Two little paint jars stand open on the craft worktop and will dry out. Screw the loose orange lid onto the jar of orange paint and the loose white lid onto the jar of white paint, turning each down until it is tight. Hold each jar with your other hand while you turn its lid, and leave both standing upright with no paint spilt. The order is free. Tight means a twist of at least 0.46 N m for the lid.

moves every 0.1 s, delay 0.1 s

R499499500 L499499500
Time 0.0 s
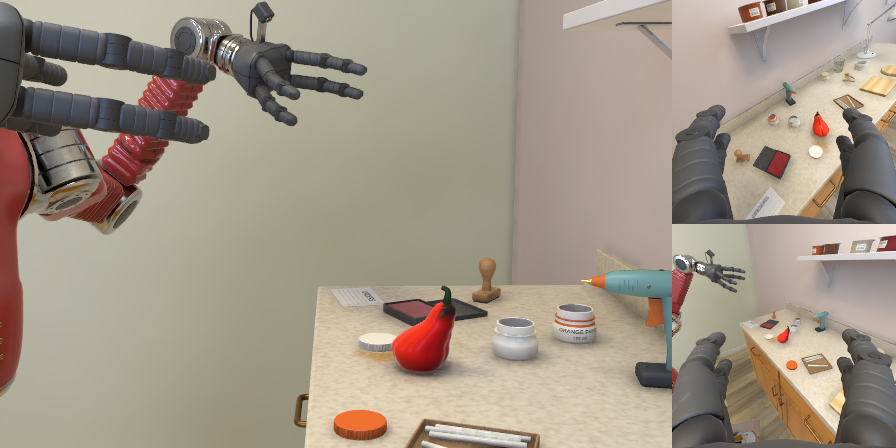C509 R465498384558520579581500441126t518426647i518574647m482574647r482426647e411565329 L499497527579533447439523424126t518574647i518426647m482426647r482574647e405539583

R500501504t500504500i500496500m500496500r500504500 L501504498499499502500t500496500i500504500m500504500r500496500
R501505510500501500500t500507500i500493500m500493500r500507500 L503512493498498506500t500493500i500508500m500508500r500492500
R502509516t500510500i500490500m500490500r500510500 L506520488498497510500t500490500i500510500m500510500r500490500
R503512520500501500500t500510500i500490500m500490500r500510500 L508526484497496514500t500490500i500510500m500510500r500490500
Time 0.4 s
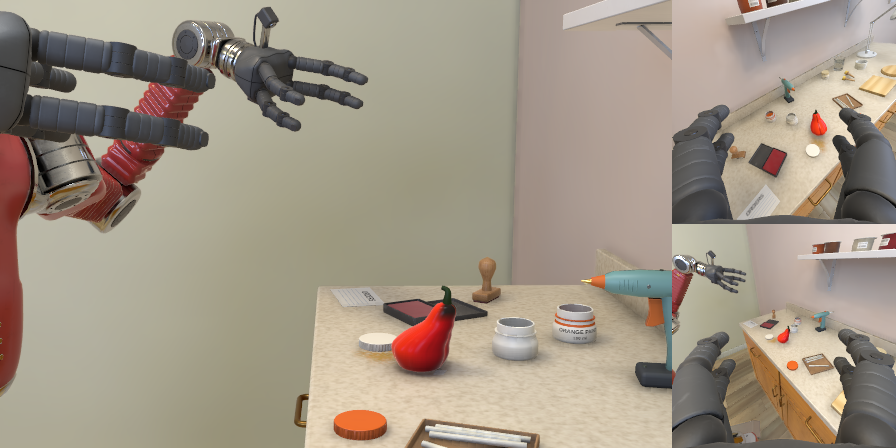C509 R465500387559520579580500440120t518432647i518568647m482568647r482432647e411566330 L499500525578536448440518422121t518568647i518432647m482432647r482568647e404538583

R504514524500502500500t500509500i500490500m500490500r500510500 L509530483497495516500t500491500i500510500m500510500r500490500
R504516527t500506500i500490500m500490500r500510500 L509530483498494517500t500493500i500510500m500510500r500490500e512483504
R504518530500501499500t500505500i500489500m500489500r500511500 L509529484499494517500t500495500i500511500m500511500r500489500
R505519531501502499500t500505500i500489500m500489500r500511500e499519521 L510529483499493517500t500495500i500511500m500511500r500489500
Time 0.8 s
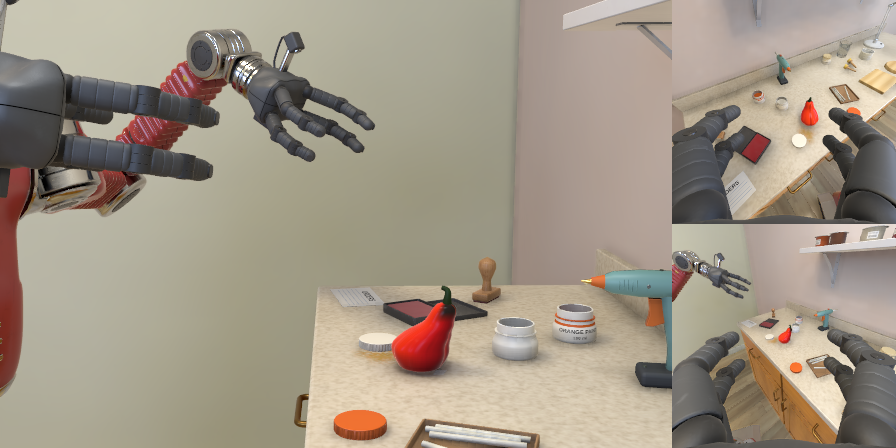C509 R466506395560520578579500439099t518442647i518557647m482557647r482443647e411571335 L503512519572549452443504418099t518558647i518443647m482443647r482557647e406532584

R505519531t500507500i500489500m500489500r500511500e499518522 L509527484499492517500t500494500i500511500m500511500r500489500
R504519531500502500500t500508500i500496500m500496500r500504500e498517522 L508527484499492517500t500493500i500511500m500511500r500489500
R505519530500502500500t500508500i500496500m500496500r500504500 L508526485500492516500t500492500i500512500m500512500r500488500
R505519531t500508500i500497500m500497500r500503500 L508525485501492516500t500491500i500505500m500505500r500495500
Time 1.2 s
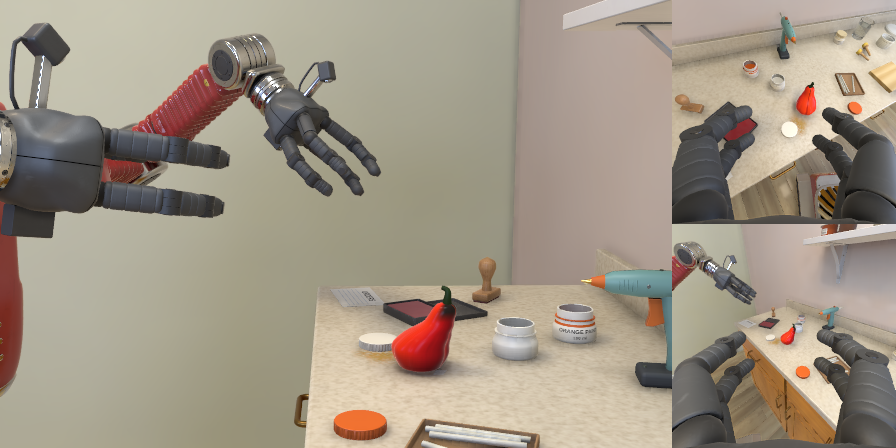C509 R469515409562519576577500437078t518451647i518545647m482545647r482455647e411579343 L507526511562567459454488412076t518549647i518458647m482458647r482542647e416524586

R505519532500501500500t500506500i500483498m500483498r500517498 L508524486501491516500t500491500i500505500m500505500r500495500
R505519532500502500500t500497500i500499500m500499500r500501500 L508523486501490517500t500491500
R504519531t500499500i500502500m500502500r500498500 L507522487502490516500t500496500
R504519530500502500500t500505499i500501500m500501500r500499500 L507521487503490515500t500496500
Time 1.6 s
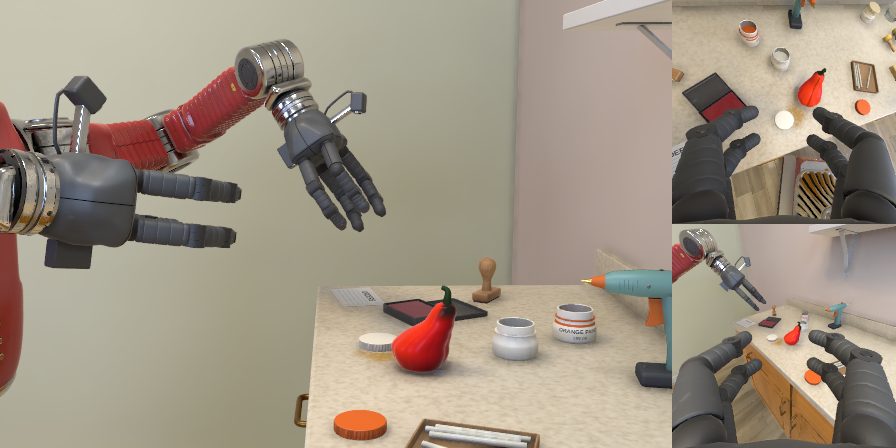C509 R472522421564519575576500435063t518457647i518536646m482536646r482465646e410585352 L510535506551579466468481407060t518540647i518463647m482463647r482537647e430518584

R505519531500502499500t500503500i500503500m500503500r500497500 L507520487504490515500t500494499i500509499m500509499r500491499
R505519531500502499500t500501500 L507518488504490515500t500498500i500501500m500501500r500499500
R504519531 L506517489504490515500i500499500m500499500r500501500
R504519531500502500500 L506517490505489515500t500501500
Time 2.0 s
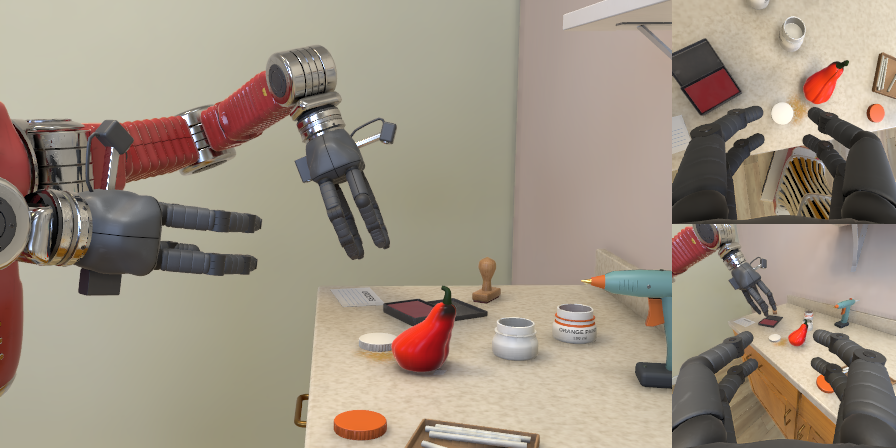C509 R474531433566518573574500433066t518458647i518541647m482541647r482459647e407591362 L512545501536590477485481403050t518534646i518469646m482469646r482531646e446515579

R505519530 L505515491505489514500
R505519531500502500500 L505513491506490514500
R504518530 L504512492506490514500
R504517529501502500500 L504510493507490513500
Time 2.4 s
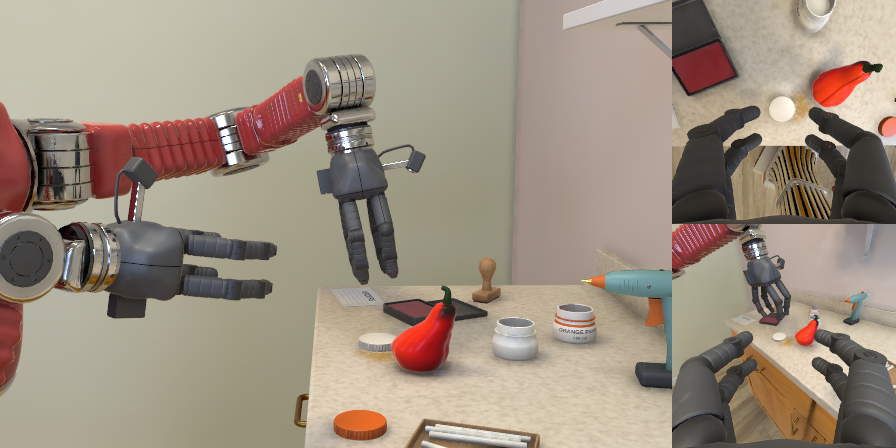C509 R476539446568518571573500431068t518458647i518542647m482542647r482458647e403596372 L514552498518598488504487401054t518535647i518465647m482465647r482535647e461516572

R504516526 L503507495507491511500
R503515525500501500500 L502504496506493510500
R502512520500501499500 L501502498504486507500
R501508515 L500500500502472503500e505497496
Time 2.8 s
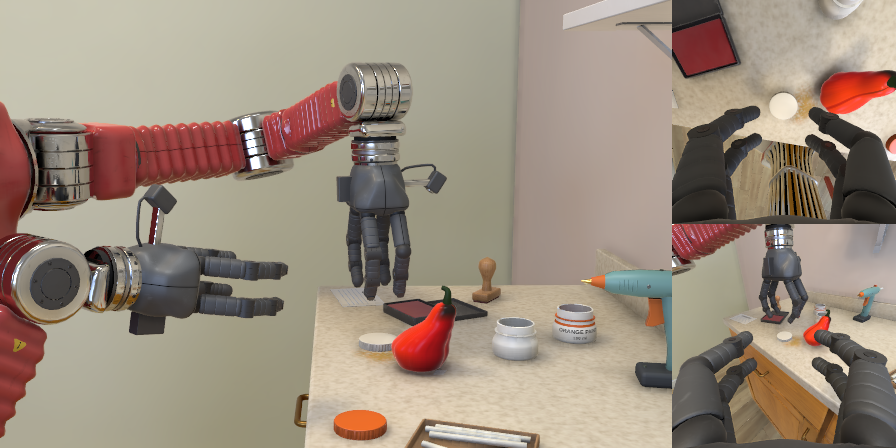C509 R478547459569518570571500430068t518458647i518542647m482542647r482458647e399599381 L515556495501600499520499402054t518535647i518465647m482465647r482535647e472517564

R501505509500501500500 L499498500500458500500
L500498500500448499500
L500499500500443500500
R499498500 L499499500500441500500
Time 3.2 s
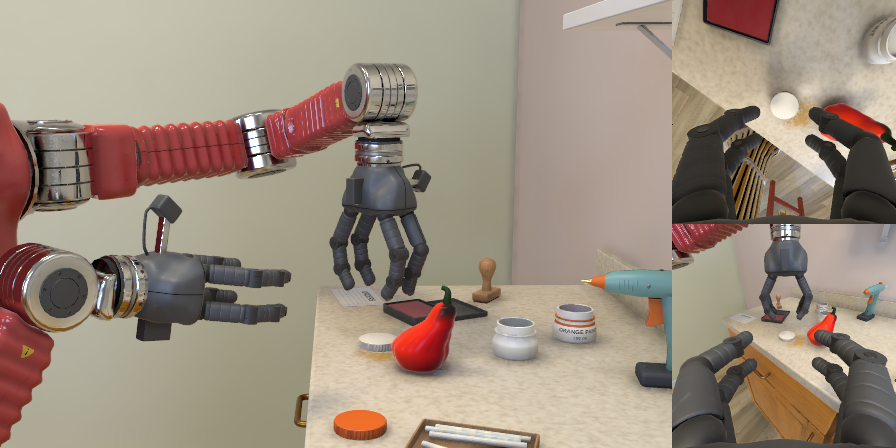C509 R479549462570517569570500429068t518458647i518542647m482542647r482458647e397600384 L515556495500600500566500424054t518535647i518465647m482465647r482535647e473516563

L499498501500441500500
L499498501500441500500
L500499500500441500500e500497500
L500499500500441500500
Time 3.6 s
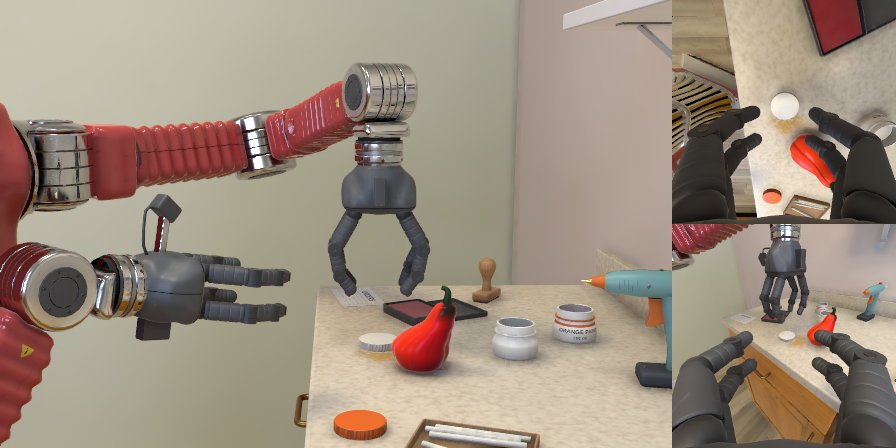C509 R479549462570517569570500429068t518458647i518542647m482542647r482458647e397600384 L515556495500600500600500508054t518535647i518465647m482465647r482535647e473517563

L499498500500441500500
L499499500500441500500
L499499500500455500500
L500498500500479500500
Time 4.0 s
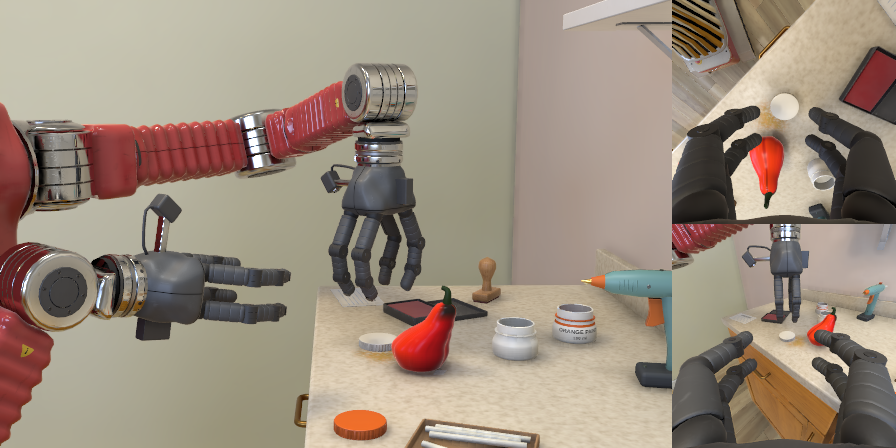C509 R479549462570517569570500429068t518458647i518542647m482542647r482458647e397600384 L515556495500600500562500579054t518535647i518465647m482465647r482535647e473516563

hold
hold
L499499500
hold
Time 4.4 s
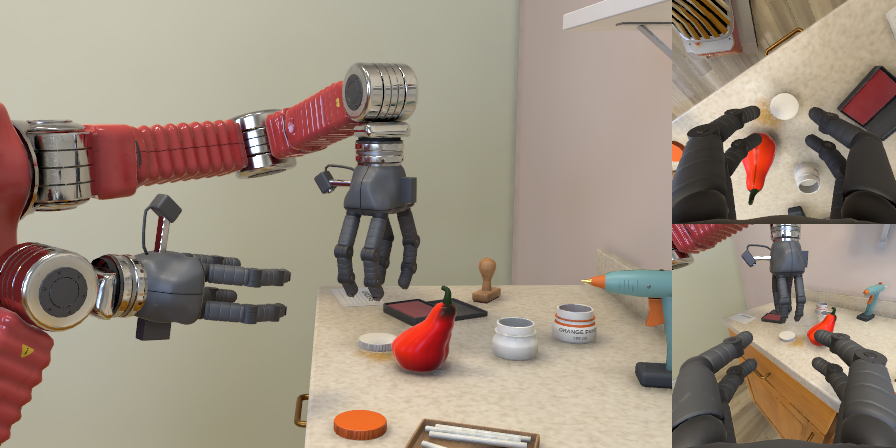C509 R479549462570517569570500429068t518458647i518542647m482542647r482458647e397600384 L516556495500600500553500585054t518535647i518465647m482465647r482535647e473516563

hold
R499498500 L498498501
hold
hold
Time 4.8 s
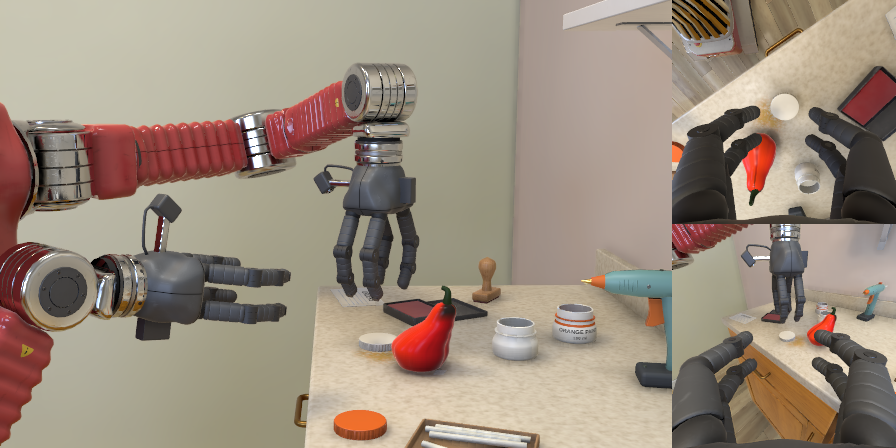C509 R479549462570517569570500429068t518458647i518542647m482542647r482458647e397600384 L515556495500600500554500584054t518535647i518465647m482465647r482535647e473516563

hold
L500507500
L500516500
L500523500
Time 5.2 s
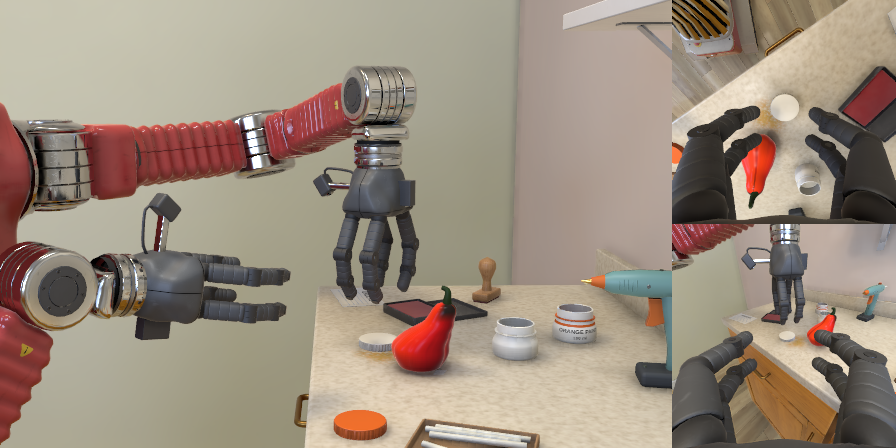C509 R479549462570517569570500429068t518458647i518542647m482542647r482458647e398600384 L515558495500600500554500584054t518535647i518465647m482465647r482535647e473516563

L500526499
L500525500
L500522500t500498500i500502500m500502500r500498500
L499517501t500495500i500505500m500505500r500495500
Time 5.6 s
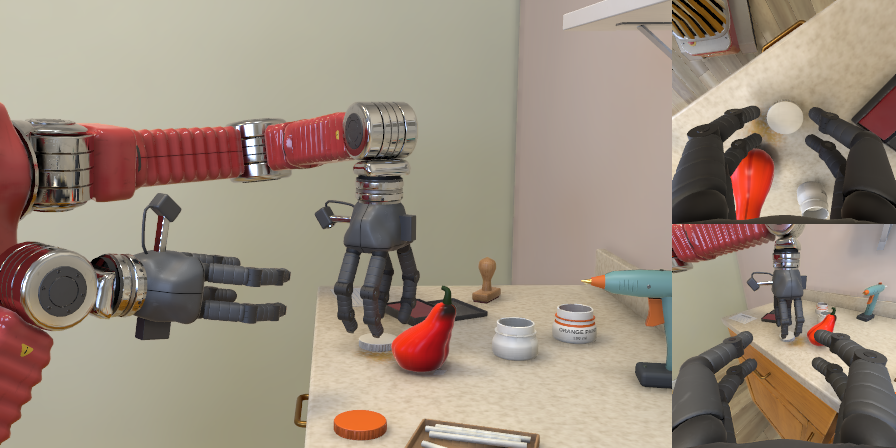C509 R479549462570518569570500429068t518458647i518542647m482542647r482458647e398600384 L516568495500600500554500584054t518535647i518465647m482465647r482535647e472519564

L499514500
L499507501t500495500i500505500m500505500r500495500
L500502500t500495500i500505500m500505500r500495500
Lt500495500i500505500m500505500r500495500
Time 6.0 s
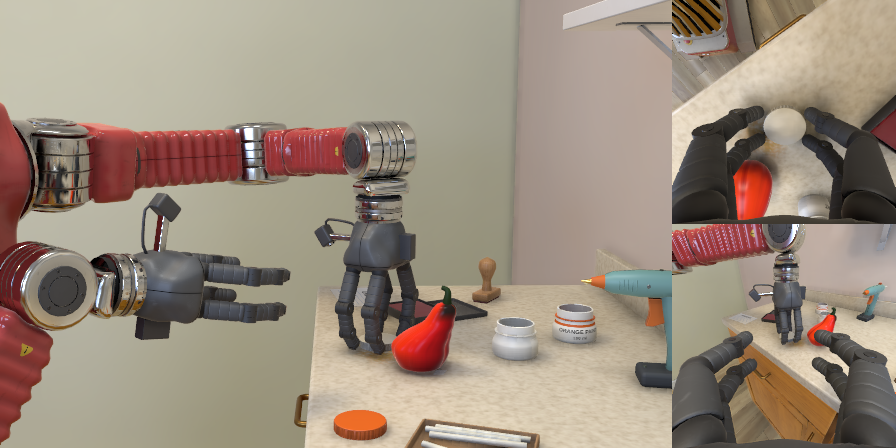C509 R479549462570517569570500429068t518458647i518542647m482542647r482458647e398600384 L515573495500600500554500584043t518529647i518470647m482470647r482530647e471520564

Lt500495500i500505500m500505500r500495500
Lt500495500i500505500m500505500r500495500
Lt500501500i500505500m500501500r500495500
Lt500501500i500501500r500498500
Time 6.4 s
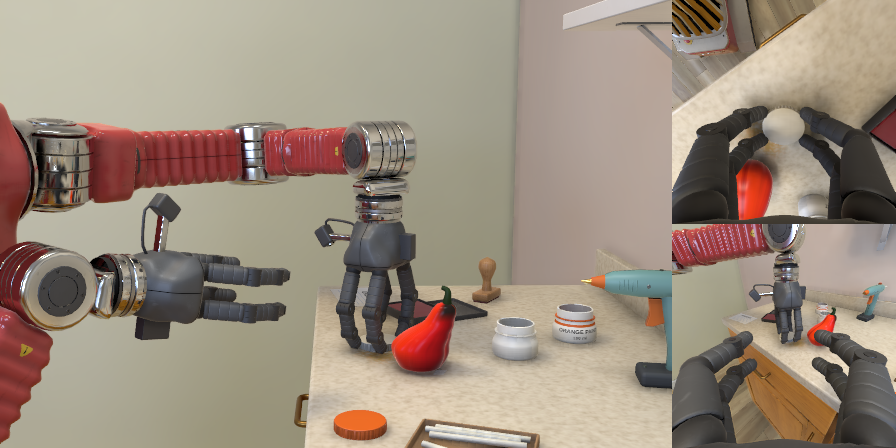C509 R479549462570517569570500429068t518458647i518542647m482542647r482458647e397600384 L516573495500600500554500584035t518525647i518474647m482474647r482526647e471520564

L499499501t500485495i500520493m500521493r500480493
L500493501t500470487i500539481m500540481r500461481
L501485502t500462479i500550468m500550468r500450468
L504478502r500452470e503492497
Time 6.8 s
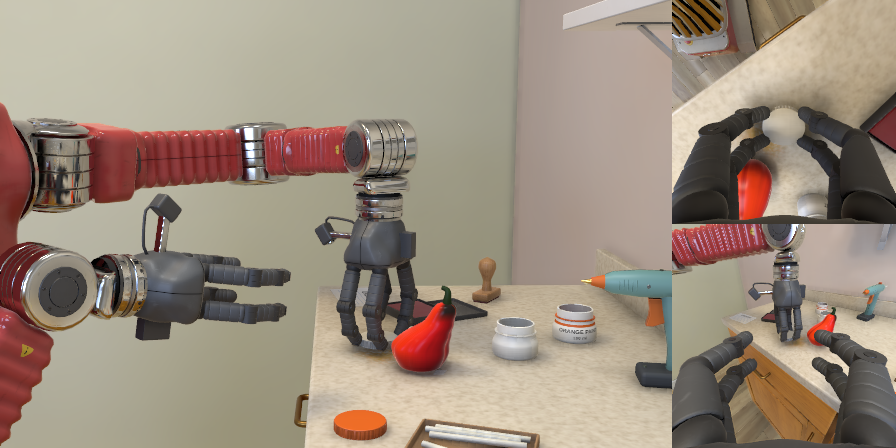C509 R479549462570518569570500429068t518458647i518542647m482542647r482458647e397600384 L516572495500600500554500584029t519522646i518477646m482476646r482523646e471520564

L508475503500499500500t498466481
L513472503500496500500i500548470m500548470
L518472504500491500500
L525479502500487500500
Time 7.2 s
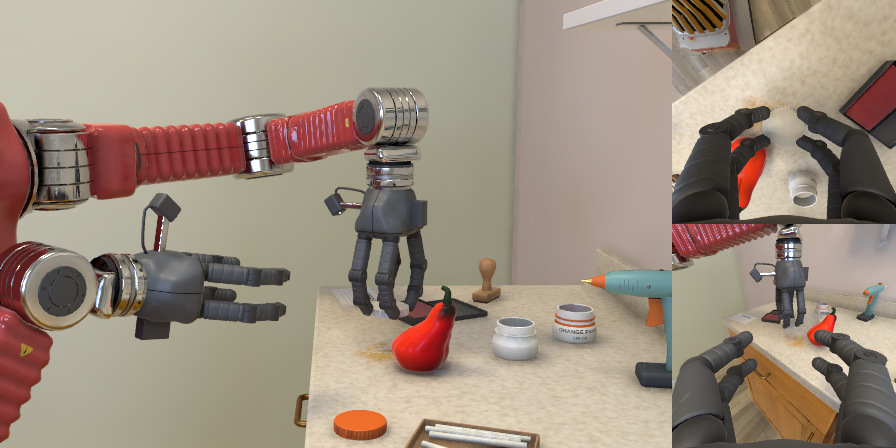C509 R479549462570517569570500429068t518458647i518542647m482542647r482458647e397600384 L520562497500600500550501586028t520521645i518477646m482477646r482523645e473517563

R501498502 L532487501501484500500
R507499509 L537493498501482500500
R514500517 L537496496500482500500
R519501523501500499500 L535498493500482499500
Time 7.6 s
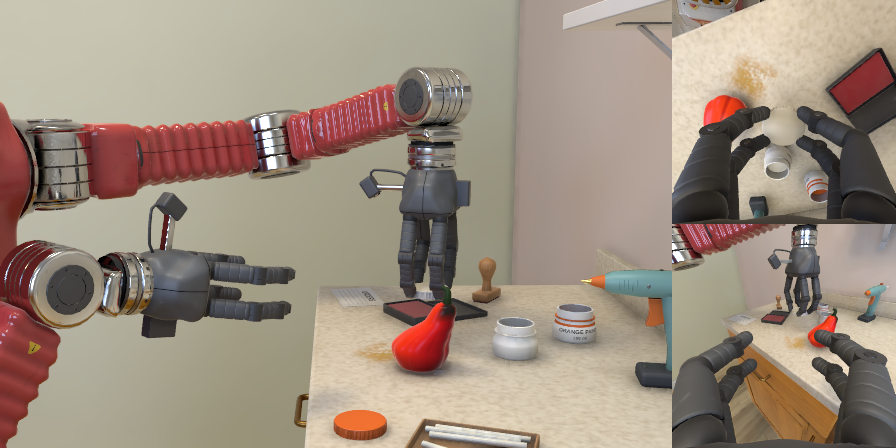C509 R481549464570518569570500429068t518458647i518542647m482542647r482458647e398599386 L534557496499600500529500596028t520521645i518477646m482477646r482523645e479516557

R522501527e518492510 L535499490500482499500
R524502528501500499500e523488504 L533501486500482499500
R525501528e527485501 L531502484500482499500
R524500528501500499500e525485503 L525502485500482499500
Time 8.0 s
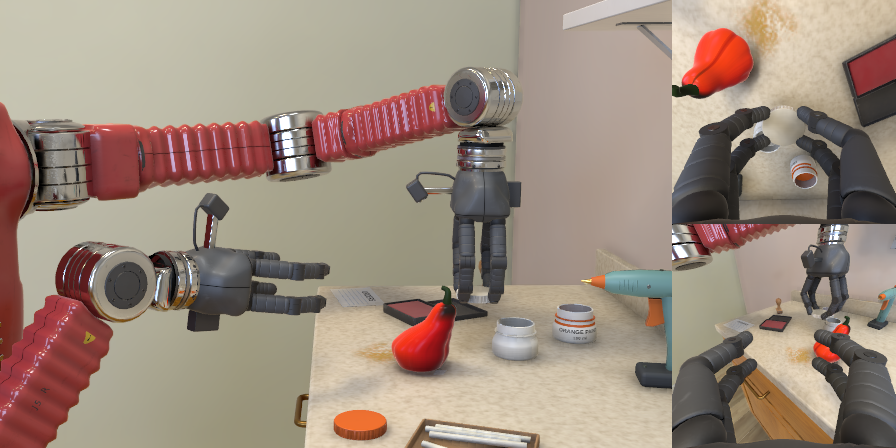C509 R491550475570516569570500429068t518458647i518542647m482542647r482458647e405596390 L548558492499600500503500600028t520521645i518477646m482477646r482523645e487516546

R523501528e525484503 L522501487501483499500
R520501524501500499500e523484501 L517501489500485499500
R515500518e519486498 L513500491500488499500
R507499510e511491498 L507499495
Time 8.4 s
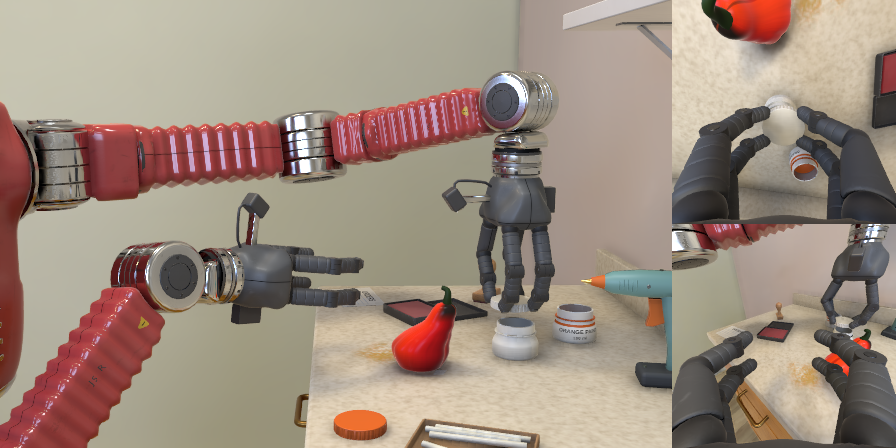C509 R500551485571514569570500429068t518458647i518542647m482542647r482458647e416589391 L557559486500600500480500598028t520521645i518477646m482477646r482523645e493516537

hold
R499499501
hold
L499499500
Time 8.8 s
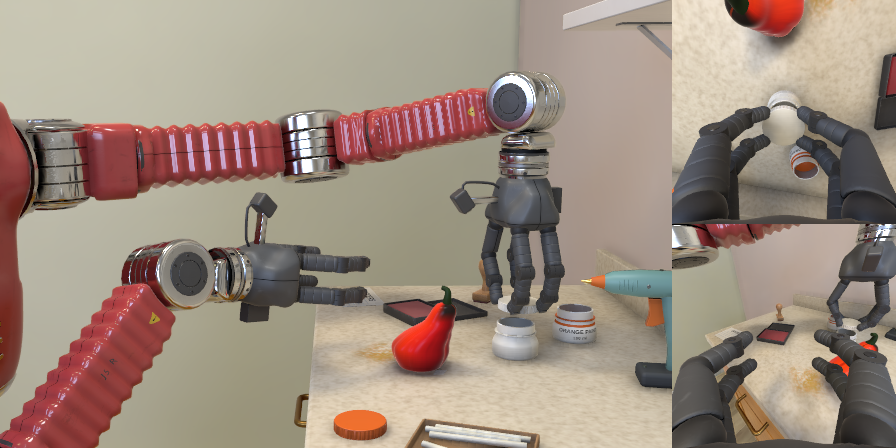C509 R501551487571514569570500429068t518458647i518542647m482542647r482458647e419587391 L558559485500600500477500597028t520521645i518477646m482477646r482523645e494516534

L497502500
R499498500 L495505500
L496507501t498467482i501548469m501548470r501453471
L498508501
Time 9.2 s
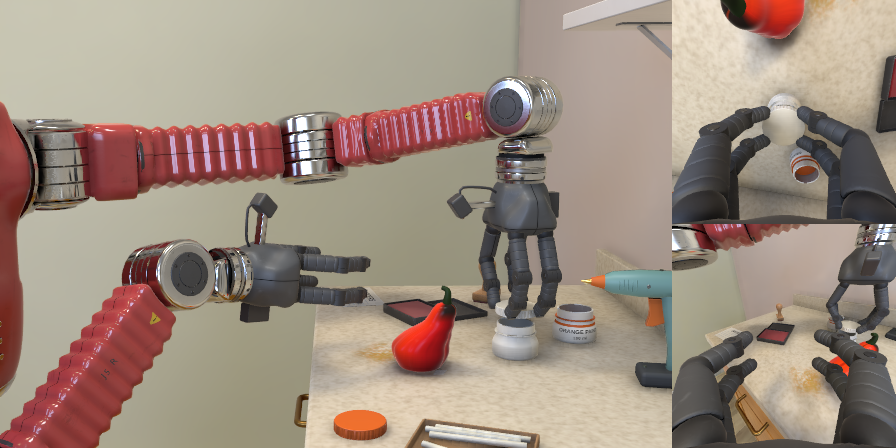C509 R501551487570514570570500429068t518458647i518542647m482542647r482458647e419587391 L557561485500600500477500597028t520521645i518477646m482477646r482523645e493516535

L499508501i501548469m501548469r501453471
L499507500i501548469m501548469r501453471
L499505500i501548470m501548470r501453471
Li501548470m501548470r501453471
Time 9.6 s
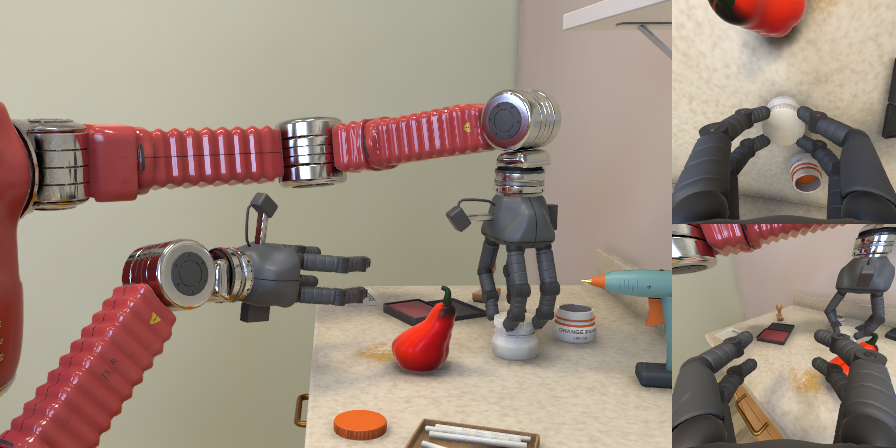C509 R501551487570514569570500429068t518458647i518542647m482542647r482458647e419587391 L557564485500600500477500597028t520521645i518477646m482477646r482523645e493518536

L499500501i501548470m501548470r501453471
Li501548470m501548470r501453471
Li502548470m502548470r502453471
Li502548470m502548470r502453471
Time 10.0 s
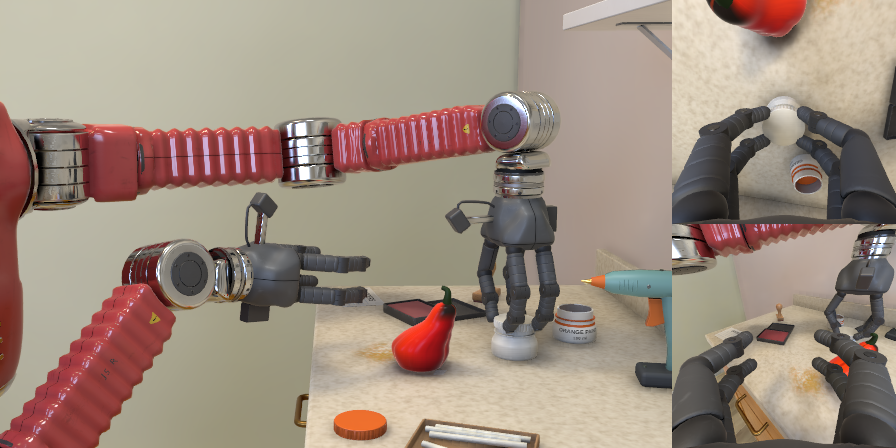C509 R501551487571514569570500429068t518458647i518542647m482542647r482458647e419587391 L557565485500600500477500597028t520521645i518477646m482477646r482523645e493518536

L499500500500501500500i502548469m502548469r502453471
L499500500500509500500i502548469m502548469r502453471
L499500501500519500500i502548470m502548470r502453471
L499500501500529501500i502548470m502548470r502453471
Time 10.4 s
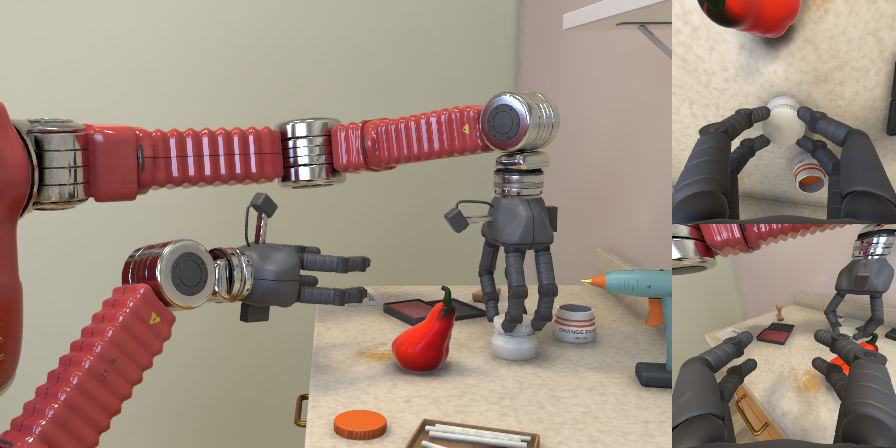C509 R501551487571514569570500429068t518458647i518542647m482542647r482458647e419587391 L557565485500600499485501599028t520521645i518477646m482477646r482523645e493518536

L499499500500534501500i502548470m502548470r502453471e500497499
L499492500501524500500i502548470m502548470r502453471
L498483501i502548469m502548469r502453471
L493475505500501500500i502548469m502548469r502453471
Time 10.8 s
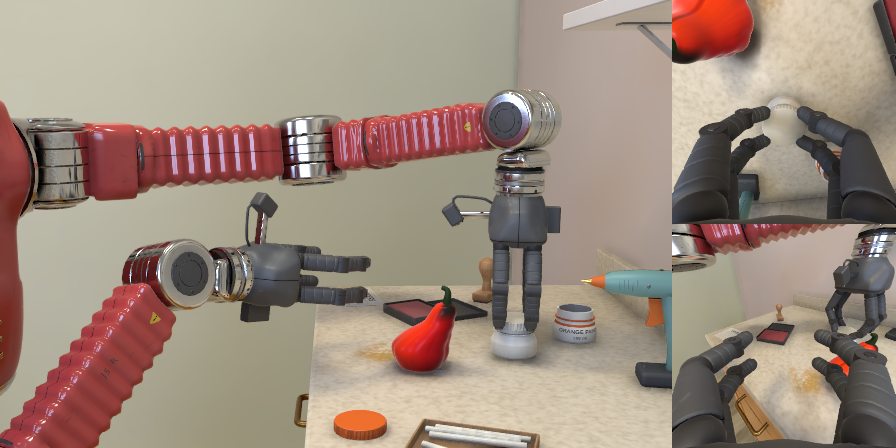C509 R501551487571514569570500429068t518458647i518542647m482542647r482458647e419587391 L557563485500600500521500598028t520521645i518477646m482477646r482523645e493517536

R499499501 L486473510500498500500i502548469m502548469r502453470
R501503503502499498500 L476473517i502548469m502548469r502453470
R503509505504498496500 L467477521500498500500i502548469m502548469r502453471
R505514505505497495500 L462480523499497500500i502548469m502548469r502453471
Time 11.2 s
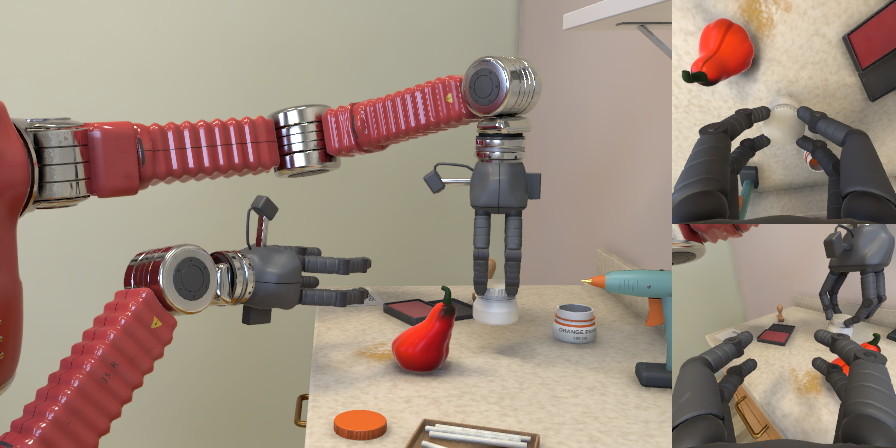C509 R502552488570512570571500429068t518458647i518542647m482542647r482458647e418587391 L550553490500600500520500598028t520521645i518477646m482477646r482523645e490514541

R506515507505496495500t500501500i500499500m500499500r500501500 L461483523500497500500i502548469m502548469r502453471
R507513508505496495500 L460486519500497501500i502548469m502548469r502453471
R508510509504497496500t500502500i500498500m500498500r500502500 L459490517500497501500i502548469m502548469r502453471
R507505509t500503500i500495500m500495500r500505500 L459493513500497501500i502548469m502548469r502453471
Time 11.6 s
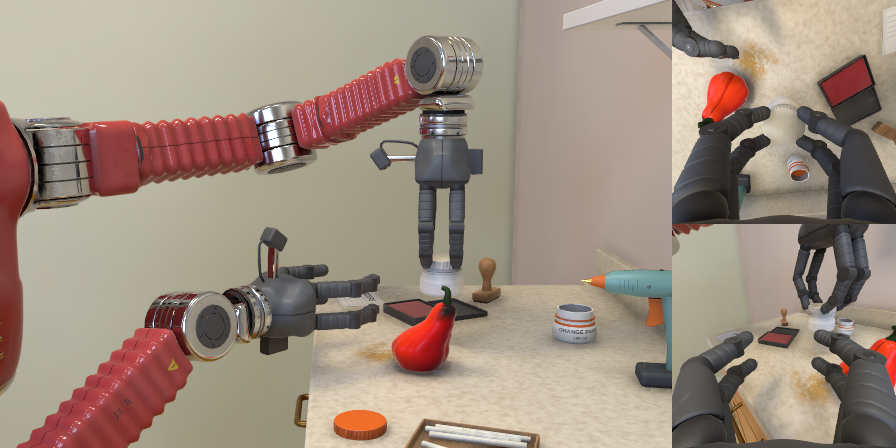C509 R505558491567502574574500433067t518458647i518541647m482541647r482459647e417588389 L534547499500600500515500599028t520521645i518477646m482477646r482523645e481513554

R506501508t500507499i500489499m500489499r500511499 L460495509500498501500i502548469m502548469r502453471
R504499505t500500499i500501500m500501500r500499500 L463497501500498501500i502548469m502548469r502453471
Rt500498500i500503500m500503500r500497500 L467498495500497501500i502548469m502548469r502453471
L473498489500497500500i502548469m502548469r503453471
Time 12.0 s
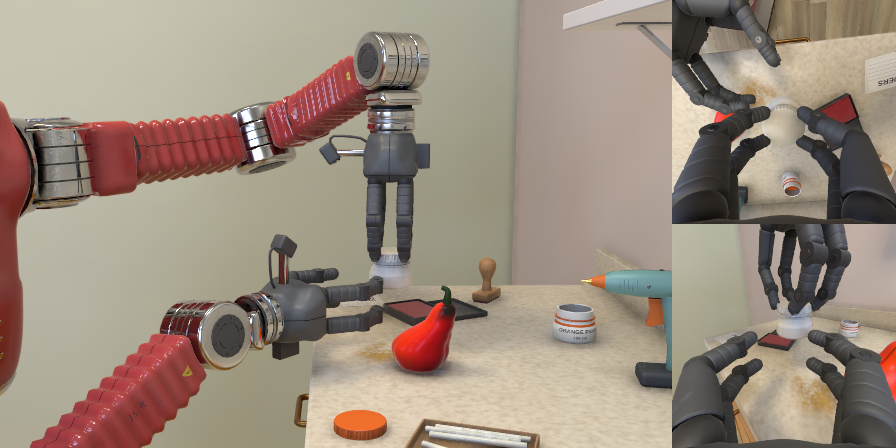C509 R507559494566500575575500434058t518462646i518536647m482536647r482464647e418587391 L518546501500600500512500599028t520521645i518477646m482477646r482523645e472514563

L477498486500497500500i503548469m503548469r503453471
Ri500501500m500501500r500499500 L481498485i503548469m503548469r503453471
L485498486500498501500i503548469m503548469r503453471
L491498492i503548469m503548469r503453471
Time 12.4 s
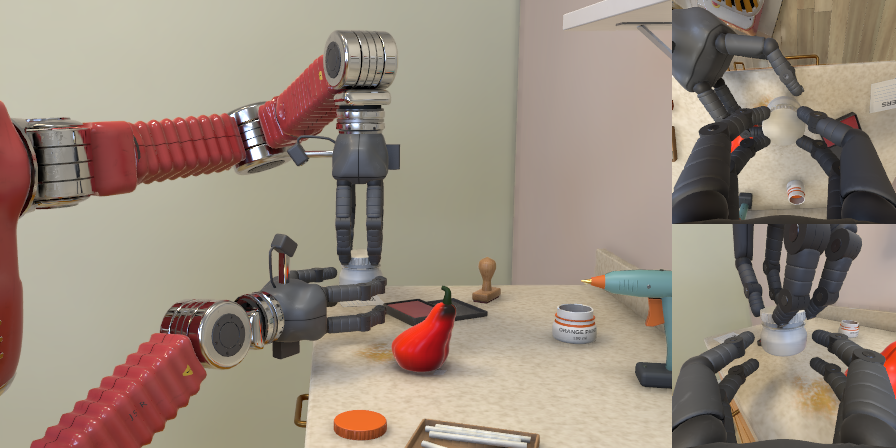C509 R507559494566501575575500434064t518460647i518539647m482539647r482461647e418587391 L510546497500600500509500600028t520521645i518477646m482477646r482523645e472514564

Li503548469m503548469r503453471
Li503548469m503548469r503453471
Li503548469m503548469r503453471
Li503548469m503548469r503453471
Li503548469m503548469r503453471
Rt500504500i500496500m500496500r500504500 Li503548469m503548469r503453471
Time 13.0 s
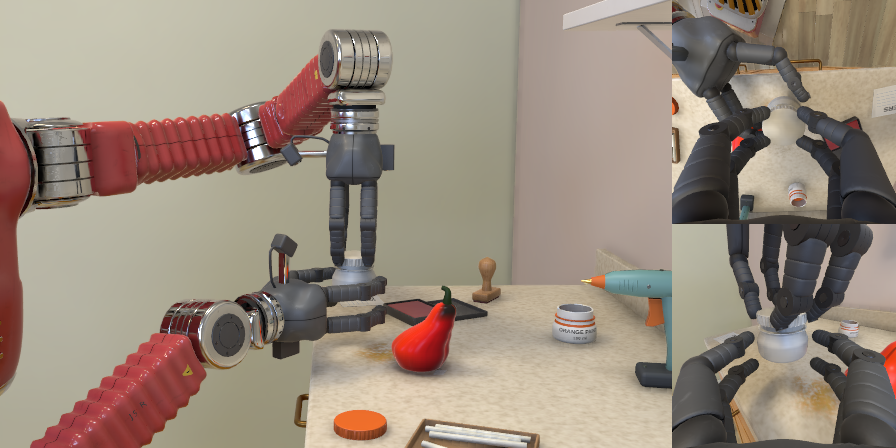C509 R507559494566501575575500434064t518460647i518540647m482540647r482460647e418587391 L508546495500600500507500600028t520521645i518477646m482477646r482523645e472514563

Rt500505500i500495500m500495500r500505500 Li503548469m503548469r503453471
Rt500505500i500495500m500495500r500505500 Li503548469m503548469r503453471
Rt500505500i500495500m500495500r500505500 Li503548469m503548469r503453471
Rt500505500i500495500m500495500r500505500 Lt497467483i503548469m503548469r503453471
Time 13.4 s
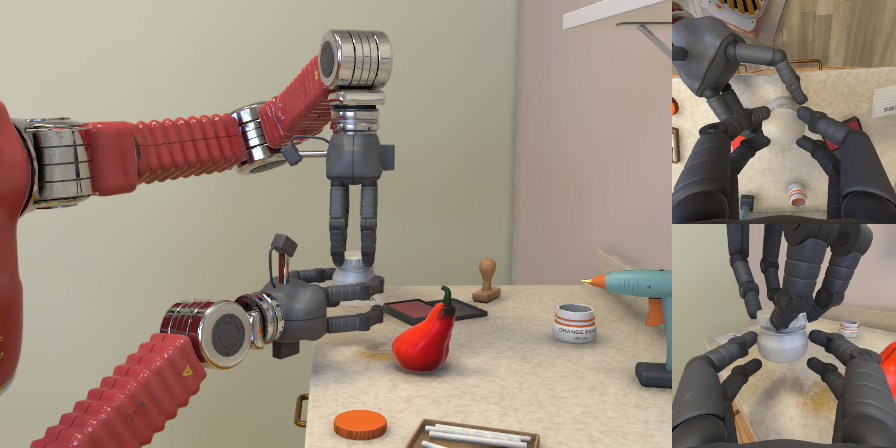C509 R507559494566501575575500434054t518465647i518535647m482535647r482465647e418587391 L508546495500600500507500600028t520521645i518477646m482477646r482523645e472514563

Rt500502500i500495500m500495500r500505500 Li503548469m503548469r503453471
Rt500499500i500499500m500495500r500505500 Li503548469m503548469r503453471
Rm500495500r500505500 Li503548469m503548469r503453471
Rm500495500r500505500 Li503548469m503548469r503453471
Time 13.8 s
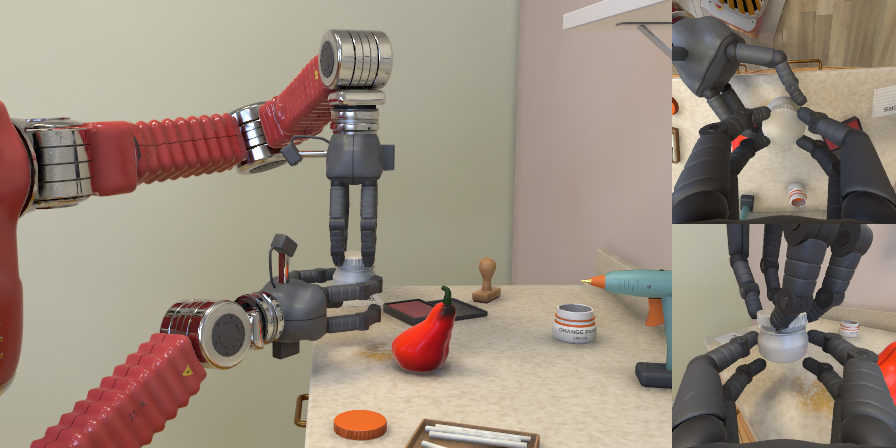C509 R507559494566501575575500434051t518465647i518533647m482530647r482470647e418587391 L508546495500600500507500600029t519522645i518477646m482477646r482523645e472514563

Rm500495500r500505500 Li503548469m503548469r503453471
Rm500495500r500505500 Li503548469m503548469r503453471
Rm500495500r500505500 Li503548469m503548469r503453471
Rm500495500r500505500 Li503548469m503548469r503453471
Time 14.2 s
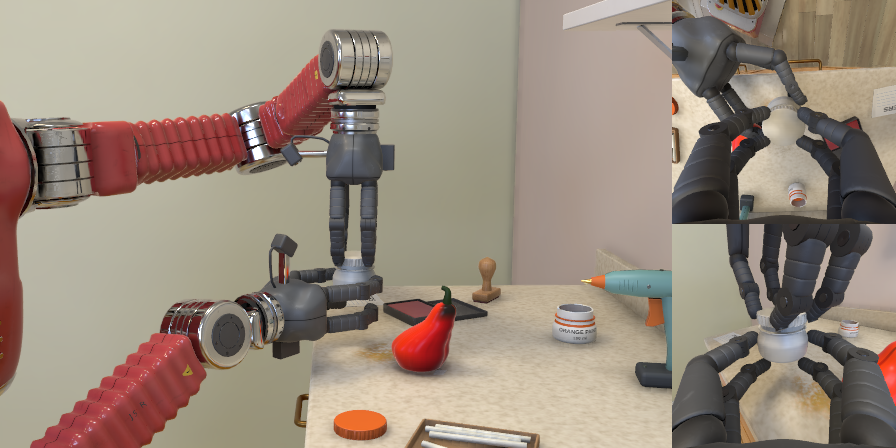C509 R507559494566501575575500434052t518465647i518533647m482524647r482476647e418587391 L508546495500600500507500600029t519522645i518477646m482477646r482523645e472514563

Rm500495500r500505500 Li503548469m503548469r503453471
Rm500495500r500505500 Li503548469m503548469r503453471
Rm500495500r500505500 Li503548469m503548469r503453471
Rm500495500r500505500 Li503548469m503548469r503453471
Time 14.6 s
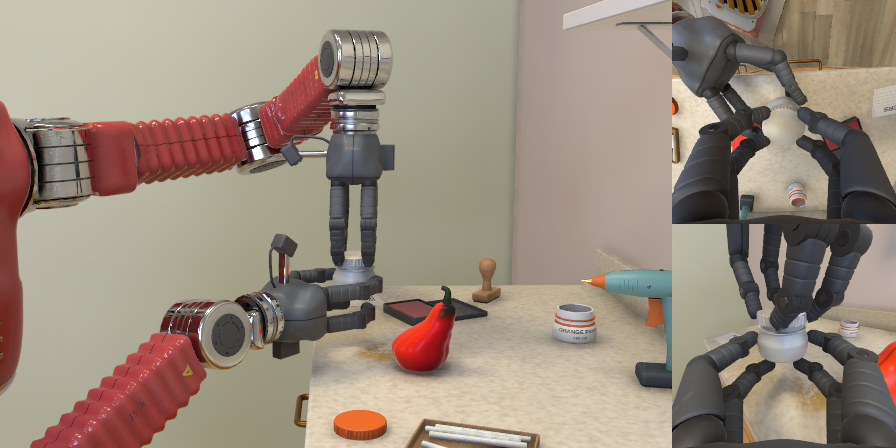C509 R507559494566501575575500434052t518465647i518533647m482518647r482482647e418587391 L508546495500600500507500600029t519522645i518477646m482477646r482523645e472514563

Rm500495500r500505500 Li503548469m503548469r503453471
Rm500495500r500505500 Li503548469m503548469r503453471
Rm500495500r500505500 Li503548469m503548469r503453471
Rm500495500r500505500 Li503548469m503548469r503453471
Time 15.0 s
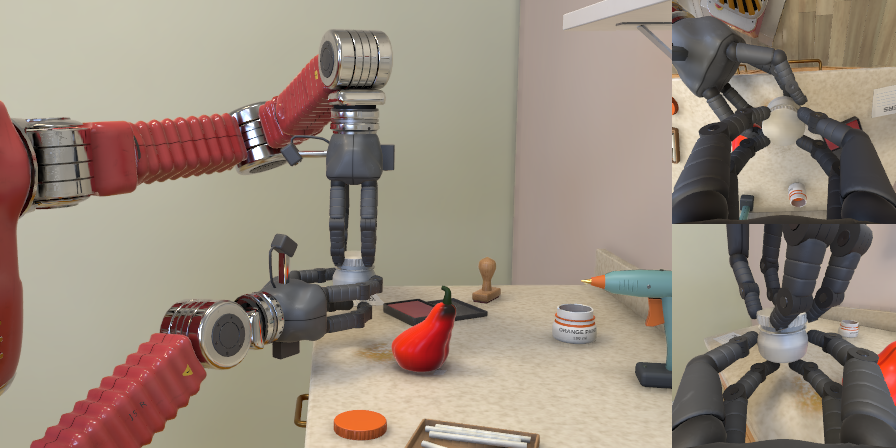C509 R507559494566501575575500434052t518465647i518533647m482512647r482488647e418587391 L508546495500600500507500600029t519522645i518477646m482477646r482523645e472514563

Rm500495500r500506500 Li503548469m503548469r503453471
Rm500494500r500506500 Li503548469m503548469r503453471
Rt500508499i500489498m500491496r500509496 Li503548469m503548469r503453471
Rt500523494i500468490m500473483r500527483 Li503548469m503549469r503453471
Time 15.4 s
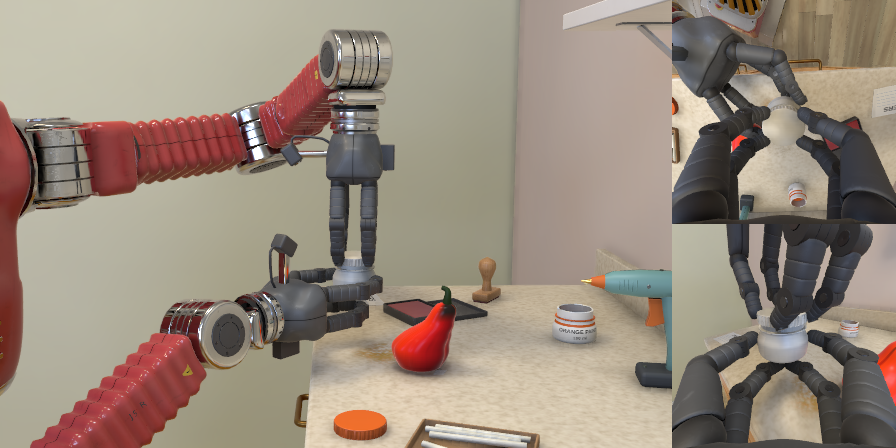C509 R507559494566501575575500434052t518465647i518533647m482508647r482493647e418587391 L508546495500600500507500600029t519522645i518477646m482477646r482523645e472514563

Rt500536486i500452476m500459466r500540466 Li503548469m503549469r503453471
Rt500538483i500448471m500457462r500543462 Li503548469m503549469r503453471
Rt500539482i500447470m500456462r500544462 Li503548469m503549469r503453471
L499498500499508500500i503548469m503549469r503453471
Rt500538483r500543463 L499498500499521500500i503548469m503549469r503453471
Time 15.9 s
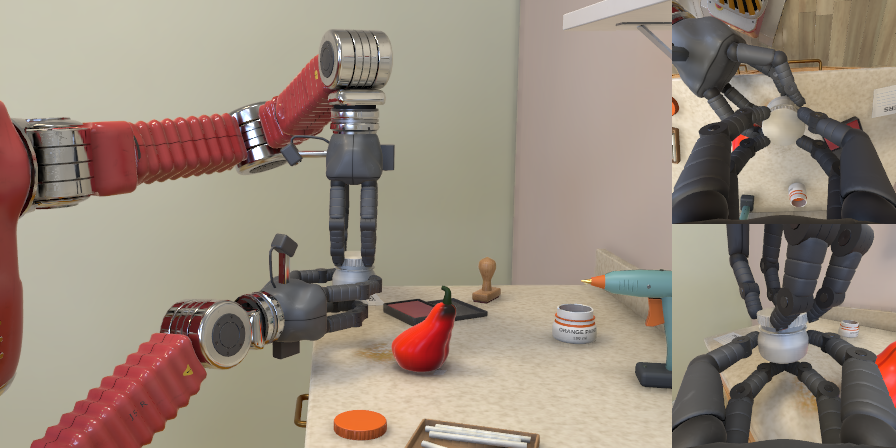C509 R507559494566501575575500434046t518469646i518531646m482505645r482496645e418587391 L508546495500600500508500600029t519522645i518477646m482477646r482523645e472514563

Re500501500 L499498500500536500500i503548469m503549469r504453471e499498501
L500499500500548499500i503548469m503549469r504453471
L500499500500555499500i503548469m503549469r504453471
L499499501500559500500i503548469m503549469r504453471
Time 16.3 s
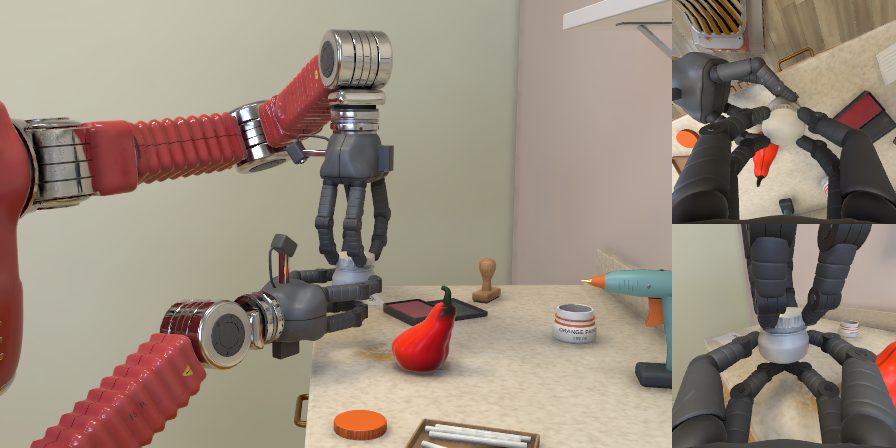C509 R507559493566501575575500434046t518469646i518531646m482505645r482496645e418587391 L508546494500600500550500586029t519522645i518477646m482477646r482523645e472513563

L499498500500560500500i503548469m503549469r504453471
L499498500500559500500i503548469m503549469r504453471
L499499500500560499500i503548469m503548469r504453471e500499500
L499499500500559500500i503548469m503549469r504453471
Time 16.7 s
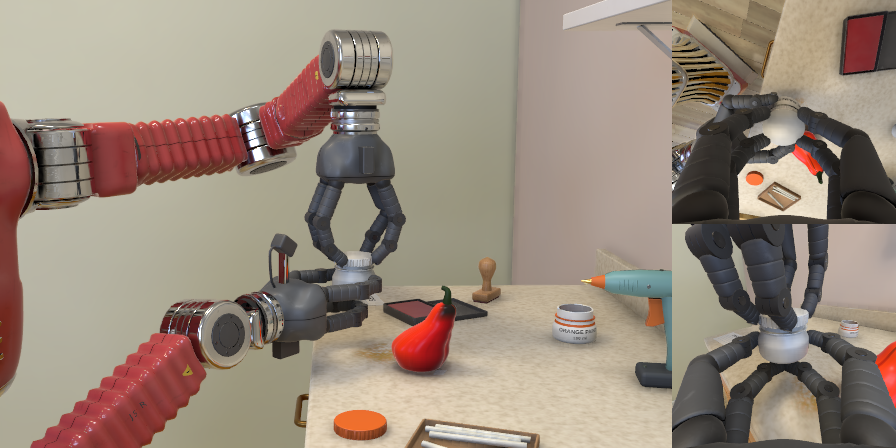C509 R507559494566501575575500434046t518469646i518531646m482505645r482496645e418587391 L508546494499600500595501531029t519522645i518477646m482477646r482523645e472514563

L499498500500560500500i503548469m503549469r504453471
L499498501500559500500i503548469m503549469r504453471
L499499501500559500500i503548469m503548469r504453471
L499499501500559500500i503548469m503548469r504453471e500499500
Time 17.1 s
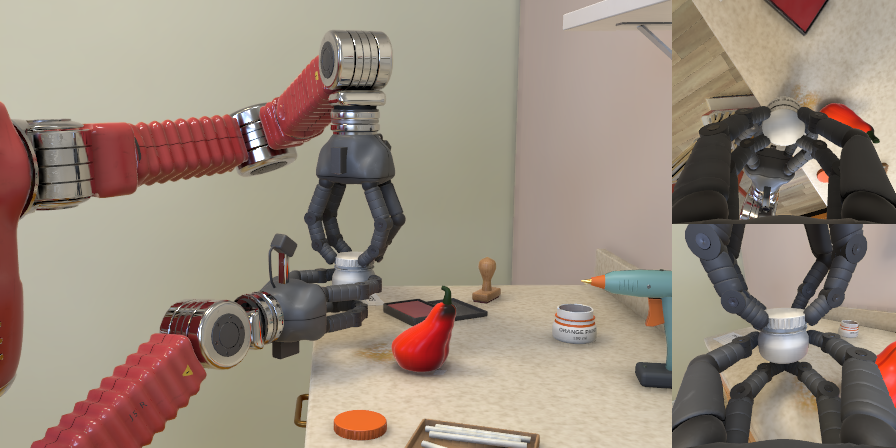C509 R507559494566500575575500434046t518469646i518531646m482505645r482496645e418587391 L508546494500600500581500441029t519522645i518477646m482477646r482523645e473514563

L499499500500559500500i504548469m504548469r504453471
L499498500499558500500i504548469m504548469r504453471
L499498501499559500500i504548469m504548469r504453471
L499499501500559500500i504548469m504548469r504453471
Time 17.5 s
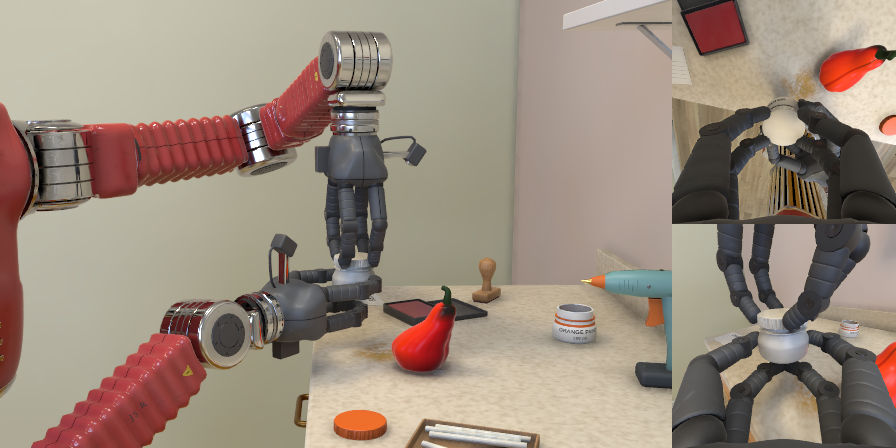C509 R507559494566501575575500434046t518469646i518531646m482505645r482496645e419587391 L508546494500600500510500401029t519522645i518477646m482477646r482523645e473515563

R499499500 L499499501500559499500i504548469m504548469r504453471e498499502
L499499500500559500500i504548469m504548469r504453471
L499498501500557500500i504548469m504548469r504453471
L499499500500554500500i504548469m504548469r504453471
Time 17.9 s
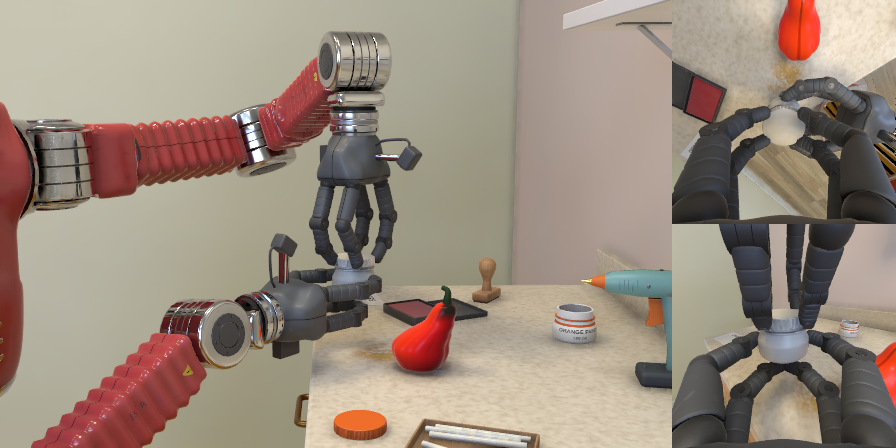C509 R507559494566501575575500434046t518469646i518531646m482505645r482496645e418587391 L508547494500600500433500426029t519522645i518477646m482477646r482523645e472515563

L499499501500549500500i504548469m504548469r504453471
L499498501500541500500i504548469m504548469r504453471
L500498500500532500500i504548469m504548469r504453471
R498498500501499500500i500450474 L500498500500526499500i504549468m504548469r504453471
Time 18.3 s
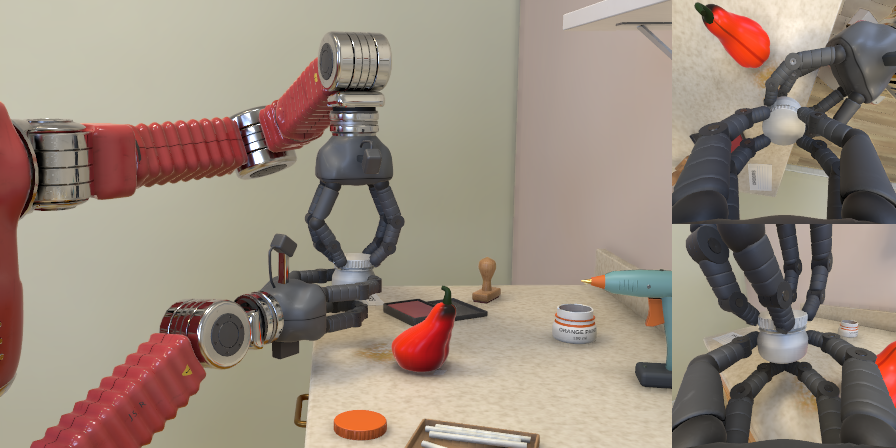C509 R507559494567501574574500433045t518468646i518529645m482505645r482496645e418587391 L508547495500600500401500485029t519521645i518477646m482477646r482523645e472516563

R497498501t500541482i500453477 L500498500500518499500i504548468m504548469r504452471
L499498501500511499500i504548469m504548469r504452471
Rt500542481i500455480 Li504548468m504547469r504452470
Li504548468m504547469r504452470
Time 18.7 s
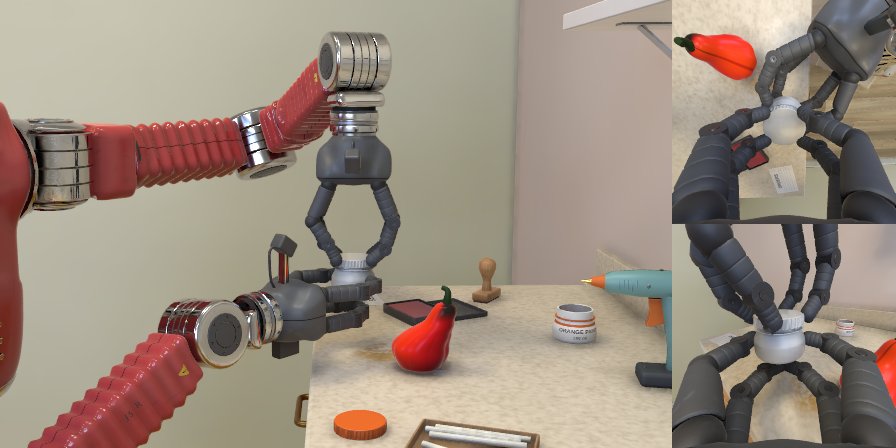C509 R508559493569501573573500431045t518465647i518526642m482505645r482496645e416589393 L508547495500600500400500508028t520521645i518477646m482478646r482523646e472516563

Li504548468m504547469r504452470
Rt500523494i500475494m500474485r500525485 Li504548468m504547469r504452470
Rt501500500i500499501m500499500r500501500 Li504548468m504547469r504452470
Rt500499500m500501500r500499500 Li504548468m504547469r504452470
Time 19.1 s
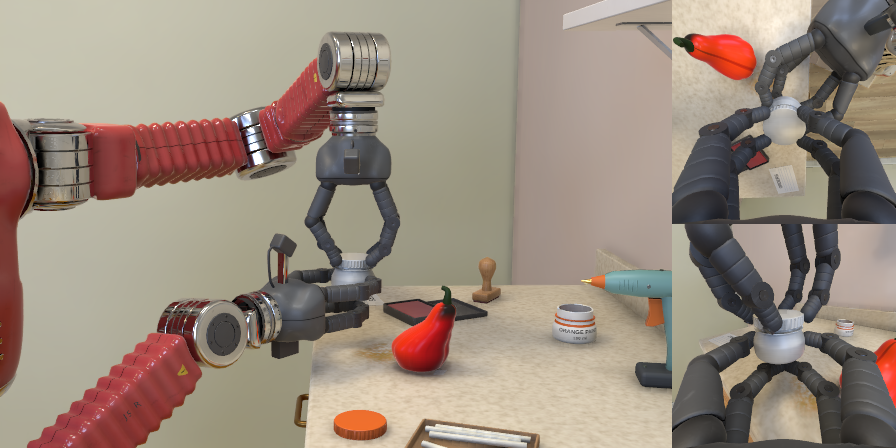C509 R508559493569500572572500431045t518465648i518526643m482505645r482496645e416589394 L508547495500600500400500508028t520521645i518477646m482478645r482523646e472516563

Ri500500501 Lt496466482i504548469m504547470r504453470
Rt499501499m500500499 Li504548469m504546471r504453471
Rt500500499i500499500r500500499 Li504548469m504546471r504453471
Rt500496500i500503501m500504500r500496500 Li504548469m504546471r504453471
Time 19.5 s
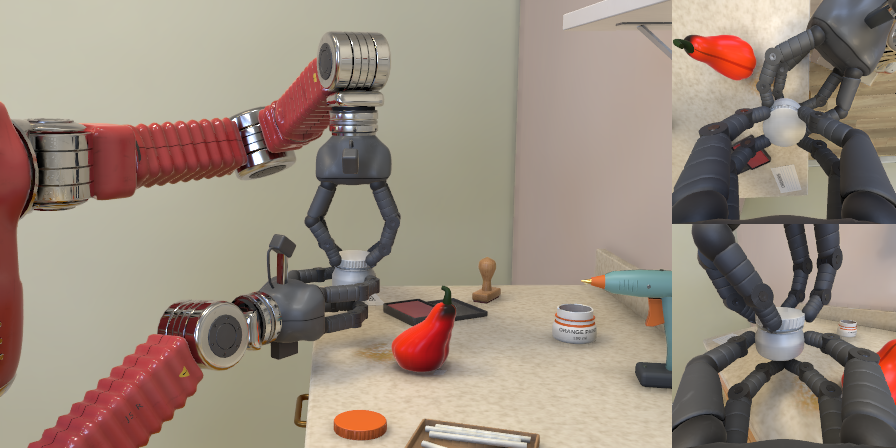C509 R507559493567500574574501433050t518462648i518528644m482507646r482493646e417588392 L508547495501600500401501510029t519522646i518477646m482478645r482523646e472516563

Rt500493500i500510502m500512501r500488501 Li504548469m504546471r504453471
Rt500491500i500517503m500519501r500481501 Li504548469m504546471r504453471
R500499501t500491499i500519502m500523501r500477501 Li504548469m504546471r504453471
Rt500492499m500524500r500476500 Li504548469m504546471r505453471
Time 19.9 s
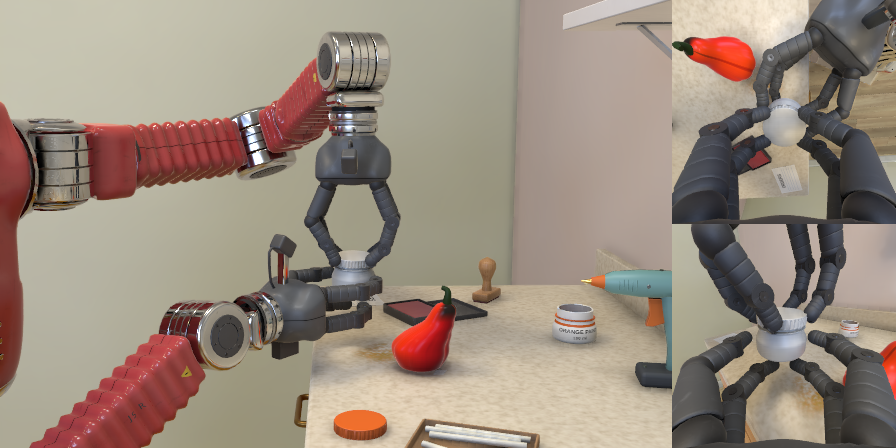C509 R507559494566500575575501434061t518457647i518534645m482514646r482486646e418587391 L508547495501600500401501511029t519522646i518477646m482478645r482523646e472516563

Rt500495500i500505500m500519500r500480500 Li504548469m504546471r505453471
Rt500499500i500499500 Li504548469m505546471r505453471
Rt500502500m500506500 Li504548468m505546471r505453470
R496500496t500503500i500497500 Li505548468m505546471r505453470
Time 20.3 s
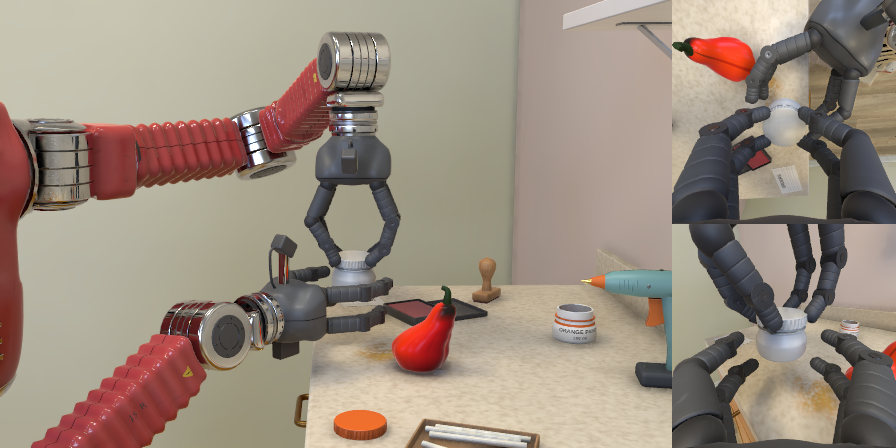C509 R507559494566500575575500434085t518448647i518549647m482541647r482458647e418587391 L508547495500600500401500511029t519522646i518477646m482478645r482523646e472516563

R490502490t500503500i500497500 Li505548469m505546472r505453471
R483502481t500503500i500497500 Li505548469m505546472r505453471
R476500474t500503500i500497500e484512473 Li505548468m505546471r505453470
R471499468t500503500 L503498503i505548468m505546471r505453470e499497501
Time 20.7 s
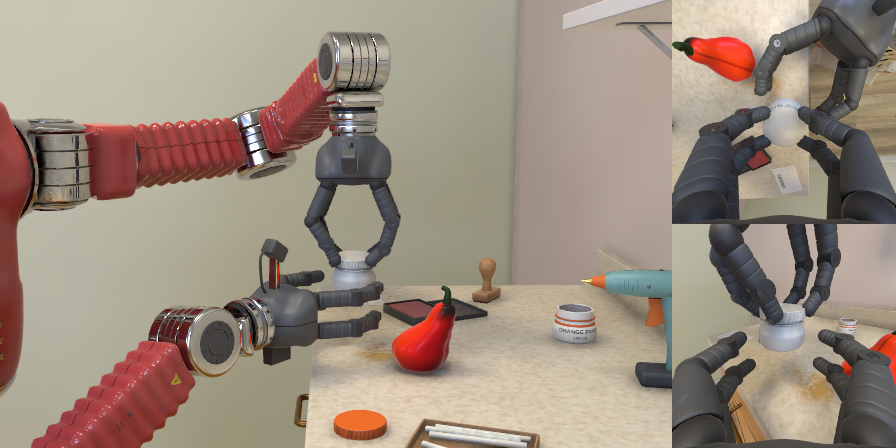C509 R505560491566500575575500434079t518451647i518546647m482543647r482456647e415590387 L508547495500600500401500511029t519522646i518477646m482478645r482523646e472516563

R469499466499501500500t500503500 L510498510500499500500i505548468m505546471r505453470
R468499464t500503500 L520499514500498500500i505548469m505546472r505453471
R466498463499502501500 L530501513500497500500i505548469m505546472r505453471
R468499464499502501500 L538503506i505548468m505546471r505453470
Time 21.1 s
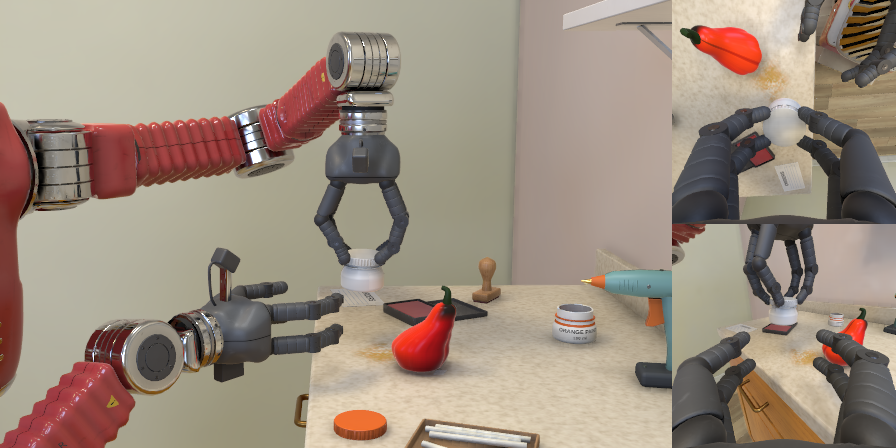C509 R493560478567501574574500433073t518455647i518544647m482543647r482456647e405595375 L511547497500600500401500510029t519522646i518477646m482478645r482523646e472515564

R468499465499502501500e469507472 L543505501501498500500i505548468m505546471r505453470
R474499471499502501500e475504475 L543506496501497500500i505548468m505546471r505453470
R480498478e480502481 L544508491500497499500i505548469m505546472r505453471
R487499487500501500500e487501489 L542510487500497499500i505548469m505546472r505453470
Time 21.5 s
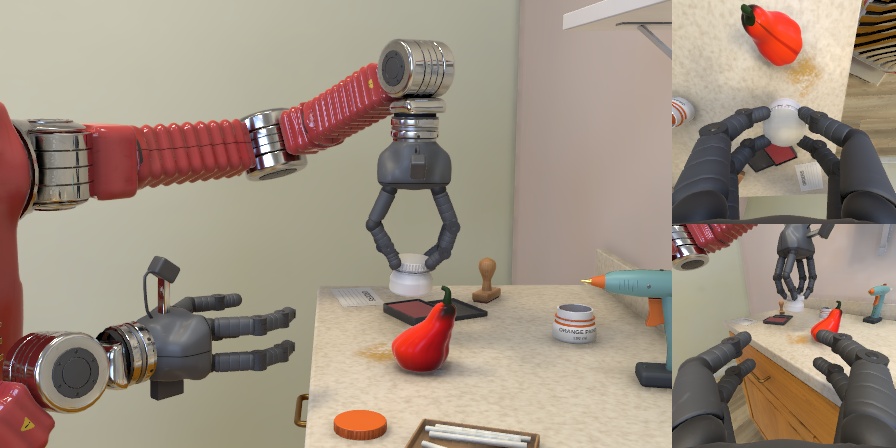C509 R479560462569503572572500431072t518456647i518544647m482543647r482456647e393598364 L529549499499600500400499506029t519522646i518477646m482478645r482523646e478516557

R494498494 L539511483500497499500i505548469m505546472r505453470
L536512481500497499500i505548469m505546472r505453470
L535512480i505548469m505546472r505453470
L531513481500498499500i505548469m505546472r505453470
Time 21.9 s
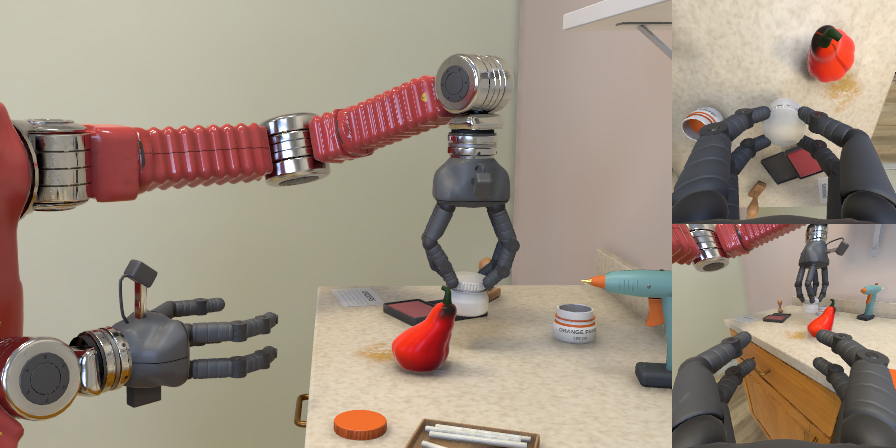C509 R476560458570503571571500430072t518456647i518544647m482543647r482456647e390599360 L546554492499600500400499502029t519522646i518477646m482478645r482523646e488518546

L525515484500497499500t497465481i505548469m505546472r505453470
L517516489500497499500i505548469m505546472r505453470
L508516495500498499500i505548468m505546472r505453470
L502512499i505548468m505546472r505453470
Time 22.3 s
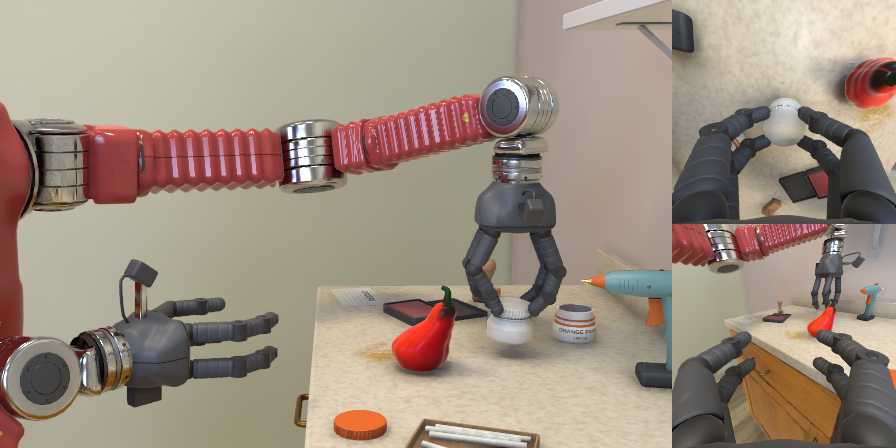C509 R476560458570503571571500430072t518456647i518544647m482543647r482456647e390599361 L556560486499600500400499499029t519522646i518477646m482478645r482523646e493520535

L499506500500499499500i505548468m505546472r505453470
L499502500500498499500t499481493i503528488m503526490r503473489
L499500500500496500500t500499500i500501500m500501500r500499500
L499499500500495500500t500501500i500500501m500500501r500500501
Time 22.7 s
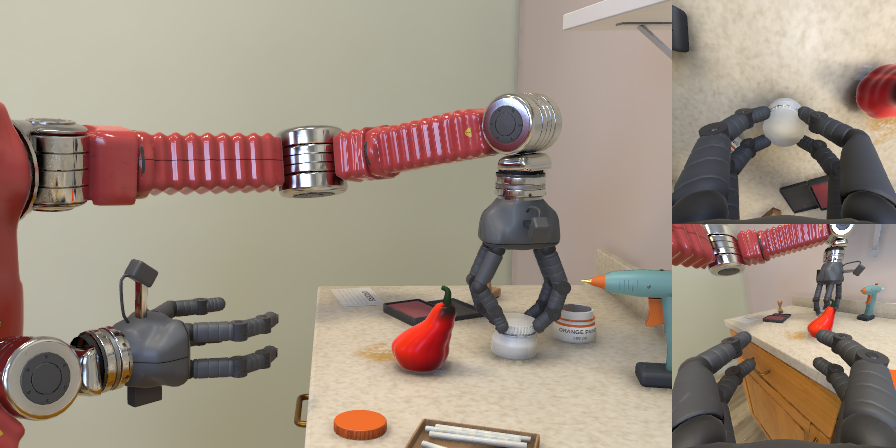C509 R476560458570503571571500430072t518456647i518544647m482543647r482456647e390599361 L557565485500600500400500496029t519522646i518477646m482478645r482523646e493521535

Li500500499r500500499
Lt499500499i500500499m500500499r500499499
Lm500500499r500500499
Lt499504500i500496500m500496500r500504500
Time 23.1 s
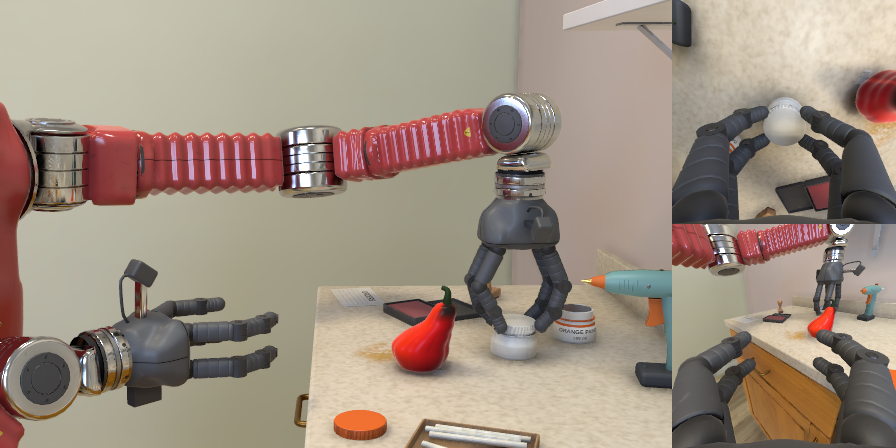C509 R476560458570503571571500430072t518456647i518544647m482543647r482456647e390599360 L557565485500600500400500492034t520525646i518475646m482476646r482525646e493521535

Lt499509501i500491501m500490501r500509500
L499496501t499512501i500488501m500487501r500511500
L499489501t499507500i500493500m500491500r500507500
L499481500500496500500t500502500m500497500r500503500e500491499
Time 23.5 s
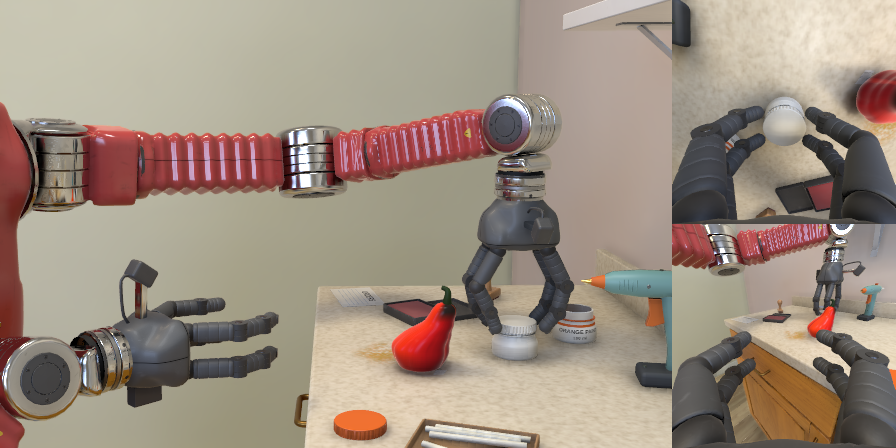C509 R476560458570503571571500430072t518456647i518544647m482543647r482456647e390599360 L557565485500600500400500492046t519531646i518469646m482470646r482531646e493521535

L499476500500488500500e501487498
L499477500500483500500e502489497
L500482500500481500500
L500487500500476500500
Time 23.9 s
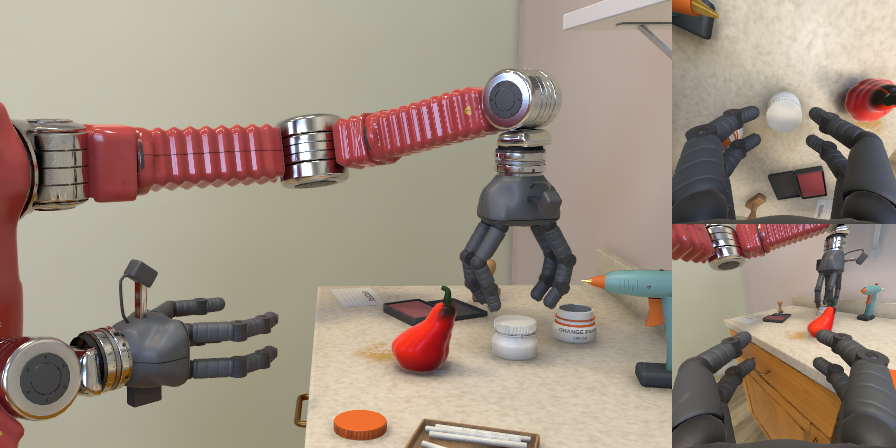C509 R476560458570503571571500430072t518456647i518544647m482543647r482456647e390599360 L557558486500600500402500482055t519535646i518465646m482464646r482536646e494517535

L499493500500468500500
L499497501500458500500
L499499501500449500500
L499499500500443500500
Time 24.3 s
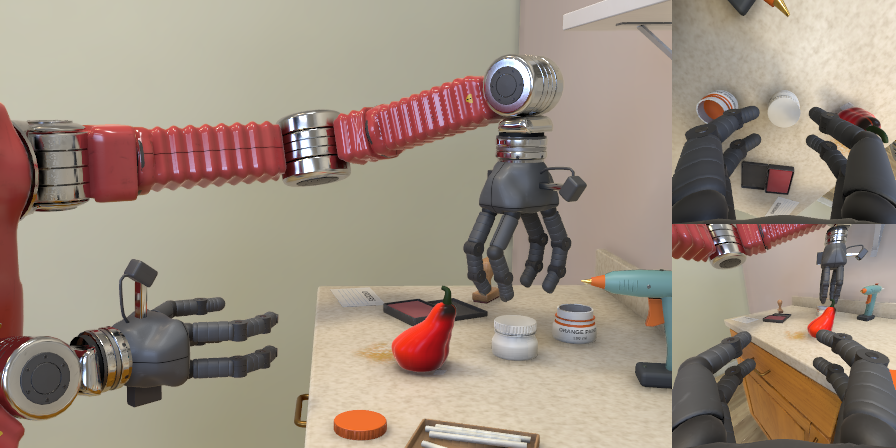C509 R476560458570503571571500430072t518456647i518544647m482543647r482456647e390599361 L557554485500600500421500439055t519535646i518465646m482464646r482536646e494516534

L499499500500441500500
L500499500500442500500
L499499501500442500500
L499498501500441500500
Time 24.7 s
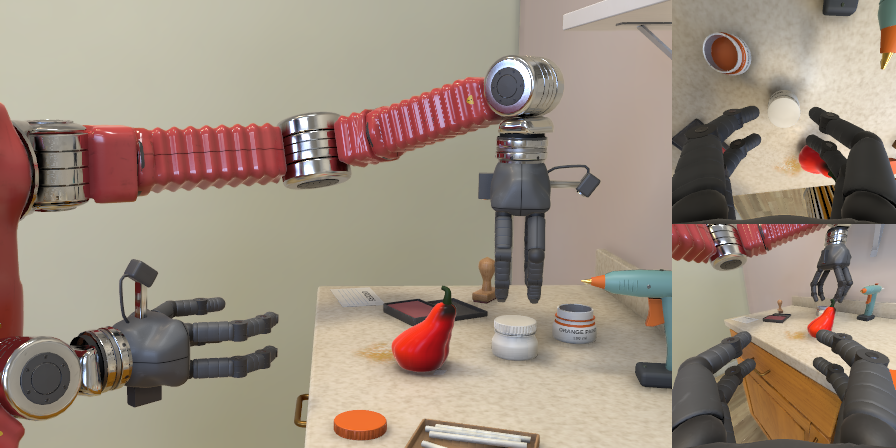C509 R476560458570503571571500430072t518456647i518544647m482543647r482456647e390599361 L557554485500600500480500402055t519535646i518465646m482464646r482536646e494517533

L499498501500441500500
L500498500500441500500
L499499500500441500500
L499498500500442500500
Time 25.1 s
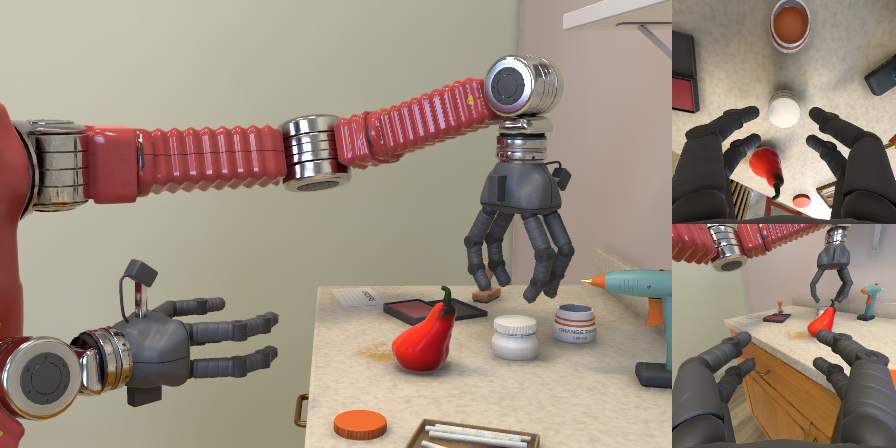C509 R476560458570503571571500430072t518456647i518544647m482543647r482456647e390599361 L557554486500600500568500427055t519535646i518465646m482464646r482536646e494518533

L499498500500442500500
L495494500500451500500e499494503
L488487499501468500500e496489507
L478476498500481500500e494480512
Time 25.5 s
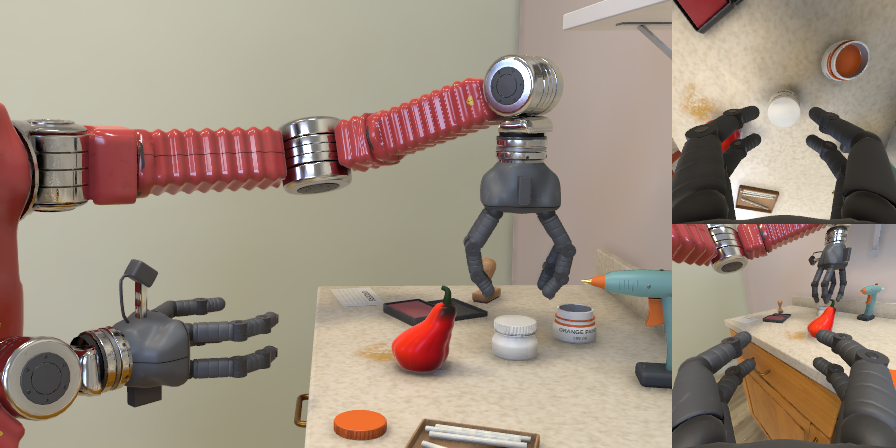C509 R476560458570503571571500430072t518456647i518544647m482543647r482456647e390599361 L557554485500600500600500496055t519535646i518465646m482464646r482536646e494518534

L469468495500484500500e491475515
L463469489500483500500e491477514
L460476478500482500500e495481506
L459488468500481501500e499486499
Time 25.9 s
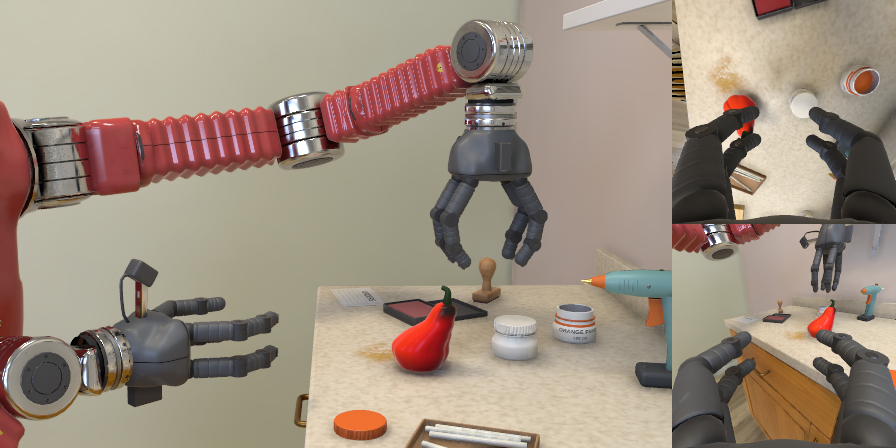C509 R476560458570503571571500430072t518456647i518544647m482543647r482456647e390598360 L545543483501600500597499522055t519535646i518465646m482464646r482536646e491509539

L462496461500482501500e503491492
L463502457499481501500e506497488
L464506456499481501500e508499484
L467510457500481500500e509499481
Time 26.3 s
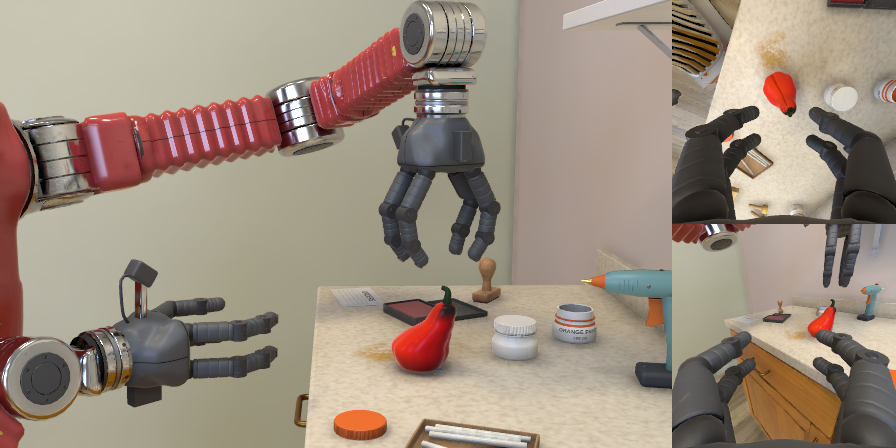C509 R476560458570503571571500430072t518456647i518544647m482543647r482456647e390599361 L529541468500600500588500547055t519535646i518464646m482464646r482536646e492505537

L469514456500481500500
L473520457500481501500
L477526458499481501500
L479528459499482500500
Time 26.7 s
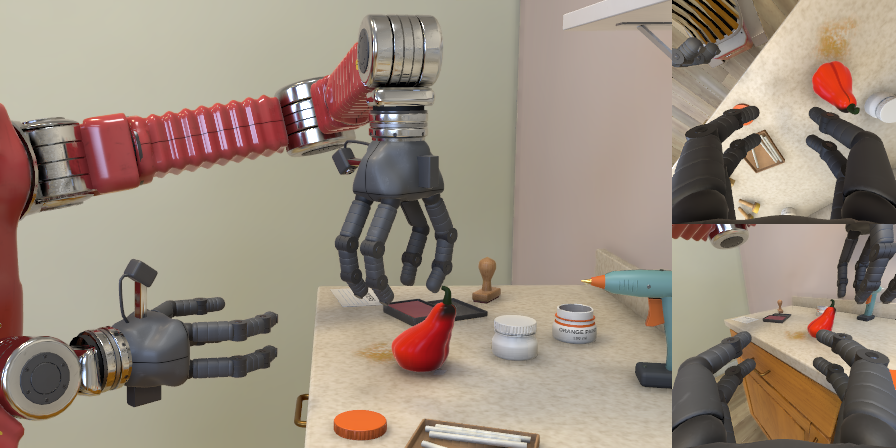C509 R476560458570503571571500430072t518456647i518544647m482543647r482456647e390599361 L518546452500600501575499567055t519535646i518464646m482464646r482536646e496505527

L481527462499482500500
L483524467500483500500
L488518476500486500500
L492510485499490500500
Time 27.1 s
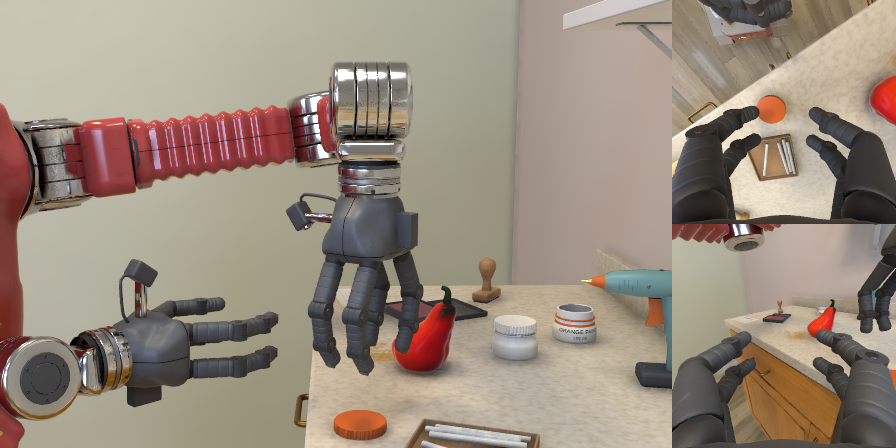C509 R476560458570503571571500430072t518456647i518544647m482543647r482456647e390599361 L509559434500600501552500585055t519535646i518464646m482464646r482536646e500509515

L496503494
hold
hold
hold
hold
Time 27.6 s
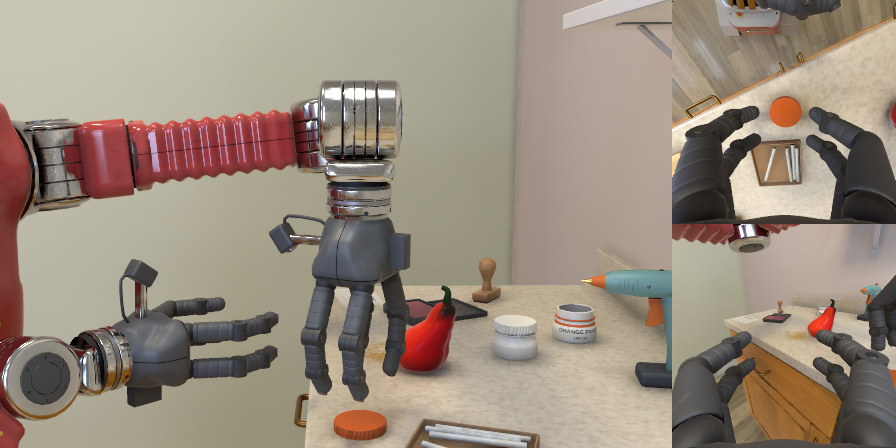C509 R476560458570503571571500430072t518456647i518544647m482543647r482456647e390599361 L507562430500600500544500590055t519535646i518464646m482464646r482536646e500510512

L500498501
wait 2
L500498500
hold
Rt500502500i500498500m500499500r500501500 L499500500
Rt500503500i500495500m500496500r500505500 L499507500
Rt500508499i500488499m500487499r500513499 L500514500
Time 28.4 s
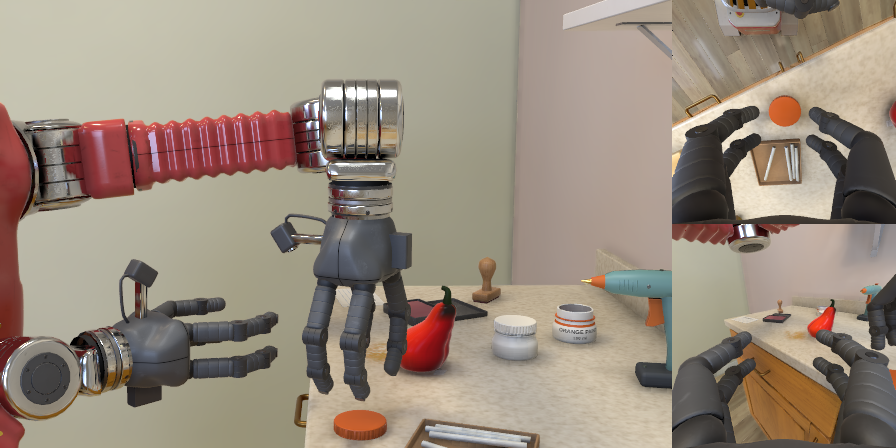C509 R476560458570503571571500430070t518457647i518543647m482543647r482457647e390599361 L507562430500600500545500590055t519535646i518464646m482464646r482536646e500510512

Rt500501500i500499500m500500499r500501500 L500519501
Rt500498500i500503500m500503500r500496500 L499520501t500499500i500501500m500501500r500499500e500506501
L499518501t500495500i500505500m500505500r500495500
Rr500497500 L499513500
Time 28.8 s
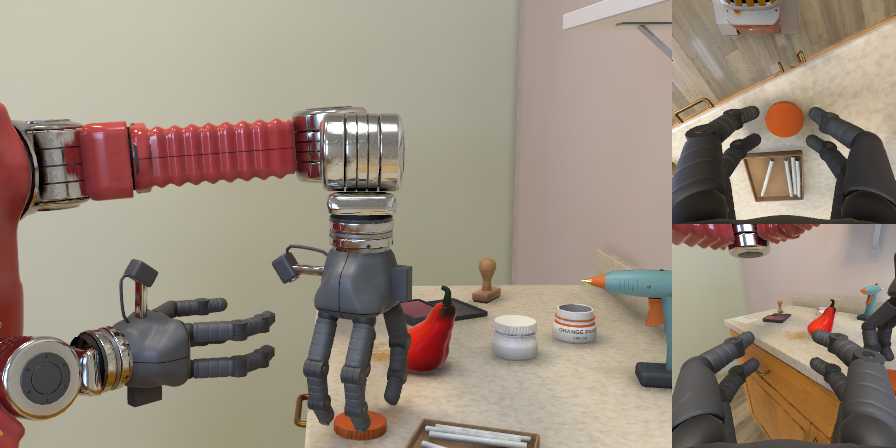C509 R476560458570503571571500430065t518459647i518540647m482540646r482460647e390599361 L507571430500600500545500590054t519535646i518465646m482465646r482535646e501513512

L499508500t500495500r500495500
Lt500495500i500504500m500504500r500496500
Lt500495500i500504500m500504500r500496500
Lt500495500i500504500m500504500
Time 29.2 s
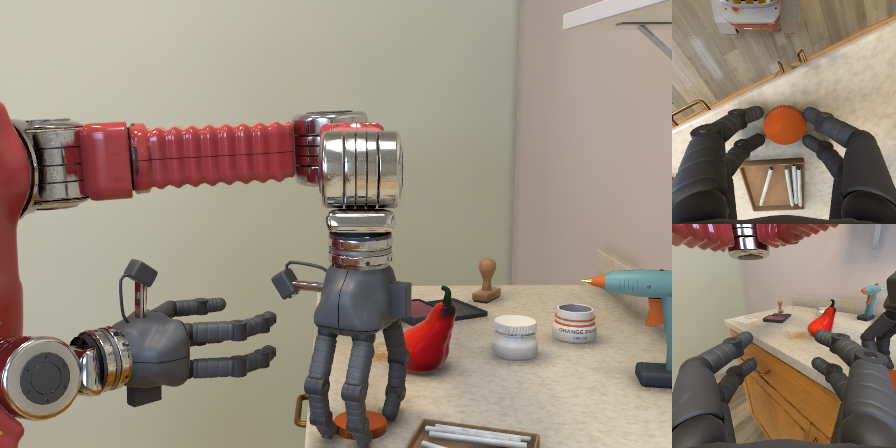C509 R476560458570503571571500430068t518458647i518542646m482542647r482458646e390598360 L507573430500600500545500590042t519528646i518470646m482470646r482531646e501514512

Lt500495500i500504500m500504500r500496500
Lt500495500i500504500m500504500r500496500
Lt499500500i500504500m500500501r500496500
L499498500i500499500m500499500r500496500
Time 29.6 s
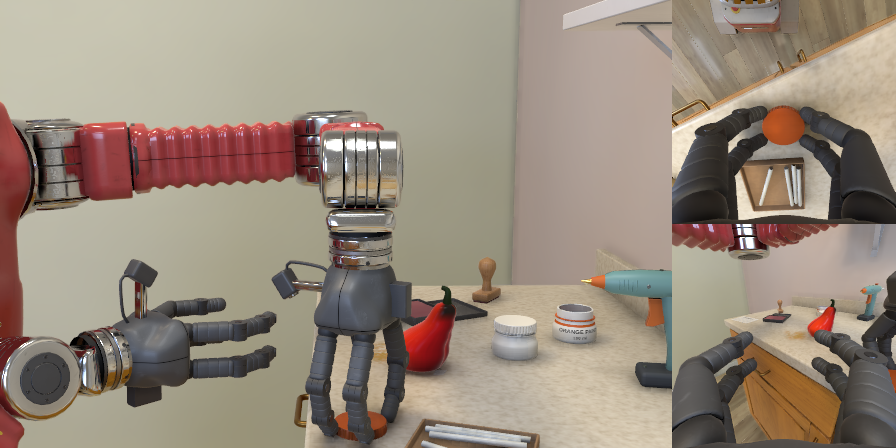C509 R476560458570503571571500430068t518458647i518542646m482542647r482458646e390598360 L507573430500600500545500590035t519525647i518474646m482473646r482527646e501514512

L499489500t500493498i500508498m500509498r500492498
L500477501t500477492i500529489m500529489r500473490
L500463506500498500500t500466483i500546475m500546475r500457476
L500457514500495500500t500464480i500548470m500550469r500453471
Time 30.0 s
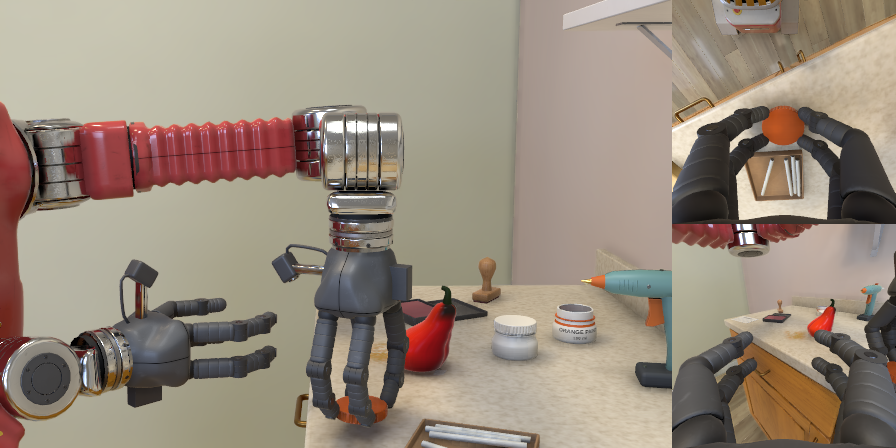C509 R476560458570503571571500430068t518458647i518542646m482542647r482458646e390598360 L507568431500600500544500590029t519522646i518477646m482475646r482524646e501513512

L501459527500492500500m500548470
R499499501 L502468540500491500500i500546471m500547471
L503479548500490500500t498467482r500453471
L503485552500490500500m500547472
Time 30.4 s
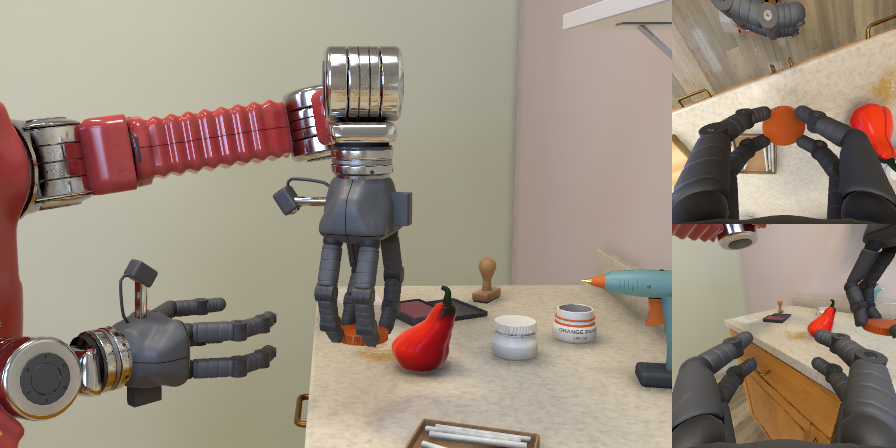C509 R476560458570503571571500430068t518458647i518542646m482542647r482458646e390598360 L508553443500600499534501594022t521517644i518479645m482478644r482524646e498507522

L504488553501490500500t497471484r500451469
L505489554501490500500
L509492552500490500500e477501540
L513494552500490500500t498470483m500544473r500452470e476502537
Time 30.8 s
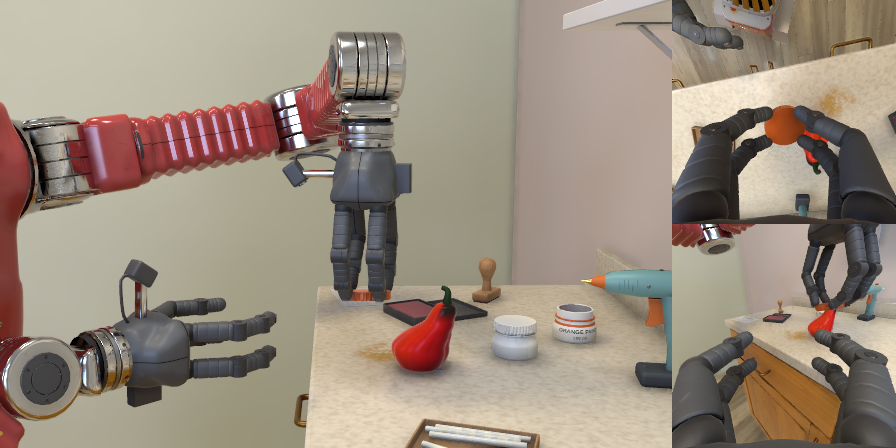C509 R476560458570503571571500430068t518458647i518542646m482542647r482458646e390598361 L511549465500600500520500598022t521518644i518480645m482479644r482524646e490507540

L518497551501490500500
L523499548501490500500
L528502544500490500500
R501499501t500498500i500502500m500502500r500498500 L533505542500490500500
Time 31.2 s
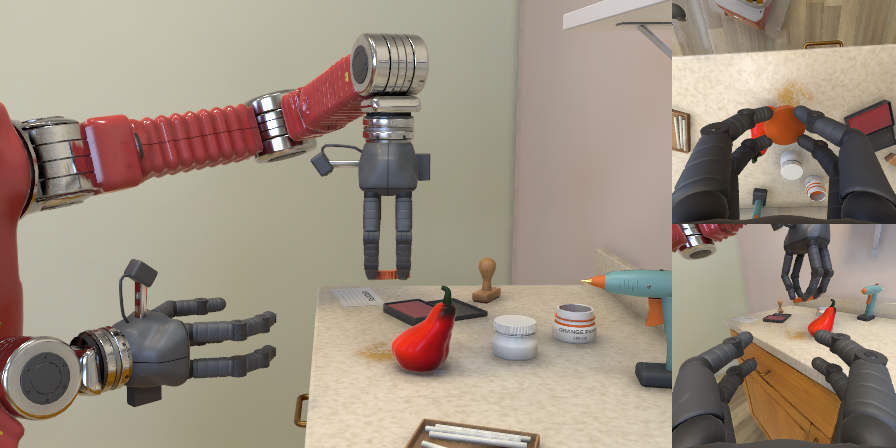C509 R476560458570503571571500430068t518458647i518542646m482542647r482458647e390599361 L519548485500600500506500600022t521518644i518480645m482479644r482524646e481509554

R506496508499500501500 L537507535501491500500
R513494515t500499500 L542509530501490500500
R519492522498500501500 L546510526500490500500
R521491525498501502500i500499500r500501500 L547511523500490499500e512498487
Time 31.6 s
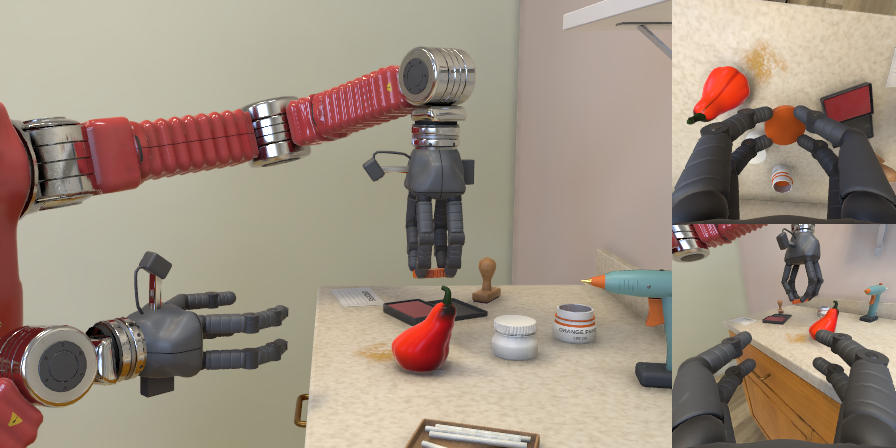C509 R479559462570505571571500430071t518456647i518543646m482543647r482457646e393598364 L535552500499600500492500600022t521518644i518480645m482479644r482524646e479511557

R522489527498501502500 L550509517501490499500
R522490526498501502500 L551507511501490499500
R522491526498500502500e526488524 L551506504500491499500
R521491526498500502500t500501500m500499500e525486523 L551505499500491499500
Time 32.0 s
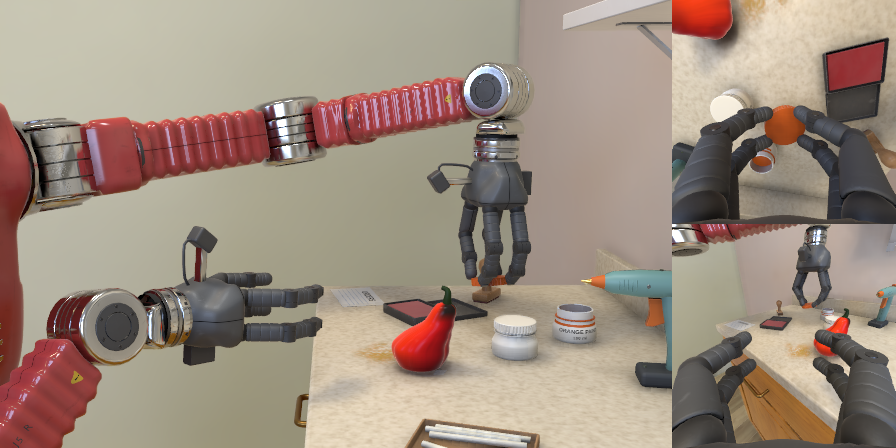C509 R488556471571508570571500429070t518456647i518543646m482543647r482457647e404596376 L553556506499600500479500598022t521518644i518480645m482479644r482524646e485511549

R519491523498500501500e521487521 L544504493501491499500
R516492521498501501500e518489521 L538503490501492499500
R516492519e516489519 L534501490501493498500
R514493517499500501500 L528500491500494498500
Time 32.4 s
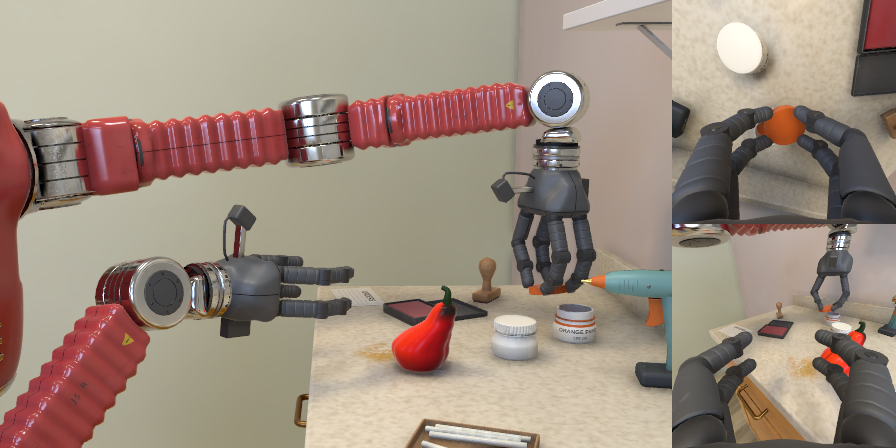C509 R497553483571512570570500429069t518457647i518543646m482543647r482457647e414591385 L574558504499600500466500594022t521518644i518480645m482479644r482524646e496509529

R511493514499500501500 L520499492500495499500
R506496509 L510499495
L503499498501499499500
hold
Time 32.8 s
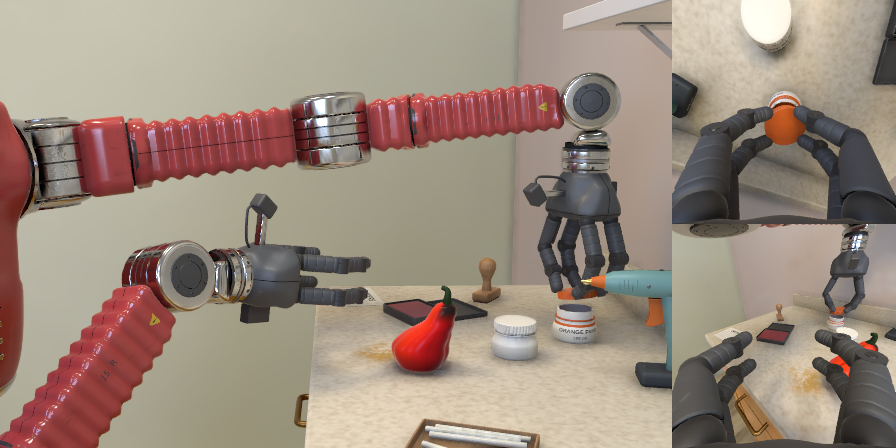C509 R501551487571514570570500429069t518457647i518543646m482543647r482457647e418587391 L581559501499600499461500592022t521518644i518480645m482479644r482524646e500509511

hold
L498499499503500500500
L497500498506500501500
L497501497508500502500
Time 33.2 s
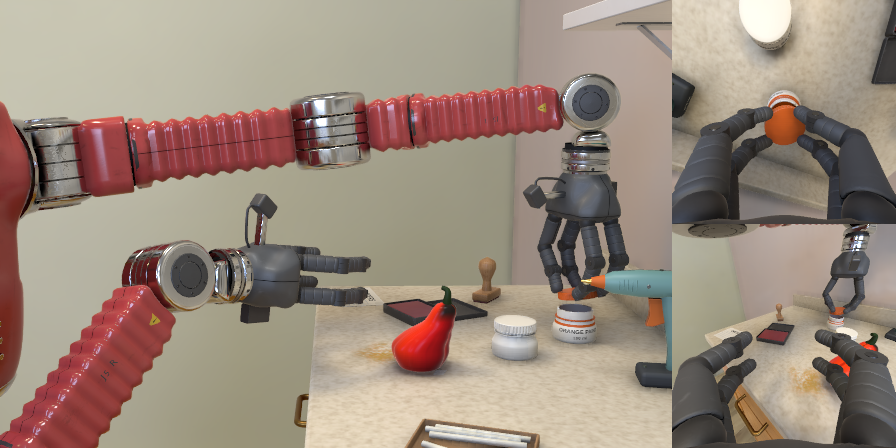C509 R501551487571514569570500429069t518457647i518543646m482543647r482457647e418587391 L581559501500600501460499592022t521518644i518480645m482479644r482524646e500509512

L497503496509500503500
L497504497507500502500
L498504499505500502500
L499503501
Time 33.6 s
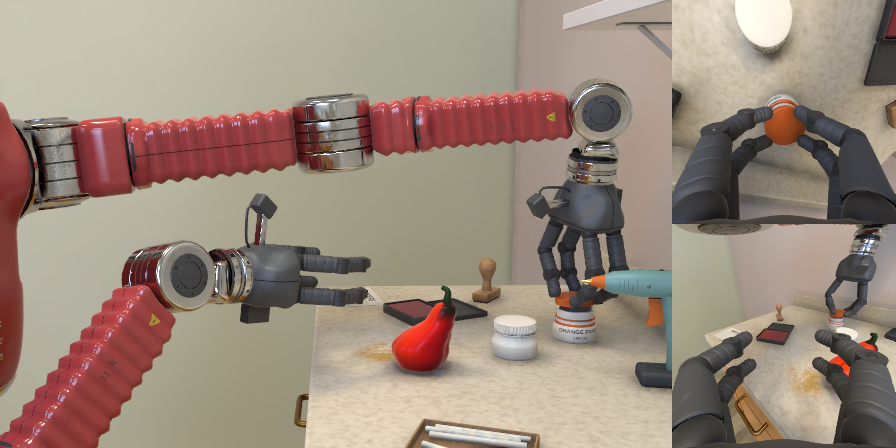C509 R501551487571514569570500429069t518457647i518543646m482543647r482457647e418587391 L580561500496599513460486591022t521518644i518480645m482479644r482524646e501509506

L500503499501500500500
L500503500
L500502501
L500501500
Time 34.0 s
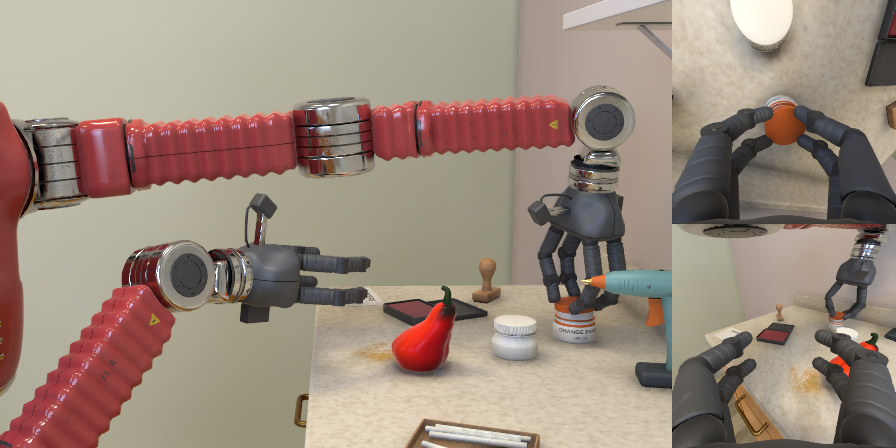C509 R501551487571514569570500429069t518457647i518543646m482543647r482457647e418587391 L580563501496599515460485591022t521518644i518480645m482479644r482524646e501510503

L499501500
hold
hold
hold
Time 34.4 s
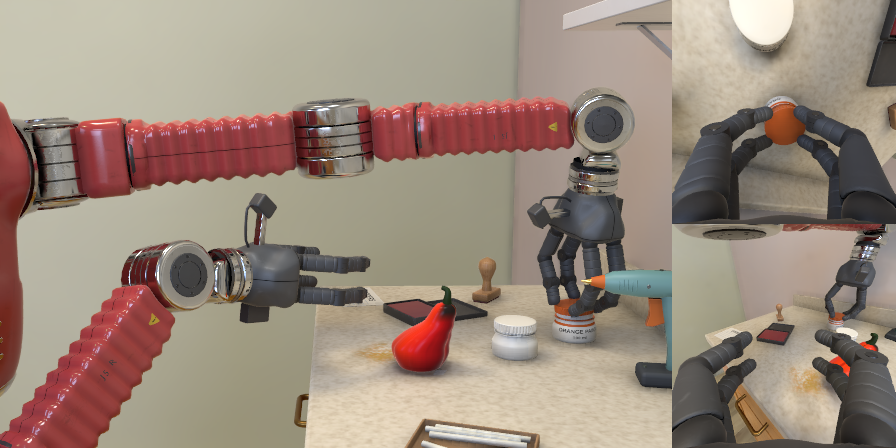C509 R501551487571514569570500429069t518457647i518543646m482543647r482457647e418587391 L580564500496599515460485591022t521518644i518480645m482479644r482524646e501511504

L500499500t498476488i500535481m500535482r500461480
L500498500t499491497i500513496m500513496r500485496
Lt500501500i500500501m500500501r500501500
Li500499500
Lt500501500i500498500m500499500r500501500
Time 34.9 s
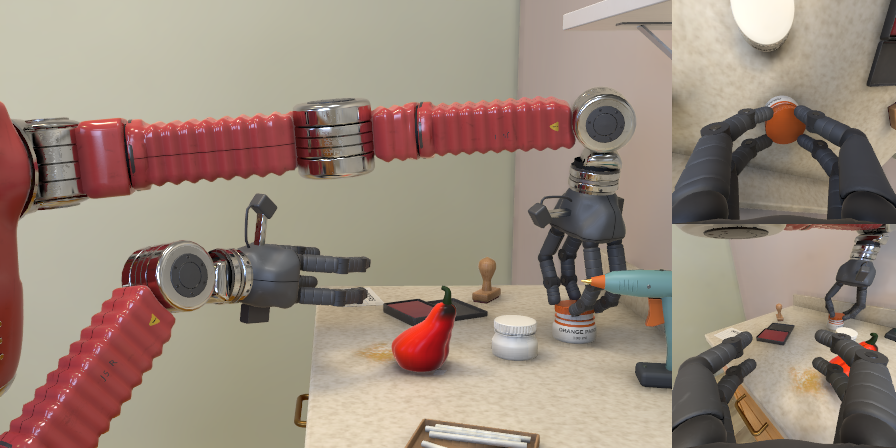C509 R501551487571514569570500429069t518457647i518543646m482543647r482457647e418587391 L580563500496599515460485591023t521518645i518480645m482479645r482525647e502511503

Lt500501500m500499499r500501500
Lt500503500i500497500m500497499r500503500
Lt499510501i500491501m500492500r500508500
Lt499517501i500487501m500488501r500513500
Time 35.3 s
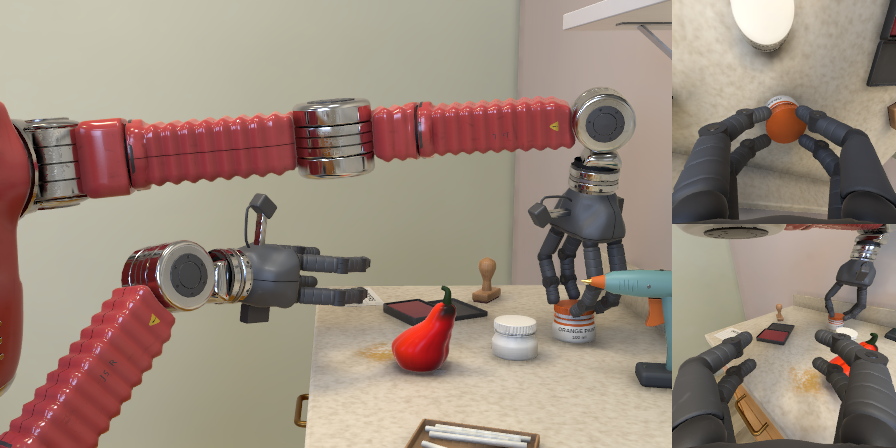C509 R501551487571514569570500429069t518457647i518543646m482543647r482457647e418587391 L580563500496599515460485591026t521520645i518478645m482477645r482526646e502511503

Lt498520501i500488501m500488501r500512500
Lt498511501m500493501r500506500
Lt499502501i500496500r500501500
Lr500498500
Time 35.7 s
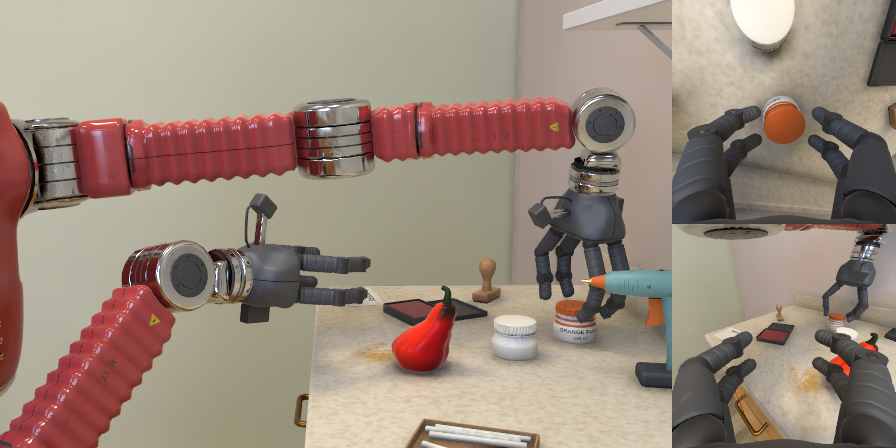C509 R501551487571514569570500429069t518457647i518543646m482543647r482457647e418587391 L580564500496599515460485591057t519538646i518466646m482465646r482538646e502511503

L499498501m500499500
L499499502497500499500t500499500
L499499503493500498500
L499500504491500498500
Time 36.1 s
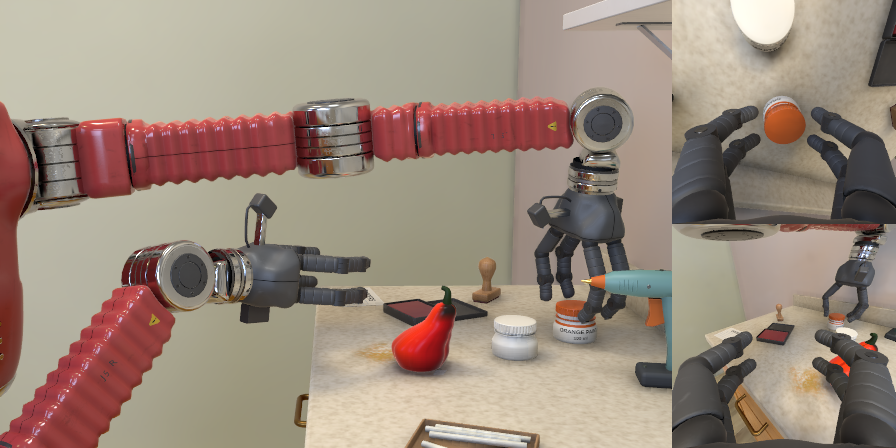C509 R501551487571514569570500429069t518457647i518543646m482543647r482457647e418587391 L580564501497599512460487591059t519538647i518463646m482463646r482537646e501511505

L499501503491500498500
L500501502493500498500
L500501502495500498500
L499500501
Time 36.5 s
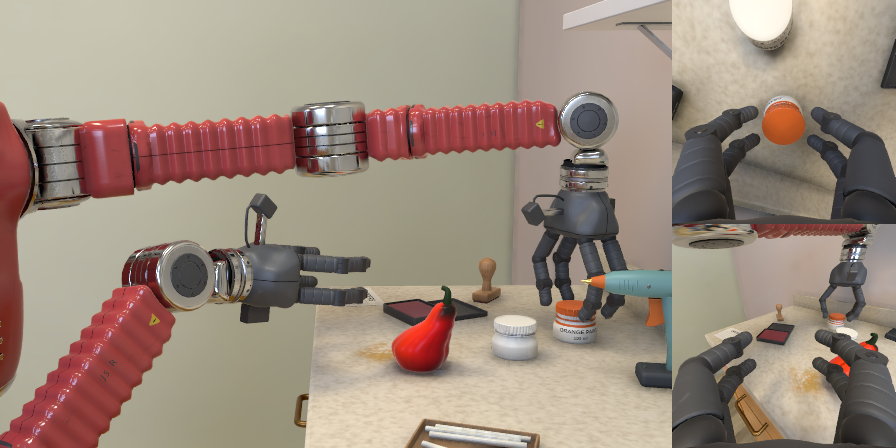C509 R501551487571514569570500429069t518457647i518543646m482543647r482457647e418587391 L581565501500600501460499592058t519537647i518463646m482463646r482537646e500511514

hold
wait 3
L499499500t500497500i500503500m500503500r500497500
Lt500493499i500510499m500510499r500490499
L499499500t500499500i500501500m500501500r500499500
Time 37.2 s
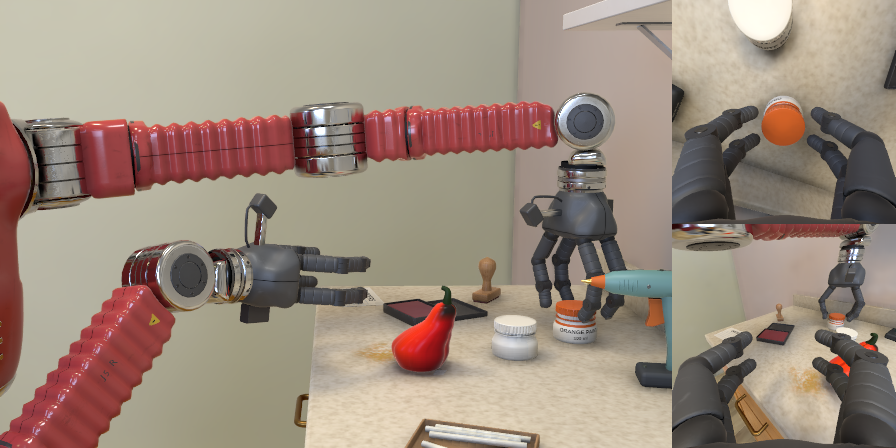C509 R501551487571514569570500429069t518457647i518543646m482543647r482457647e418587391 L580565501500600500460500592058t519537647i518464646m482464646r482537646e500512516

Lt500498500i500502500m500502500r500498500
Lt500496501i500503501m500503501r500497501
Lt500495500
Lt500495500i500505500m500504500r500495500
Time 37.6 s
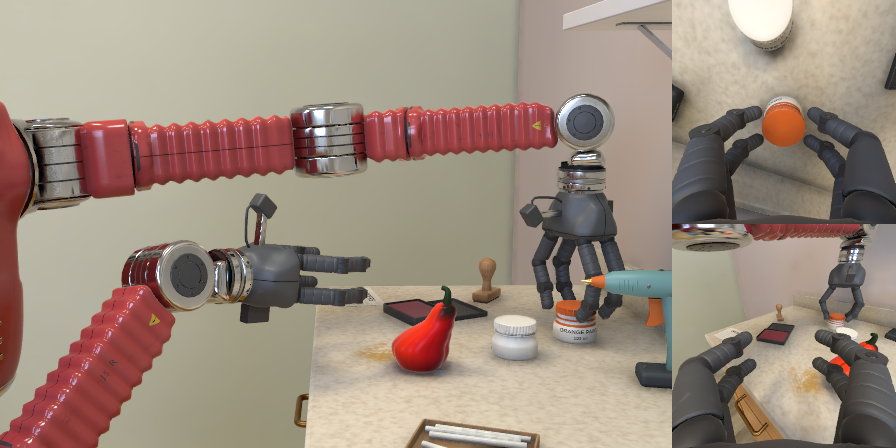C509 R501551487571514569570500429069t518457647i518543646m482543647r482457647e418587391 L580565501500600500460500592048t519532647i518468646m482468646r482532646e500512516

Lt500494500i500505500m500505500r500495500
Li500505500m500505500r500495500
Lt500495500i500505500m500505500r500495500
Lt500500499i500500499m500499500r500498500
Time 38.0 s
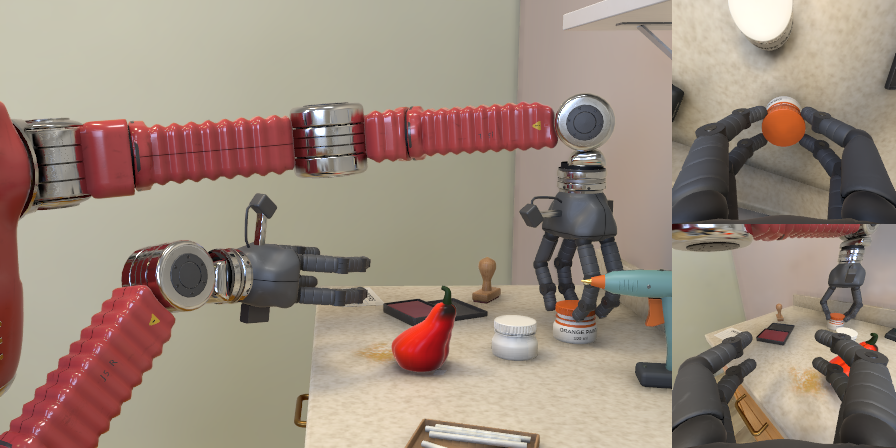C509 R501551487571514569570500429069t518457647i518543646m482543647r482457647e418587391 L580565501500600500460500592037t519526647i518473647m482473646r482527647e500512516

Lt500484494i500522492m500521492r500479492
Lt500470487i500540480m500540480r500461480
Lt500462480i500550468m500550468r500451468
L499498500t499465481i500549470m500548471r500452470
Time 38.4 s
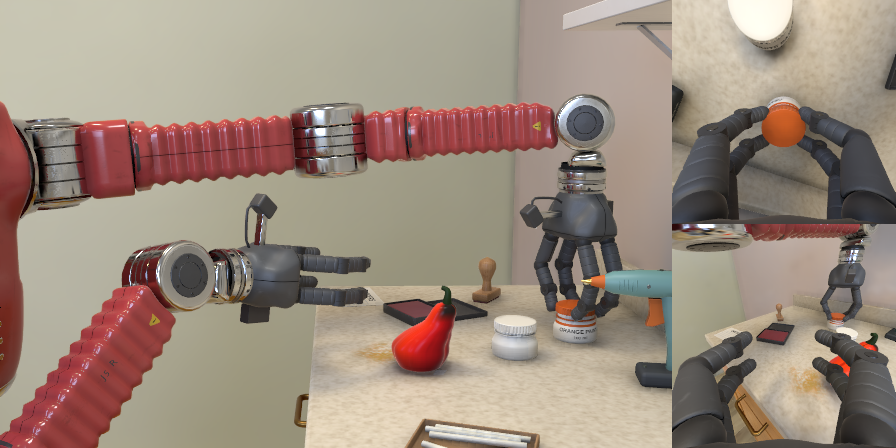C509 R501551487571514569570500429069t518457647i518543646m482543647r482457647e418587391 L580565501500600500460500592031t519523646i518476646m482476645r482523646e500512516

L499499500
hold
L499500500
hold
hold
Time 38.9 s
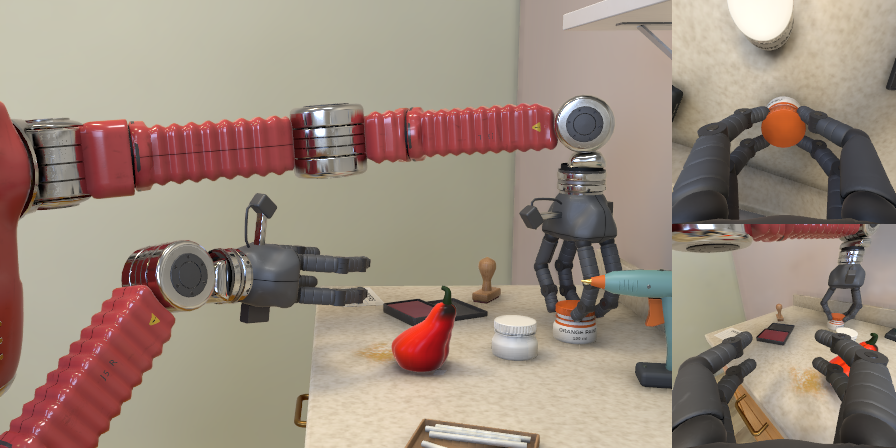C509 R501551487571514569570500429069t518457647i518543646m482543647r482457647e418587391 L580566501500600500460500592029t520521645i518476645m482477645r482522645e500512516

L500500501500510500500
L500500501500520500500
L499500500500530500500
L499499500500533500500
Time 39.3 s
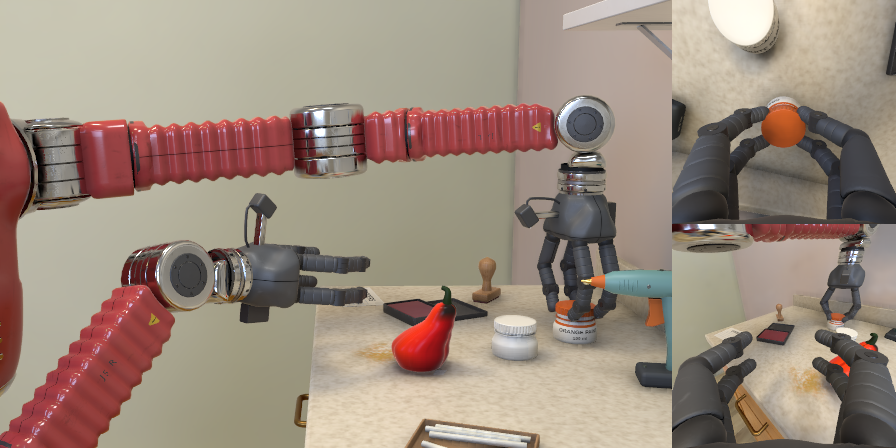C509 R501551487571514569570500429069t518457647i518543646m482543647r482457647e418587391 L580566501500600500473500596029t520521645i518476645m482477645r482522645e500512516

L499493501500523500500
L498485501500510500500
L493478502
L486476505
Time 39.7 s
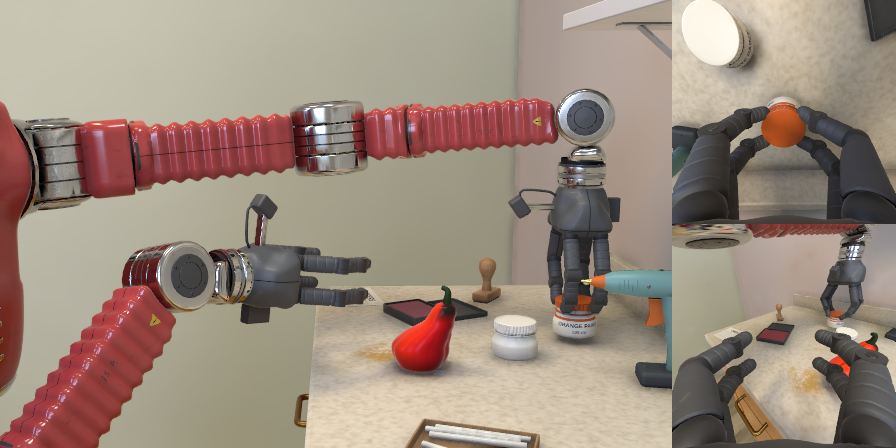C509 R501551487571514569570500429069t518457647i518543646m482543647r482457647e418587391 L580563501500600500504500600029t520521645i518476645m482477645r482522645e500511516

L476482510
L469490512
L463493514
L460492513
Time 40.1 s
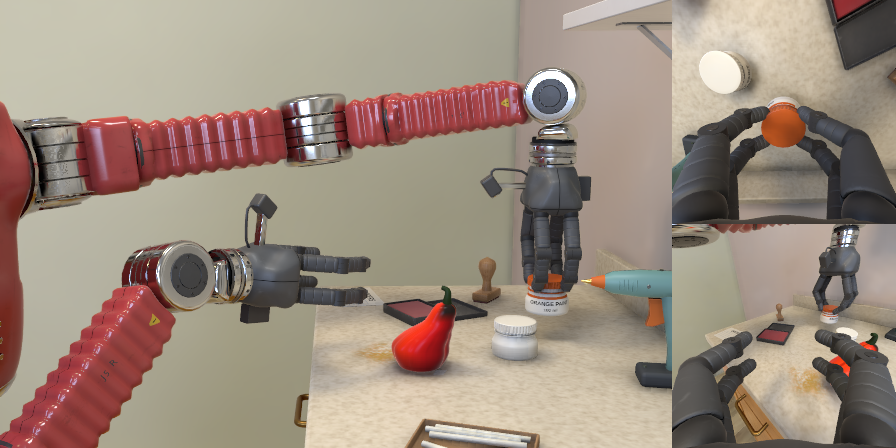C509 R501551487571514570570500429069t518457647i518543646m482543647r482457647e418587391 L570557505500600500504500600029t520521645i518476645m482477645r482522645e495509531

L457490511
L455488509
R500502502501499499500 L457486506
R503507504503498498500 L457485503
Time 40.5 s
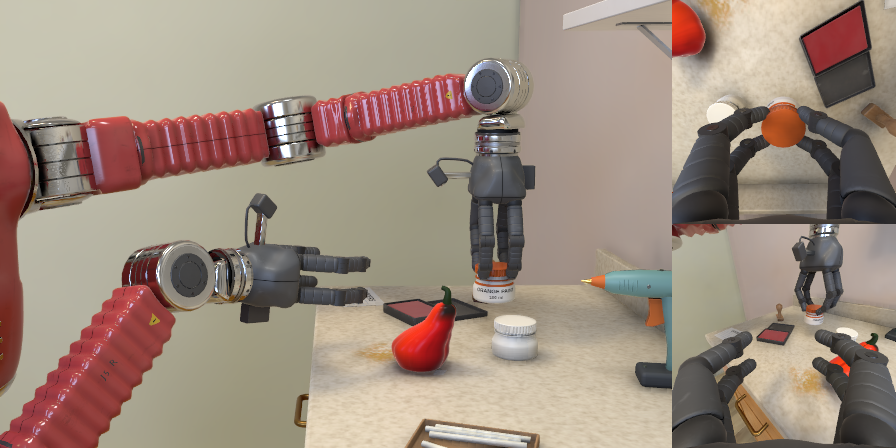C509 R501551487571514570570500429069t518457647i518543646m482543647r482457647e418587391 L555554509501600500504500600029t520521645i518476645m482477645r482522645e485511549

R505512505504497496500 L457485499
R506514506505496495500 L457487496t498467482i501548470m501547472r501453470
R506514507505497495500t500502500i500496500m500497500r500503500 L459490493i501548470m501547472r501453470
R507511508505497496500t500507499i500490499m500490499r500510499 L461492491i501548470m501547472r501453470
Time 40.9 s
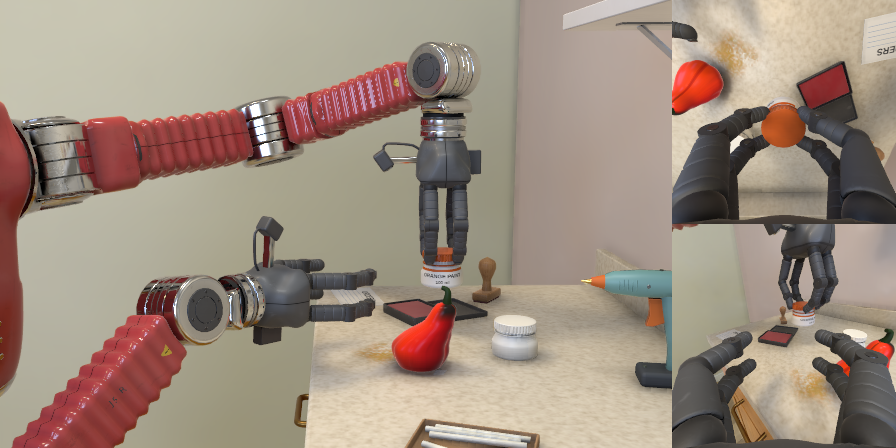C509 R503555489568507573573500432069t518457647i518543646m482543647r482457647e417588389 L538549509501600500504500600029t520521645i518476645m482477645r482522645e476511560

R507507510503498497500t500501500i500498500m500498500r500502500 L462494489i501548470m501547471r501453470
R507502509t500500501 L465496486i501548470m501547471r501453470
R505499507t500498501 L469497485i501548470m501547471r501453470
R502499503 L473498485i501548470m501547472r501453470
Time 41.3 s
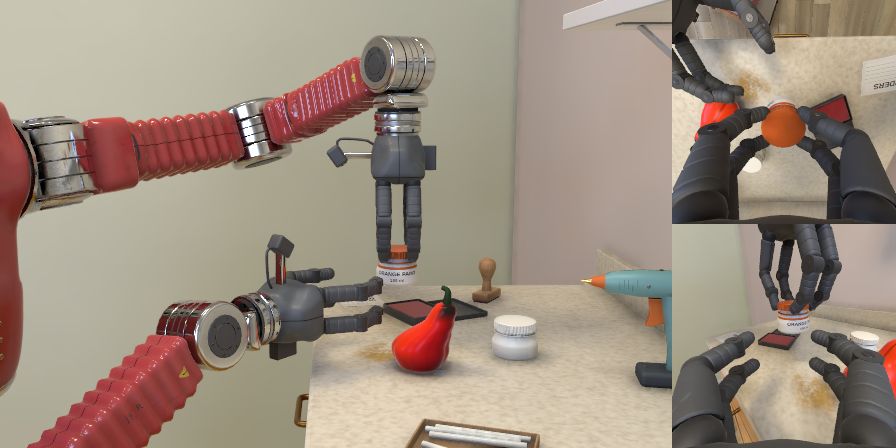C509 R507559493566500575575500434063t518460647i518539646m482539647r482461646e418588390 L521547504501600500504500600029t520521645i518476645m482477645r482522645e471512564

L477498485i502548470m502547472r502453470
L479498484i502548470m502547472r502453470
L483498485i502548470m502547471r502453470e503496498
L485498486i502548470m502547471r502453470e503496497
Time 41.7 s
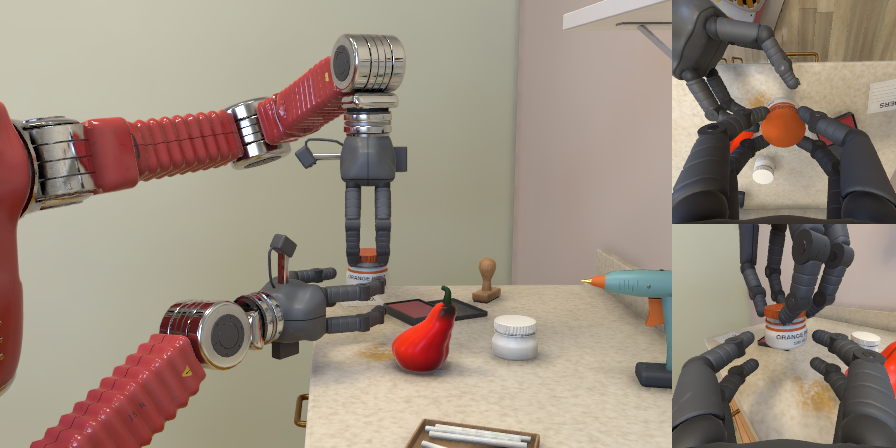C509 R507559494566501575575500434064t518459647i518540646m482540647r482460646e418587391 L511547498500600500504500600029t520521645i518476645m482477645r482522645e470512565

L489498491i502548470m502547472r502453470e503497498
Li502548470m502547472r502453470e502500499
Li502548470m502547472r502453470
L499498500i502548470m502547472r502453470
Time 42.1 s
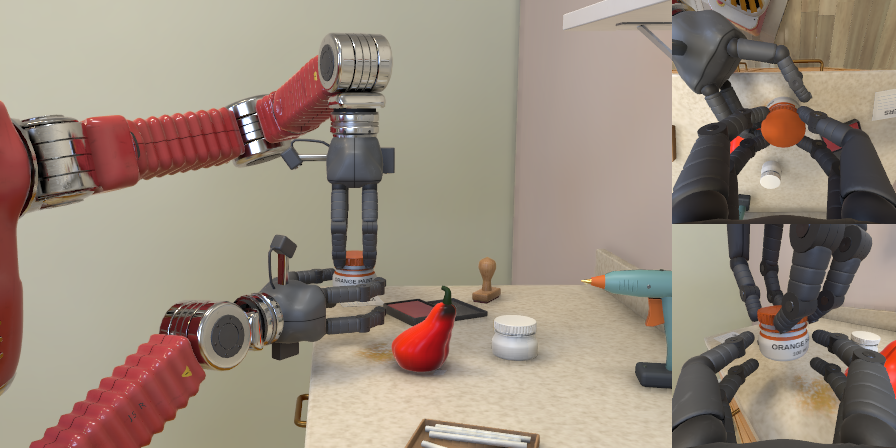C509 R507559494566501575575500434064t518459647i518540646m482540647r482460646e418587391 L508547495500600500504500600029t520521645i518476645m482477645r482522645e471511564

Li502548470m502547472r502453470
Li502548470m502547472r502453470
Li502548470m502547472r502453470
Rt500502500i500498500m500498500r500502500 Li502548470m502547472r502453471
Rt500505500i500495500m500495500r500505500 Li502548470m502547472r502453471
Li502548470m502547472r502453470
Rt500505500i500495500m500495500r500505500 Li502548470m502547472r502453470
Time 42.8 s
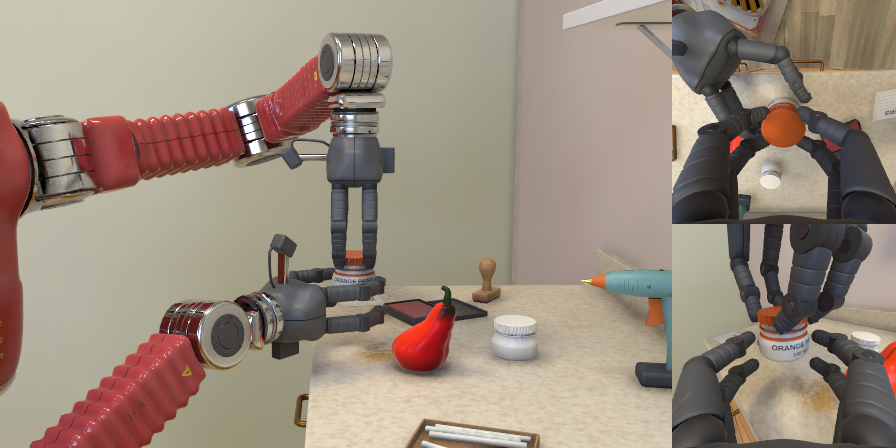C509 R507559494566501575575500434062t518460647i518539646m482539647r482461647e418587391 L508547495500600500504500600029t520521645i518476645m482477645r482522645e471511564

Rt500505500i500495500m500495500r500505500 Li502548470m502547472r502453471
Rt500506500i500495500m500495500r500505500 Li502548470m502547472r502453471
Rt500502500i500500501m500495500r500505500 Li502548470m502547472r502453471
Rt500500499i500501500m500495500r500505500 Li502548470m502547472r502453471
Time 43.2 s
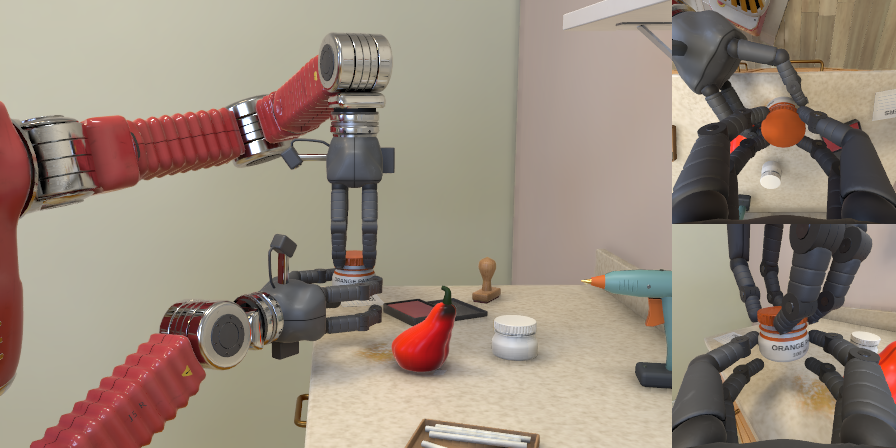C509 R507559494566501575575500434051t518467647i518534647m482532647r482468647e418587391 L508547495500600500504500600029t520521645i518476645m482477645r482522645e471511564

Rm500495500r500505500 Li502548470m502547472r502453471
Rm500495500r500505500 Li502548470m502547472r502453471
Rm500495500r500505500 Li502548470m502547472r502453471
Rm500495500r500505500 Li502548470m503547472r502453471
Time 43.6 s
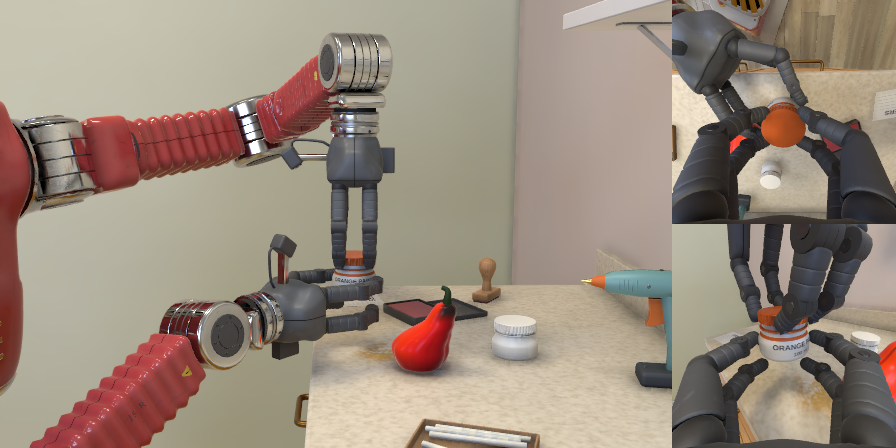C509 R507559494566501575575500434052t518466646i518535647m482527647r482473647e418587391 L508547495500600500504500600029t520521645i518476645m482477645r482522645e471511564

Rm500495500r500505500 Li503548470m503547472r503453471
Rm500495500r500505500 Li503548470m503547472r503453471
Rm500495500r500505500 Li503548470m503547472r503453471
Rm500495500r500505500 Li503548470m503547472r503453471
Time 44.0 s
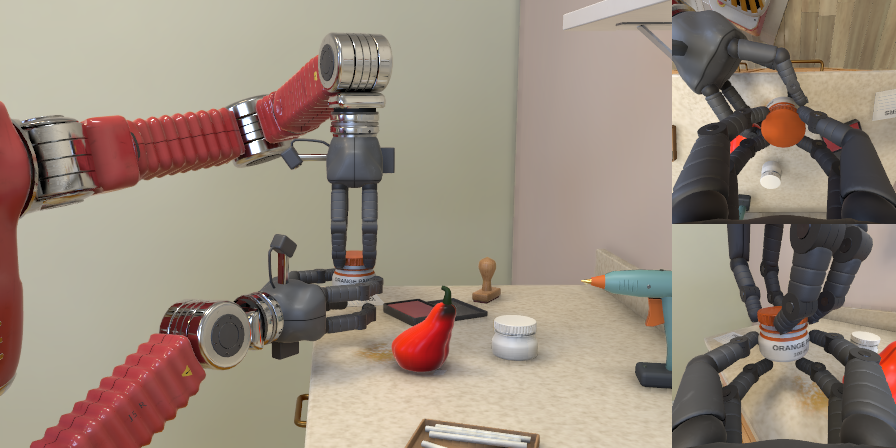C509 R507559494566501575575500434053t518466646i518535647m482521647r482479647e418587391 L508547495500600500504500600029t520521645i518476645m482477645r482522645e471511564

Rm500495500r500505500 Li503548470m503547472r503453471
Rm500495500r500505500 Li503548470m503547472r503453471
Rm500495500r500505500 Li503548470m503547472r503453471
Rm500495500r500505500 Lt497467483i503548470m503547472r503453471
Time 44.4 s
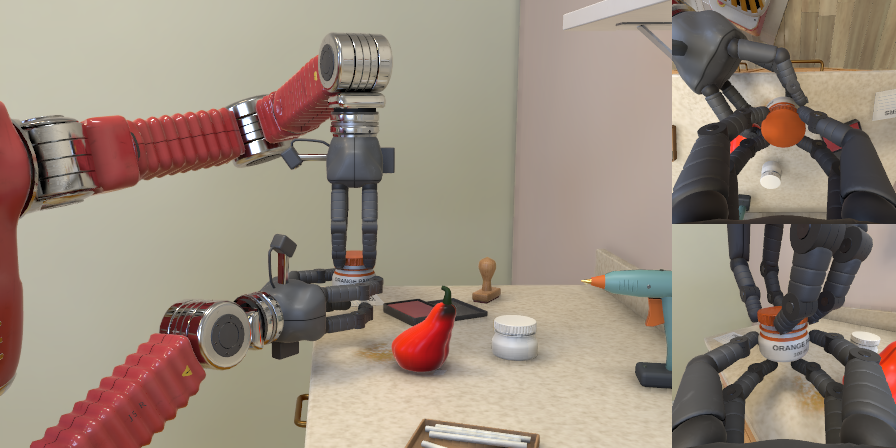C509 R507559494566501575575500434053t518466646i518535647m482516647r482484647e418587391 L508547495500600500504500600029t520521645i518476645m482477645r482522645e471511564

Rm500495500r500505500 Li503548470m503547472r503453471
Rm500494500r500505500 Li503548470m503547472r503453471
Rm500494500r500505500 Li503548469m503547471r503453470
Rm500495500r500505500 Lt499467482i503548469m503547471r503453470
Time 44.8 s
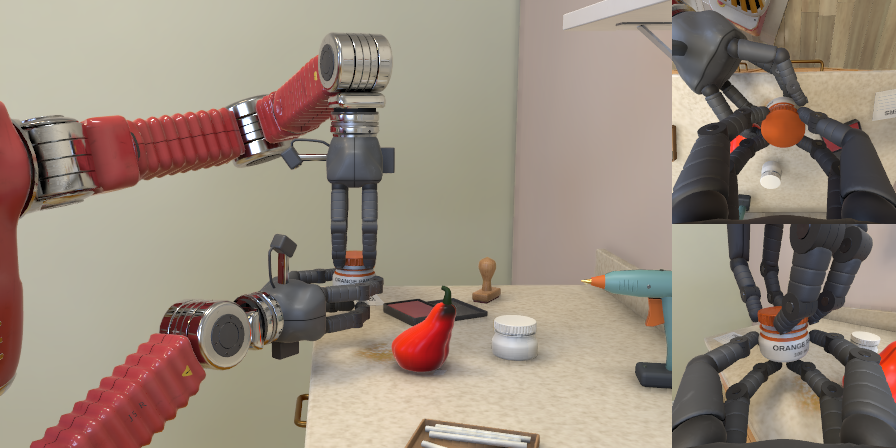C509 R507559494566501575575500434053t518466646i518535647m482509647r482491647e418587391 L508547495500600500504500600029t519521645i518476645m482477645r482522645e471511564

Rt500510498i500486497m500488494r500512494 Li503548469m503547471r503453470
Rt500525493i500464488m500470480r500530480 Li503548469m503547471r503453470
Rt500537485i500449475m500457463r500543464 Li503548469m503547471r503453470
Rt500538483i500448472m500456461r500544462 Li503548469m503547471r503453470
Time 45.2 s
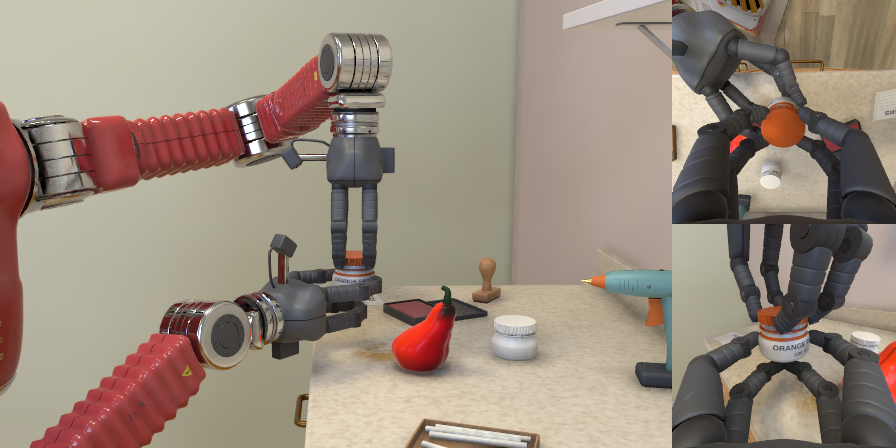C509 R507559494566501575575500434048t518469646i518533646m482505646r482495646e418587391 L508547495500600500504500600029t519521645i518476645m482477645r482522645e471511564

Rt500538482i500448472 Li503548469m503547471r503453470
Rt500538483m500456462 Li503548469m503547471r503453470
L500498500500503500500i503548469m503547471r503453470
Ri500447472 L500498500500515500500i503548469m503547471r503453470
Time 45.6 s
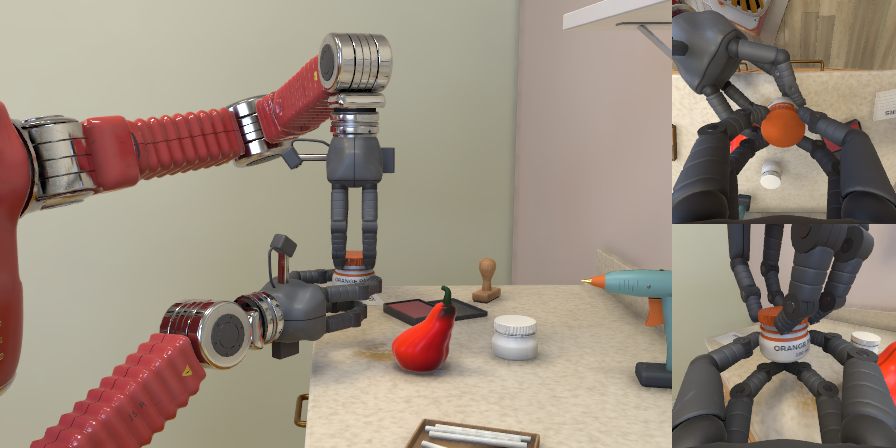C509 R507559494566501575575500434046t518470646i518532646m482504645r482495645e418587391 L508547494500600500504500600029t519521645i518476645m482477645r482522645e471511564

L499499501500529500500i503548469m503547471r503453470
L499499501500544500500i503548469m503547471r503453470
L499498501500553500500i503548469m503547471r503453470
L500498500500558499500i503548469m503547471r503453470e500498500
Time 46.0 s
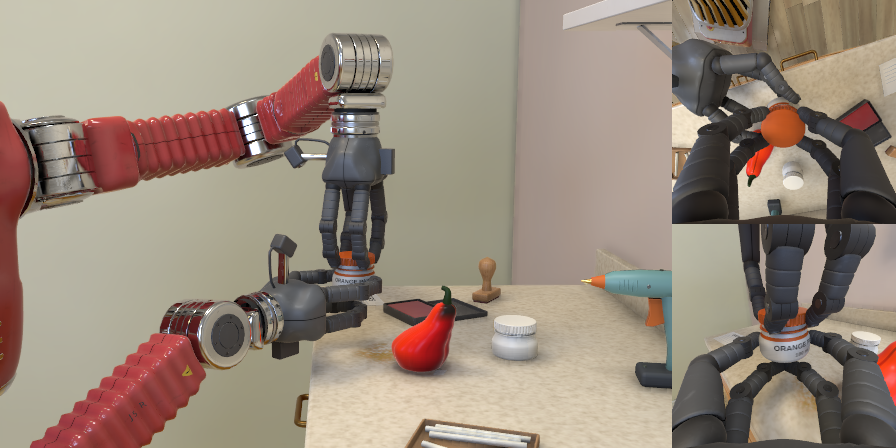C509 R507559494566501575575500434046t518470646i518532646m482504645r482495645e418587391 L508547495500600499532501595029t519521645i518476645m482477645r482522645e471512564

Re501500498 L499499500500558499500i503548469m503547471r503453470
L499499501500560500500i503548469m503547471r503453470
R499499500501500500500 L499499501501560500500i503548469m503547471r503453470e501500500
L500498501500559500500i503548469m503547471r503453470
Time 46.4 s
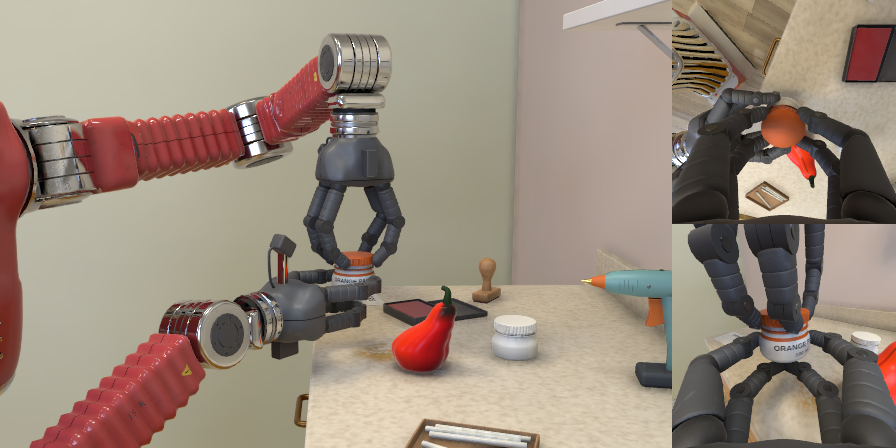C509 R507559494566501575575500434046t518470646i518532646m482504645r482495645e419587391 L508547494500600500595501532029t519521645i518476645m482477645r482522645e471512564

L498498501500559499500i503548469m503547471r503453470
L499499501500559500500i503548469m503547471r503453470
L500499501500559500500i503548469m503547471r503453470
L499498501500559500500i503548469m503547471r503453470
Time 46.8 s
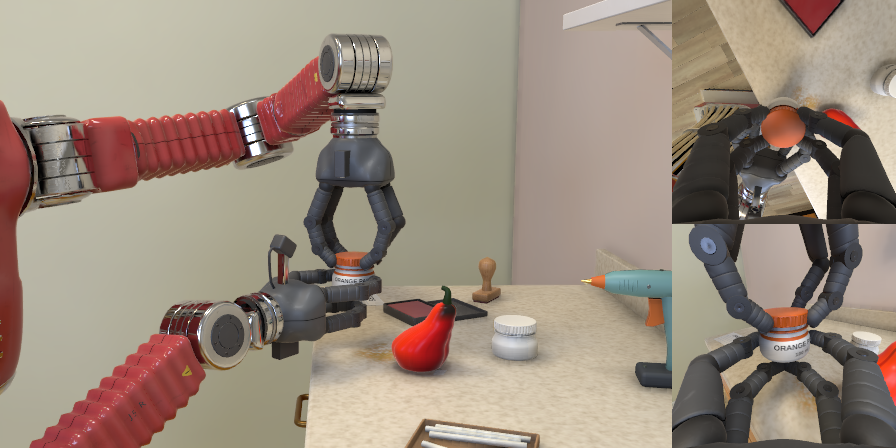C509 R507559494566500575575500434046t518470646i518532646m482504645r482495645e418587391 L508547494500600500587500451029t519521645i518476645m482477645r482522645e471512564

L499498501500559499500i503548469m503547471r503453470e500499501
L499499501500559499500i503548469m503547471r503453470
L499498501500559499500i503548469m503547471r503453470
L499498501501559500500t498467483i503548470m503547471r503453471
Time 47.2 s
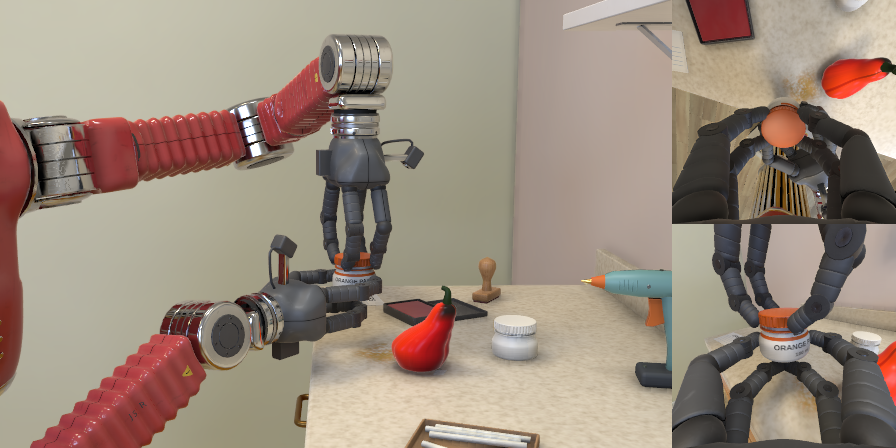C509 R507559494566500575575500434046t518470646i518532646m482504645r482495645e418587391 L508548494500600500521500402029t519521645i518476645m482477645r482522645e471512564

L500498501501559500500i503548470m503547471r503453471
L500499501500558500500i503548470m504547471r503453471e500499501
L500499501500558500500i503548470m504547471r504453471
L499498501500556499500i504548470m504547471r504453471
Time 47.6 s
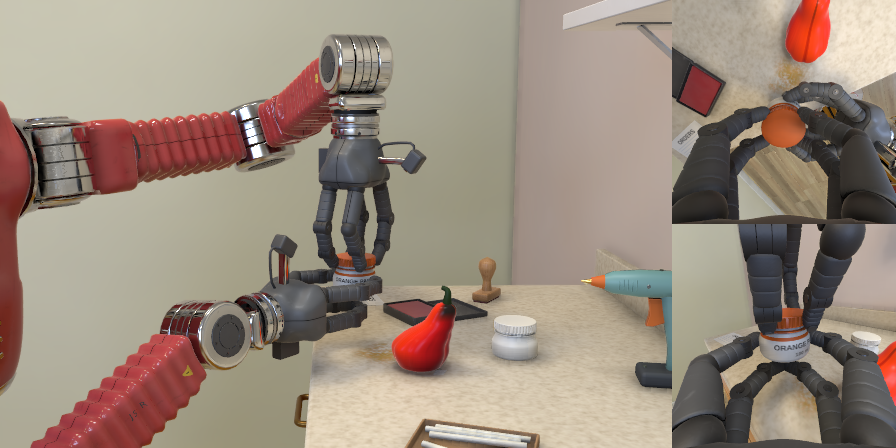C509 R507559494566500575575500434046t518470646i518532646m482504645r482495645e418587391 L508548494500600500442500418029t519521645i518477645m482477645r482522645e472513564

R499498499 L499498501500552499500i504548470m504547471r504453471
L500498501500543500500i504549469m504547471r504453470
Ri499450476 L500498501500536500500i504549469m504546471r504453470
Rt501542481i499453479 L500498500500530499500t496466482i504549469m504544472r504452470
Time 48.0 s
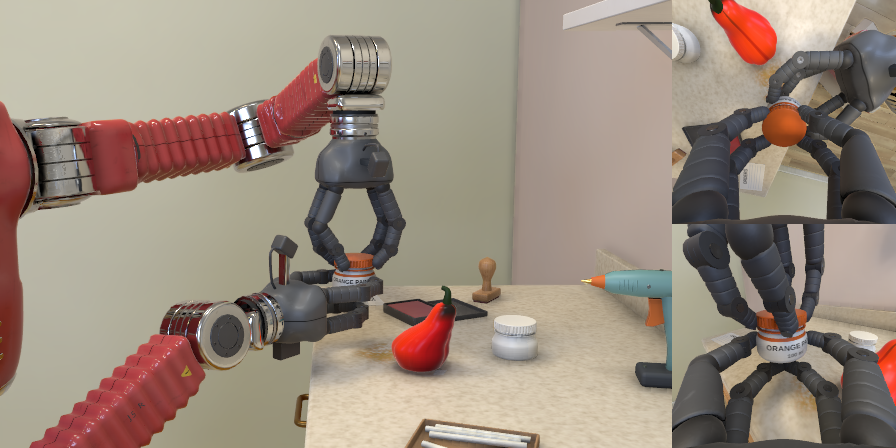C509 R508559493568500573573500432046t518467647i518529643m482504645r482495645e417588392 L508548495500600500403500475029t521522645i518476645m482479645r482522645e472513564

R496498500 L501498501501522499500i504549469m504544472r504452470
L501498502501514499500t495466482i504549469m504544472r504452470e500497501
Li504549469m504545472r504453470
L500498501500504499500i504549469m504545472r504453470
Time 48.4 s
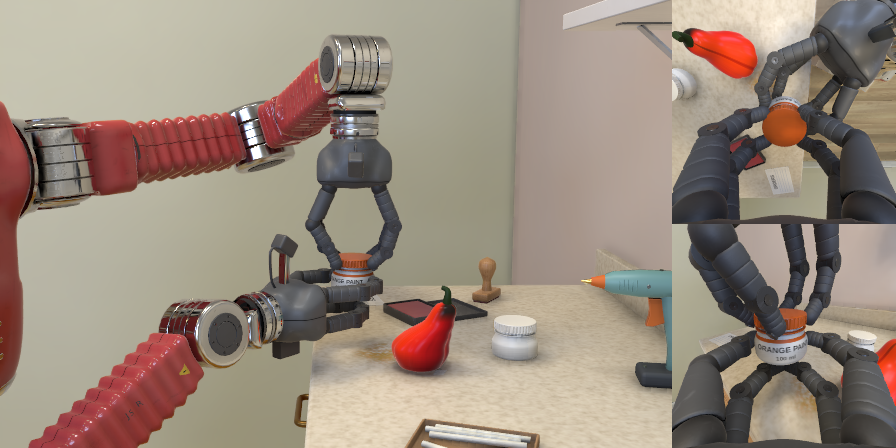C509 R508559494569501573573501431045t519467647i518528643m482504645r482495645e417588393 L508548494499600500400499504030t521522645i518476645m482479645r482522645e472513564

Li504549469m504545472r504453470
Rt499531489i500466489m500466476r500534477 Li504549469m504545472r504453470
Rt500509498i500489499m500489495r500511495 Li504549469m504545472r504453470
Rt500499500i500500501m500500501r500501500 Li504549469m505545472r504453470
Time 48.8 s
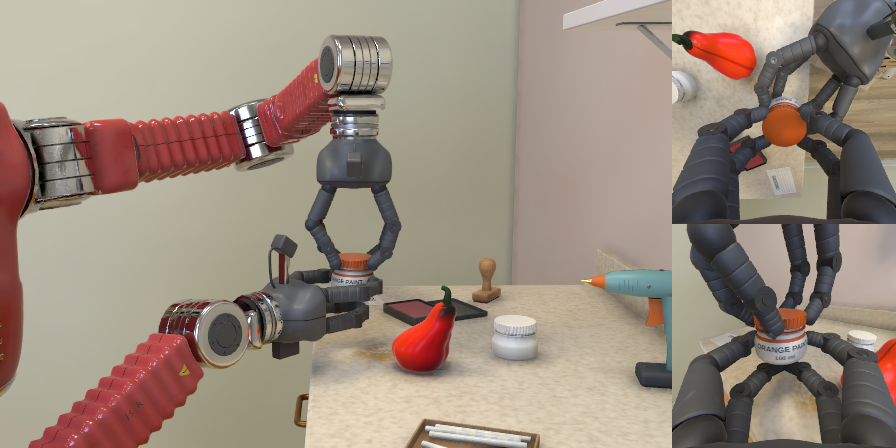C509 R508559493569501573573500431046t519467647i518529643m482504645r482495645e417588393 L508548494499600500400499505030t521522645i518476645m482479645r482522645e471513564

Rm500501500r500500499 Li504549469m505545472r505453470
Ri500499500r500500499 Li505548469m505546471r505453470
Rt500500499i500499500m500500499r500500499 Li505548470m505547471r505453470
Rt500497500i500501500m500502499r500498500 Li505548470m505547471r505453470
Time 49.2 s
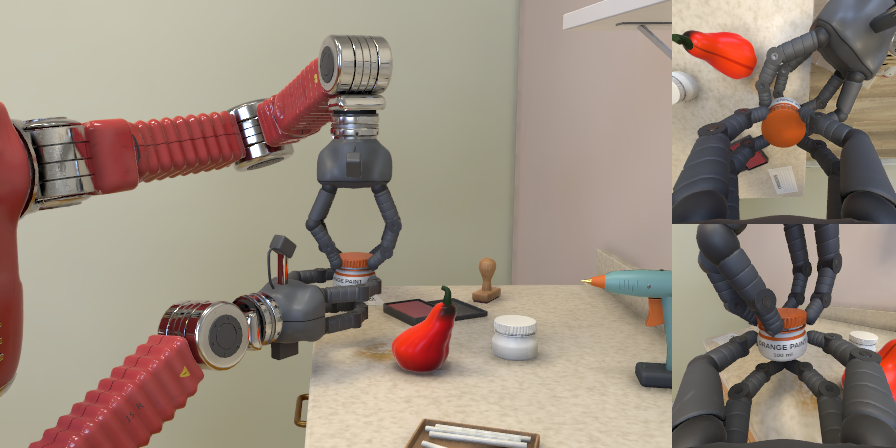C509 R507559493567500574574501433051t519464647i518532644m482507647r482493646e418588391 L508548495500600500400500507029t519522646i518477645m482477645r482522645e471513564

Rt500494500i500506501m500508500r500491501 Li505548470m505547471r505453470
Rt500492500i500512502m500516501r500484501 Li505548470m505547471r505453470
Rt500491500i500517502m500521501r500478501 Li505548469m505547470r505453470
Rt500490499i500514501m500524500r500476500 Li505548469m505547470r505453470
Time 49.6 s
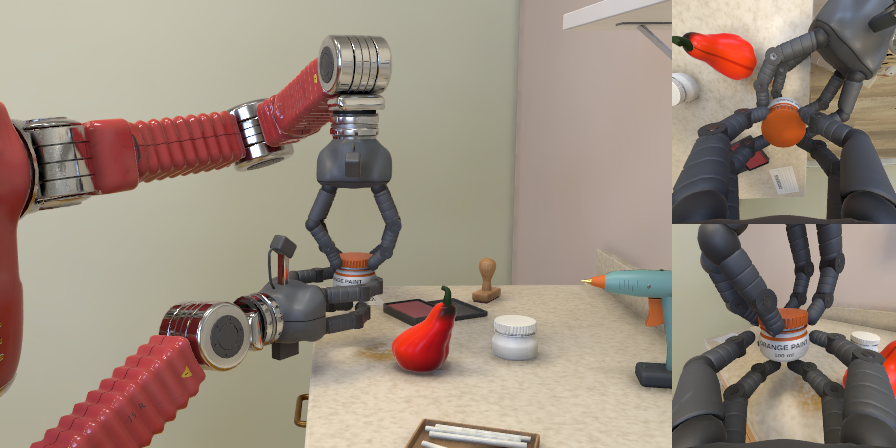C509 R507559494566500575575500434062t519459647i518538646m482514646r482485646e418587391 L508548495500600500400500508030t519522646i518477645m482477645r482522645e471513564

Rm500522500r500478500 Li505548470m505547471r505453470
Ri500503500m500516500 Li505548470m505547471r505453470
Rt499500500i500499500 Li505548470m505547471r505453470
R498499498t499502500 Li505548469m505547470r505453470
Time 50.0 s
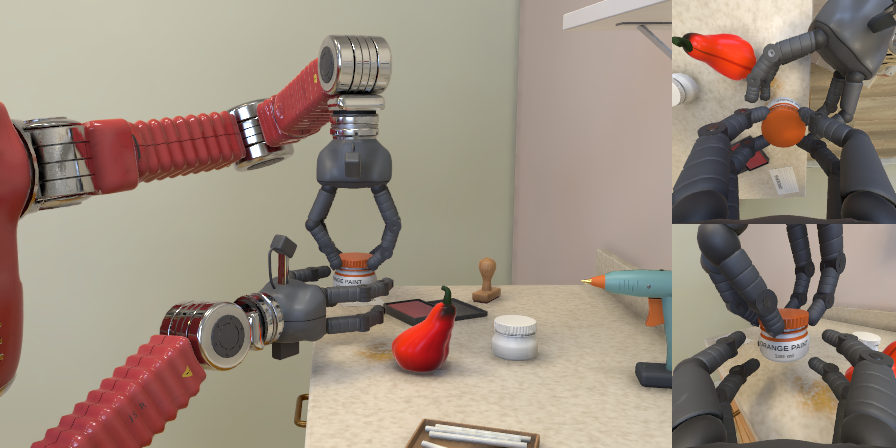C509 R507559494566500575575500434085t519449646i518551647m482540647r482460647e418587391 L508548495500600500400500508030t519522646i518477645m482477645r482522645e471513564

R492501492t500503500i500497500 Li505548469m505547470r505453470
R484502483t500503500i500497500 Li505548470m505547471r505453470
R476502474t500503500i500497500 Li505548470m505547471r505453470
R471500468t500503500i500497500 L501498502i505548469m505547470r505453470
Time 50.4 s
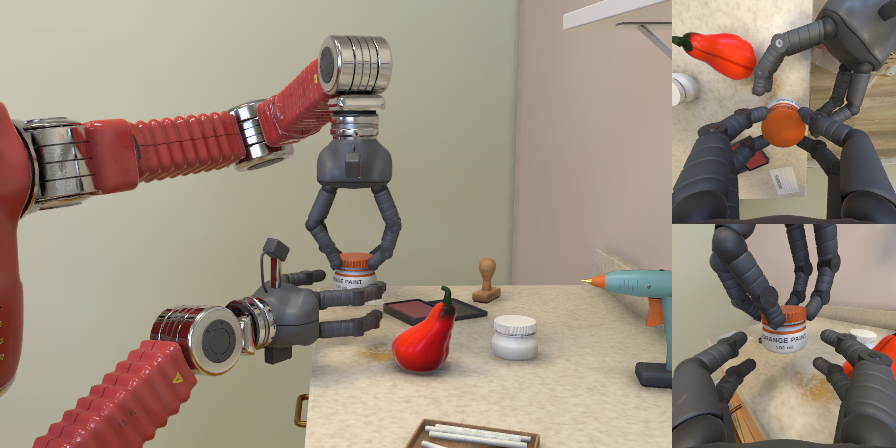C509 R504560490566500575575500434080t518452646i518549647m482543647r482457647e416589388 L508548495500600500400500508030t519522646i518477645m482477645r482522645e471513564

R469498465t500503500i500497500e477512464 L508498509500498500500i505548469m505547470r505453470
R469498466i500497500 L517499516500496500500i505548469m505547470r505453470
R474499472t500502500 L529501521500494500500i505548470m505547471r505453470
R483499482 L538503521500493500500i505548470m505547471r505453470
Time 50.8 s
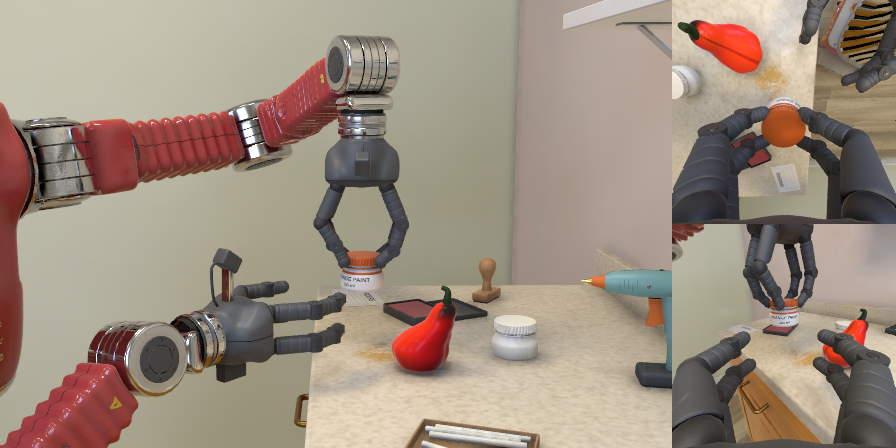C509 R493560478566500575575500434074t518455646i518546647m482543647r482457647e406595374 L510548497500600500400500506029t519522646i518477645m482477645r482522645e471513565

R491498491 L545505521500492499500i505548469m505547470r505453470
L548506518500492499500i505548469m505547470r505453470
R499499500 L550508515500492499500i505548469m505547470r505453470
L550509511501493500500i505548469m505547470r505453470
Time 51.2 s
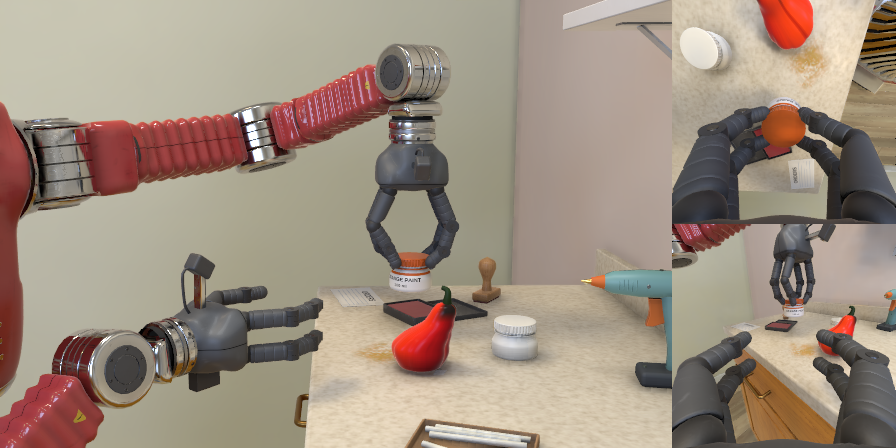C509 R487560471566500575575500434072t518456646i518544647m482543647r482457647e402596370 L529550506500600499400500494029t519522646i518477645m482477645r482522645e474514562

L550511507501493499500i505548469m505547470r505453470e523496476
L550511503500492499500i505548470m505547471r505453470e524497472
L549509498500492499500i505548470m505547471r505453470e527498466
L549508492500492499500i505548469m505547470r505453470
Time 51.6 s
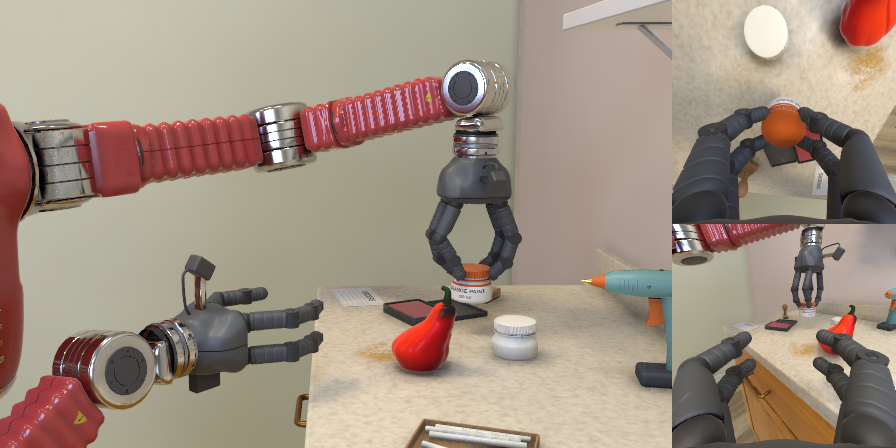C509 R487560471566500575575501434072t518456646i518544647m482543647r482457647e402596370 L550555510499600500401499483029t519522646i518477645m482477645r482522645e483513552

L547507487501493498500i505548469m505547470r505453470
L545505484501493498500i505548470m505547470r505453470
L539506484500493499500i505548470m505547470r505453470
L533509485500493499500i505548470m505547470r505453470
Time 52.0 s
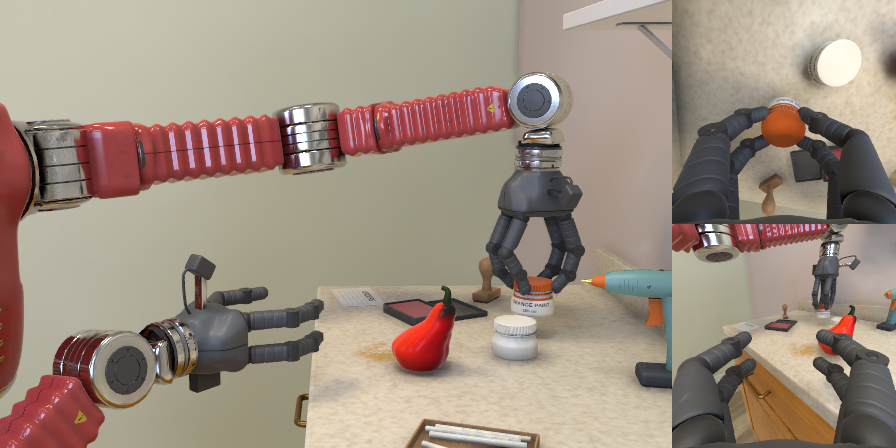C509 R487560471566500575575500434072t518456646i518544647m482543647r482457647e402596370 L567559506499600500403499474029t519522646i518477645m482477645r482522645e494513534

L521513490500494499500i505548470m505547470r505453470
L509514495501495499500i505548470m505547470r505453470
L502510499i505548470m505547470r505453470
L500505499500498499500t499472487i503541478m503540478r503460478
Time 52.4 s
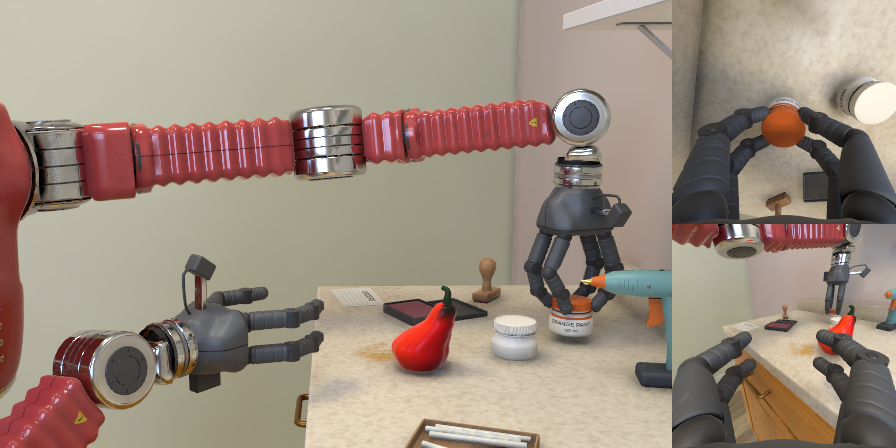C509 R487560471566500575575501434072t518456646i518544647m482543647r482457647e402596370 L579564501499600500406499465029t519522646i518477645m482477645r482522645e499514518

L500501499500497499500t499489496i502517494m502517494r502483494
L499499500500495500500t500501500i500500501m500501500r500500501
L499499500500496500500m500500501
Li500500499m500501500r500500499
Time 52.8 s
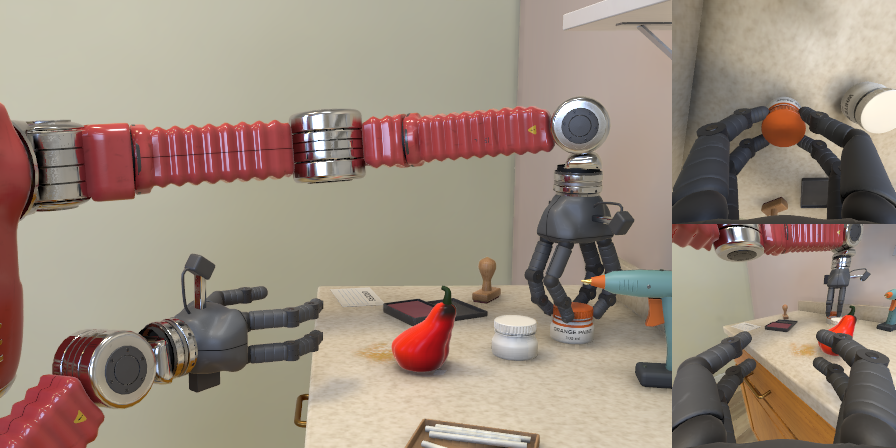C509 R487560471566500575575500434072t518456646i518544647m482543647r482457647e402596370 L579566501500600500408500461031t519523646i518476646m482476646r482523646e499514519

Lt500500499i500500499m500501499r500500499
Lt499502499i500499499m500499499r500502499
Lt499506500i500494500m500495500r500507500
Lt499511501i500489501m500490501r500512501
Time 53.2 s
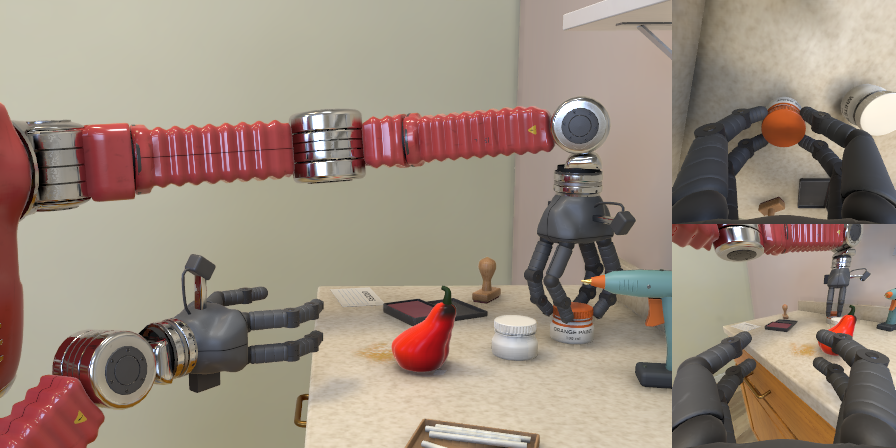C509 R487560471566500575575500434072t518456646i518544647m482543647r482457647e402596370 L579566501500600500409500459036t519525645i518474646m482474646r482525646e499514519

L499492501t500511501m500490501
L499483501t500505501i500496501m500495501r500505501
L495478500
L490478499t500499500
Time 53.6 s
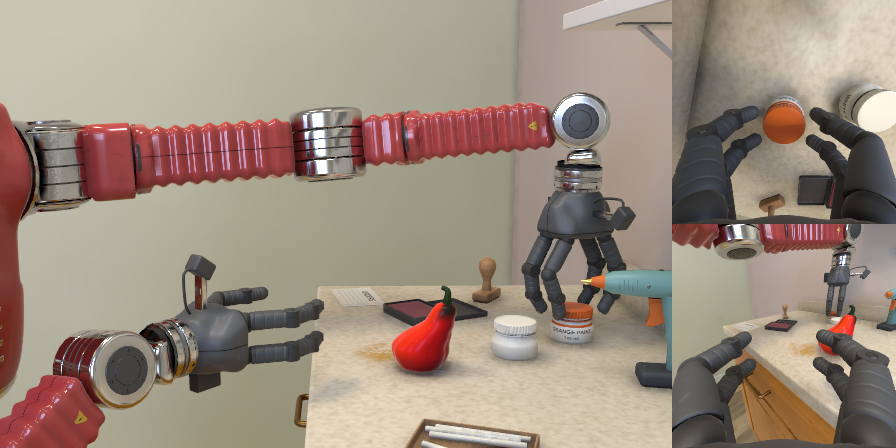C509 R487560471566500575575500434072t518456646i518544647m482543647r482457647e402596370 L579564501500600500409500459056t518536646i518464647m482465647r482536647e499513519

L485482500500500497500t500499500r500499500
L480486500500500495500
L476489501500500493500
L474490500500500491500
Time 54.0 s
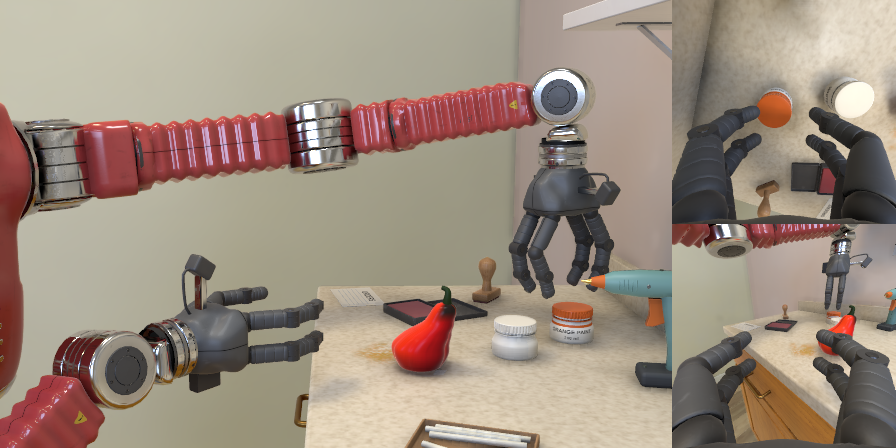C509 R487560471566500575575500434072t518456646i518544647m482543647r482457647e402596370 L574557501504600501409504459054t518535647i518465647m482465647r482535647e496512529

L471491499500500489500
L467489499500500487500
L464486499500500485500
L463483499500500484500
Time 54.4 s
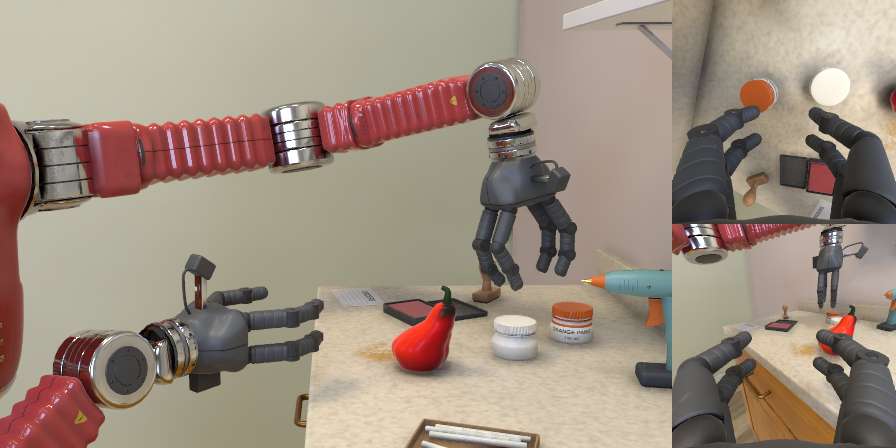C509 R487560471566500575575500434072t518456646i518544647m482543647r482457647e402596370 L563553501520598501411518459054t518535647i518465647m482465647r482535647e486513547

L465482498500500485500
L471485498500501486500
L478488499500501489500
L487493500500500493500
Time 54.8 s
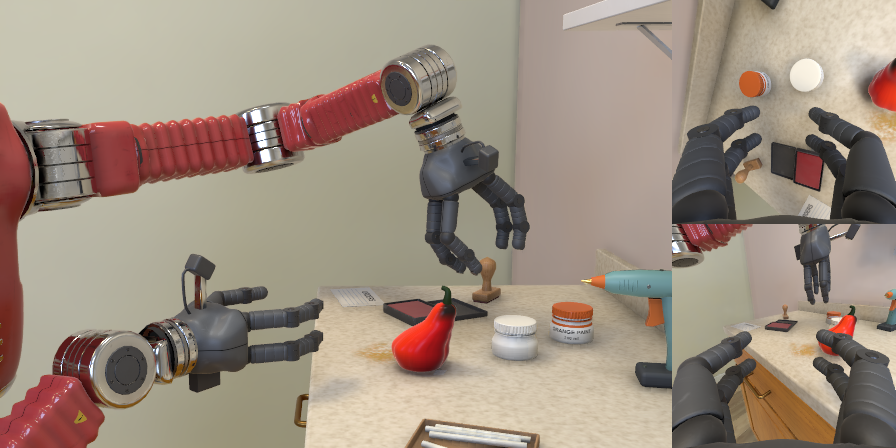C509 R487560471566500575575500434072t518456646i518544647m482543647r482457647e402596370 L550547500541591502417538459054t518535647i518465647m482465647r482535647e475514561

L495496500
hold
hold
hold
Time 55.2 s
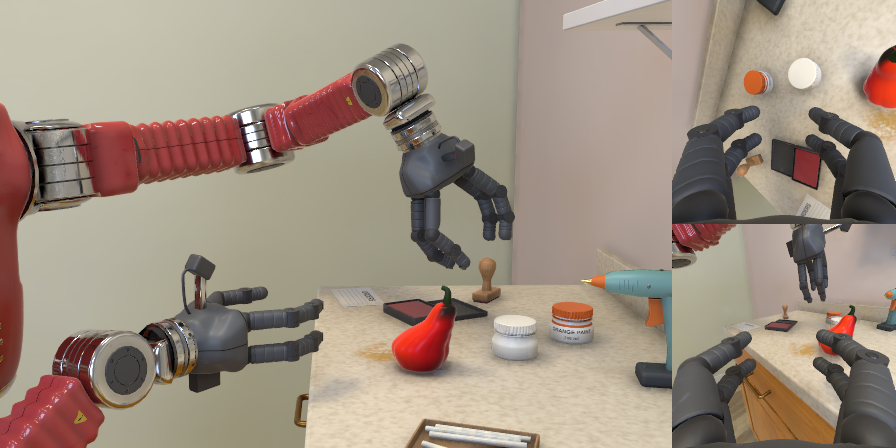C509 R487560471566500575575500434072t518456646i518544647m482543647r482457647e402596370 L547545500547588502420544459054t518535647i518465647m482465647r482535647e472514563

hold
hold
hold
hold
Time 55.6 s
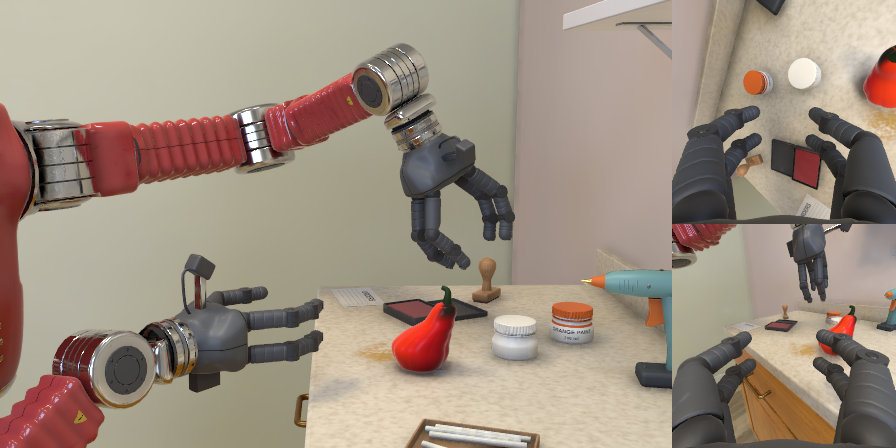C509 R487560471566500575575500434072t518456646i518544647m482543647r482457647e402596370 L547545500547588502420543459054t518535647i518465647m482465647r482535647e472514563

hold
hold
hold
hold
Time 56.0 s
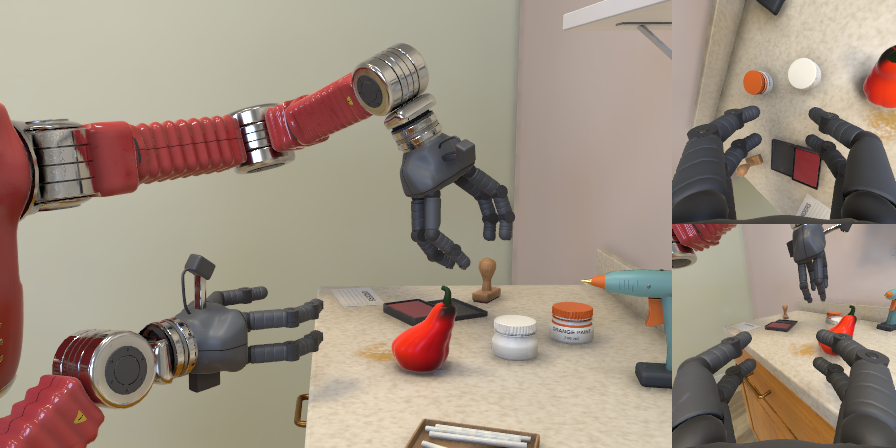C509 R487560471566500575575500434072t518456646i518544647m482543647r482457647e402596370 L547545500547588502420543459054t518535647i518465647m482465647r482535647e472514563

done
